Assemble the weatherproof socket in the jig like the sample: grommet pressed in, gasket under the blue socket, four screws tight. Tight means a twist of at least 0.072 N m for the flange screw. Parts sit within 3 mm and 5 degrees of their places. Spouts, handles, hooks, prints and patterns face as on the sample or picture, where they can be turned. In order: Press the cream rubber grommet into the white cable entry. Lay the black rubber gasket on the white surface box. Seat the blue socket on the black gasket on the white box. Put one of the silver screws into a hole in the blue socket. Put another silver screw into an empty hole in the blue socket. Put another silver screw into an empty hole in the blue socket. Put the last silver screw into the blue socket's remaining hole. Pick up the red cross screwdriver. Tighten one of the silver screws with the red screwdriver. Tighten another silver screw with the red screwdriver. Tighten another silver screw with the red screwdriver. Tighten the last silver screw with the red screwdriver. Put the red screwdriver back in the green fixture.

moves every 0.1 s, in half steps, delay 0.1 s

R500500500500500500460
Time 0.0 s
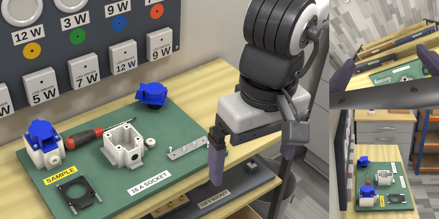C540 R534616359500600500409500458110e594586421

R490518524496510505460
R471546560489528513460
R460566586483538519460
R457570593480542521460
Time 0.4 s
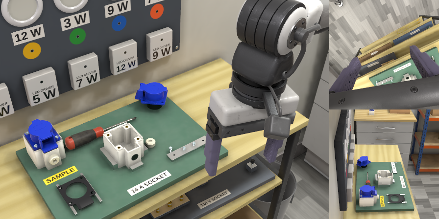C540 R530623367493600495405492471081e598590424

R456568591479542518464
R456568591477542517500
R455570592475540517500
R457570593475540517500
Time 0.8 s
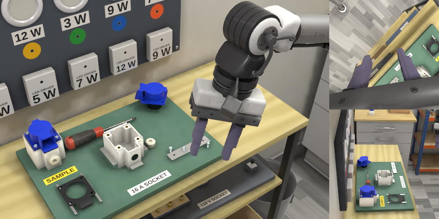C540 R520640390475595482403476507038e614612432

R455570592474540514500
R455568592470538513500
R455568592468538512500
R455570592469536510500
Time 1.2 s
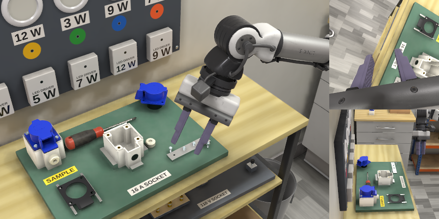C540 R511655409460587471412472540038e620630434

R455570592467536510500
R455568592465534509500
R455568592464534507500
R455570592464532507500
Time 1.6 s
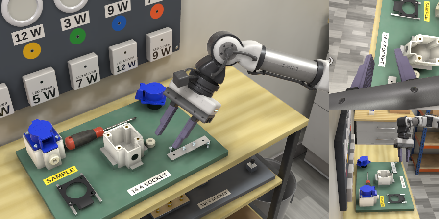C540 R503668427448577463425480563038e620643433

R455570594462530506500
R453568594460530505500
R466550569469522504500
R483522530
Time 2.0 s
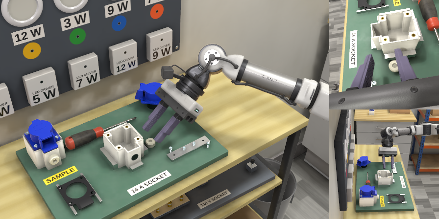C540 R493684447436562455443500582038e610657430

R495502507
hold
hold
hold
R501512498
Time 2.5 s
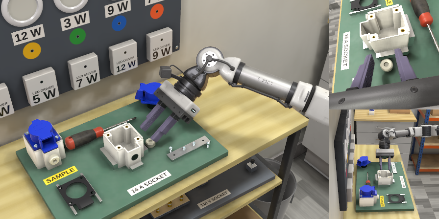C540 R493685448435562455443500582038e609657430

R501524498
R501530498
R500528500
R500518500
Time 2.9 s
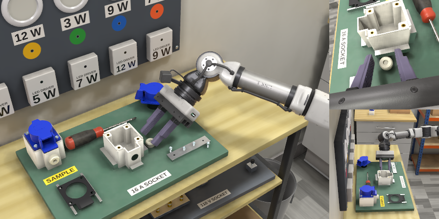C540 R493689448435562455443500582038e609660429

hold
hold
hold
R500500500500500500462
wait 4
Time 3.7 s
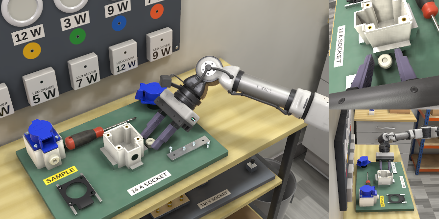C540 R493691448435562455443500582038e609660429

hold
hold
hold
hold
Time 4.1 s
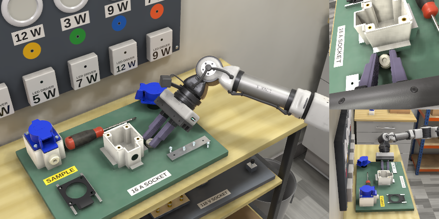C540 R493691448435562455443500582020e609660429

hold
R503470499504498501500
R507446492514496503500
R524454474543484511500
R541482455572472519500
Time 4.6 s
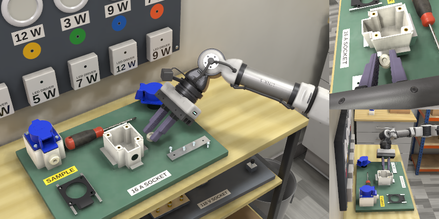C540 R495683445435566461439486578020e614657430

R546500448587464518500
R537510447589462512500
R519514452590458508500
R499516455590458504500
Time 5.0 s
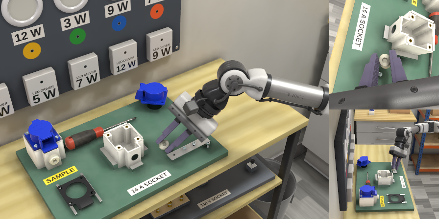C540 R502684436435575487428444541020e627655429

R475516462590458497500
R455514470590458491500
R439514475590458485500e416452522
R436512478584462485500e404456515
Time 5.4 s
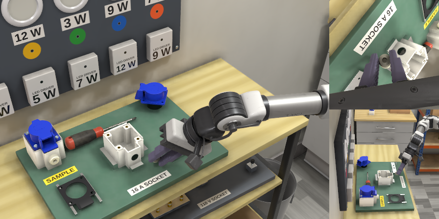C540 R496687428437576518423442475020e624645432

R458506486552476491500
R485500495520492496500
R499500502
hold
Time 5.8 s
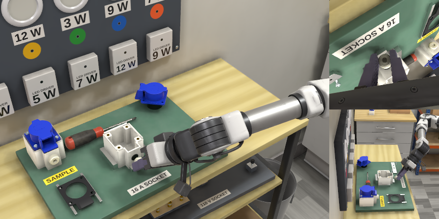C540 R489688426438572533425460447021e611639434

hold
hold
R495500509
R490500518
R487500519
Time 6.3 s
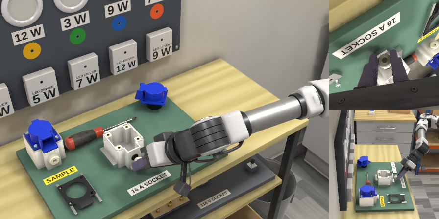C540 R488688427439572533425460448023e610639434

R488500515500502500500
R490502511502502501500
R492502512
R492504512
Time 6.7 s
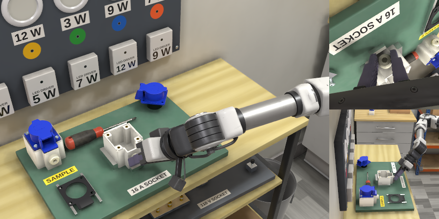C540 R486688429439572533425460448023e609639434

R492504510503502503500
hold
hold
R495502507500500500500
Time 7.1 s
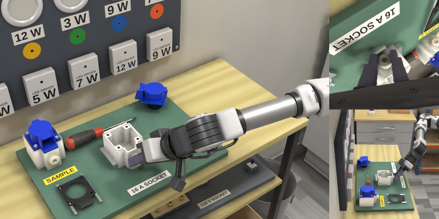C540 R486688430438571534425460448023e609639434

R498502506
R499500502500500500500
R503500499
hold
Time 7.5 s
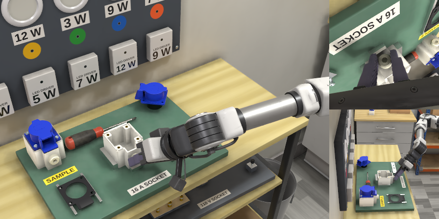C540 R486688429439572533425460448023e609638434

hold
hold
R501500498498500499510
R501500498498500499509
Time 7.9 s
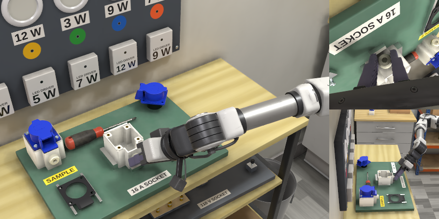C540 R486688429439572533425460448023e610638434

hold
hold
hold
hold
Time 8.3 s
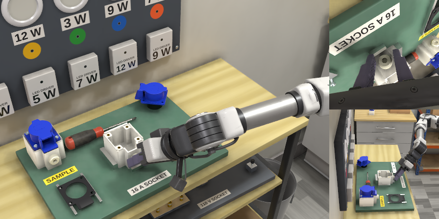C540 R487688429439572532425459448032e610638434

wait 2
R520462498498502499510
R532430492492508497500
R507440473468532493500
R468474453443558487500
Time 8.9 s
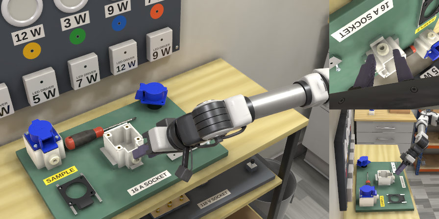C540 R491679428441574532422458454032e612634434

R433510443433574481500
R419528440436582476500
R417536440444588472500
R417534441451590470500
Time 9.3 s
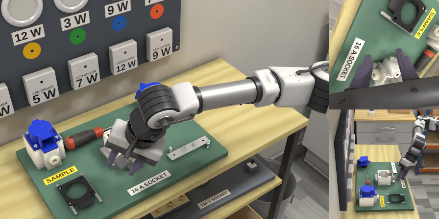C540 R476681416468593518409465523042e586634431

R422534445462588468500
R427532449471582467500
R447522465481560476500
R476510485491528490500
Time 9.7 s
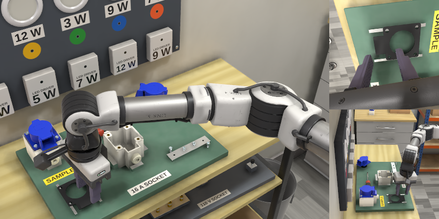C540 R460688404498600502438497578042e554635415

R496502501
R501500503502500501500
R499500502
hold
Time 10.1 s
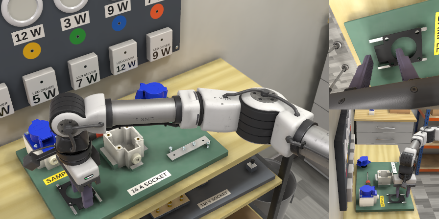C540 R459689403501600500443500582042e549635410

hold
hold
R500518500e503520499
R502534501e504528499
R503528499e502516501
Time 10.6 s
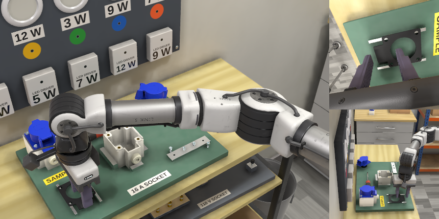C540 R459690404500600501443500582042e549637410

hold
R500500500
hold
R500500500500500500487
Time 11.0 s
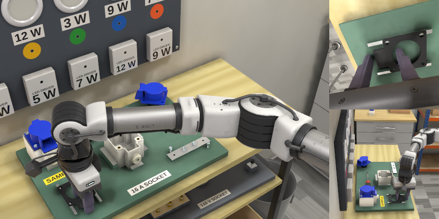C540 R459694404500600501443500582042e549639410

R500500500
hold
hold
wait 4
R500500500500500500497
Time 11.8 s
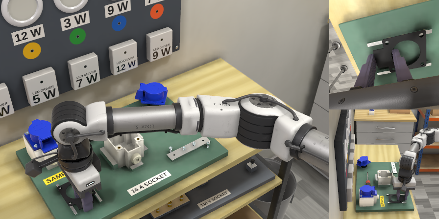C540 R459694404500600501443500582030e549639410

hold
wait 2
R503466503
R509436511
R528430535
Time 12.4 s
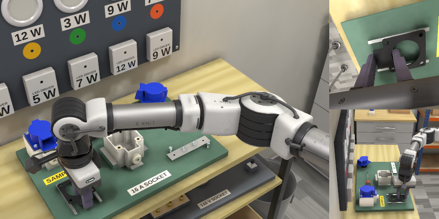C540 R460687405500600501443500582030e550635411

R549444561
R562456579
R567460582
R567462582
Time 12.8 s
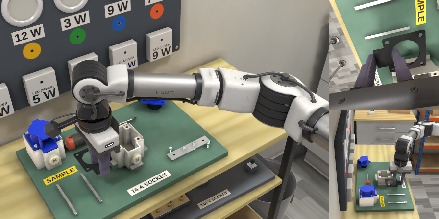C540 R470678417500600501443500582030e558632418

R565468582
R555498572500502500500
R544526556
R524528529
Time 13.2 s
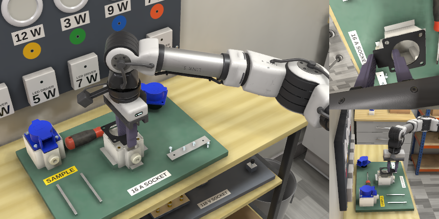C540 R484675434500600500444500583030e573630427

hold
R500500500
R500500500
R500502500
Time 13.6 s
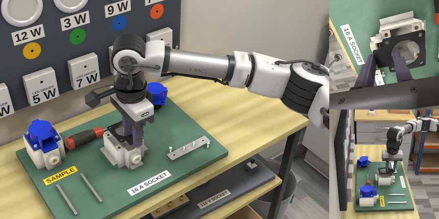C540 R485677436500600500444500583030e574631427

R495508496
R492514493
R494516494
R496514499
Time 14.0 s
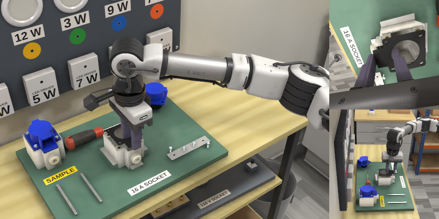C540 R484679435500600500444500583030e573632426

R498514499
R498514499
hold
hold
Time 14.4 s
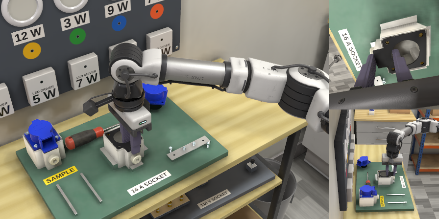C540 R484682435500600500444500583030e573633426

hold
R500500500500500500508
hold
hold
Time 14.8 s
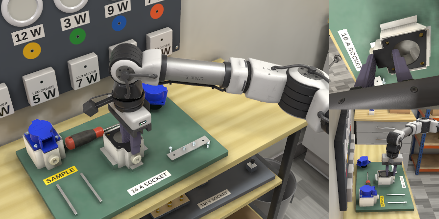C540 R484682435500600500444500583032e573633426

hold
hold
hold
R501466509499504502512e502492501
R502436526501510504500
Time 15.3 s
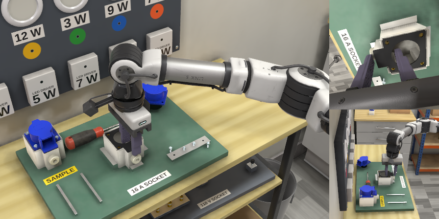C540 R484681435500600500444500583045e573633426

R503448565502524513500
R503482601501538522500
R504504624497546527500
R504510628496546528500
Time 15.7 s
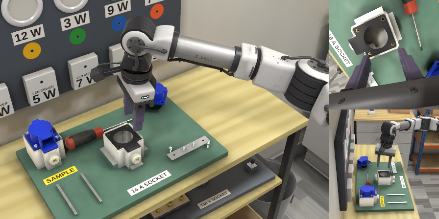C540 R484673451489599502463494593050e576630428

R505510627495546528500
R505508627492546529500
R502508628490546530500
R504510618488542528500
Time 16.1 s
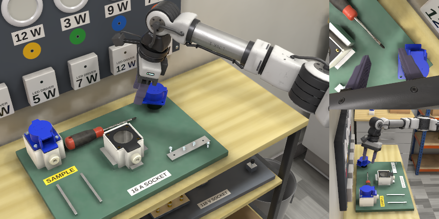C540 R486675482467594504502497600050e579633429

R500508572494526517500
R499504527500510506500
hold
hold
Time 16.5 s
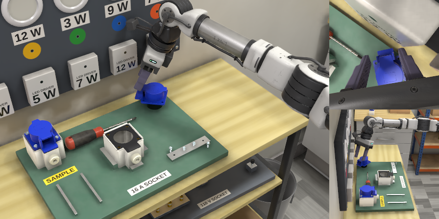C540 R486676491461592505514500599050e576633428

R498530499500500500500
R498556499
R498546499
R500516500
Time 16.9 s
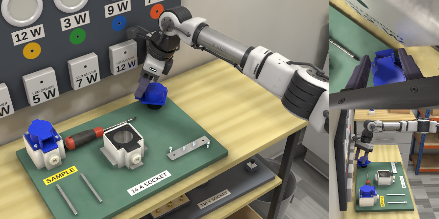C540 R486683491461592505514500599050e577636428

hold
hold
R498500499500500500460
R498500499500500500460
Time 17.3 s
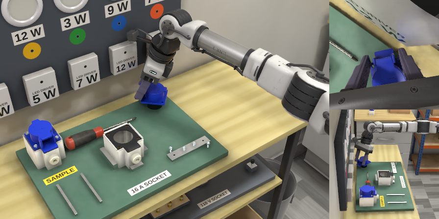C540 R486684491461592506514500599050e577637428

R500500500500500500460
hold
R500500500500500500460
R500500500500500500465
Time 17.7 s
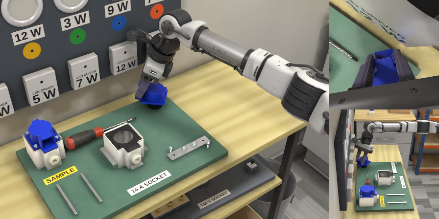C540 R486684491461592506514500599034e577637428

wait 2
R500470483504482495500
R498446463508462488500
R498446438511436481500
R498466421512416477500
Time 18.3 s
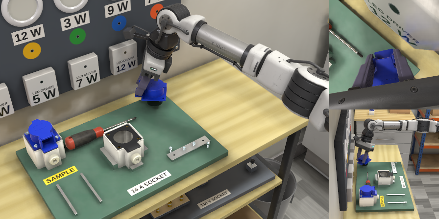C540 R486677486465594502495496600034e575632427

R499476413510406476500
R499476411505404479500
R499476411500404481500
R499478411497402484500
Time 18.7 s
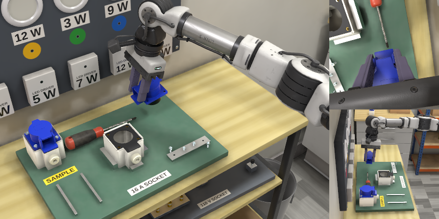C540 R485672470481598492439495579034e571628426

R499478411492402487500
R497476410486402491500
R497476410481404493500
R498480415476404496500e452476467
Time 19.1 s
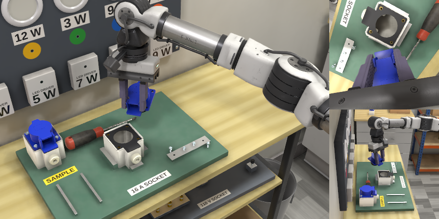C540 R485667451501598480402505519034e563625421

R498494427471406498500e447476458
R499508442470414502500e445484458
R498510468480446502500
R501502492493480502500
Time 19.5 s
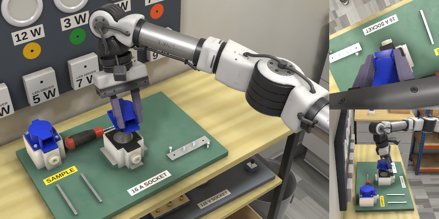C540 R484666434522592467415501447034e551621412

R502500501
hold
hold
hold
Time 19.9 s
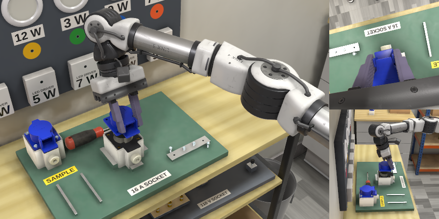C540 R484666434523591466417500444034e551621412

R500520500503500499500
R500542500
R500548500501500498500
R499538502
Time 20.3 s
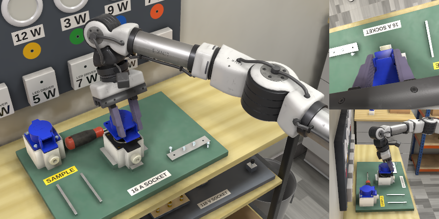C540 R484672434524591467417501444034e551624413

R500524500
R500516500
hold
hold
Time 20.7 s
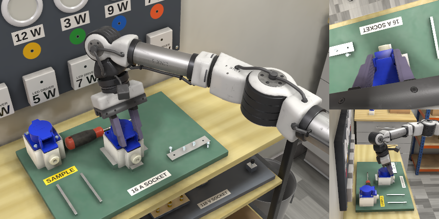C540 R484676434524591467417501444034e551626413

R500502500500500500510
R500502500501500498508
hold
hold
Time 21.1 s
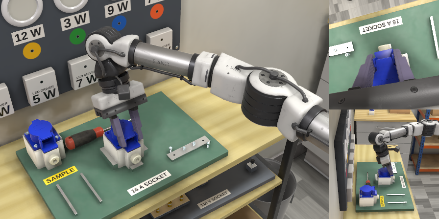C540 R484676434524591467417501444034e551626413

R500504500500500500500
hold
hold
hold
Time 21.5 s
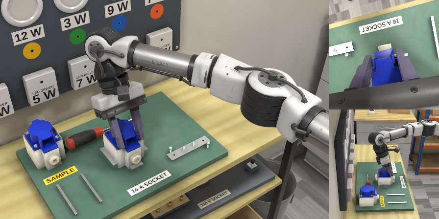C540 R484677434524591467417502444042e551626413

R502462501
R505426504502504501500
R524420510511518499500e549448530
R548444519522534497500e590440557
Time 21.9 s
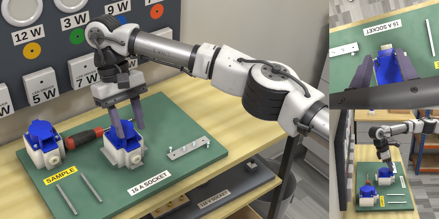C540 R485667434523592468416502446042e552622413

R569490526528550497500e623448568
R579530528530562500500e635466564
R574562526531570502500
R558580522532576507500
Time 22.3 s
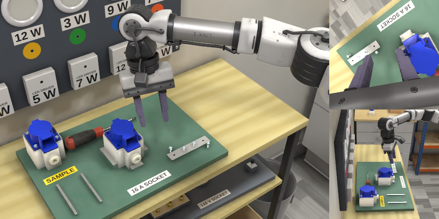C540 R500667440514597481402511484042e575612425

R538594513530574510500
R517596506526570511500
R504570501516548510500
R500530500507522505500
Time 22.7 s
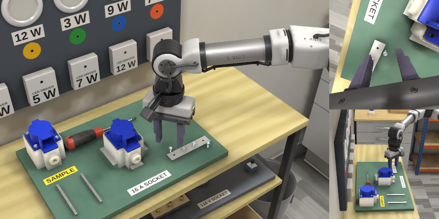C540 R506687442501600499408501538042e594614431

hold
hold
R501514503500500500476
R501526503
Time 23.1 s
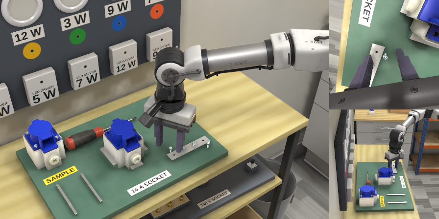C540 R506689442500600500409500541042e595614432

R500522500
hold
R500500500
hold
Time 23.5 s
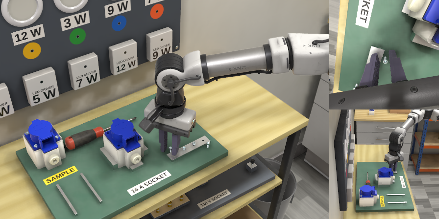C540 R506692442500600500409500541018e594616432

hold
hold
R500500500500500500490
hold
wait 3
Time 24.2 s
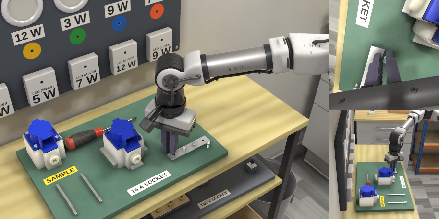C540 R506692442500600500409500541008e594616432

hold
R500500500500500500497
hold
hold
R492464497
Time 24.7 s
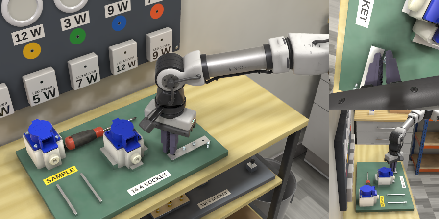C540 R506692442500600500409500541008e594616432

R479428493500502500500
R458406486500508500500
R440404479500512500500
R430402476500514500500
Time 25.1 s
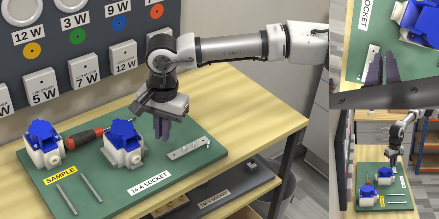C540 R498674440500600500411500545008e588608429

R428404475500514500500
R426404474500514500500
R426418474500516500500
R436476478500520500500
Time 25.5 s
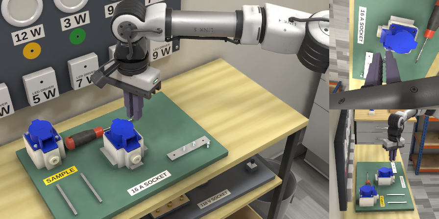C540 R483654434500600500417500555008e572601421

R451540483502522501500
R471586492502518501500
R490596499500514500500
R500564500
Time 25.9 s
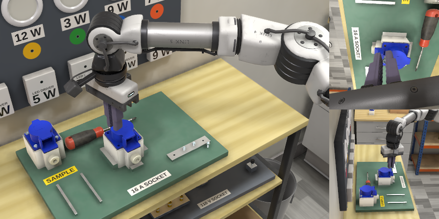C540 R476668432501600500425500566008e565608419

hold
hold
hold
R498520499
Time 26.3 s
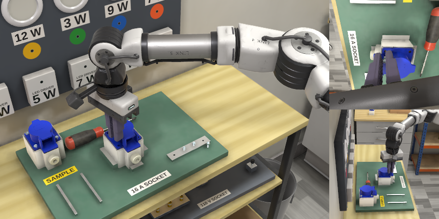C540 R476670432500600500425500566008e565609420

R498540499
R498540499
R499528502
hold
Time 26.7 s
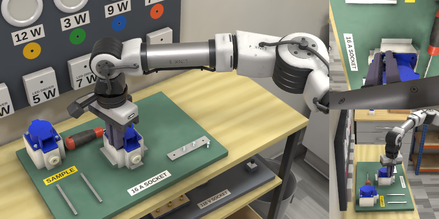C540 R475677432500600500425500566008e565612420

R500504500
hold
hold
R500500500500500500505
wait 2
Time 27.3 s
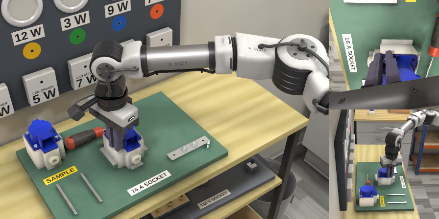C540 R475678432501600500425500566008e565613420

hold
hold
hold
R500458500500500500505
R504418501
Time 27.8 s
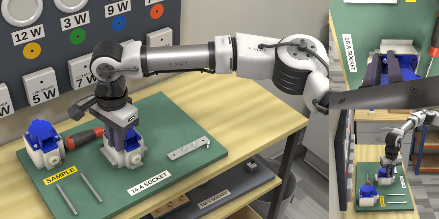C540 R476678432501600500425500566017e565613420

R518404504500504500500
R537424511500506500500
R560476521500510500500e562468522
R581530528500512500500
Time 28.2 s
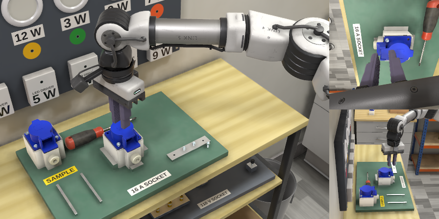C540 R483661434500600501428500570018e572603422

R589562529500514500500
R586570528500514500500
R584572527498514499500
R584572527498514499500
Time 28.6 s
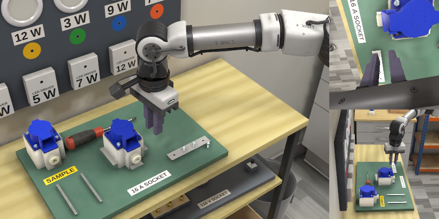C540 R499673440500600501435499576018e587604427

R584572527500514500500
R578566525500512500500
R549540517
R517514506
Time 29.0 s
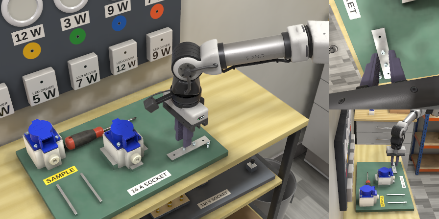C540 R517688445500600500442500581018e604609432

R500502500
hold
R500502500
R500514500
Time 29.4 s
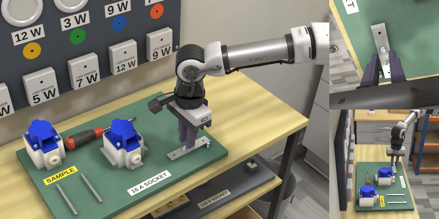C540 R517688445500600500442500581018e604609432

R500526500
R500520500
hold
R500500500
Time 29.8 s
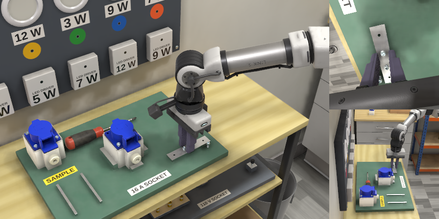C540 R517692445500600500442500581018e604611432

hold
R500500500500500500490
hold
hold
hold
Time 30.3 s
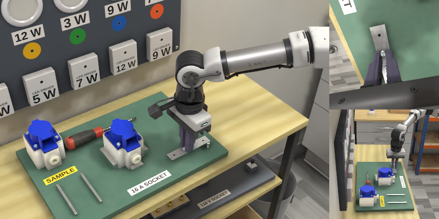C540 R517692445500600500442500581008e604611432

hold
hold
R498466499
R494434500500502500500
R475422498500508500500
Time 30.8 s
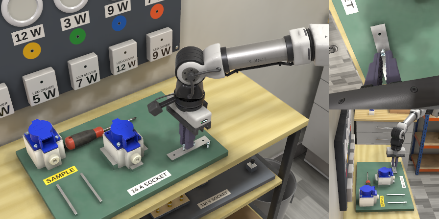C540 R516685445500600500442500582008e604608431

R454432492501514498500
R426450489501520498500
R407466487500524500500
R400476484500526500500
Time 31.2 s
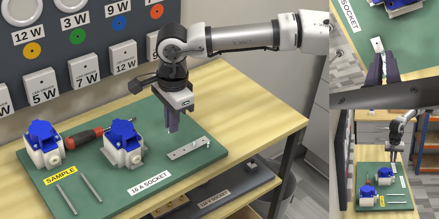C540 R502673443501600500454500589008e590604428

R405480486500526500500
R441488492500516500500
R480496497
hold
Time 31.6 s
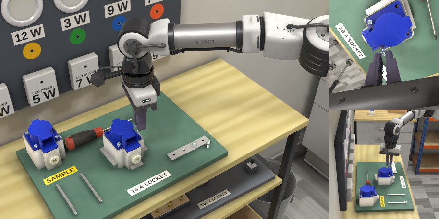C540 R489670441501600500465500594008e577605425

R500500500501500503500
hold
hold
R502520501
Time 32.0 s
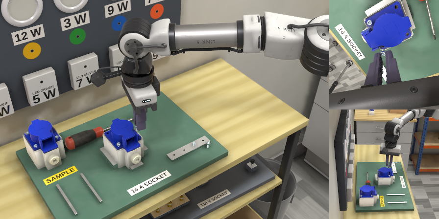C540 R489670441500600501466500594008e578605425

R502538501500498500500
R500540500
R499528502
R500514500
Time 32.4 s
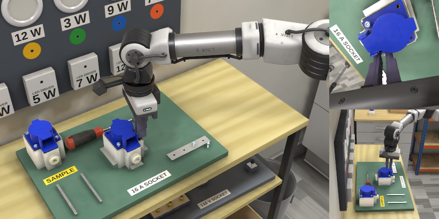C540 R489678442500600501465500594008e578609426

hold
hold
R500502500500500500505
hold
hold
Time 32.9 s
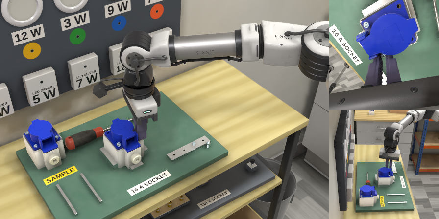C540 R489678442500600501465500594013e578609426

hold
hold
hold
R508478501500500500505
R520464505500502500500
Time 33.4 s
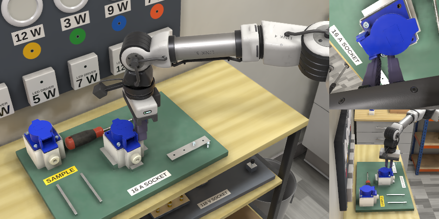C540 R489678441500600501465500594018e578609426

R549486511500508500500
R576524518500512500500
R590546521500512500500
R590548521498512499500e581498516
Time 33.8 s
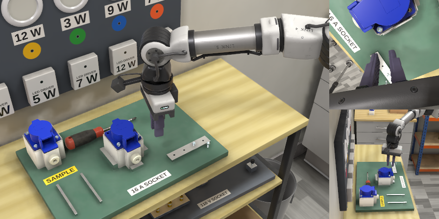C540 R504679445500600501471499596018e592606429

R591548519498512499500
R583544518500512500500
R553528512
hold
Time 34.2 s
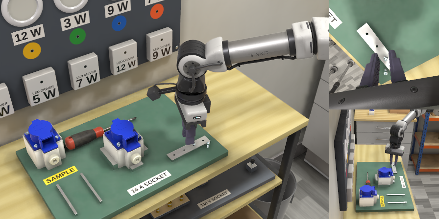C540 R520688448500600501479499598018e606606431

hold
hold
R500514500
R500526500
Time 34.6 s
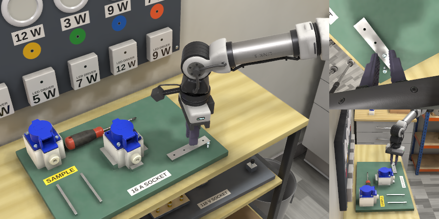C540 R520688448500600501478499598018e606606431

R500522500
R500508500
hold
hold
R500500500500502500490
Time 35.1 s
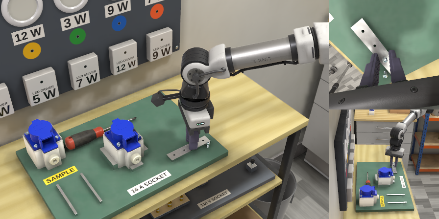C540 R520692448500600500478500598018e606608432

hold
hold
hold
R500500500500500500497
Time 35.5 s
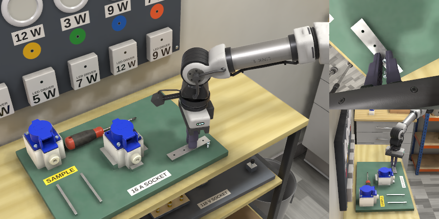C540 R520692448500600500479500598008e606608432

hold
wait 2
R497458501
R489414501
R465398496500502500500
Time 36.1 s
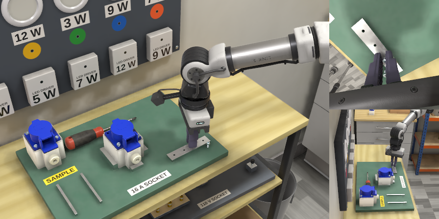C540 R520689448500600500479500598008e606607431

R435408492501504498500
R408418491501506498500
R393424490500508500500
R387428490500508500500
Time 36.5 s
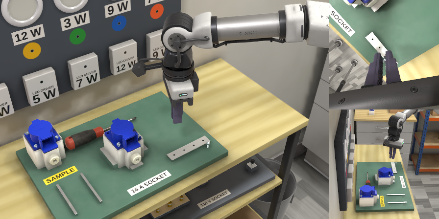C540 R504666447500600501483500599008e589599426

R387430490500508500500
R389438491500510500500
R391450492500510500500
R407498493502510501500
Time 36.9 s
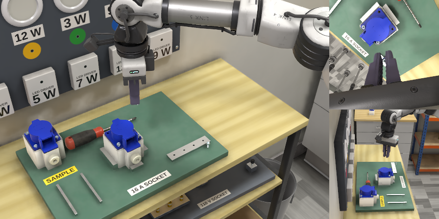C540 R481652445501600500490500599008e562601415

R428554494502512501500
R460596501502512501500
R485606501502508501500
R499572502
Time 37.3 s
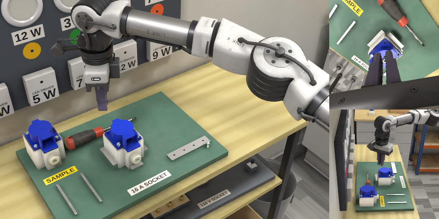C540 R468664444501600500498500600008e551612410

R500526500499502502500
R500502500
R500500500500500500500
hold
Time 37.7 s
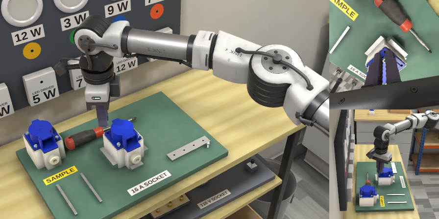C540 R468670444500600500499500600008e552613411

R500502500
R502518501500498500500
R502536501
R502538501500498500500
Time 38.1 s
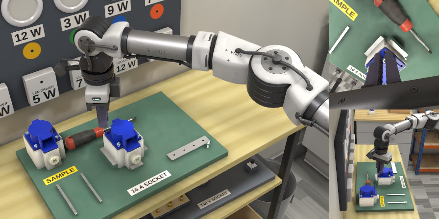C540 R468672444501600500498500600008e552614411

R502528501
R502516501
hold
R501502498
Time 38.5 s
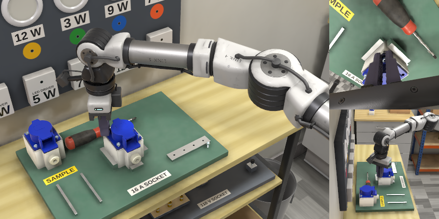C540 R468678444500600500497500600008e553616413

hold
R501502498500500500505
hold
hold
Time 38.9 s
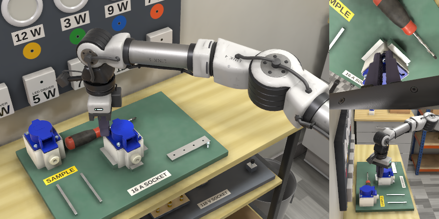C540 R468678444500600500497500600008e553616413

hold
hold
hold
hold
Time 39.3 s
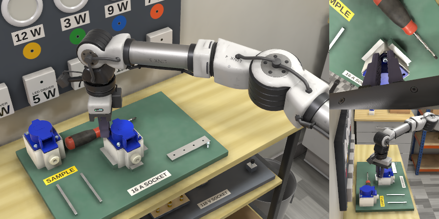C540 R468678444500600500497500600013e553616413

hold
R500462500500500500505
R504428501500502500500
R527420503500512500500
R554440504500522500500
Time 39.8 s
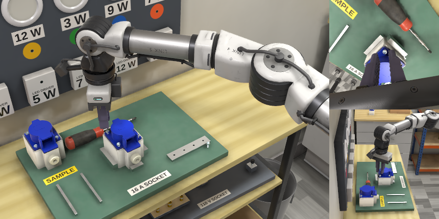C540 R469669444500600500499500600018e553613412

R583480510500534500500
R600520511500542500500e611464553
R609542510498546499500
R611546511498546499500
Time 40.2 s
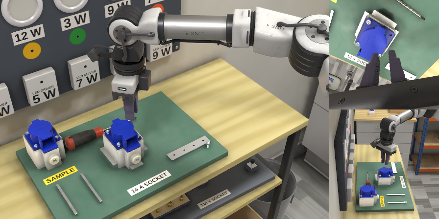C540 R487667446500600501525499597018e571603421

R609544510498546499500
R609544510498546499500e603504527
R609544510500546500500e600510522
R606546511500546500500
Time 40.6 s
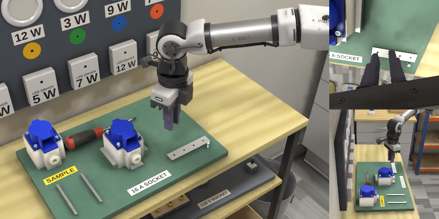C540 R513677448500600501560500580018e600601429

R594552509498546499500
R578556508498544499500
R546540503501528498500
R516514501501510498500
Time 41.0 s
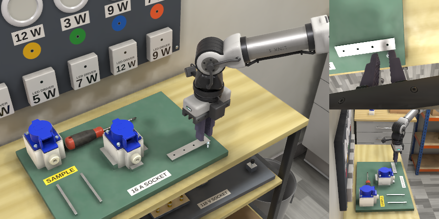C540 R529687450500600500580500560018e612602430

R500500500
hold
R500502500
R500514500
R500526500
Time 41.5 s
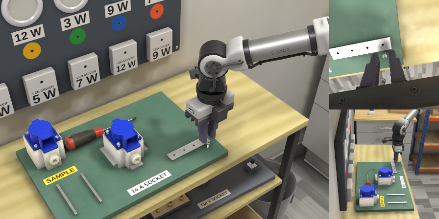C540 R530688450501600500581499559018e613602430

R500520500
hold
hold
hold
hold
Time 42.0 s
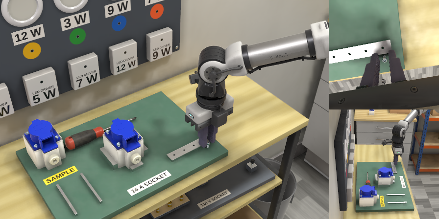C540 R530691450501600500580499559018e613604430

R499500502500500500490
hold
hold
hold
hold
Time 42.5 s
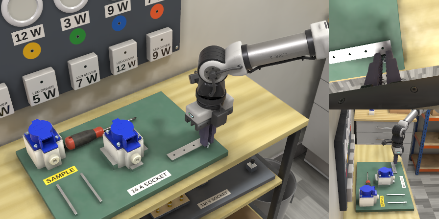C540 R530691450501600500580499559008e613604430

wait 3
R494468500500502500500
R483436500500510500500e499488496
R451434502500530500500e470502500
R418454505500548500500
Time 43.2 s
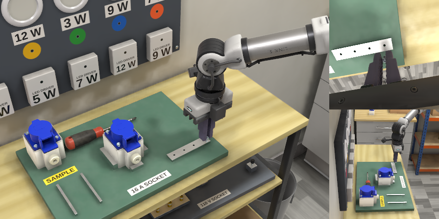C540 R527683450500600501584499554008e611602430

R394468508500560500500
R385472507500566500500
R386474505500566500500
R386474505500566500500
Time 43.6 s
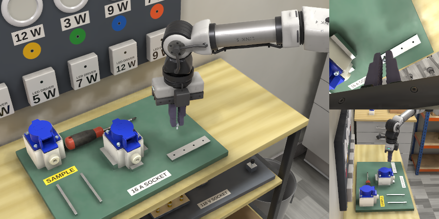C540 R505676451501600500599499513008e587603427

R385474507502566501500
R394476508502562501500
R435486505502538501500
R478496503502514501500
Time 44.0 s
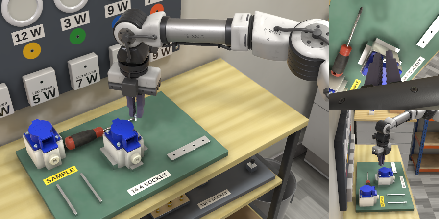C540 R482670453501600500595499467008e565608419

hold
hold
hold
hold
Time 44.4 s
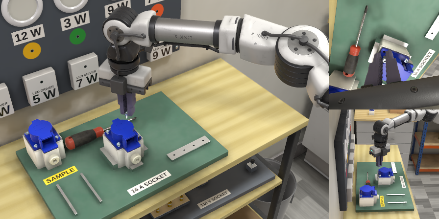C540 R481670453501600501594500465008e565608419

R498520499
R498538499
R498542499
R499528502
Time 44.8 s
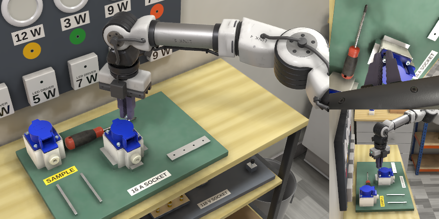C540 R481674453500600501594500465008e564609419

R500514500
hold
hold
R500502500498500499505
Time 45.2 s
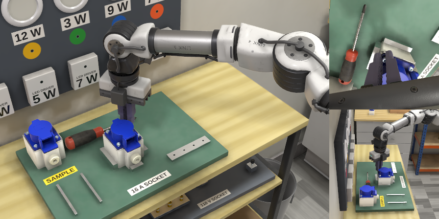C540 R481678453500600501594500465008e564611420

hold
hold
hold
hold
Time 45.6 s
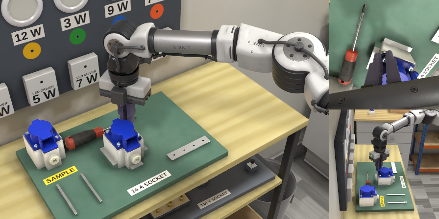C540 R481678453501600500594499465013e564611420

hold
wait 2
R500464500500502500531
R497430497
R482422483502510501500
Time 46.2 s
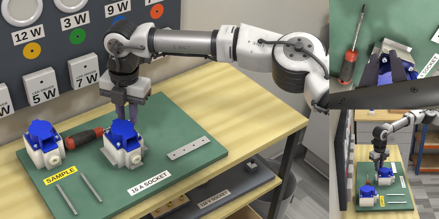C540 R480673453501600500593499464035e564608419

R466442465500522500500
R446484447500532500500
R435522437500540500500
R429546429500544500500
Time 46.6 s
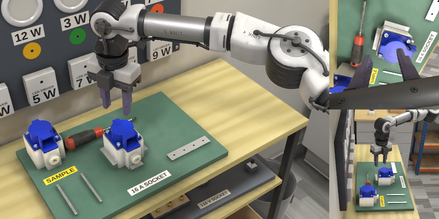C540 R474664446500600500588500452044e558606414

R431552431500546500500
R446566447500546500500
R465574467500542500500
R482552483500526500500
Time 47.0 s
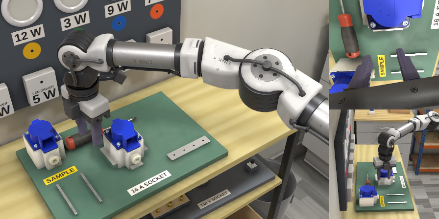C540 R459678432501600500564500423044e544615405

R494520494500510500500
hold
hold
B501500500
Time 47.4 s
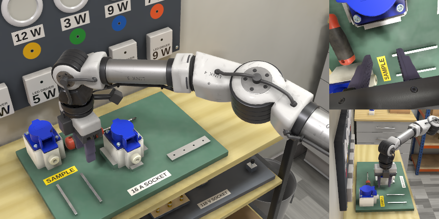C540 R458682431501600500557500418044e544617404

B510500500
B525500500
B539500500
B545500500
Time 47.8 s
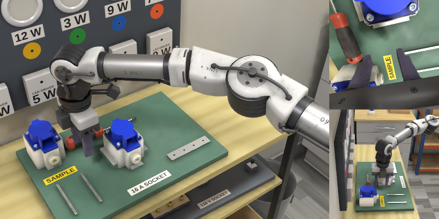C540 R455681436500600501557500418044e542617408

B541500500
B528500500
hold
hold
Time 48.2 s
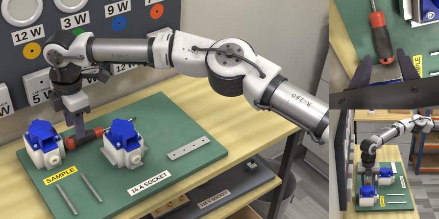C540 R448683451501600500557499418044e534617424

hold
hold
hold
hold
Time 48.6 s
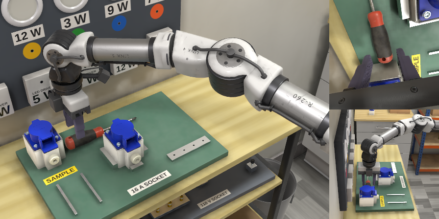C540 R449682450501600500557500418044e535617423

hold
R498520499
R496540501
R496550499
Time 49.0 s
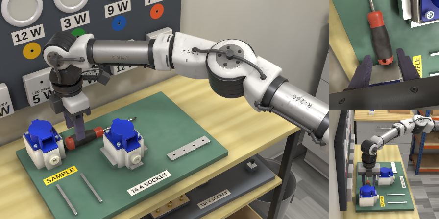C540 R449685450501600500557500418044e535617423

R498544499
R500528500
hold
hold
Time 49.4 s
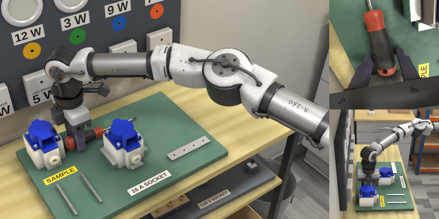C540 R448692450501600500557500418044e534622423

hold
R500500500500500500460
R500500500500500500460
R500500500500500500460
R500500500500500500460
hold
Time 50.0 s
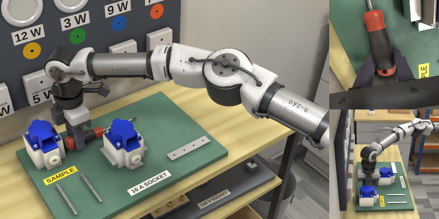C540 R448692450501600500557500418032e534622423

hold
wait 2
R500444500500500500507
R503390499500498500500
R507362492502494501500
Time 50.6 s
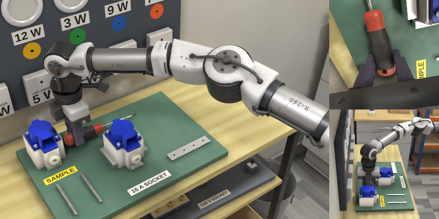C540 R448681450500600500558500418032e534617423

R515378480503488499500
R535418459502470494500
R558460437503454491500
R579490426504444489500
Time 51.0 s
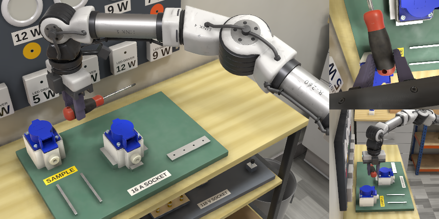C540 R453663443502600502570500428033e539605425

R596506423503434486500e577480552
R609516430501428485500e580502557
R616522441499428485500e580504551
R624524454498426482500e578516548
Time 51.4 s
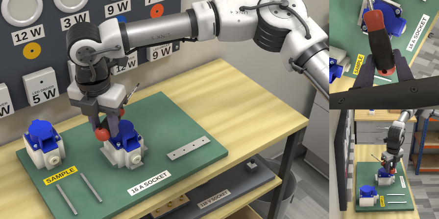C540 R474665428509599507595494469033e556599435

R629522469498424480500e582520545
R632520486496422480500
R635516502493420477500
R633510521492418474500
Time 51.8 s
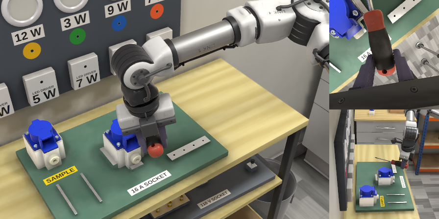C540 R505669423518597513592479532033e579601445

R626504539488414473500
R611498560487412470500
R592494576485412469500e581496505
R566488591483414469500e559490499
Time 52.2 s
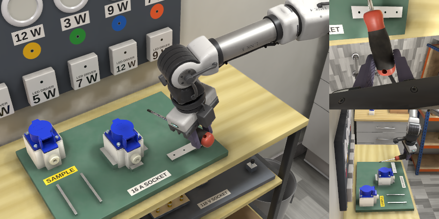C540 R527669432527595519556469577033e594601448

R541486601482416466500
R513488608480416466500
R486494614478416465500
R457500612476418464500
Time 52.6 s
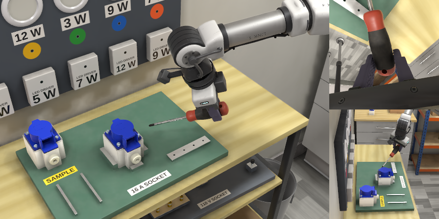C540 R534667454536590524493477597033e602600448

R435508609475420464500
R431512576480438472500
R447512526492468487500
R458496487495490502500
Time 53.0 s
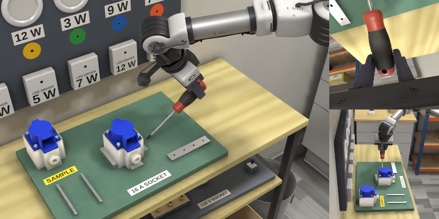C540 R522669473544585529445500583033e587604449

R459472471490498516500
R456456468483500524500
R451450464479500529500
R447454463480500527500
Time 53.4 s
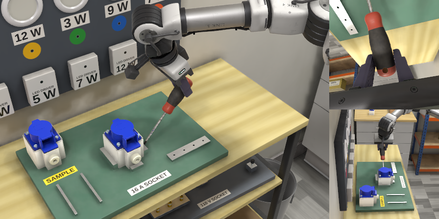C540 R512661466530593521443500582033e585603448

R444458461482500528500
R442464459481500529500
R440470458479500529500
R440478458480500527500
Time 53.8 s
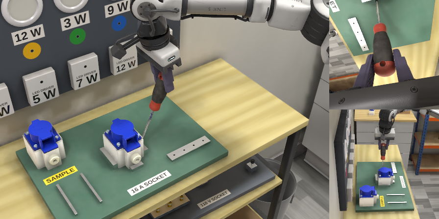C540 R502654459513599510443499582032e584604448

R439486457480500527500
R452498467484500522500
R475508481
R492512493
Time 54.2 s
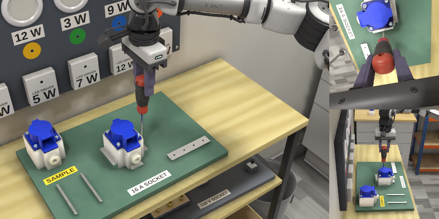C540 R491653451497600498443500582032e581608448

R497506497499500502500
R500504500499500502507
hold
hold
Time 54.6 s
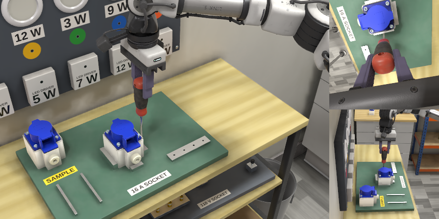C540 R490653451497600498443500582031e581608448

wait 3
R511470510499496502490
R519438519499486502500
R512428519502454501500
R495442513504422499500
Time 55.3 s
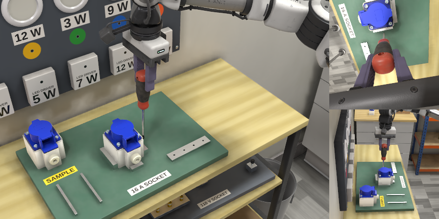C540 R492647453496600497439500579031e583605448

R480460508504406499500
R475472504504402499500
R473478503504402499500
R473482503503402499500
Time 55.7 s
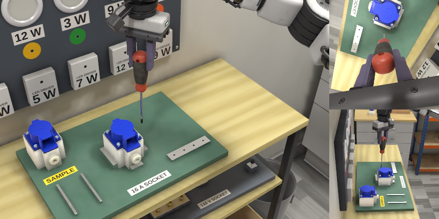C540 R489637455498600498402499519031e575603445

R472484501503402499500
R473484499503402499500
R476486496502402501500
R478492490502402501500
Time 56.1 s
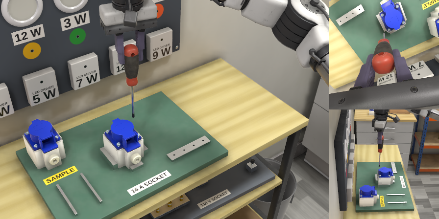C540 R483634455500600499410500457031e568603443

R482500483501404498500
R488504481501410498500
R494502487500442500500
R498500495500478500500
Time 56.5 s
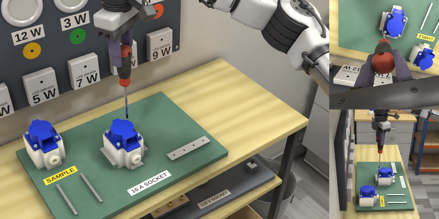C540 R479633452501600500464500407031e564604441

hold
hold
R502508501
R502514501e508500503
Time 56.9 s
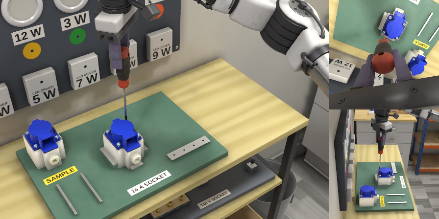C540 R479633452502600500468500405031e563604441

R500516500e508494501
R501510498500508500500e506490500
R500506500500550500500
R501504503500594500500
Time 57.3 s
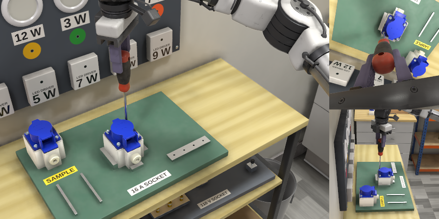C540 R479636452501600500462500408031e565603441

R501504503500616500500
R502504501500620500500
R502504501500622500500
R502504501498622499500
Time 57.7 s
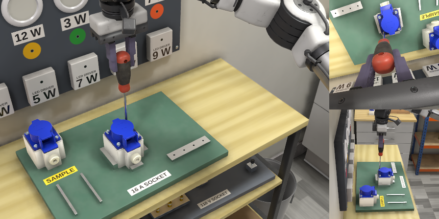C540 R480636452501600500406500467031e566600441

R502504501498622499500
R501504498499620497500
R501504498501620498500
R501504498500620500500e504494499
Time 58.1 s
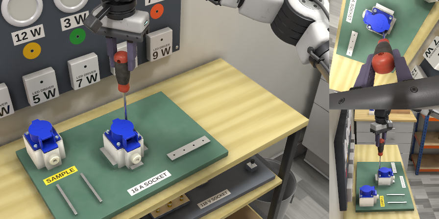C540 R480636452500600499415500553031e567597440

R503504499498622499500
R501504498498622499500
R501504496500622500500
R499504496500620500500
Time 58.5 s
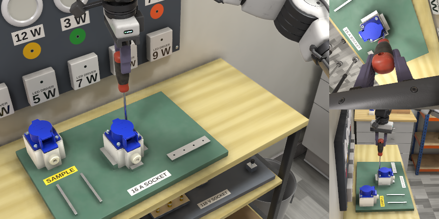C540 R480636452499600500489500599031e569595440

R499504497498620499500
R499504497498622499500
R499504497498622499500e499490496
R497504497498620499500e495506502
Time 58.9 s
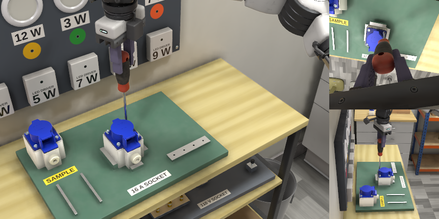C540 R480636451499600501570500571031e569591438

R496504499498620499500e493510502
R496504499498620499500
R498504499500622500500e496504501
R498504499500622500500
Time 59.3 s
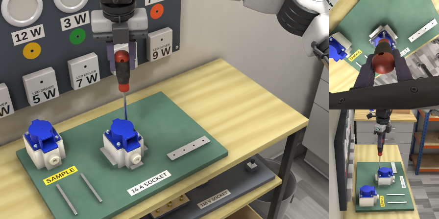C540 R480636451500600501600500501031e568592438

R497504501500620500500e496500499
R497504501500620500500
R497504501500622500500
R499504502500614500500
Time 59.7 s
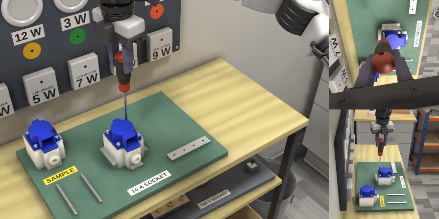C540 R480636451501600501564500423031e567591437

R500504500500572500500
hold
hold
R499504502498500499500
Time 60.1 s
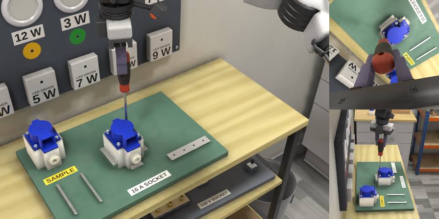C540 R479636451501600501514501401031e567588436

hold
hold
R500500500500492500500
R500496500500478500500
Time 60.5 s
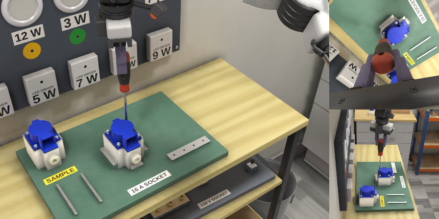C540 R479636452501600501514500401031e567589436

R500494500500440500500
R500494500500400500500
R501498498500382500500
R503500499500380500500
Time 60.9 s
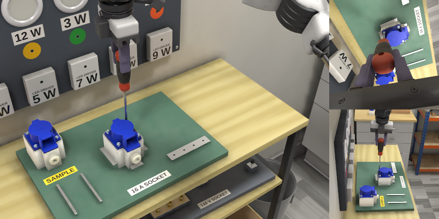C540 R479635451501600501562500422031e567591438

R503498499500380500500
R501498498500380500500
R501500498500380500500
R502500501500378500500
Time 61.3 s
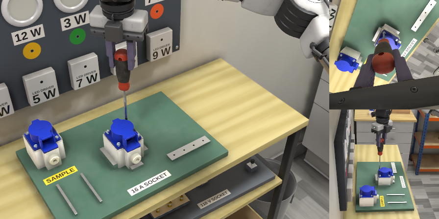C540 R480635451500600501599500488031e568594439

R504500501500378500500
R502498501500380500500
R501498503500380500500
R501500503500378500500
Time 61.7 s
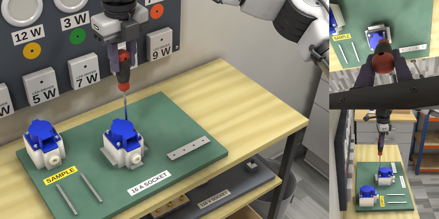C540 R480636451500600501564500577031e568598441

R501500503499378502500
R499500502500380500500
R499498502500380500500
R500500500500378500500
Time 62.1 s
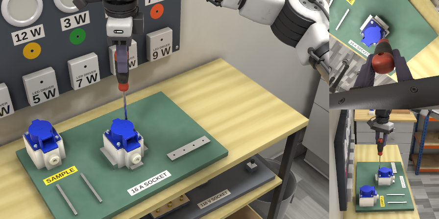C540 R480636452499600500480500598031e567601442

R499500502500378500500
R497498501500378500500
R498498499500380500500
R498500499500380500500e497498497
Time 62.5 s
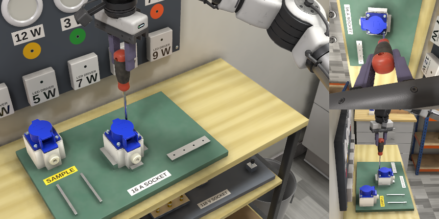C540 R480636452500600499411500545031e566604442

R498504499500386500500
R498504499500408500500e499498497
R500504500500488500500
R502502501500570500500
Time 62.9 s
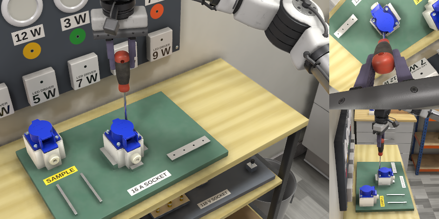C540 R480636452501600499402500478031e565603442

R502500501500612500500
R502500501500620500500
R503500499500620500500
R503500499500620500500
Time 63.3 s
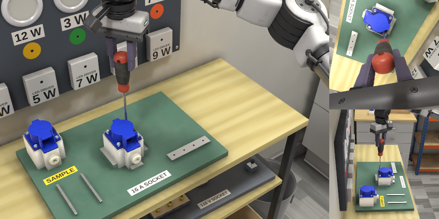C540 R480636452500600499415500553031e567600442

R501500498500622500500
R501500498500622500500
R501500498500620500500e503494499
R501502498500620500500
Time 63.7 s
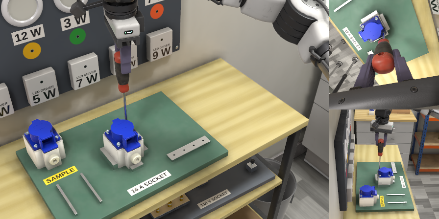C540 R480636452499600500488500599031e569598441

R499502497500620500500
R499502497500622500500
R498502499500622500500
R498502499500620500500
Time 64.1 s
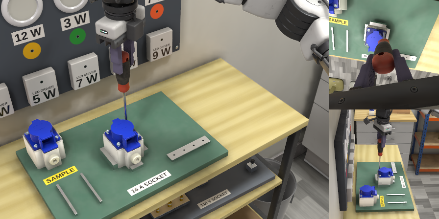C540 R480636451499600501570500571031e569594440

R498502499500620500500
R496502499500622500500
R497502501500622500500e493494495
R497502501500620500500e493508502
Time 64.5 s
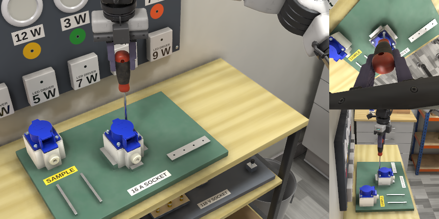C540 R480636451500600501600500501031e568591438

R497502501500620500500e495510502
R497502501500622500500
R499502502500622500500
R499502502500612500500
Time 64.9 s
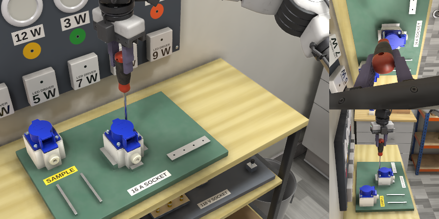C540 R479636451501600501555500416031e567591437

R499502502500572500500
hold
hold
R500502500500500500500
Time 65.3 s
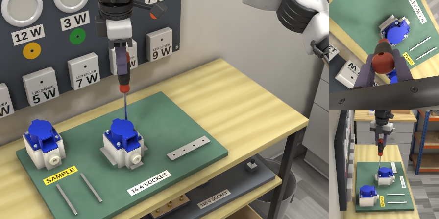C540 R479636451501600500515500401031e567589436

hold
hold
R499498502500492500500
R499494502500478500500
R500494500500440500500
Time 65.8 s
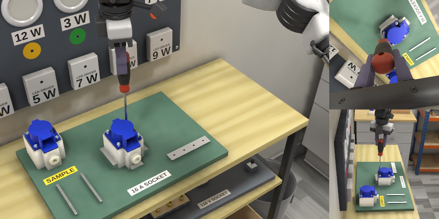C540 R479636452501600500521500402031e567590436

R501496498500402500500
R501498498500384500500
R503500499500380500500
R503500499500378500500
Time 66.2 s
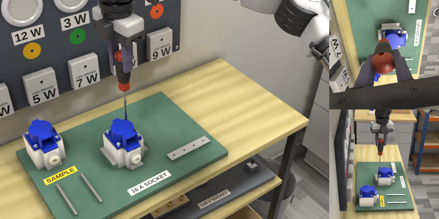C540 R480636451501600501584500446031e567593438

R503498499500378500500
R502498501500380500500
R502500501500380500500
R502500501500380500500
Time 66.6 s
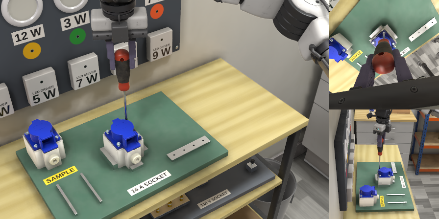C540 R480636451500600501595500532031e568596440

R502498501500378500500
R500498500500378500500
R501500503500380500500
R501500503500380500500
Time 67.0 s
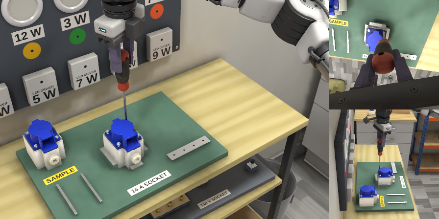C540 R480636451500600501545499590031e568599441

R501500503500380500500
R499498502499378502500
R499498502500378500500
R499498502500378500500
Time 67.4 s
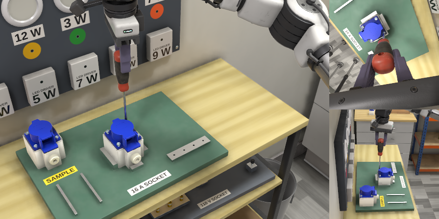C540 R480636452499600500458500591031e567602442

R498500499500380500500
R498500499500380500500
R497500501500380500500e495492496
R497502501500386500500
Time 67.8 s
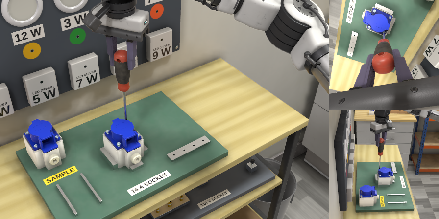C540 R480636452500600499403500525031e566604442

R498504499500408500500
R500506500500486500500
R502502501500570500500
R502500501500612500500
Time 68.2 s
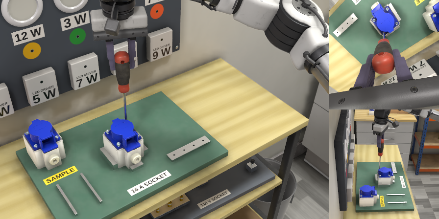C540 R480637452500600499400500490031e565603442

R503500499500620500500
R501500498500620500500
R501500498500622500500
R501500498500622500500
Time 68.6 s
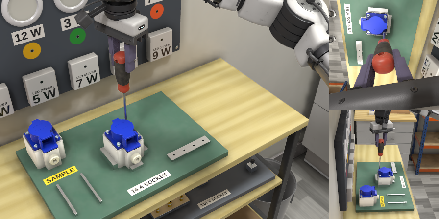C540 R480637452499600499429500571031e567601442

R501500498500620500500
R501500498500620500500
R501500498500620500500e501496498
R499502497500622500500
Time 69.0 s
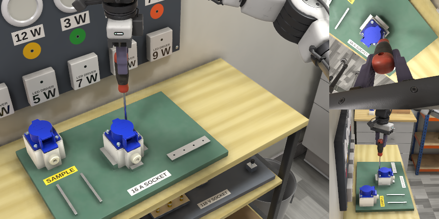C540 R480637452499600501521500598031e568598441

R499502497500622500500
R498502499500620500500
R498502499500620500500
R498502499500622500500
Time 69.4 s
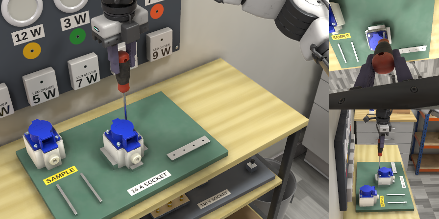C540 R480637451500600501589500545031e568595439

R498502499500622500500
R497502501500622500500
R497502501500620500500e496492494
R497502501500620500500
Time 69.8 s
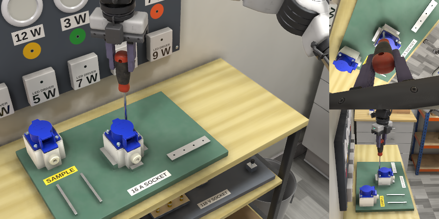C540 R480637451501600501591500458031e568591438

R497502501500620500500e495508502
R497502501500622500500
R499502502500614500500
R499502502500572500500
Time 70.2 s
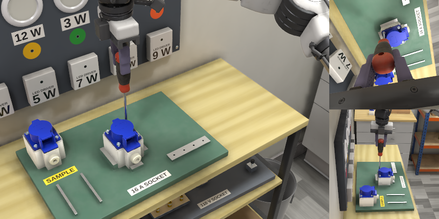C540 R479637452501600500526500403031e567591437

R500502500500526500500
hold
hold
R500498500500492500500
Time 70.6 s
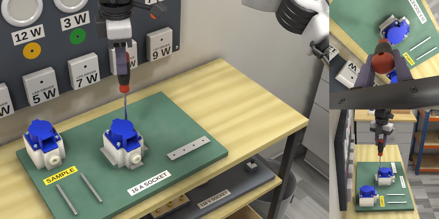C540 R479637452501600500515500401031e567590437

R500494500500478500500
R500494500500440500500
R500496500500402500500
R503498499500384500500
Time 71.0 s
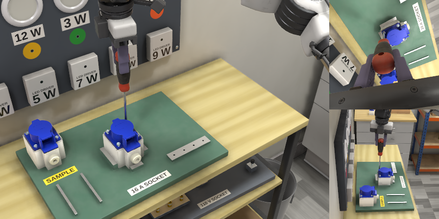C540 R479636451501600501544500410031e567591437

R501498498500382500500
R503500499500380500500
R503500499500378500500
R502500501500378500500
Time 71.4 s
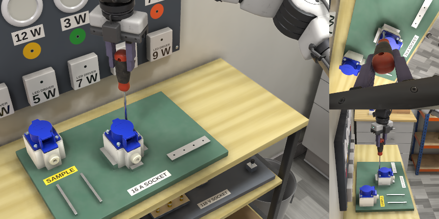C540 R480636451501600501597500477031e567594439

R502498501500380500500
R502498501500380500500
R502498501500380500500
R502500501500380500500
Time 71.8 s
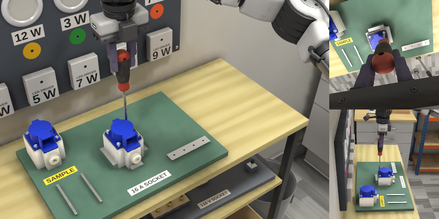C540 R480636451500600501579499561031e568598441

R500500500500378500500
R499500502500378500500
R499498502499380502500
R499498502500380500500
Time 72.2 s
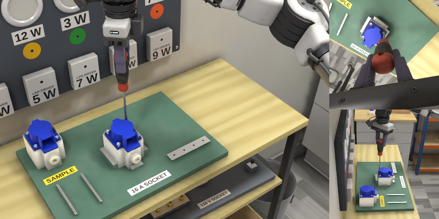C540 R480636452499600500491500600031e567601442

R501500503500378500500
R499500502500378500500
R497500501500378500500
R498498499500378500500e495494496
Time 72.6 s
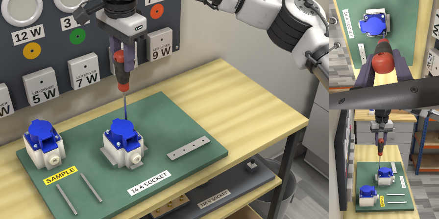C540 R480636452499600499423500564031e567603442

R498500499500380500500
R499502502500388500500
R498506499500408500500
R500504500500488500500
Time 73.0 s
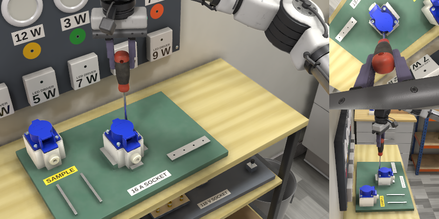C540 R480637452500600499402500478031e565604442

R502500501500570500500
R502500501500612500500
R502500501500620500500
R503500499500620500500
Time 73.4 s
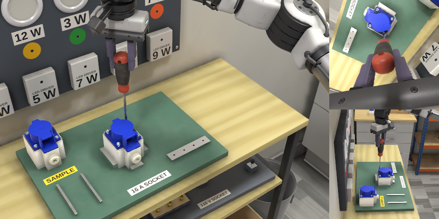C540 R480637452500600499410500544031e567603442

R501500498500620500500
R501500498500620500500
R501500498500622500500
R501500498500622500500
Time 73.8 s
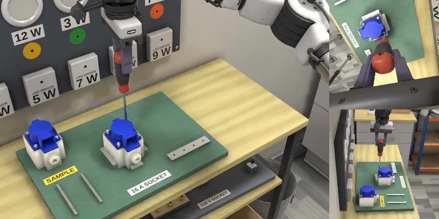C540 R480637452499600500477500597031e568599441

R499500497500620500500e503490497
R499500497500620500500
R499500497500622500500
R498502499500622500500
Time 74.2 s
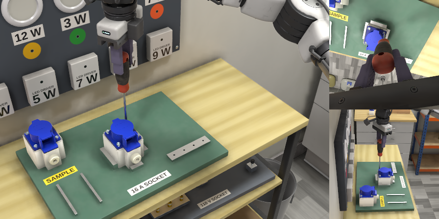C540 R480637451499600501552500585031e568598441

R498502499500620500500
R498502499500620500500
R498502499500622500500e498490495
R498502499500622500500
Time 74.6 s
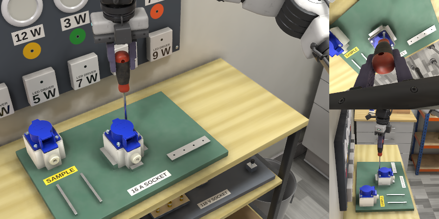C540 R480637451500600501600500501031e568593439

R497502501500620500500
R497502501500620500500e494492494
R497502501500622500500
R497502501500622500500
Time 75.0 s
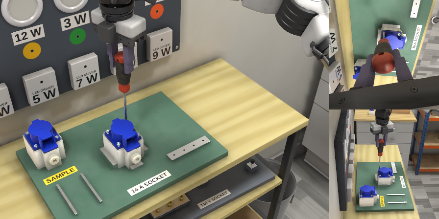C540 R479637451501600501564500423031e567591437

R499502502500612500500
R499502502500572500500
hold
hold
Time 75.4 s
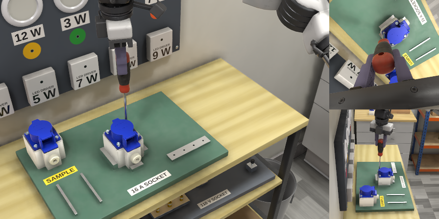C540 R479637452501600500515500401031e567589436

hold
R500498500500492500500
R500494500500480500500
R500494500500440500500
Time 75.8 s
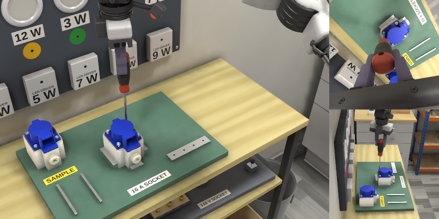C540 R479637452501600500519500402031e567589436

R501496498500402500500
R501498498500384500500
R503500499500380500500
R503498499500380500500
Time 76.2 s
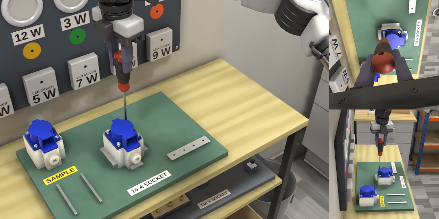C540 R479636451501600501584500446031e567592438

R502498501500380500500
R502500501500378500500
R502500501500378500500
R502500501500380500500
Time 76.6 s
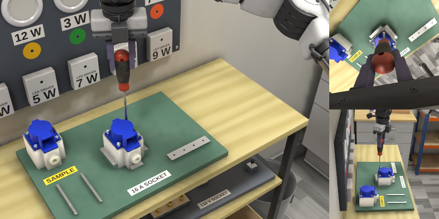C540 R480636452500600501595499532031e568596440

R502498501500380500500
R502500501500378500500
R500498500499378502500
R499498502500380500500
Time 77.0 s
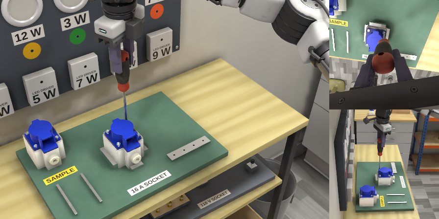C540 R480636452499600501534500594031e568599441

R501500503500380500500
R499500502500378500500
R499498502500378500500
R499498502500380500500
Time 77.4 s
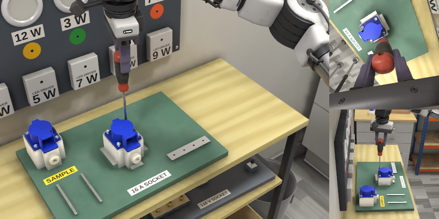C540 R480636452499600500448500586031e567602442

R499500502500380500500
R498500499500378500500
R498500499500380500500e494500498
R498502499500386500500e497492497
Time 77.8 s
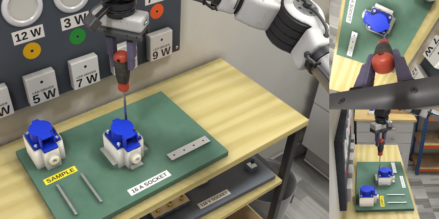C540 R480636452500600499401500514031e566604442

R498504499500408500500
R500504500500488500500
R502502501500570500500
R502500501500612500500
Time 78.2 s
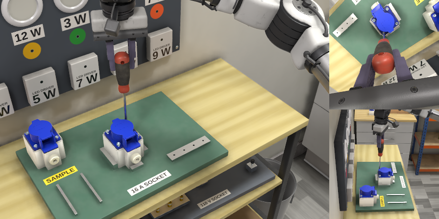C540 R480637452500600499400500501031e566603442

R502500501500620500500
R503500499500620500500
R501500498500620500500
R501500498501620498500
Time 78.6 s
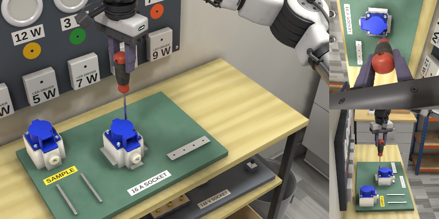C540 R480637452499600499429500571031e567601442

R501500498500622500500
R501500498500622500500e504494499
R501500498500620500500
R499500497500620500500
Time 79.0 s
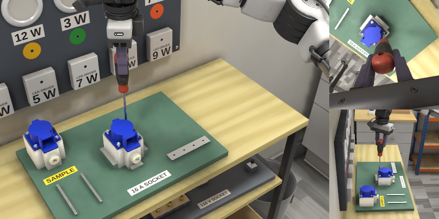C540 R480637452499600500511500599031e568598441

R499500497500622500500
R498502499500622500500
R498502499500620500500
R498502499500620500500
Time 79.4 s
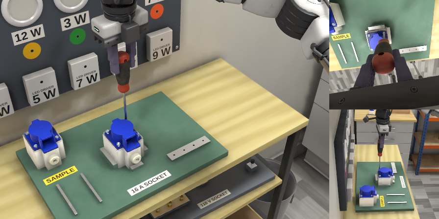C540 R480637451500600501584500554031e569595440

R498502499500622500500
R497502501500622500500e494492494
R497502501500620500500e492500497
R497502501500620500500e493510502
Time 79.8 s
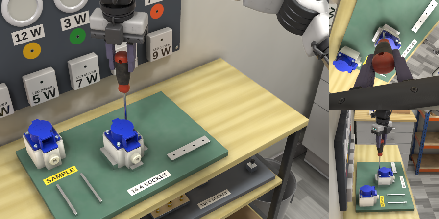C540 R480637451501600501595500468031e568591438

R497502501500622500500
R499502502500622500500
R499502502500612500500
R499502502500570500500
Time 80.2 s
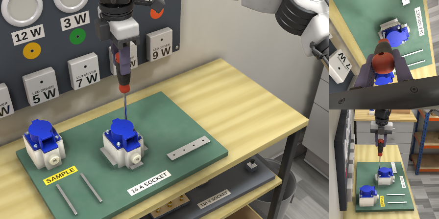C540 R479637452501600500527500404031e567590437

R499502502501528498500
hold
R500502500
R500500500500498500500
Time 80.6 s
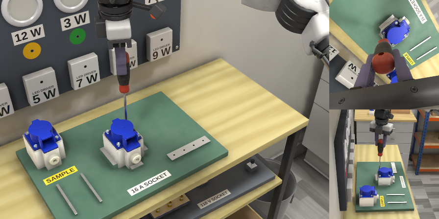C540 R479637452501600500514500401031e567590436

R500498500500492500500
R500494500500478500500
R500494500500440500500
R501496498500402500500
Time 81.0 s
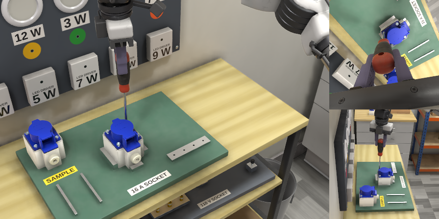C540 R479636452501600500527500404031e567590436

R503500499500384500500
R503498499500380500500
R502498501500380500500
R501500498500380500500
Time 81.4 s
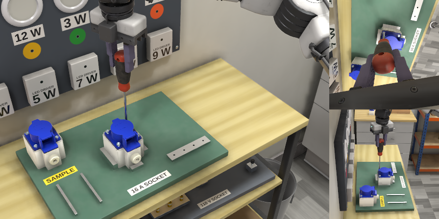C540 R480636451501600501594500466031e567594439

R503500499500380500500
R502498501500378500500
R502498501500378500500
R502500501500380500500
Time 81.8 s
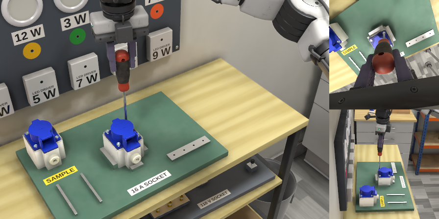C540 R480636451500600501591499542031e568596440

R502500501500380500500
R501498503500378500500
R499498502500378500500
R499500502500380500500
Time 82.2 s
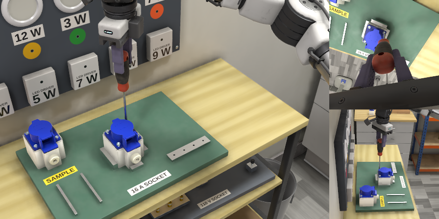C540 R480636452499600501513499599031e567600442

R499500502500380500500
R499500502500378500500
R499498502500378500500
R499498502500378500500
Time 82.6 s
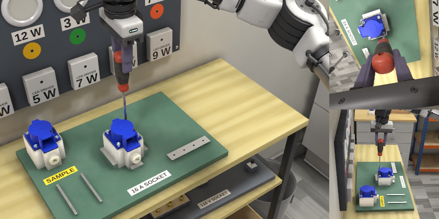C540 R480636452499600500439500579031e567602442

R498500499500380500500
R498500499500380500500e497492497
R498502499500386500500
R500504500500408500500
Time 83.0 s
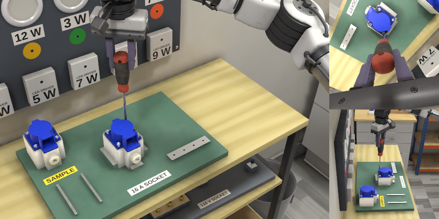C540 R480636452500600499400500503031e566603442

R500506500500488500500
R500502500500570500500
R502500501500612500500
R502500501500620500500
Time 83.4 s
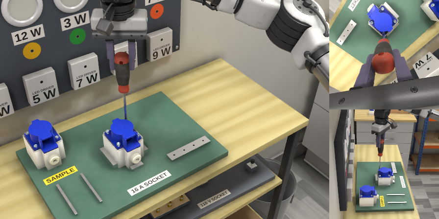C540 R480637452500600499403500523031e566603442

R503500499500620500500
R501500498500620500500
R501500498500622500500
R501500498500622500500
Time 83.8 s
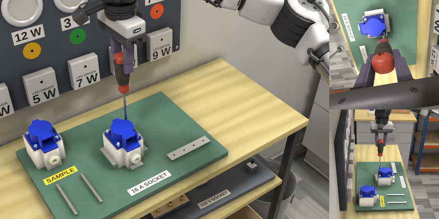C540 R480637452499600500456500590031e568600441

R501500498500622500500
R498500499500622500500e501496498
R498500499500624500500
R499502497502624501500
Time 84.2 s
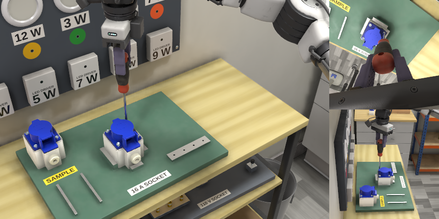C540 R480637452500600500531500595031e568598441

R499502497502624501500
R498502499499618502500
R497502501499588502500
R497502501500554500500
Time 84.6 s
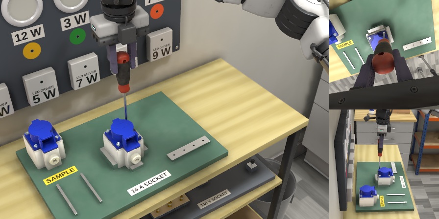C540 R480637451500600501594499535031e568594439

R498502499500528500500
hold
hold
hold
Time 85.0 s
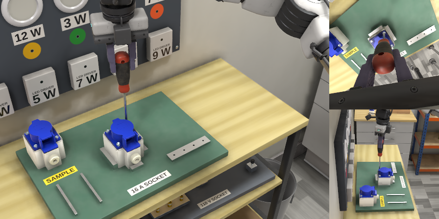C540 R480637451501600501597499524031e568594439

R499500502500496500500
R499498502500488500500
R500494500
R500488500501488503500
R500480500501452503500
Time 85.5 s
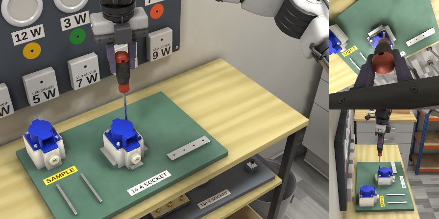C540 R480636451500600501596499530031e568593439

R502474501500412500500
R502472501501394498500
R500474500500390500500
R498478499500388500500
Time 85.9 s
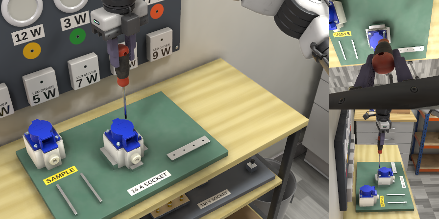C540 R480631452500600501560499580031e567594439

R496482499500388500500
R489488494500388500500
R482492490500390500500
R474496483500390500500
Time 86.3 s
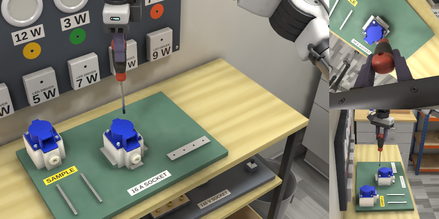C540 R479628451499600500482500598031e564596438

R469498479500388500500
R469500479500388500500
R471500481500388500500
R477502486500388500500
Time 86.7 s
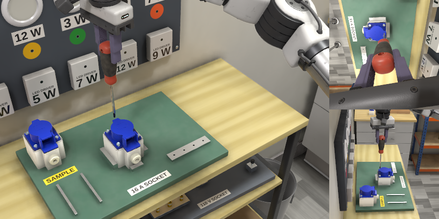C540 R472628447500600499416500554031e556598435

R485504488500388500500
R491508495500390500500
R494512498500390500500
R498514499500388500500
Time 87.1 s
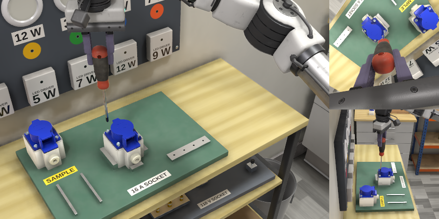C540 R469629445501600499403501475031e553601434

R499514497500388500500
R501514498500388500500
R501514498500396500500
R500508500500434500500
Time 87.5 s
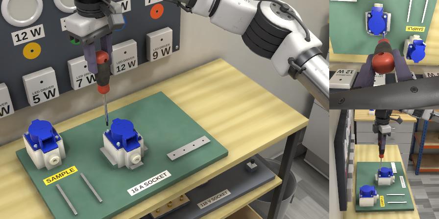C540 R469632444501600500453500412031e553603435

hold
hold
R500500500500500500500
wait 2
R500508500
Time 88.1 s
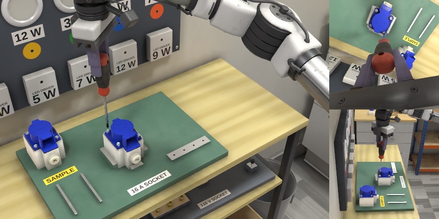C540 R469633444501600500471500404031e553603435

R499516502
R499516502
R500510500500508500500
R502506501500550500500
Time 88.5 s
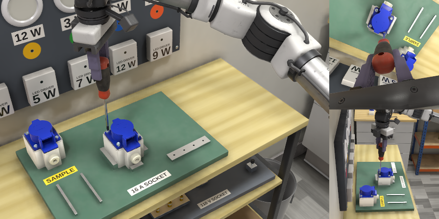C540 R469636444501600500471500404031e554605436

R501504503500594500500
R501504503498616499500
R501506503501622498500
R502502501501622498500
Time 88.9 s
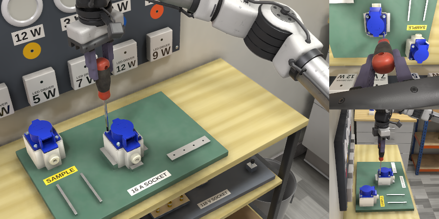C540 R469636445501600499424500435031e554604436

R502504501501622498500
R502504501500620500500
R503504499500620500500
R503504499500622500500
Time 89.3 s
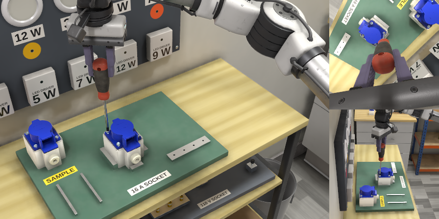C540 R469636445500600499402500519031e556603436

R501504498501622498500
R501504498501622498500e500500500
R501504498500620500500
R501504498500620500500
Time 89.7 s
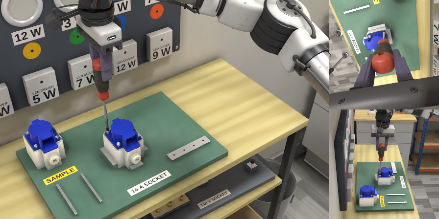C540 R470636444499600500464500593031e557601437

R501504498500622500500
R499504497501622498500
R498504499501620498500
R498504499500620500500
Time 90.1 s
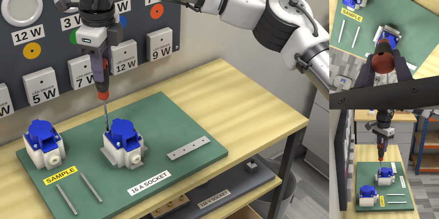C540 R470636444499600501550499587031e557598436

R498504499500622500500
R498504499500622500500
R498504499501622498500
R498504499501620498500
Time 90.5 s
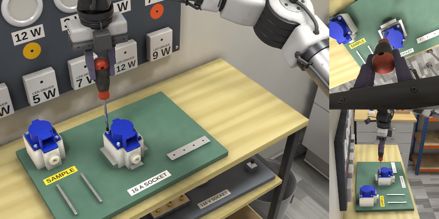C540 R469636444500600501599500515031e557596434

R498504499501620498500
R497504501500622500500
R499504502500622500500
R499504502500620500500
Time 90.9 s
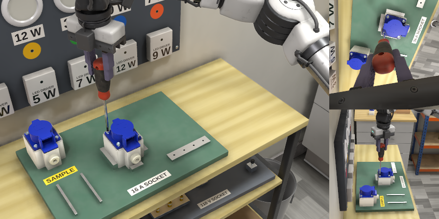C540 R469636444501600501581500441031e557593433

R497504501499612497500
R497504501499572497500
R500504500501528498500
hold
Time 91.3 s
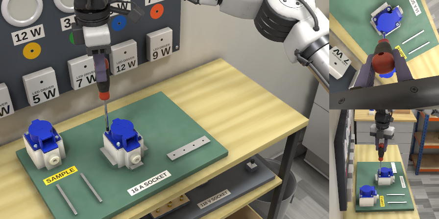C540 R469636444502600500520500402031e556591431

hold
R500500500500492500500
R500496500500478500500
R500494500500438500500
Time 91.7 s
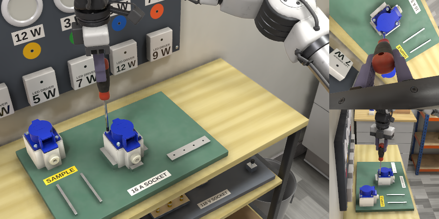C540 R469636444501600500519500402031e556591431

R501494498500400500500
R501498498500384500500
R501500498500380500500
R503500499500380500500
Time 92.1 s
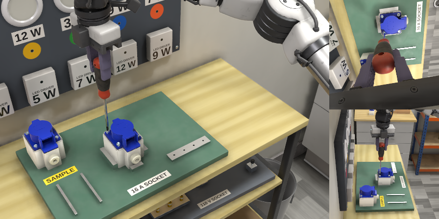C540 R469636444501600501580500440031e556593433

R503498499500380500500
R502498501500380500500
R502500501500378500500
R502500501500378500500
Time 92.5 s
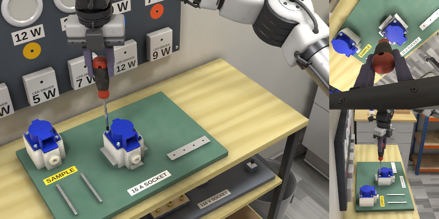C540 R469636444501600501599499513031e557595434

R502498501499380502500
R502498501499380502500
R501500503500378500500
R499500502500378500500
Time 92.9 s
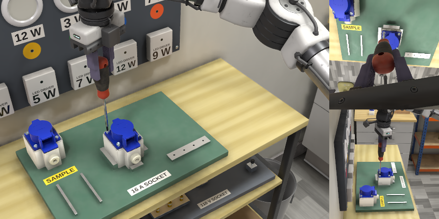C540 R470636444499600501542500591031e558599436

R499500502500380500500
R499498502500380500500
R500498500500378500500
R499500502500378500500
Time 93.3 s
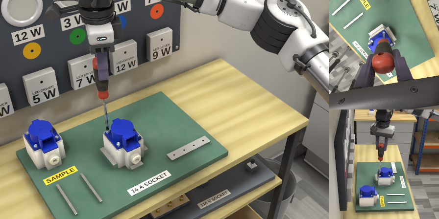C540 R470636445499600500456500590031e557601436

R499500502500378500500
R497498501500380500500
R498498499500380500500
R498502499500386500500
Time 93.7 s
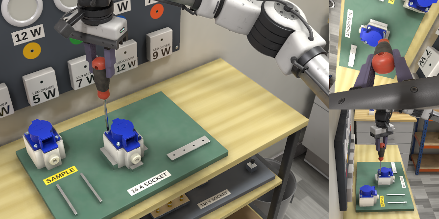C540 R469636445500600499405500532031e555603436

R498506499500408500500
R500506500500488500500
R502502501500570500500
R502500501500612500500
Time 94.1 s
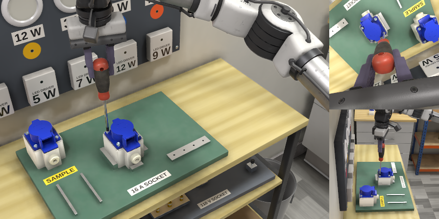C540 R469636445501600499402500479031e555604436

R502500501500620500500
R503500499500620500500
R503500499500620500500
R501500498500622500500
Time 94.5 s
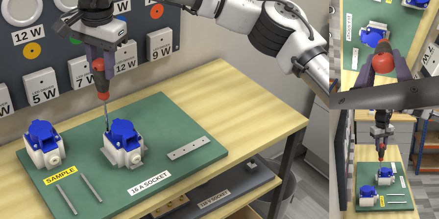C540 R469636445499600499420500560031e556602437

R501500498500622500500
R501500498500620500500
R499500497500620500500
R499502497500620500500
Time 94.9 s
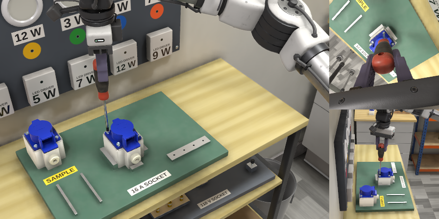C540 R470636444499600500507500600031e558599436

R499502497500622500500
R498502499500622500500e495494496
R498502499500620500500
R498502499500620500500
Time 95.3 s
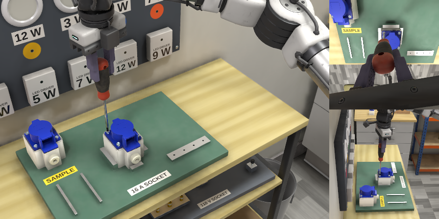C540 R470636444500600501575500566031e558597435

R498502499500622500500
R498502499500622500500
R497502501500620500500
R497502501500620500500
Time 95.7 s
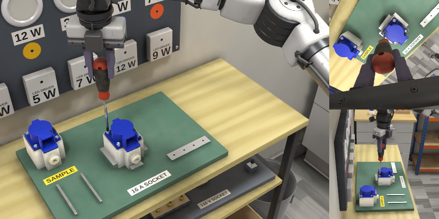C540 R469636444500600501596500472031e557594434

R497502501500622500500
R497502501500622500500
R499502502500612500500
R499502502500572500500
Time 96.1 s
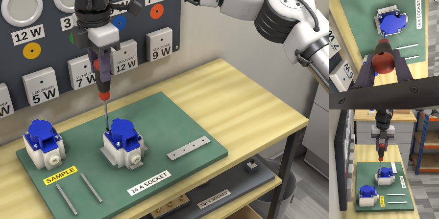C540 R469636444501600501539500408031e557591432

hold
hold
hold
R500498500500492500500
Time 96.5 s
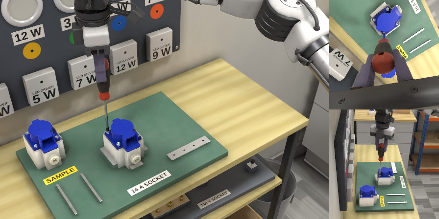C540 R469636444501600500518500402031e557591431

R500494500500478500500
R500494500500440500500
R501496498500402500500
R501498498500384500500
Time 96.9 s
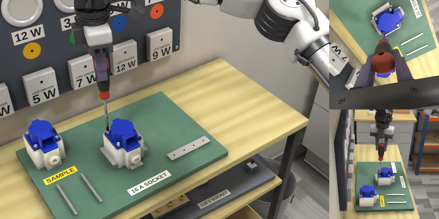C540 R469636444501600500547500412031e556592432

R501500498500380500500
R503500499500380500500
R502498501500380500500
R502498501500380500500
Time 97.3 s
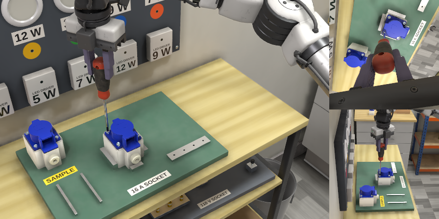C540 R469636444501600501595499470031e557594433

R502500501500380500500
R504500501500378500500
R502498501499378502500
R502498501499380502500
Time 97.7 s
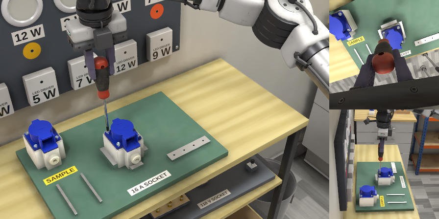C540 R469636444500600501583499555031e557597435

R499500502500380500500
R499500502500378500500
R499500502500378500500
R501498503500380500500
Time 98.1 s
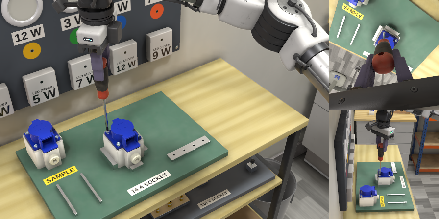C540 R469636444499600500509500600031e557600436

R500498500500380500500
R497500501500378500500
R497500501500378500500
R499498502500380500500
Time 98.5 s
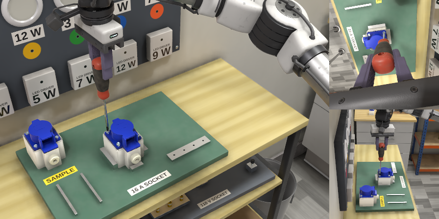C540 R469636445500600499421500561031e556602436

R500498500500380500500
R498502499500386500500
R498506499500408500500
R500506500500488500500
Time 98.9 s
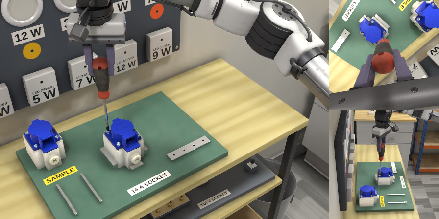C540 R469636445501600499402500482031e555604436

R502502501500570500500
R502500501500612500500
R502500501500620500500
R503500499500620500500
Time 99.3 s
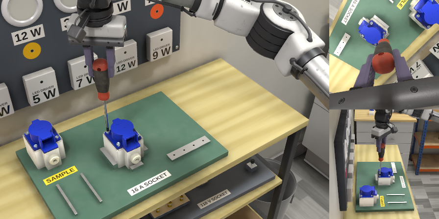C540 R469637445500600499405500530031e556603437

R503500499500620500500
R501500498500620500500
R501500498500622500500
R499500497500622500500
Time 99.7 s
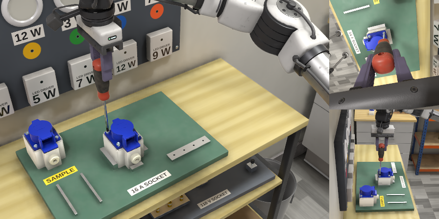C540 R470637445499600499453500588031e557601437

R499500497500620500500e501494498
R499500497500620500500
R499502497500622500500
R498502499500622500500
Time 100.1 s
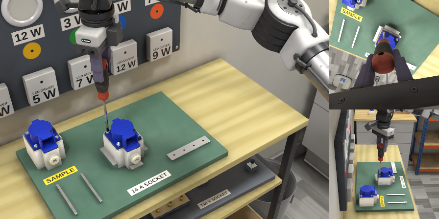C540 R470637444499600501549500587031e558599436

R498502499500620500500
R498502499500620500500
R498502499500622500500
R498502499500622500500
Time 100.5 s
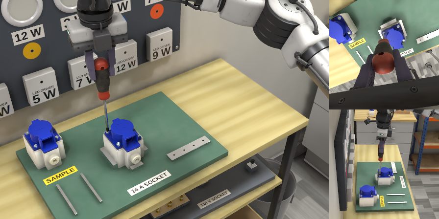C540 R469637444500600501596500527031e557596435

R497502501500620500500
R497502501500620500500
R497502501500622500500
R497502501500622500500
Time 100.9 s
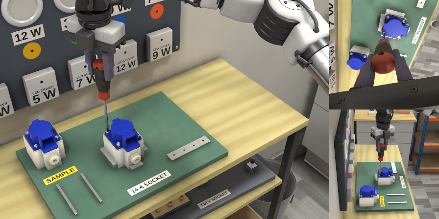C540 R469637444501600501581500442031e557594433

R499502502500612500500
R499502502500572500500
hold
hold
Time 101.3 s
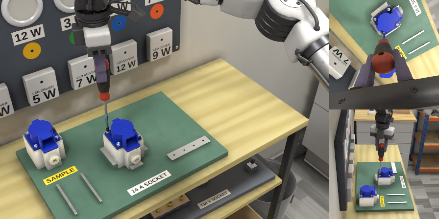C540 R469637444501600500518500402031e556591432

hold
R500498500500492500500
R500494500500478500500
R500494500500440500500
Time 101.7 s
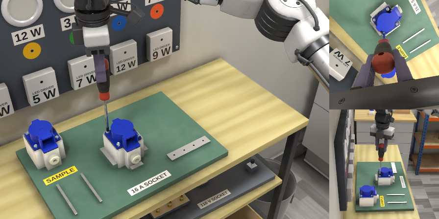C540 R469637444501600500520500402031e556591432

R501496498500402500500
R501498498500384500500
R501500498500380500500
R503500499500380500500
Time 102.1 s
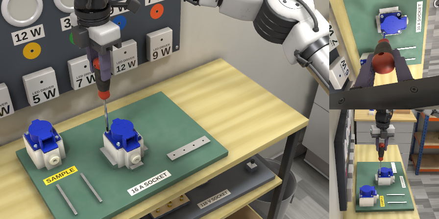C540 R469636444501600501573500432031e556593432

R503498499500380500500
R502498501500380500500
R502500501500380500500
R504500501500378500500
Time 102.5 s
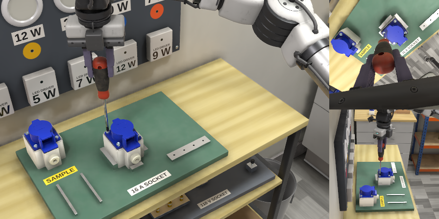C540 R469636444501600501599499513031e557596434

R502498501499378502500
R502498501499380502500
R499500502500380500500
R499500502500378500500
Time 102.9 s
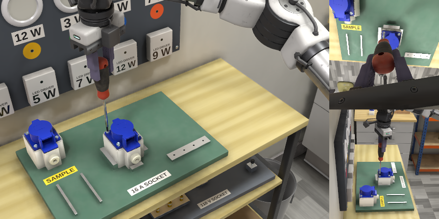C540 R470636444499600501542500591031e557599436

R499500502500378500500
R501498503500380500500
R499498502500380500500
R497500501500378500500
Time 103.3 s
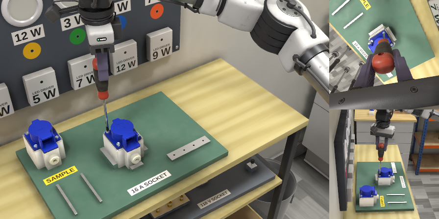C540 R470636445499600500456500590031e557601437

R498500499500378500500
R500498500500380500500
R499498502500380500500
R497502501500386500500
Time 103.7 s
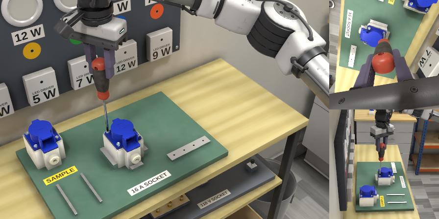C540 R469636445500600499402500522031e555603436

R498506499500408500500
R500506500500488500500
R502502501500570500500
R502500501500612500500
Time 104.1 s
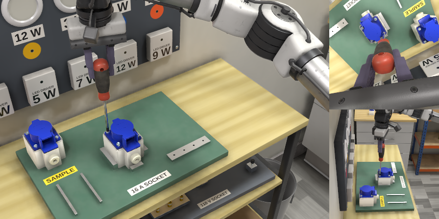C540 R469637445500600499401500487031e555604437

R503500499500620500500
R503500499500620500500
R501500498500620500500
R501500498500620500500
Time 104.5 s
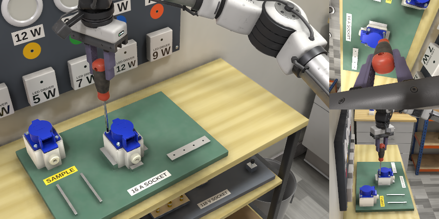C540 R470637445499600499420500560031e557602437

R501500498500620500500e504496501
R501500498500622500500
R499500497500622500500
R499500497500620500500
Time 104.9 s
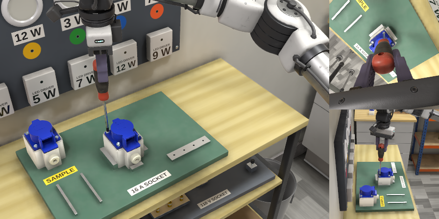C540 R470637444499600500507500600031e557600437

R499500497500620500500
R498502499500622500500
R498502499500622500500
R498502499500620500500
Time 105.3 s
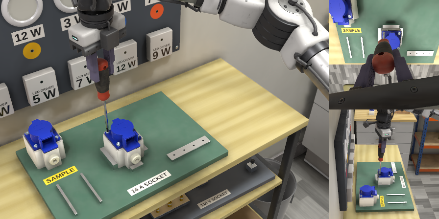C540 R469637444500600501582500557031e557598435

R498502499500620500500
R498502499500622500500
R497502501500622500500
R497502501500620500500
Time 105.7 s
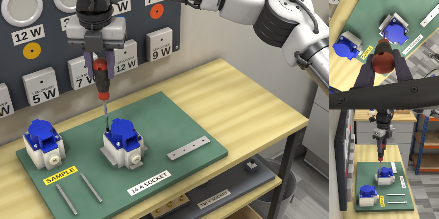C540 R469637444501600501598500483031e557595434

R497502501500620500500
R499502502500622500500
R499502502500614500500
R499502502500572500500
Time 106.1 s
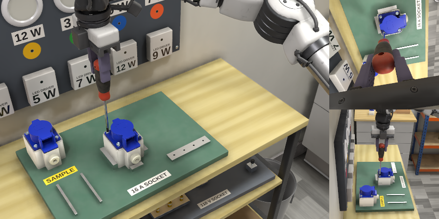C540 R469637444501600500538500408031e557592432

hold
R500502500500504500500
hold
hold
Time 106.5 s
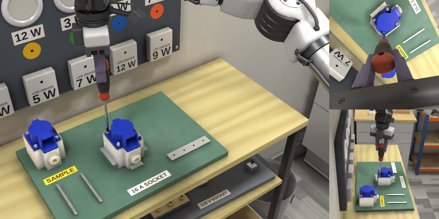C540 R469637444501600500518500402031e557591432

R500498500500492500500
R500494500500478500500
R500494500500440500500
R501496498500402500500
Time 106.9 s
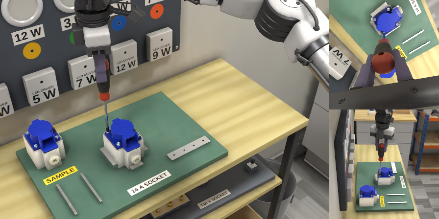C540 R469636444501600500530500404031e557592432

R501498498500384500500
R501500498500380500500
R503500499500380500500
R502498501500380500500
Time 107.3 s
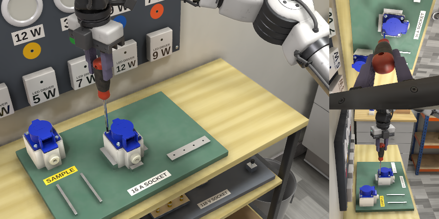C540 R469636444501600501591499459031e557595434

R502498501500380500500
R502498501500378500500
R502500501500378500500
R502500501500380500500
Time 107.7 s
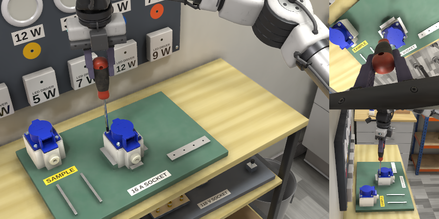C540 R469636444500600501589499545031e557597435

R502500501499380502500
R501498503499378502500
R499498502500378500500
R499500502500380500500
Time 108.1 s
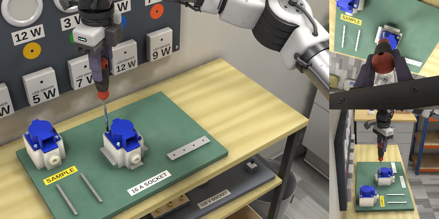C540 R470636444499600500520500598031e557600436

R500500500500380500500
R499498502500378500500
R499498502500378500500
R497500501500378500500
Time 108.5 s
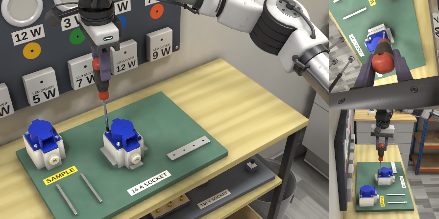C540 R469636445499600499437500577031e556602437

R497500501500380500500
R497500501500380500500
R500502500500386500500
R500506500500408500500
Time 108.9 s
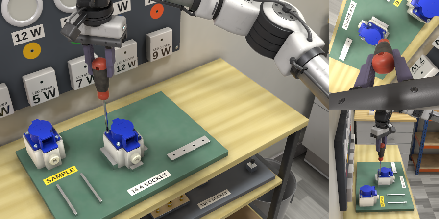C540 R469636445500600499400500500031e555604436

R500504500500488500500
R500502500500570500500
R503500499500612500500
R503500499500620500500
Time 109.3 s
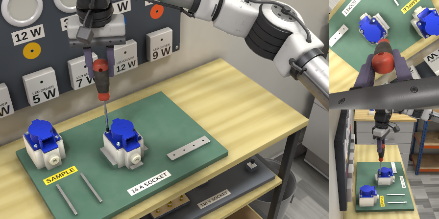C540 R469637445500600499400500497031e555604437

R503500499500620500500
R501500498500620500500
R501500498500622500500e504498501
R501500498500622500500
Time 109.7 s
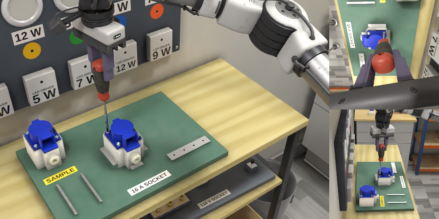C540 R470637445499600499435500576031e557602437

R501500498500620500500
R501500498500620500500
R499500497500622500500
R498500499500622500500
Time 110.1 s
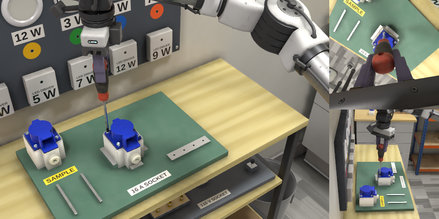C540 R470637444499600501529500596031e557600436

R498502499500620500500
R498502499500620500500
R498502499500622500500
R498502499500622500500
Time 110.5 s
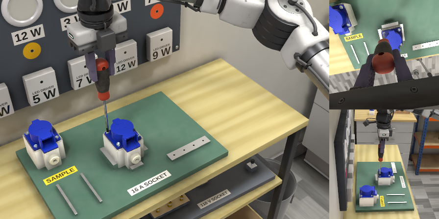C540 R469637444500600501588500548031e557598436

R498502499500620500500
R498502499500620500500
R497502501500622500500
R497502501500622500500
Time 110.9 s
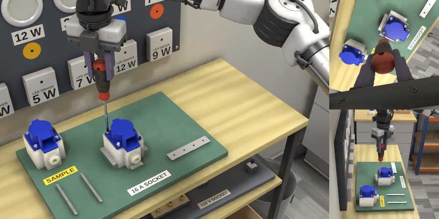C540 R469637444501600501587500451031e557594433

R497502501500620500500
R499502502500612500500
R499502502500572500500
R499502502500528500500
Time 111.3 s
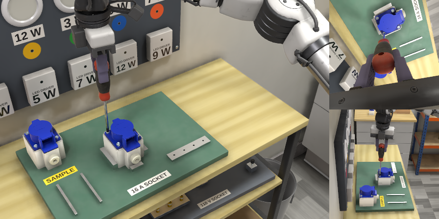C540 R469637444501600500530500405031e557592432

hold
hold
R500498500500492500500
R500494500500478500500
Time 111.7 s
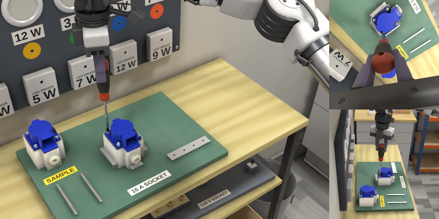C540 R469637444501600500518500402031e556592432

R501494498500440500500
R501496498500402500500
R501498498500382500500
R501500498500380500500
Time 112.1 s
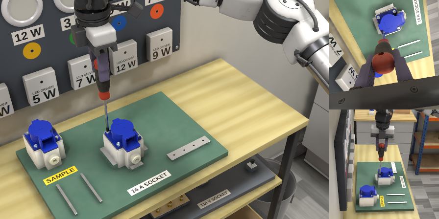C540 R469636444501600500556500417031e556593432

R503500499500380500500
R502498501500380500500
R502498501500380500500
R502498501500378500500
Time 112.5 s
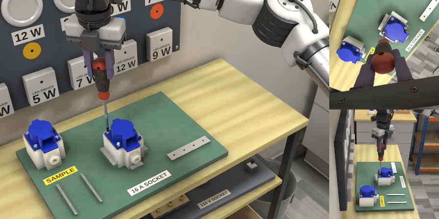C540 R469636444501600501600499502031e557596434

R504500501500378500500
R502500501499380502500
R499498502499380502500
R501498503500378500500
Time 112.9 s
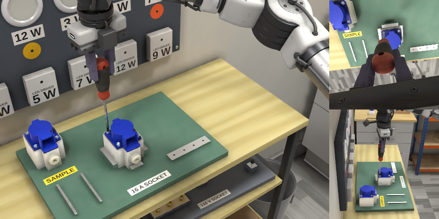C540 R469636444499600501561500579031e557599436

R502500501500378500500
R500500500500380500500
R499498502500380500500
R499500502500378500500
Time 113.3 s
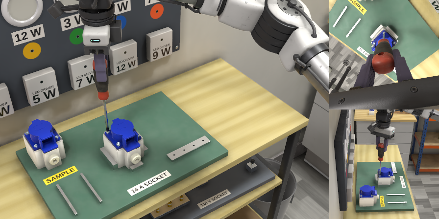C540 R470636444499600500477500597031e557601437

R499500502500378500500
R497498501500378500500
R497498501500380500500
R498500499500380500500
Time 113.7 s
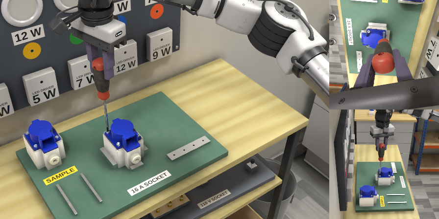C540 R469636445500600499409500542031e555603436

R498504499500386500500
R500506500500408500500
R500504500500488500500
R502500501500570500500
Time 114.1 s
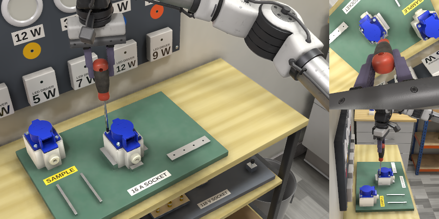C540 R469637445501600499404500473031e555604437

R502500501500612500500
R502500501500620500500
R503500499500620500500
R501500498500620500500e506498502
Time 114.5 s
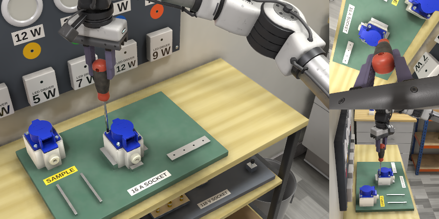C540 R469637445500600499409500541031e556603437

R501500498500622500500
R501500498500622500500
R501500498500622500500
R499500497500622500500
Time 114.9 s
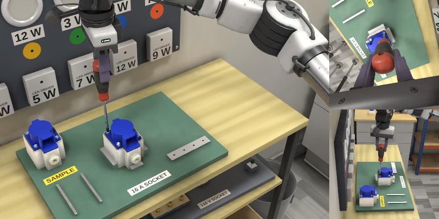C540 R470637445499600500474500597031e557602437

R499500497500622500500
R499502497500622500500
R499502497500622500500
R498502499500618500500
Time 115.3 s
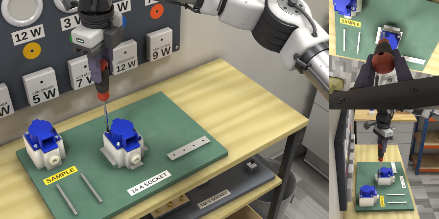C540 R470637444500600501558499581031e557599436

R498502499500590500500
R498502499500556500500
R499502502500526500500
R499502502500510500500
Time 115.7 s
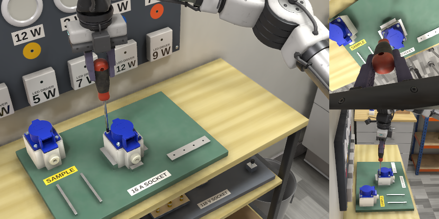C540 R469637444500600502595499530031e557597435

hold
hold
R500500500500496500500
R500498500500488500500
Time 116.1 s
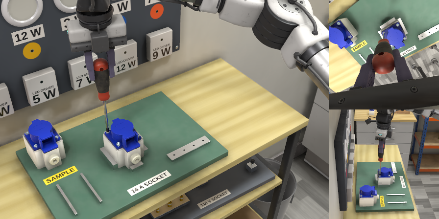C540 R469637444500600501596499528031e557597435

R500494500
R500488500500488500500
R500480500500452500500
R500474500500410500500
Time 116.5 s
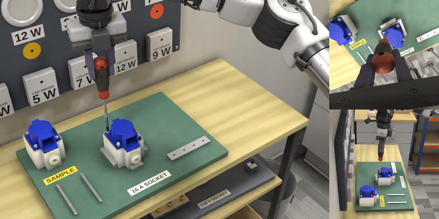C540 R469635444500600501589499546031e557597435

R502472501500390500500
R501474503500386500500
R502478501499384502500
R503482497500384500500
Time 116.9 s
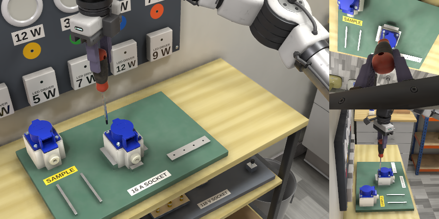C540 R469630444500600501537499593031e556597434

R510488491500384500500
R513492481500384500500
R519496477500386500500
R521498471500386500500
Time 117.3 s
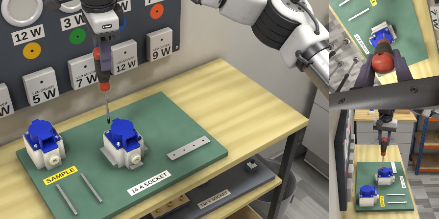C540 R472628442499600500454499589031e557597435

R521500469498384499500
R519500471498384499500
R514502477500386500500e511500506
R509504486500386500500e508498503
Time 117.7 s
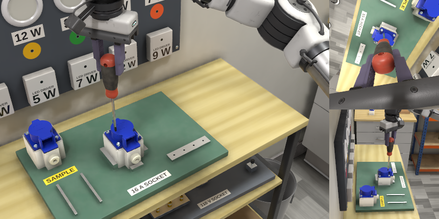C540 R476628435500600499401500513031e561599438

R503508492500386500500e499506502
R499512496500384500500e495510502
R499514497501384498500e501496498
R498514499500384500500
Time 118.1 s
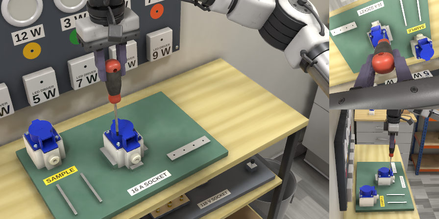C540 R476630434501600499418500443031e561601439

R498514499500386500500
R500516500500394500500
R501508498500432500500
R500502500500474500500
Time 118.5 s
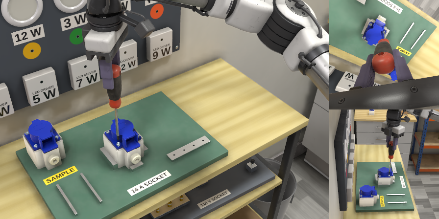C540 R476633434501600500483500402031e561603439

hold
R500500500
hold
R500506500
R500514500
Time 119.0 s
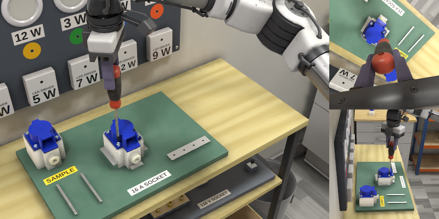C540 R476633434501600500488500401031e561603440

R499516502
R499512502500508500500
R500506500500548500500
R500504500500594500500
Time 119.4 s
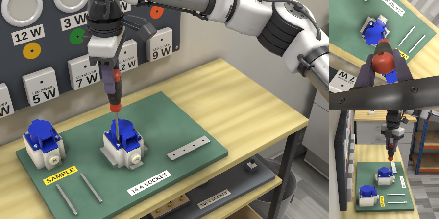C540 R476636434501600499485500401031e561604440

R499504502500618500500
R499506502500622500500
R501506503500622500500
R502504501500622500500
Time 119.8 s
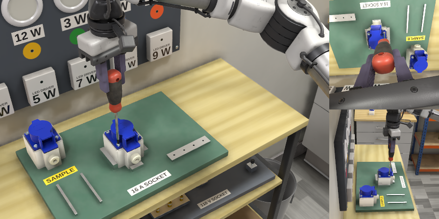C540 R476636434501600499414500448031e563601440

R502504501500622500500
R502504501500622500500
R503504499500622500500
R501504498500622500500
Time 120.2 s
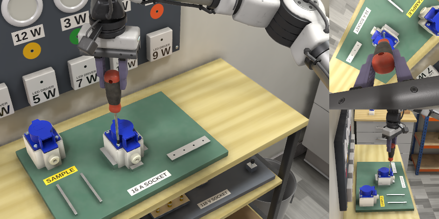C540 R476636434500600499403500524031e564598439

R501504498498622499500
R501504498498622499500
R501504498500622500500
R499504497500622500500e501494498
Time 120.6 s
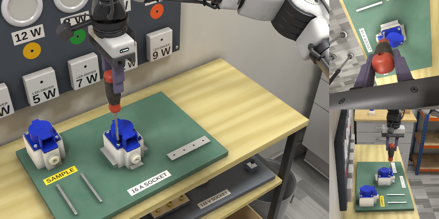C540 R477636434499600500468500595031e566592438

R499504497500622500500
R499504497500622500500e497504501
R499504497500622500500
R498504499500622500500e496500499
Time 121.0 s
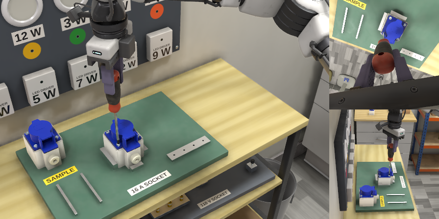C540 R477636433499600501544499590031e566592438

R498504499500622500500e496508501
R498504499500622500500
R498504499500622500500e497498497
R498504499500622500500e493508502
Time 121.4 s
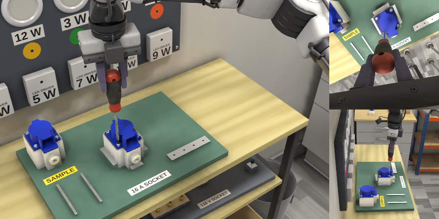C540 R476636433500600502598500522031e565592437

R497504501500620500500
R497504501498620499500
R497504501500622500500
R498504499501614498500
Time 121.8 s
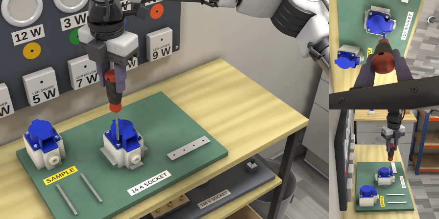C540 R476636433501600501578500438031e565591436

R499504502500572500500
R500504500500526500500
hold
hold
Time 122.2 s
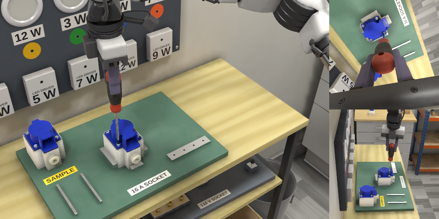C540 R476636433501600501534500406031e565588434

R500500500498492499500
R499496502498478499500
R500494500500440500500
R501494498500402500500
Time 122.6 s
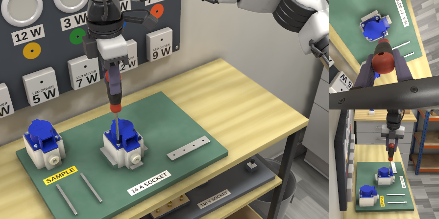C540 R476636434502600500545499411031e565589435

R503498499500384500500
R502500501500380500500
R503500499500380500500
R503498499500380500500
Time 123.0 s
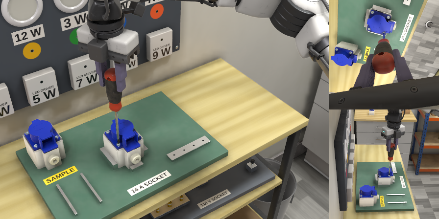C540 R476636433501600501594499465031e565592437

R502498501500378500500
R502500501499378502500
R502500501499380502500
R502500501500380500500
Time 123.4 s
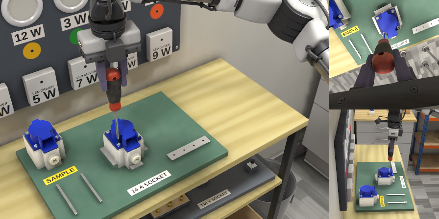C540 R477636433499600501580500560031e565598439

R500498500500378500500
R499500502500378500500
R499498502500380500500
R499500502500380500500
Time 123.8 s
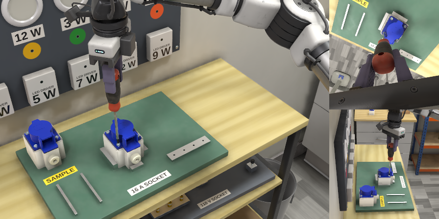C540 R477636434499600500514500599031e564601440

R499500502500378500500
R499500502500378500500e498500499
R499498502500380500500
R499498502500380500500
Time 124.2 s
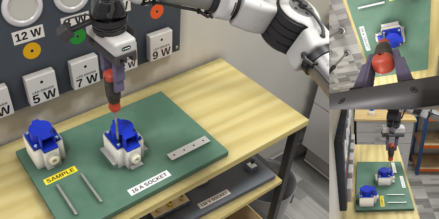C540 R477636434500600499424500565031e563603441

R498500499500378500500e494502498
R498500499500380500500e499488496
R498502499500386500500
R498506499500408500500
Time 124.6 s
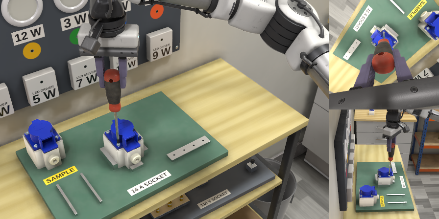C540 R476636434500600499401500483031e562603440

R500506500500486500500
R502502501500570500500
R502500501500614500500
R502500501500622500500
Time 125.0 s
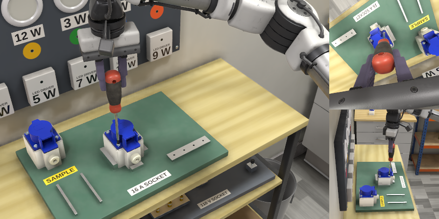C540 R476636434500600499402500480031e563603440

R502500501500620500500
R503502499500620500500
R501502498500620500500
R501502498500622500500e505488498
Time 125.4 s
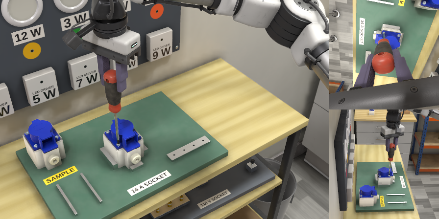C540 R477636434499600499431500572031e565598440

R501502498500622500500
R501502498500620500500
R499502497500620500500
R499502497500622500500
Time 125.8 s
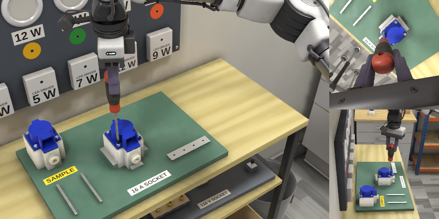C540 R477636434499600501512500599031e566594438

R498502499500622500500e500488494
R498502499500620500500e496502499
R498502499500620500500
R498502499500622500500e497494497
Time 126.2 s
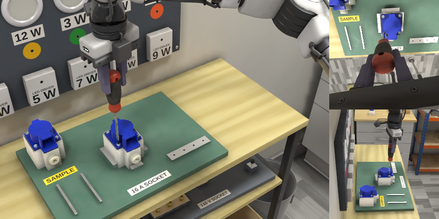C540 R477636433500600501579499562031e566593437

R498502499500622500500e494502500
R497502501500620500500e493510502
R497502501500620500500
R497502501500622500500
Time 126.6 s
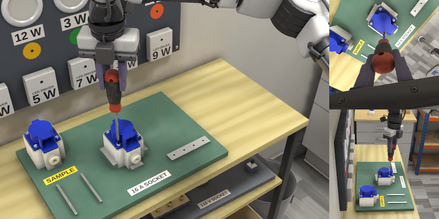C540 R476636433501600501594500467031e565592437

R497502501500622500500
R497502501500612500500
R499502502500572500500
hold
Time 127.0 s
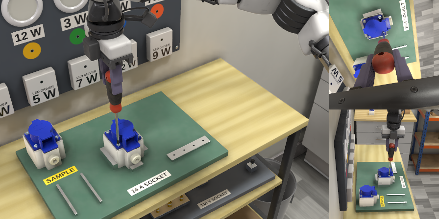C540 R476636433501600500545500411031e565588435

R500502500500504500500
hold
R500502500500498500500
R500498500500492500500
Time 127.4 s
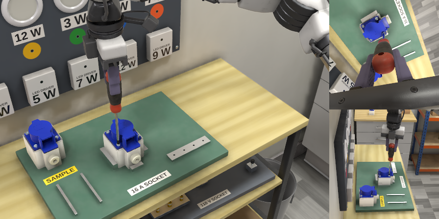C540 R476636433501600500534500406031e565587434

R500494500500478500500
R500494500500440500500
R501496498500402500500
R503498499500384500500
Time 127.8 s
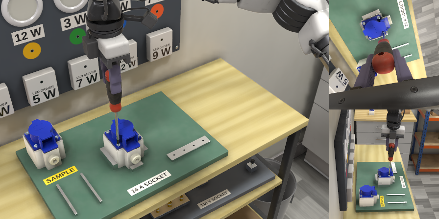C540 R476636433501600501553500415031e565588435

R503500499500380500500
R502500501500378500500
R502500501500378500500
R502498501500380500500
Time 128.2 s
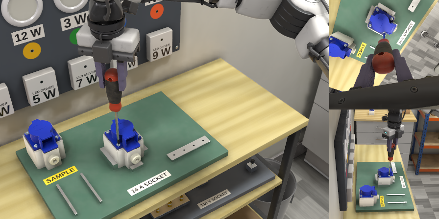C540 R476636433501600501599499486031e565593437

R502498501500380500500
R502498501500380500500
R502500501500380500500
R500500500500378500500
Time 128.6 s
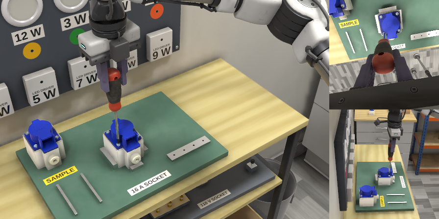C540 R477636433500600501565499576031e565598440

R499500502500378500500
R499498502500378500500
R499498502500380500500
R500500500500380500500
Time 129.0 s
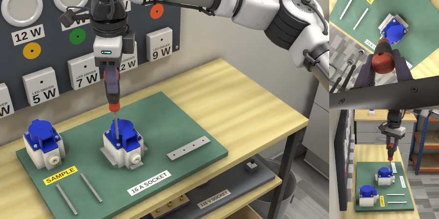C540 R477636434499600501481499598031e564602441

R499500502500378500500e500500500
R499500502500378500500
R499498502500380500500
R497500501498380499500e497496497
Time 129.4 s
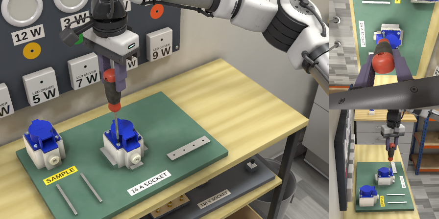C540 R477636434499600500417500556031e563603441

R497500501500380500500
R498502499500386500500
R499506497500406500500
R500504500500488500500
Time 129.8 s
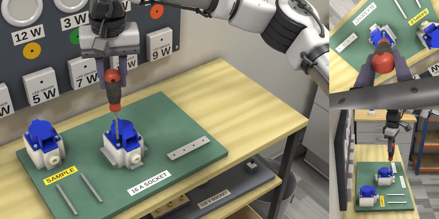C540 R476636434500600499404500473031e562603440

R502500501500572500500
R502500501500612500500
R502500501500620500500e514474496
R503500499500620500500
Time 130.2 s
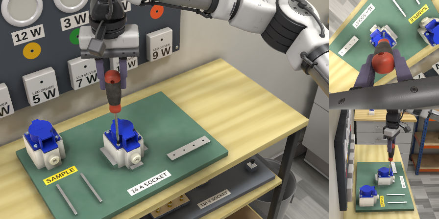C540 R476637434500600499400500502031e563603441

R501502498500620500500
R501502498500620500500e505488498
R501502498500620500500e503494499
R501502498500622500500
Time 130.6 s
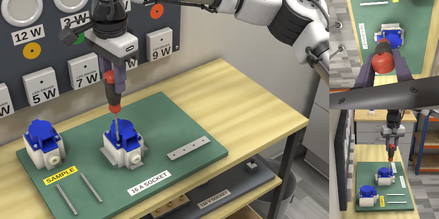C540 R477636434499600500439500579031e565598440

R501502498500622500500
R501502498500620500500
R499502497500620500500
R498502499500622500500
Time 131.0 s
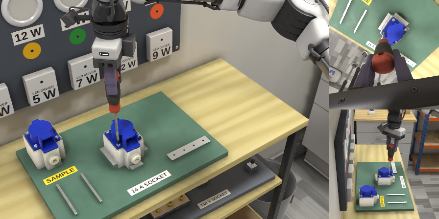C540 R477636433499600501523499597031e566594438

R498502499500622500500e494504500
R498502499500622500500
R498502499500620500500
R498502499500620500500e495496496
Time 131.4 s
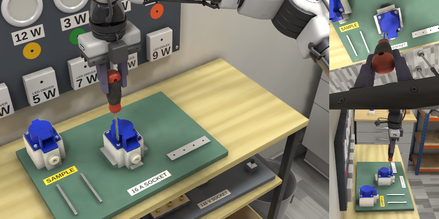C540 R477636433500600501590499543031e566592437

R498502499500620500500e492514504
R497502501500622500500
R497502501500622500500
R497502501500622500500
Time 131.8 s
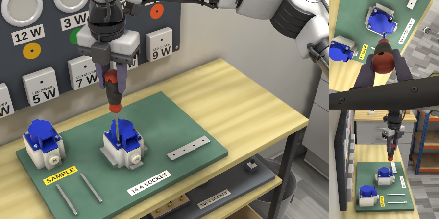C540 R476636433501600501590500457031e565592437

R497502501500612500500e499486491
R499502502500572500500
hold
R500502500500504500500
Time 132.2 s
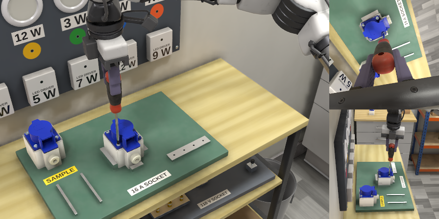C540 R476636433501600501535500406031e565589435

hold
R500502500500498500500
R500498500500492500500
R500494500500478500500
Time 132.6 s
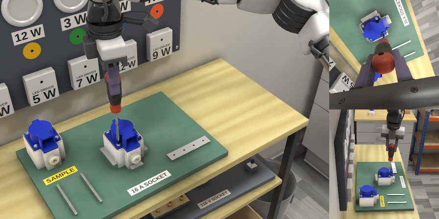C540 R476636433501600501534500406031e565588435

R500494500500440500500
R502496501500402500500
R503498499500382500500
R503500499500380500500
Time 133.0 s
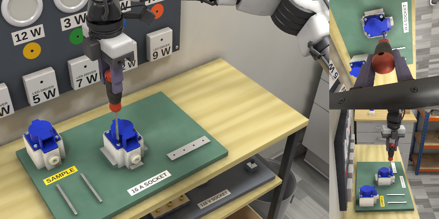C540 R476636433501600501577500436031e565592436

R501500498500380500500
R502498501500380500500
R502498501500380500500
R502498501500380500500
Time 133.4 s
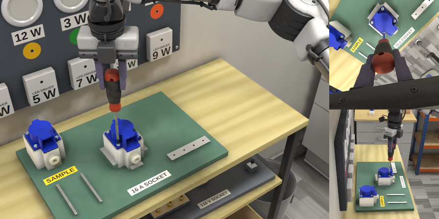C540 R476636433500600501600500508031e565595438

R502500501500378500500
R501500503500378500500
R499500502500378500500
R500500500500380500500
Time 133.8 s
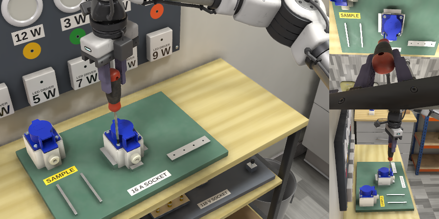C540 R477636434499600501546499589031e564600440

R500498500500380500500
R499498502500378500500
R499498502500378500500e500500500
R499500502500380500500
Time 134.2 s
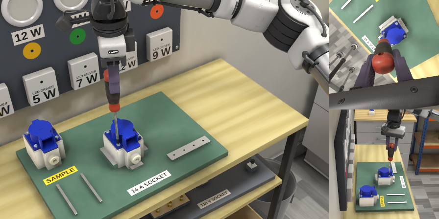C540 R477636434499600500470500595031e564603441

R499500502500380500500
R497500501500378500500
R497500501500378500500e499488496
R500500500500380500500
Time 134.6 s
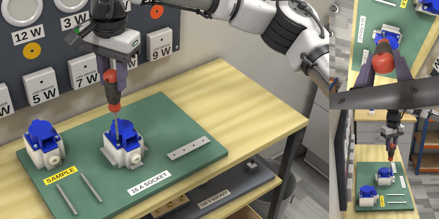C540 R476636434500600499407500537031e563604441

R500500500500386500500
R498506499500408500500
R500506500500488500500
R502502501500572500500
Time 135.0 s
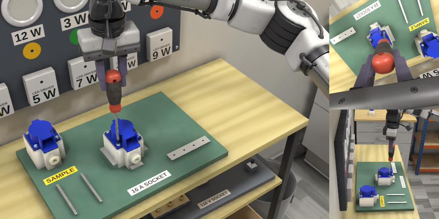C540 R476637434501600499409500459031e562604440

R502500501500612500500
R502500501500620500500
R503500499500620500500
R501500498500620500500
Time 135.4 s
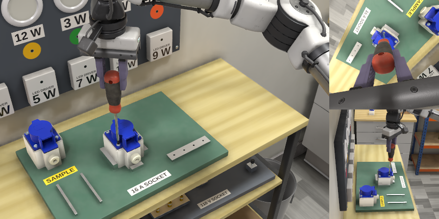C540 R477637434499600499406500535031e564601440

R501500498500620500500
R501500498500622500500e505488498
R501502498500622500500
R501502498500620500500
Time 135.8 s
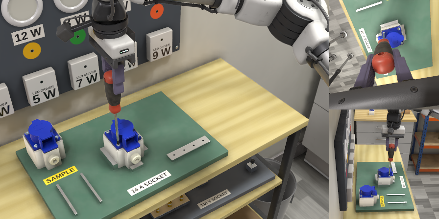C540 R477637434499600500458500591031e565598440

R499502497500620500500
R499502497500622500500
R499502497500622500500
R498502499500620500500e499498497
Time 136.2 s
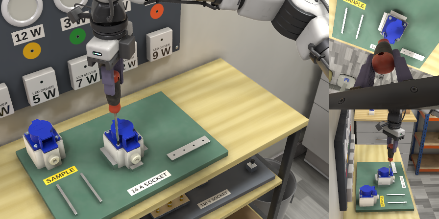C540 R477637433499600501554499584031e566592437

R498502499500620500500
R498502499500622500500e498494495
R498502499500622500500e497496497
R497502501500620500500e494506500
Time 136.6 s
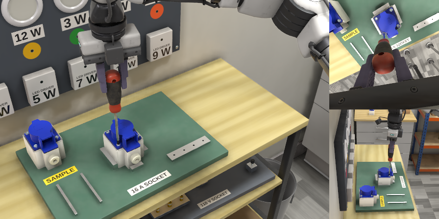C540 R476637433500600502599500510031e565591437

R497502501500620500500e493508502
R497502501500622500500
R497502501500622500500
R499502502500612500500
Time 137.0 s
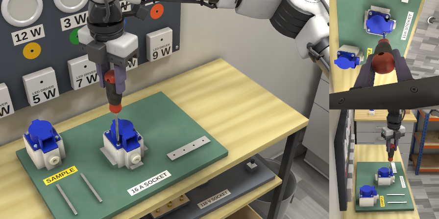C540 R476637433501600501578500438031e565592436

R499502502500572500500
hold
hold
hold
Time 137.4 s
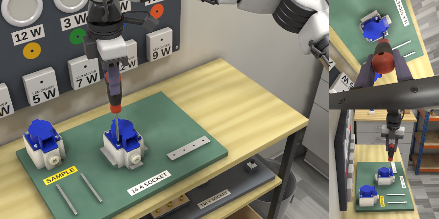C540 R476637433501600500534500406031e565589435

R500498500500492500500
R500494500500478500500
R500494500500440500500
R501496498500402500500
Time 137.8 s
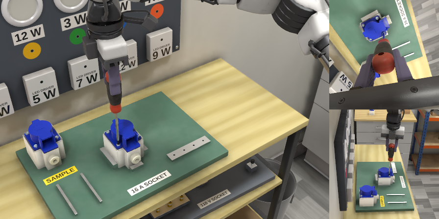C540 R476636434501600500541500409031e565589435

R501498498500384500500
R503500499500380500500
R502500501500380500500
R502498501500380500500
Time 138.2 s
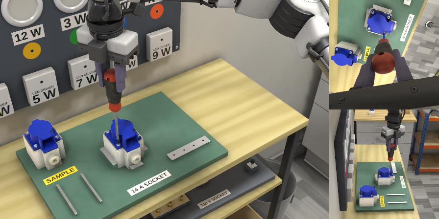C540 R476636433501600501597499475031e564594437

R502498501500380500500
R502498501500378500500
R502500501500378500500
R502500501500380500500
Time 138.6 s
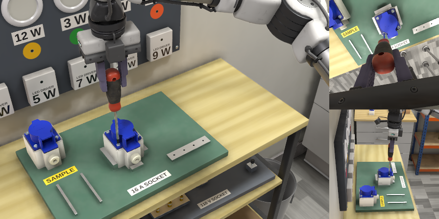C540 R477636433500600501580499560031e564598439

R502500501500380500500
R501500503500378500500
R499498502499378502500
R499498502500380500500
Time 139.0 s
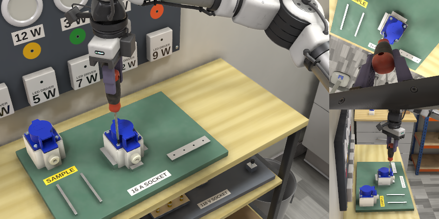C540 R477636434499600501503499600031e564602441

R500498500500380500500e498502499
R498500499500378500500
R497500501500378500500
R497500501500378500500e496500499
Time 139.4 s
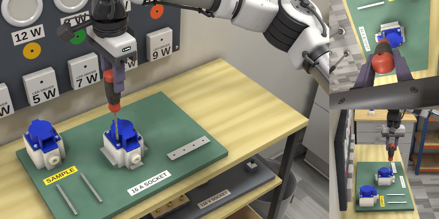C540 R477636434499600500432500573031e564603441

R497500501500380500500e499486496
R499498502500380500500
R500502500500386500500
R498506499500408500500
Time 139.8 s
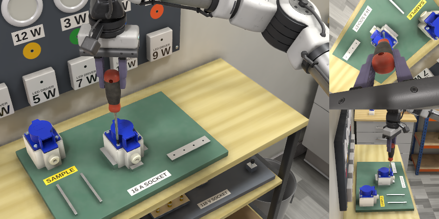C540 R476636434500600499400500493031e563602440

R500506500500488500500
R500500500500570500500
R502500501500612500500
R502500501500620500500
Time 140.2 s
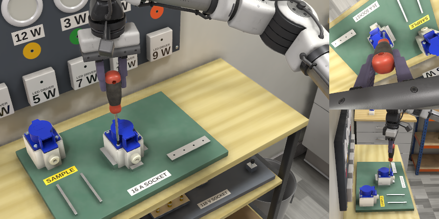C540 R476637434500600499402500480031e563603440

R503500499500620500500
R501500498500620500500
R501500498500620500500
R501500498500622500500e505488498
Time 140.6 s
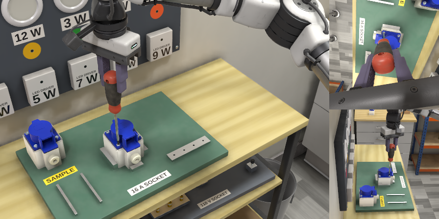C540 R477637434499600499430500572031e565598440

R501500498500622500500
R501502498500620500500
R499502497500620500500
R499502497500622500500
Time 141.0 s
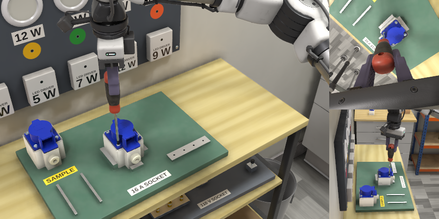C540 R477637434499600500501500600031e566596439

R499502497500622500500
R499502497500622500500e499496497
R498502499500620500500e496506501
R498502499500620500500
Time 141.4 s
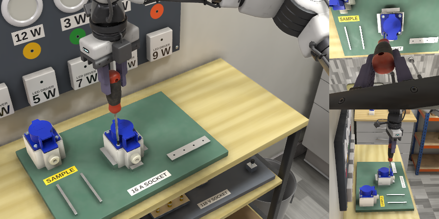C540 R477637433500600502585499552031e566593437

R497502501500622500500e498494495
R497502501500622500500e494500498
R497502501500620500500e493510502
R497502501500620500500
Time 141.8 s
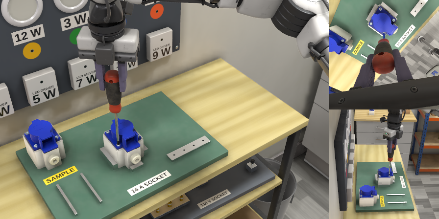C540 R476637433501600501594499467031e565592437

R497502501500622500500
R499502502500614500500
R499502502500572500500
R499502502500526500500
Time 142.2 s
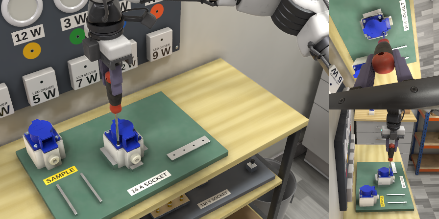C540 R476637433501600500539500408031e565589435

hold
R500502500
hold
R500498500500492500500
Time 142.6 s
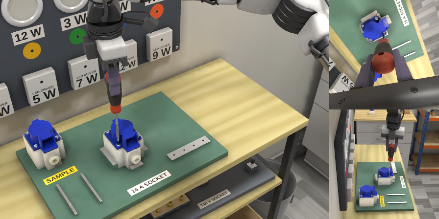C540 R476637433501600500534500406031e565589435

R500494500500478500500
R500494500500440500500
R503496499500402500500
R503498499500384500500
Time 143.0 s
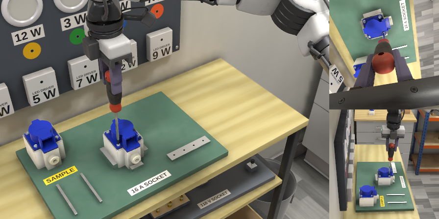C540 R476636433501600501570500428031e565591436

R502500501500380500500
R500500500500380500500
R501498498500380500500
R503498499500380500500
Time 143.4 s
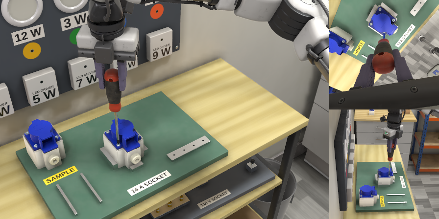C540 R476636433501600501600499508031e564595438

R502498501500378500500
R502500501500378500500
R501500503500380500500
R501498503500380500500
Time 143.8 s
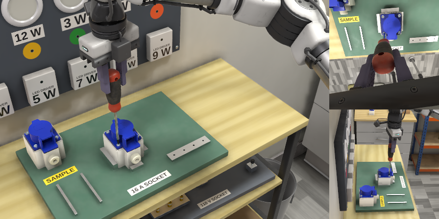C540 R477636433500600501556499583031e564599440

R501500503500378500500
R500500500500378500500
R499500502500380500500
R499498502500380500500e500500500
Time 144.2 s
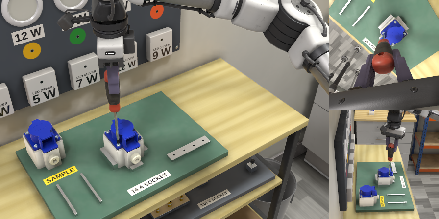C540 R477636434499600500471499596031e564603441

R499500502500378500500
R499498502500378500500
R498500499498380499500e494506500
R498500499500380500500e495490496
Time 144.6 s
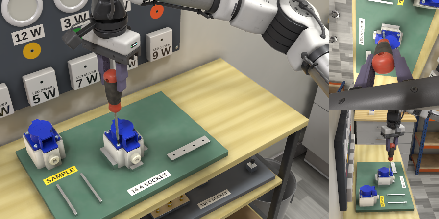C540 R477636434499600499412500547031e563603441

R498500499500380500500
R497502501500386500500
R497506501500408500500
R500504500500486500500
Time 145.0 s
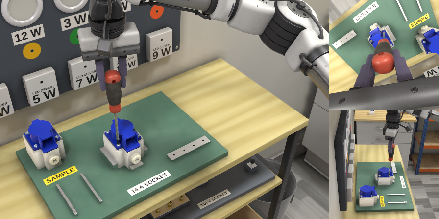C540 R476637434501600499409500459031e562605441

R503500499500570500500
R502500501500612500500
R502500501500620500500
R503500499500620500500
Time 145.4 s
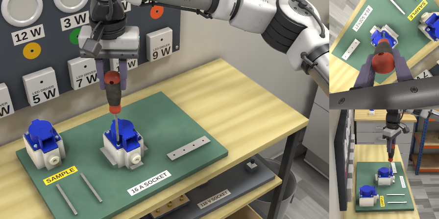C540 R476637434500600499403500524031e564602440

R501500498502620501500
R501502498500622500500
R501502498500622500500
R501502498500622500500e505488498
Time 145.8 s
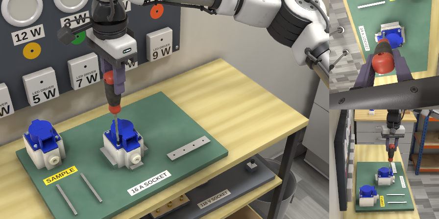C540 R477637434499600500458500591031e565598440

R501502498500622500500
R498502499500622500500
R498502499500622500500
R499502497500622500500
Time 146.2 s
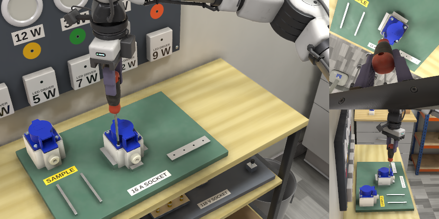C540 R477637433500600501543499590031e566594438

R499502497500618500500
R498502499500590500500e499498497
R498502499500556500500e496516505
R499502502500526500500
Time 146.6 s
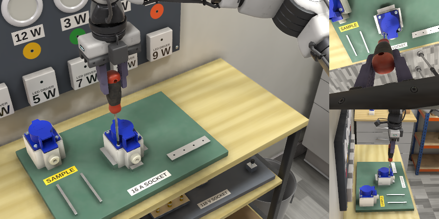C540 R476637433500600502587499549031e566592437

R499502502500510500500
hold
hold
R500500500500496500500
R500498500500490500500
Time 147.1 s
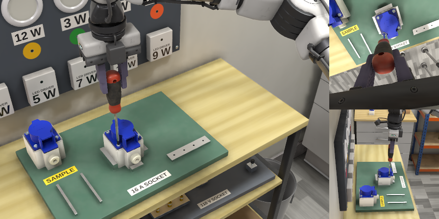C540 R476637433500600501590499544031e565594438

R500494500500490500500
R500488500500488500500
R500480500500454500500
R502476501500414500500
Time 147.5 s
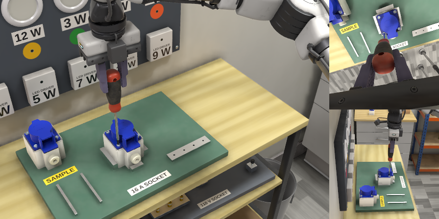C540 R476635433500600501585499553031e565594438

R502474501499394502500
R501472503500392500500
R501476503500392500500
R503482503500390500500
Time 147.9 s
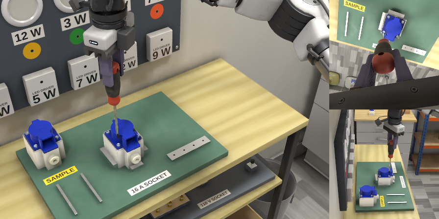C540 R477631434499600501534500594031e564595438

R511488510500390500500
R520492515500392500500
R527496520500392500500
R530498523500390500500
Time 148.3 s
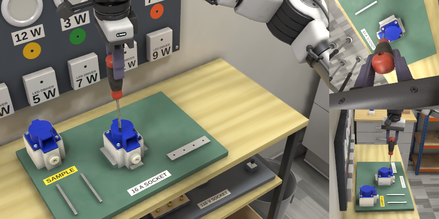C540 R480628436499600500447500585031e566598440

R531500521500390500500e529502514
R528500518500390500500e528496510
R520502515500392500500
R513504511498392499500e511502504
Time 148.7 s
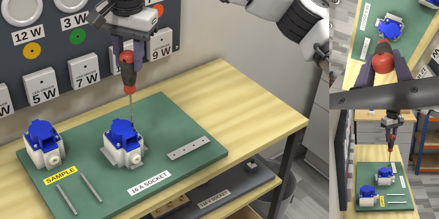C540 R485628440499600499404500530031e571599442

R507508505501390498500e506496500
R502512501500390500500e501506503
R498514499500390500500e497512503
R498516499500392500500e502498501
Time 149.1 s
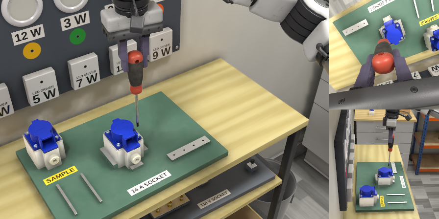C540 R487630441501600499418500443031e572600443

R499516497500392500500e504502501
R499512497500398500500
R499508497500434500500
hold
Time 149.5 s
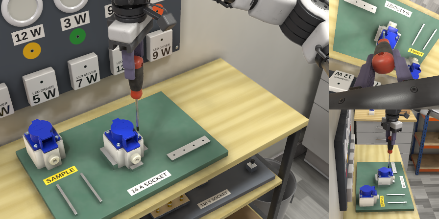C540 R487633441501600499479500402031e572602444

hold
R500498500500500500500
hold
hold
R500508500
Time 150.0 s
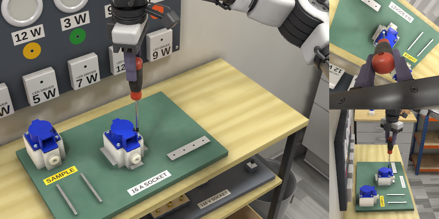C540 R487633441501600500483500401031e572602444

R500516500
R499516502
R499512502500508500500
R502506501500550500500
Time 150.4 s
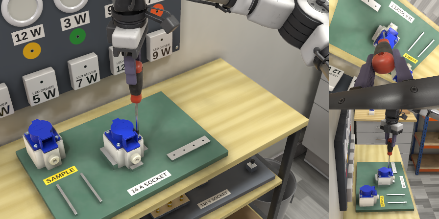C540 R487636441501600499482500402031e572603444

R502504501500594500500
R501504503500616500500
R501506503498622499500
R502506501500622500500
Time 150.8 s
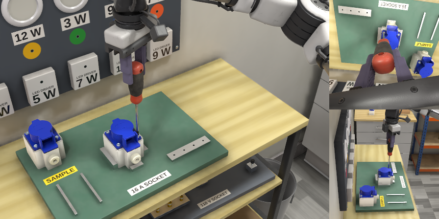C540 R487636441501600499425500434031e574600444

R502504501501622498500
R500504500501622498500
R502504501500622500500
R503504499500622500500
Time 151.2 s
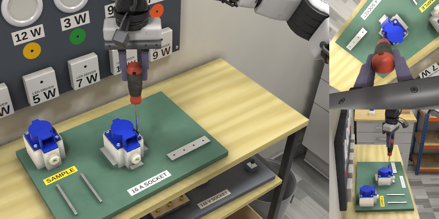C540 R487636441500600499402500518031e576595443

R503504499500622500500
R501504498500622500500e504494499
R501504498500622500500
R501504498498622499500e499506502
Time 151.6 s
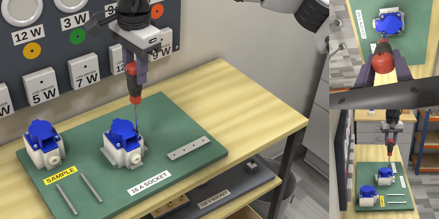C540 R488636441499600500443499582031e577593442

R501504498500622500500
R499504497500620500500e497508503
R499504497500620500500
R499504497500622500500e497494497
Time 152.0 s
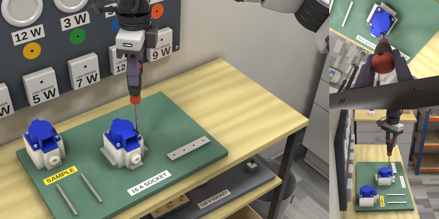C540 R488636441499600501538499592031e577592442

R499504497500622500500e496504501
R498504499500622500500
R498504499500622500500e493506502
R498504499500622500500
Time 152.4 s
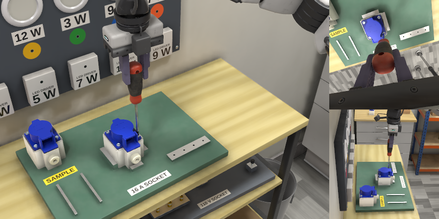C540 R487636440500600501596499528031e576592441

R497504501500620500500e497494497
R497504501500620500500e496506501
R497504501500622500500
R497504501500622500500
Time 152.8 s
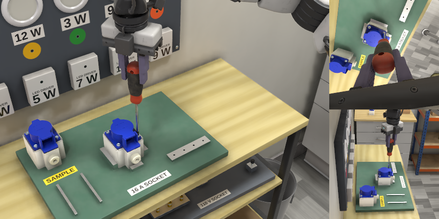C540 R487636440501600501588500453031e575592441

R499504502500614500500e501482492
R499504502500572500500
hold
R500504500500504500500
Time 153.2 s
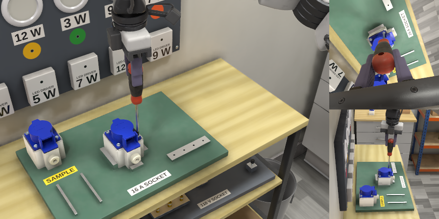C540 R487636441501600500531500405031e576589440

hold
hold
R499500502498492499500
R499496502498480499500
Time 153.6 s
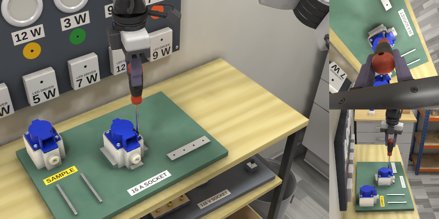C540 R487636441501600500530500405031e576589440

R500494500500440500500
R501494498502402501500
R501498496500382500500
R503500499500380500500
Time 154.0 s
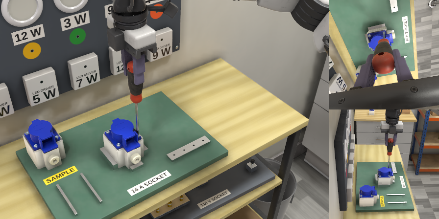C540 R487635441501600501566500425031e575591441

R503500499500380500500
R502498501500380500500
R502498501500380500500
R502500501500378500500
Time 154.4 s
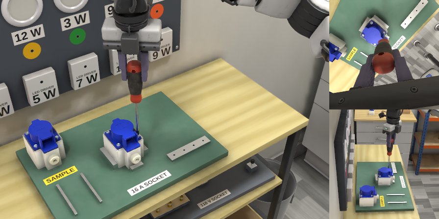C540 R487636441501600501600499504031e575596443

R502500501500378500500
R502500501500380500500
R499498502499380502500
R501500503500378500500e503506503
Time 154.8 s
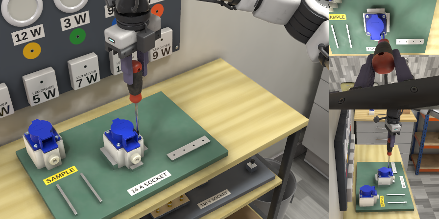C540 R487636441499600501551499586031e575602445

R501500503500378500500
R500498500500380500500
R499498502500380500500e500502500
R499500502500378500500e503488497
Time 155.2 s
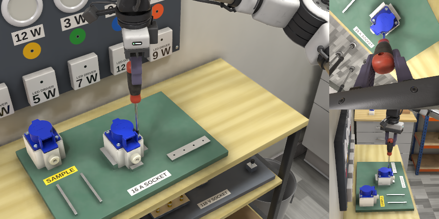C540 R488636441499600500475500597031e575603445

R499498502500378500500
R497498501500380500500e496502499
R497500501500380500500e497494497
R498500499500380500500
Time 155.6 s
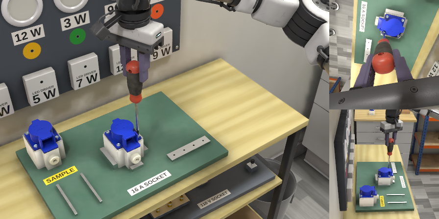C540 R487636442500600499405500531031e574602445

R498502499500386500500
R498506499500406500500e499492497
R500506500500486500500
R502502501500572500500e513472494
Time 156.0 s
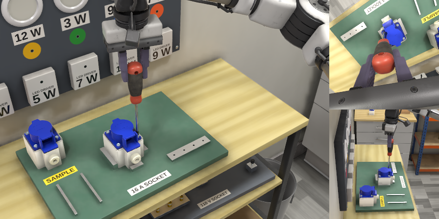C540 R487636441501600499407500463031e573602445

R503502499500612500500
R503502499500620500500e508486496
R503502499500622500500
R502502501498622499500
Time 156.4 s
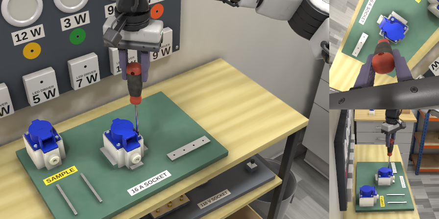C540 R487636441499600500404499529031e576597444

R501502498498620499500
R501502498500620500500
R501502498500620500500e503494499
R501502498500622500500
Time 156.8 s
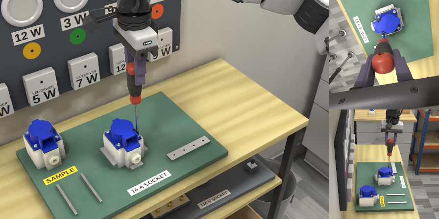C540 R488636441499600500462499593031e578592442

R499502497500622500500e495506502
R499502497500622500500e495508502
R498502499500620500500
R498502499500620500500e496502499
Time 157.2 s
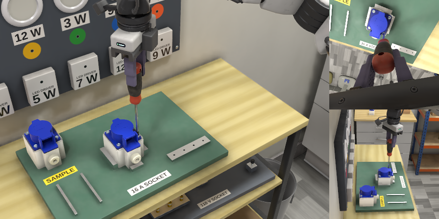C540 R488636441499600501558499581031e577592441

R498502499500622500500
R498502499500622500500e497496497
R498502499500622500500e496504501
R497502501500620500500e492510504
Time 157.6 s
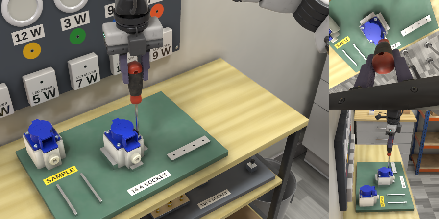C540 R487636441500600502599499516031e576592441

R497502501500620500500
R497502501500622500500
R499502502500622500500
R499502502500612500500
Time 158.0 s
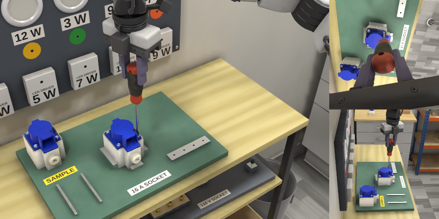C540 R487636441501600501575500434031e576590440

R499502502500570500500
R500502500500526500500
hold
hold
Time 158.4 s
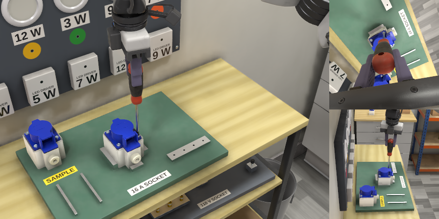C540 R487636441501600500530500405031e576586438

R499498502498492499500
R499496502498480499500
R500494500500440500500
R501496498502402501500
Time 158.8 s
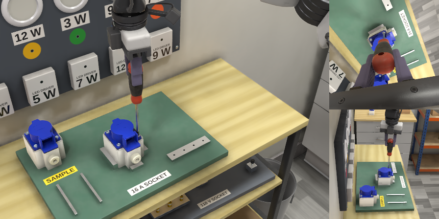C540 R487636441501600500541499409031e576588439

R503498499502382501500
R503500499500380500500e497532516
R503498499500380500500
R500498500500380500500
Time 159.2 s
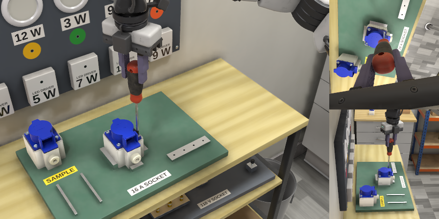C540 R487636441501600501592500460031e576592441

R502498501500378500500
R502500501500378500500
R502500501500380500500
R502498501500380500500
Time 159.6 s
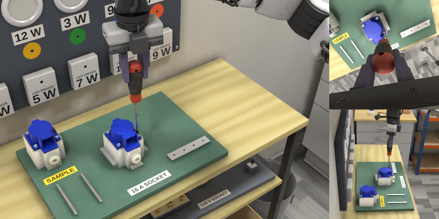C540 R487636441500600501583499556031e575599444

R502500501500378500500
R499500502500378500500
R499500502500380500500e499506502
R499498502500380500500e503498499
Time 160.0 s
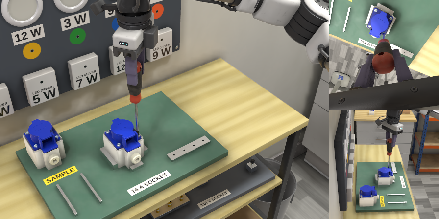C540 R488636441499600501508500600031e575602445

R499498502500378500500
R499498502500378500500e497508501
R499500502500380500500e501494498
R497500501500380500500
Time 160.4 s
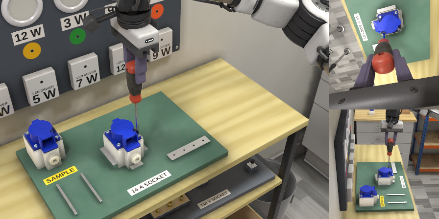C540 R487636441499600500427500569031e575602445

R497498501500378500500e496506501
R498500499500380500500e499492497
R498504499500386500500
R498506499500408500500
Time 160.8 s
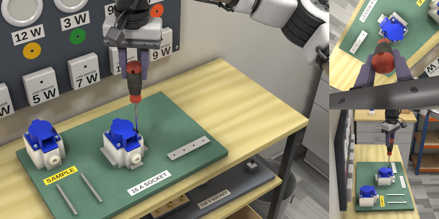C540 R487636442500600499401500488031e574602445

R500504500500486500500
R502502501500570500500
R502502501500614500500
R502502501500622500500
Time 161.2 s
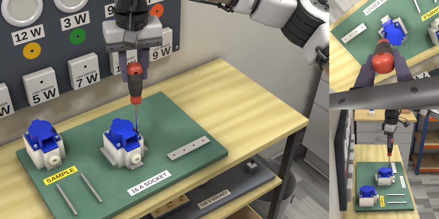C540 R487636442500600499400500496031e575601445

R503502499500620500500
R503502499500620500500
R501502498500622500500e506484496
R501502498500622500500
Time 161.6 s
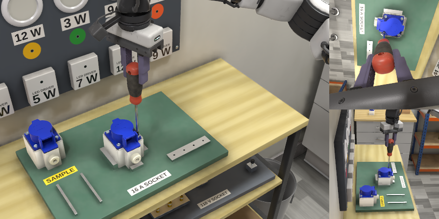C540 R488636441499600500434500575031e577597444

R501502498500620500500
R499502497500620500500
R499502497500622500500e498490495
R499502497500622500500e496500499
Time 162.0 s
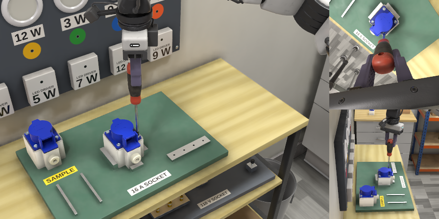C540 R488636441499600501517499598031e577593442

R498502499500620500500e496502499
R498502499500620500500e496504501
R498502499500622500500
R498502499500622500500e497494497
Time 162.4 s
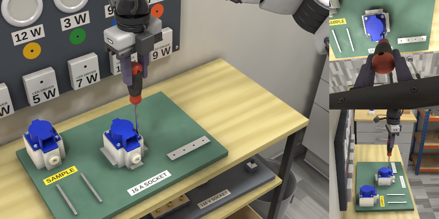C540 R487636441500600502588499548031e576592441

R497502501500620500500e496502499
R497502501500620500500e495508502
R497502501500622500500
R497502501500622500500
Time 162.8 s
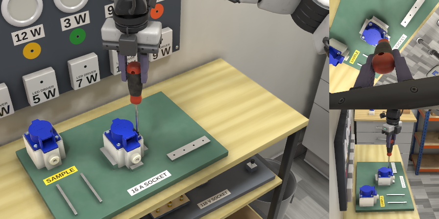C540 R487636441501600501596499473031e576593441

R499502502500620500500
R499502502500612500500
R499502502500572500500
R500502500500528500500
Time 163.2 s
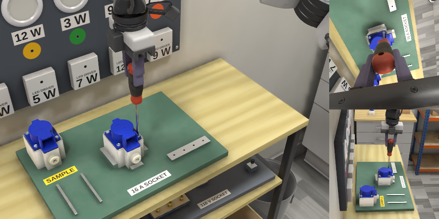C540 R487636441501600500534500406031e576587438

hold
hold
R499498502500492500500
R499496502500478500500
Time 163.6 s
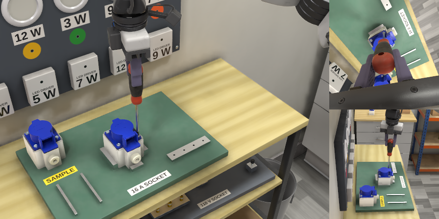C540 R487636441501600500529500404031e576586438

R500494500500440500500
R501496498500400500500
R501498498500382500500
R501500498500380500500
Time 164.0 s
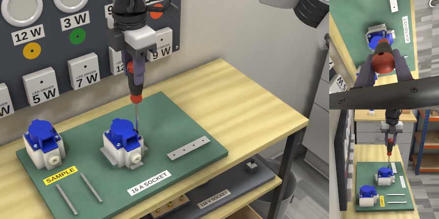C540 R487636441501600500574499432031e576590440

R503498499500380500500
R502498501500380500500e500532513
R502498501500378500500
R502500501500378500500
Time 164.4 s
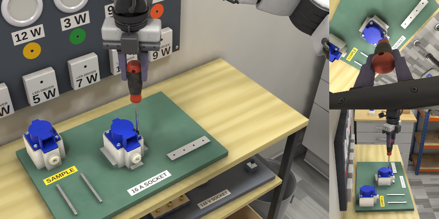C540 R487636441501600501600499503031e575595442

R502500501500380500500
R502498501499380502500
R502500501500378500500
R501500503500378500500
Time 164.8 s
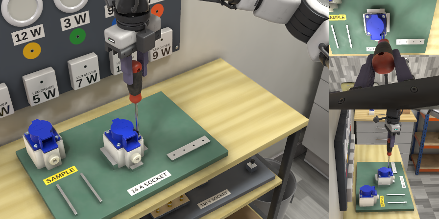C540 R488636441499600501551500586031e575601445

R499500502500378500500e497510503
R499498502499380502500e502496501
R499498502500380500500
R499498502500380500500e500504500
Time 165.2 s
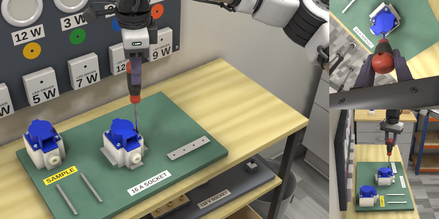C540 R487636441499600500465500594031e575602445

R497500501500378500500e499496497
R497500501500378500500
R498498499500378500500
R498500499500380500500e499494497
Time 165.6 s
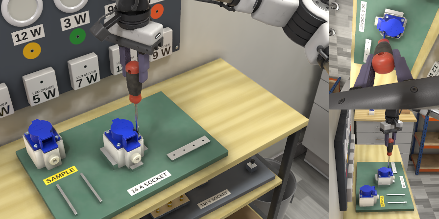C540 R487636442500600499409500541031e574602445

R500504500500386500500
R500504500500408500500e500500500
R498504499500488500500
R500502500500572500500
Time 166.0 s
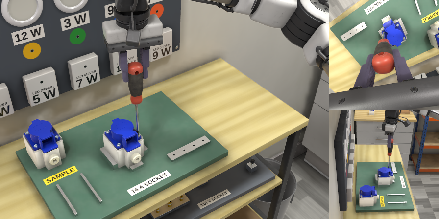C540 R487636442500600499407500463031e574603445

R502500501500612500500
R503500499500620500500
R503502499500620500500
R503502499500620500500e507490498
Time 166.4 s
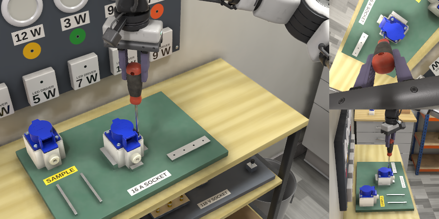C540 R487637442500600499408500540031e576598444

R503502499500620500500
R501502498500620500500
R501502498500622500500
R499502497500622500500
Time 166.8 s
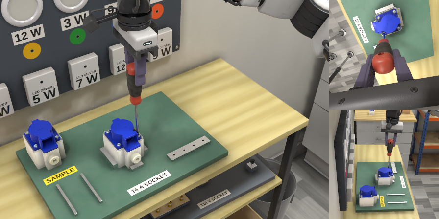C540 R488637441499600500473499596031e577594443

R499502497500622500500e499496497
R499502497500620500500
R498502499500620500500e496500499
R498502499500622500500e496506501
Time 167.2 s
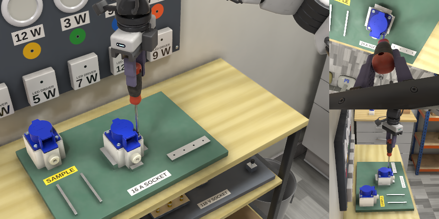C540 R488637441499600501548499588031e577592442

R498502499500622500500
R498502499500620500500e498492495
R497502501500620500500e495508502
R497502501500622500500e495510502
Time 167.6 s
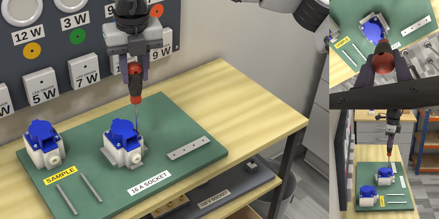C540 R487637441500600502599499517031e576592441

R497502501500622500500
R497502501500620500500
R499502502500620500500e501494498
R499502502500614500500e499504502
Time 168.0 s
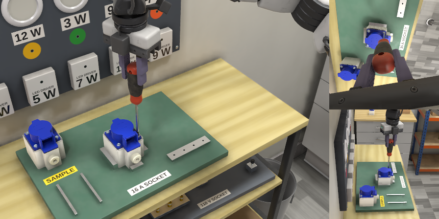C540 R487637441501600501567499426031e575590440

R499502502500572500500
R500502500500526500500
R500502500500504500500
hold
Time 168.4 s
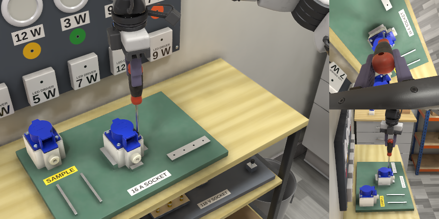C540 R487637441501600500530500405031e575590440

R500502500500498500500
R500498500500492500500
R500496500500478500500
R500494500500440500500
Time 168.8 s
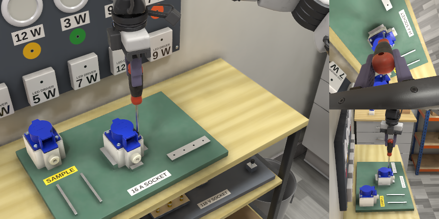C540 R487637441501600500533500406031e575590440

R501496498500402500500
R503498499500384500500
R503500499500380500500
R502498501500380500500
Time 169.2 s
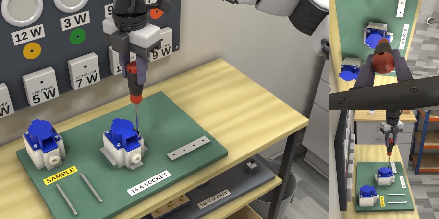C540 R487636441501600501592499460031e575595442

R502498501500380500500
R502498501500378500500
R502500501500378500500
R502500501500380500500
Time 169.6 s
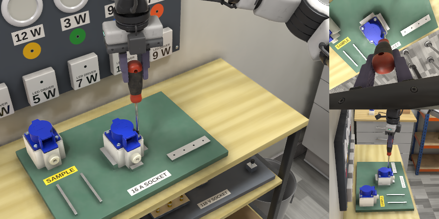C540 R487636441500600501588499547031e575600444

R500500500500380500500e495528509
R500500500500378500500e505508504
R501500503500378500500
R501498503500380500500
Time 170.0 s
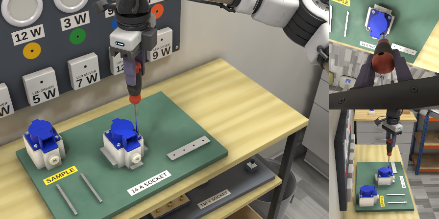C540 R488636441499600501519499598031e575602445

R499498502500380500500e499506502
R499500502500378500500e505488498
R499498502500378500500
R499498502500380500500
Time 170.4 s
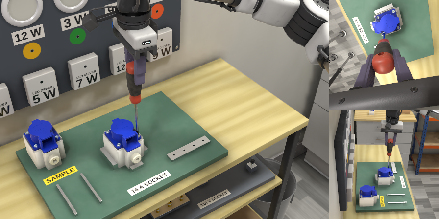C540 R488636442499600500444499583031e575602445

R497500501500380500500e496500499
R498500499498378499500e497494497
R498498499500380500500
R498502499500386500500e496498499
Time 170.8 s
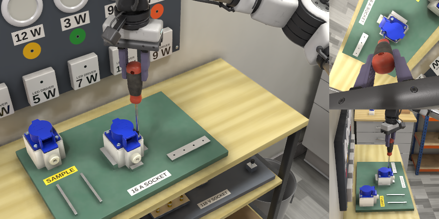C540 R487636442500600499400500498031e574603445

R498508499500408500500e501488496
R500504500500488500500e506484496
R502502501500570500500
R502502501500612500500
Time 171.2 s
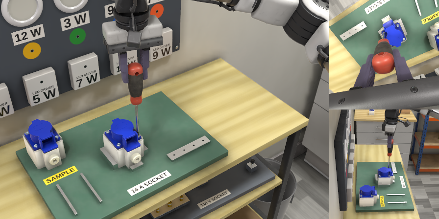C540 R487637442500600499403500475031e574601444

R502502501500620500500
R503502499500622500500e507488498
R503502499500622500500
R501502498500620500500
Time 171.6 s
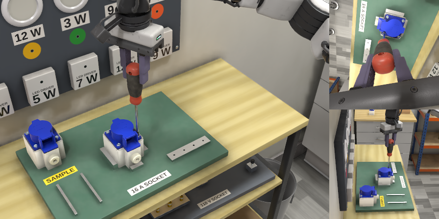C540 R488637442499600500426499568031e577597443

R501502498500620500500
R501502498500622500500
R501502498500622500500e498498499
R499502497500620500500
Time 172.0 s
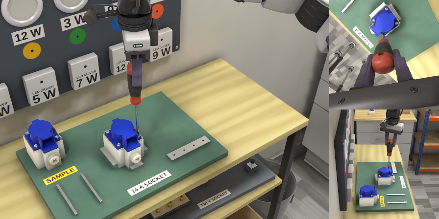C540 R488637441499600501507499600031e578593442

R498502499498620499500e496504501
R498502499500622500500e496504501
R498502499500622500500e494500498
R498502499500620500500e496504501
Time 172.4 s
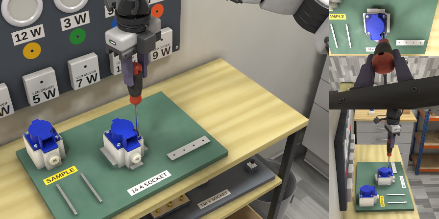C540 R487637441500600501582499557031e577592442

R498502499500620500500
R498502499500622500500e495494496
R497502501500622500500e495496496
R497502501500620500500e495508502
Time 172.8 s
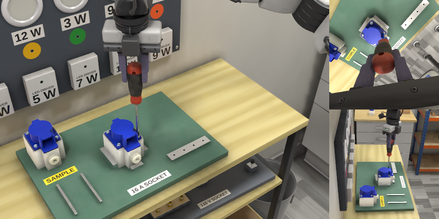C540 R487637441501600501596499472031e576592441

R497502501500620500500
R499502502500622500500
R499502502500614500500
R499502502500572500500
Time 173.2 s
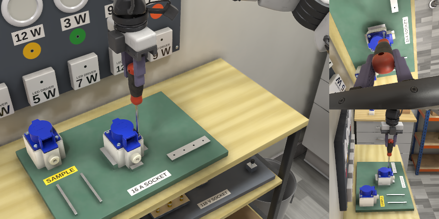C540 R487637441501600500549500413031e576590440

hold
R500502500500504500500
hold
hold
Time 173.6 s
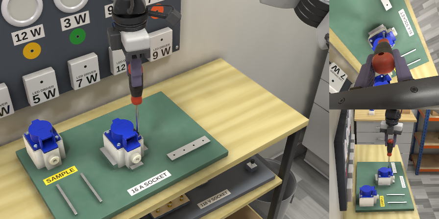C540 R487637441501600500529500404031e576588439

R500498500500492500500
R500494500500478500500
R500494500500440500500
R501496498500402500500
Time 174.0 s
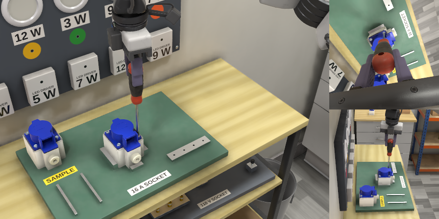C540 R487636441501600500549500413031e576589440

R501500498500382500500e495530513
R501498498500378500500
R502498501500380500500
R502498501500380500500
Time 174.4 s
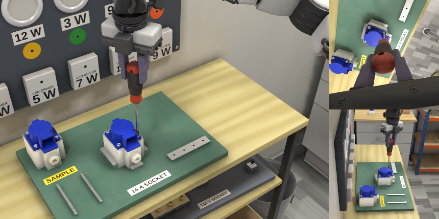C540 R487636441501600501598499481031e575595442

R502500501500380500500
R502500501500378500500
R502500501502378501500
R502500501500380500500
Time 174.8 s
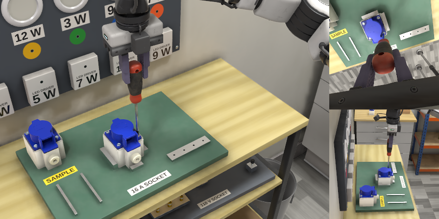C540 R487636441500600501576499565031e575600444

R501498503500380500500
R499498502500378500500
R499500502500378500500e504502501
R500500500500380500500
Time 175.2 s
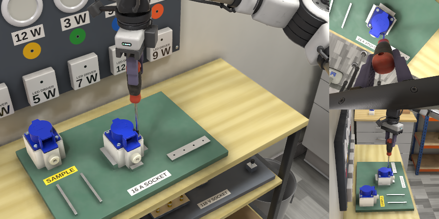C540 R487636441499600501508499600031e575603445

R501498503500380500500
R499500502500378500500e501494498
R497500501500378500500
R498498499500380500500
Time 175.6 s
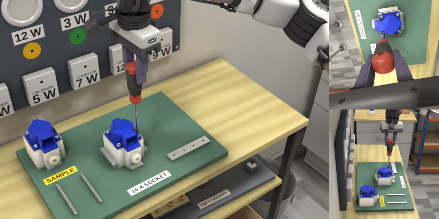C540 R487636442499600500420499560031e575602445

R498498499500380500500e496498499
R497502501500380500500e501488496
R500502500500386500500
R500504500500406500500
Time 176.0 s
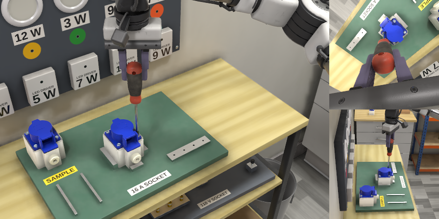C540 R487636442500600499402500478031e574602445

R500504500500486500500
R500502500500572500500
R502500501500614500500
R502500501500620500500
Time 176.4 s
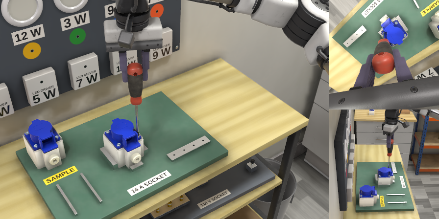C540 R487637442500600499400500508031e575601445

R503502499500620500500
R501502498500620500500e508484496
R501502498500620500500e503490497
R501502498500620500500
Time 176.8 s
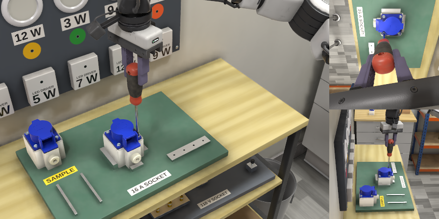C540 R488637441499600500443499582031e576598444

R501502498500622500500
R501502498500622500500
R499502497500622500500
R498502499500622500500e496498499
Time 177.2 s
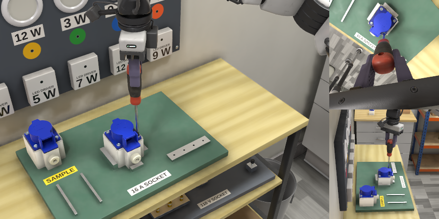C540 R488637441499600501528500596031e578592442

R498502499500622500500
R497502501500616500500e496500499
R500502500500588500500e492510504
R500502500502556501500
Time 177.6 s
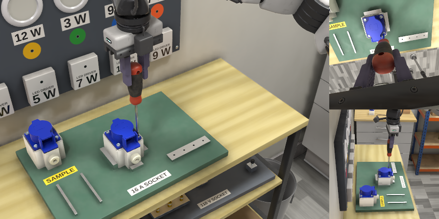C540 R487637441500600501587499549031e576593442

R499502502500528500500
hold
hold
hold
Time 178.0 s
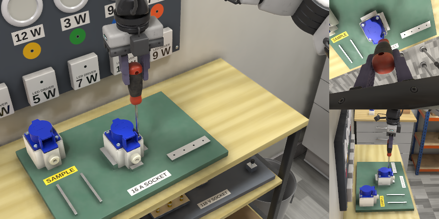C540 R487637441500600501592500539031e576594442

R500500500502496501500
R500498500502488501500
R499494502
R499490502
hold
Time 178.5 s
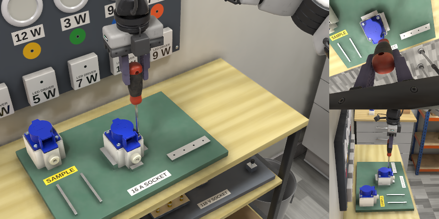C540 R487636441500600501590499544031e576593442

hold
hold
R499458502501502498507
R495426507501512496500
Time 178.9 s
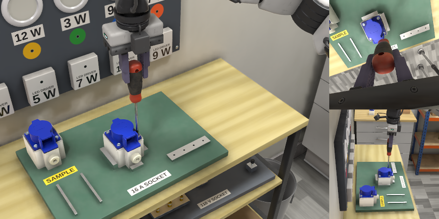C540 R487635441500600502590499544031e576592441

R479450523510542491500
R465506541518574485500
R458550553525590483500
R457570557531592485500
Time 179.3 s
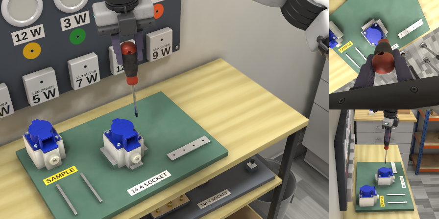C540 R483628446508599507598491515031e567588435

R458578555536592487500
R460580554539590490500
R463576551540580495500
R467570546539570497500
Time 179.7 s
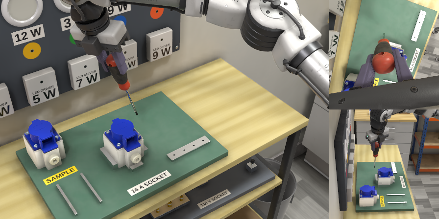C540 R475643457527594519584486448031e547596427

R466564531529554502500
R460562501506530513500
R453560475488510523500
R452560467479500529500
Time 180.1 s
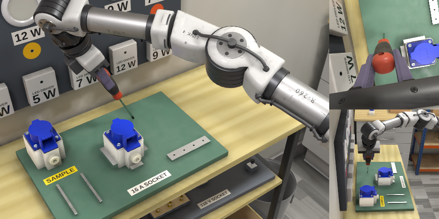C540 R467657463534591523558500418032e533609419

R452566467478498533500
R454568467476500532500
R457566470477500530500
R462570474481500525500
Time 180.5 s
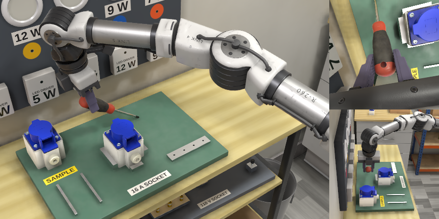C540 R456671455511599508557500418032e537615425

R469572479487498519500
R477570486
R485562488
R490552492
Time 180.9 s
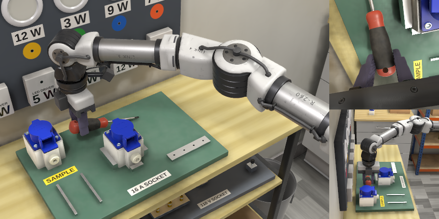C540 R451686451501600501558500418032e536623426

R495538496
R496518499
hold
hold
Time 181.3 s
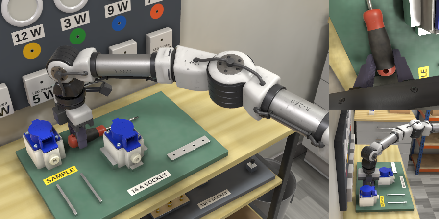C540 R450692451501600501558500418031e535625425

R500502500
hold
hold
R498502499497500501511
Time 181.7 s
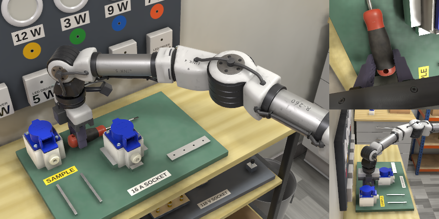C540 R450692451501600501558500418031e536625426

hold
hold
hold
hold
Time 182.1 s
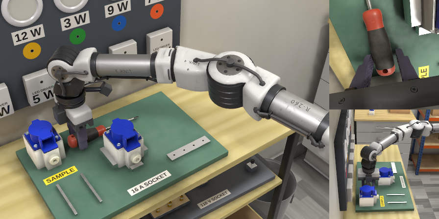C540 R449693451501600500558500418042e535626425

hold
hold
R502470501
R503436497
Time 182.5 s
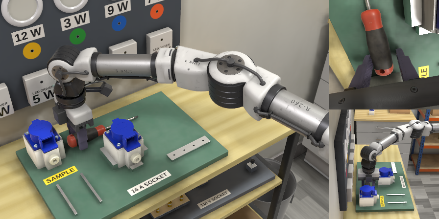C540 R449691450500600500558500418042e536624426

R508408490
R512396483
R516386478
R516390478
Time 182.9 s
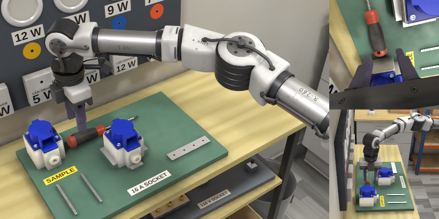C540 R452669447500600500558500418042e540612427

R511430487
hold
R500502500
hold
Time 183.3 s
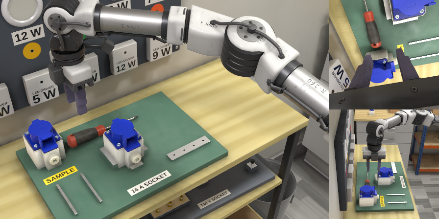C540 R453660446500600500558500418042e541608427

hold
hold
hold
hold
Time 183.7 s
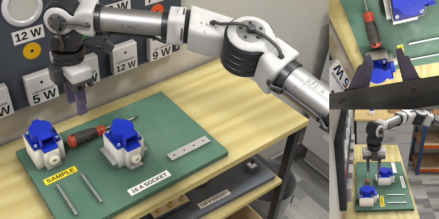C540 R453660445500600500558500418042e541608427

hold
hold
hold
hold
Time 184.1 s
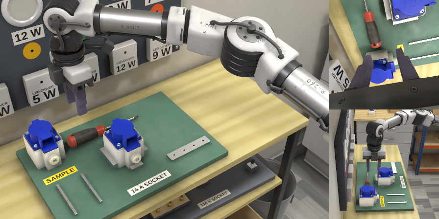C540 R453660445500600500558500418042e541608427

hold
hold
hold
hold
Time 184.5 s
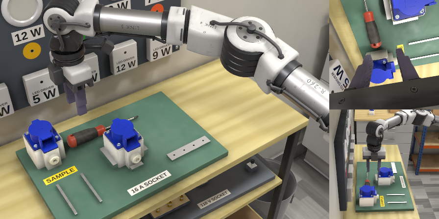C540 R453660445500600500558500418042e541608427

done
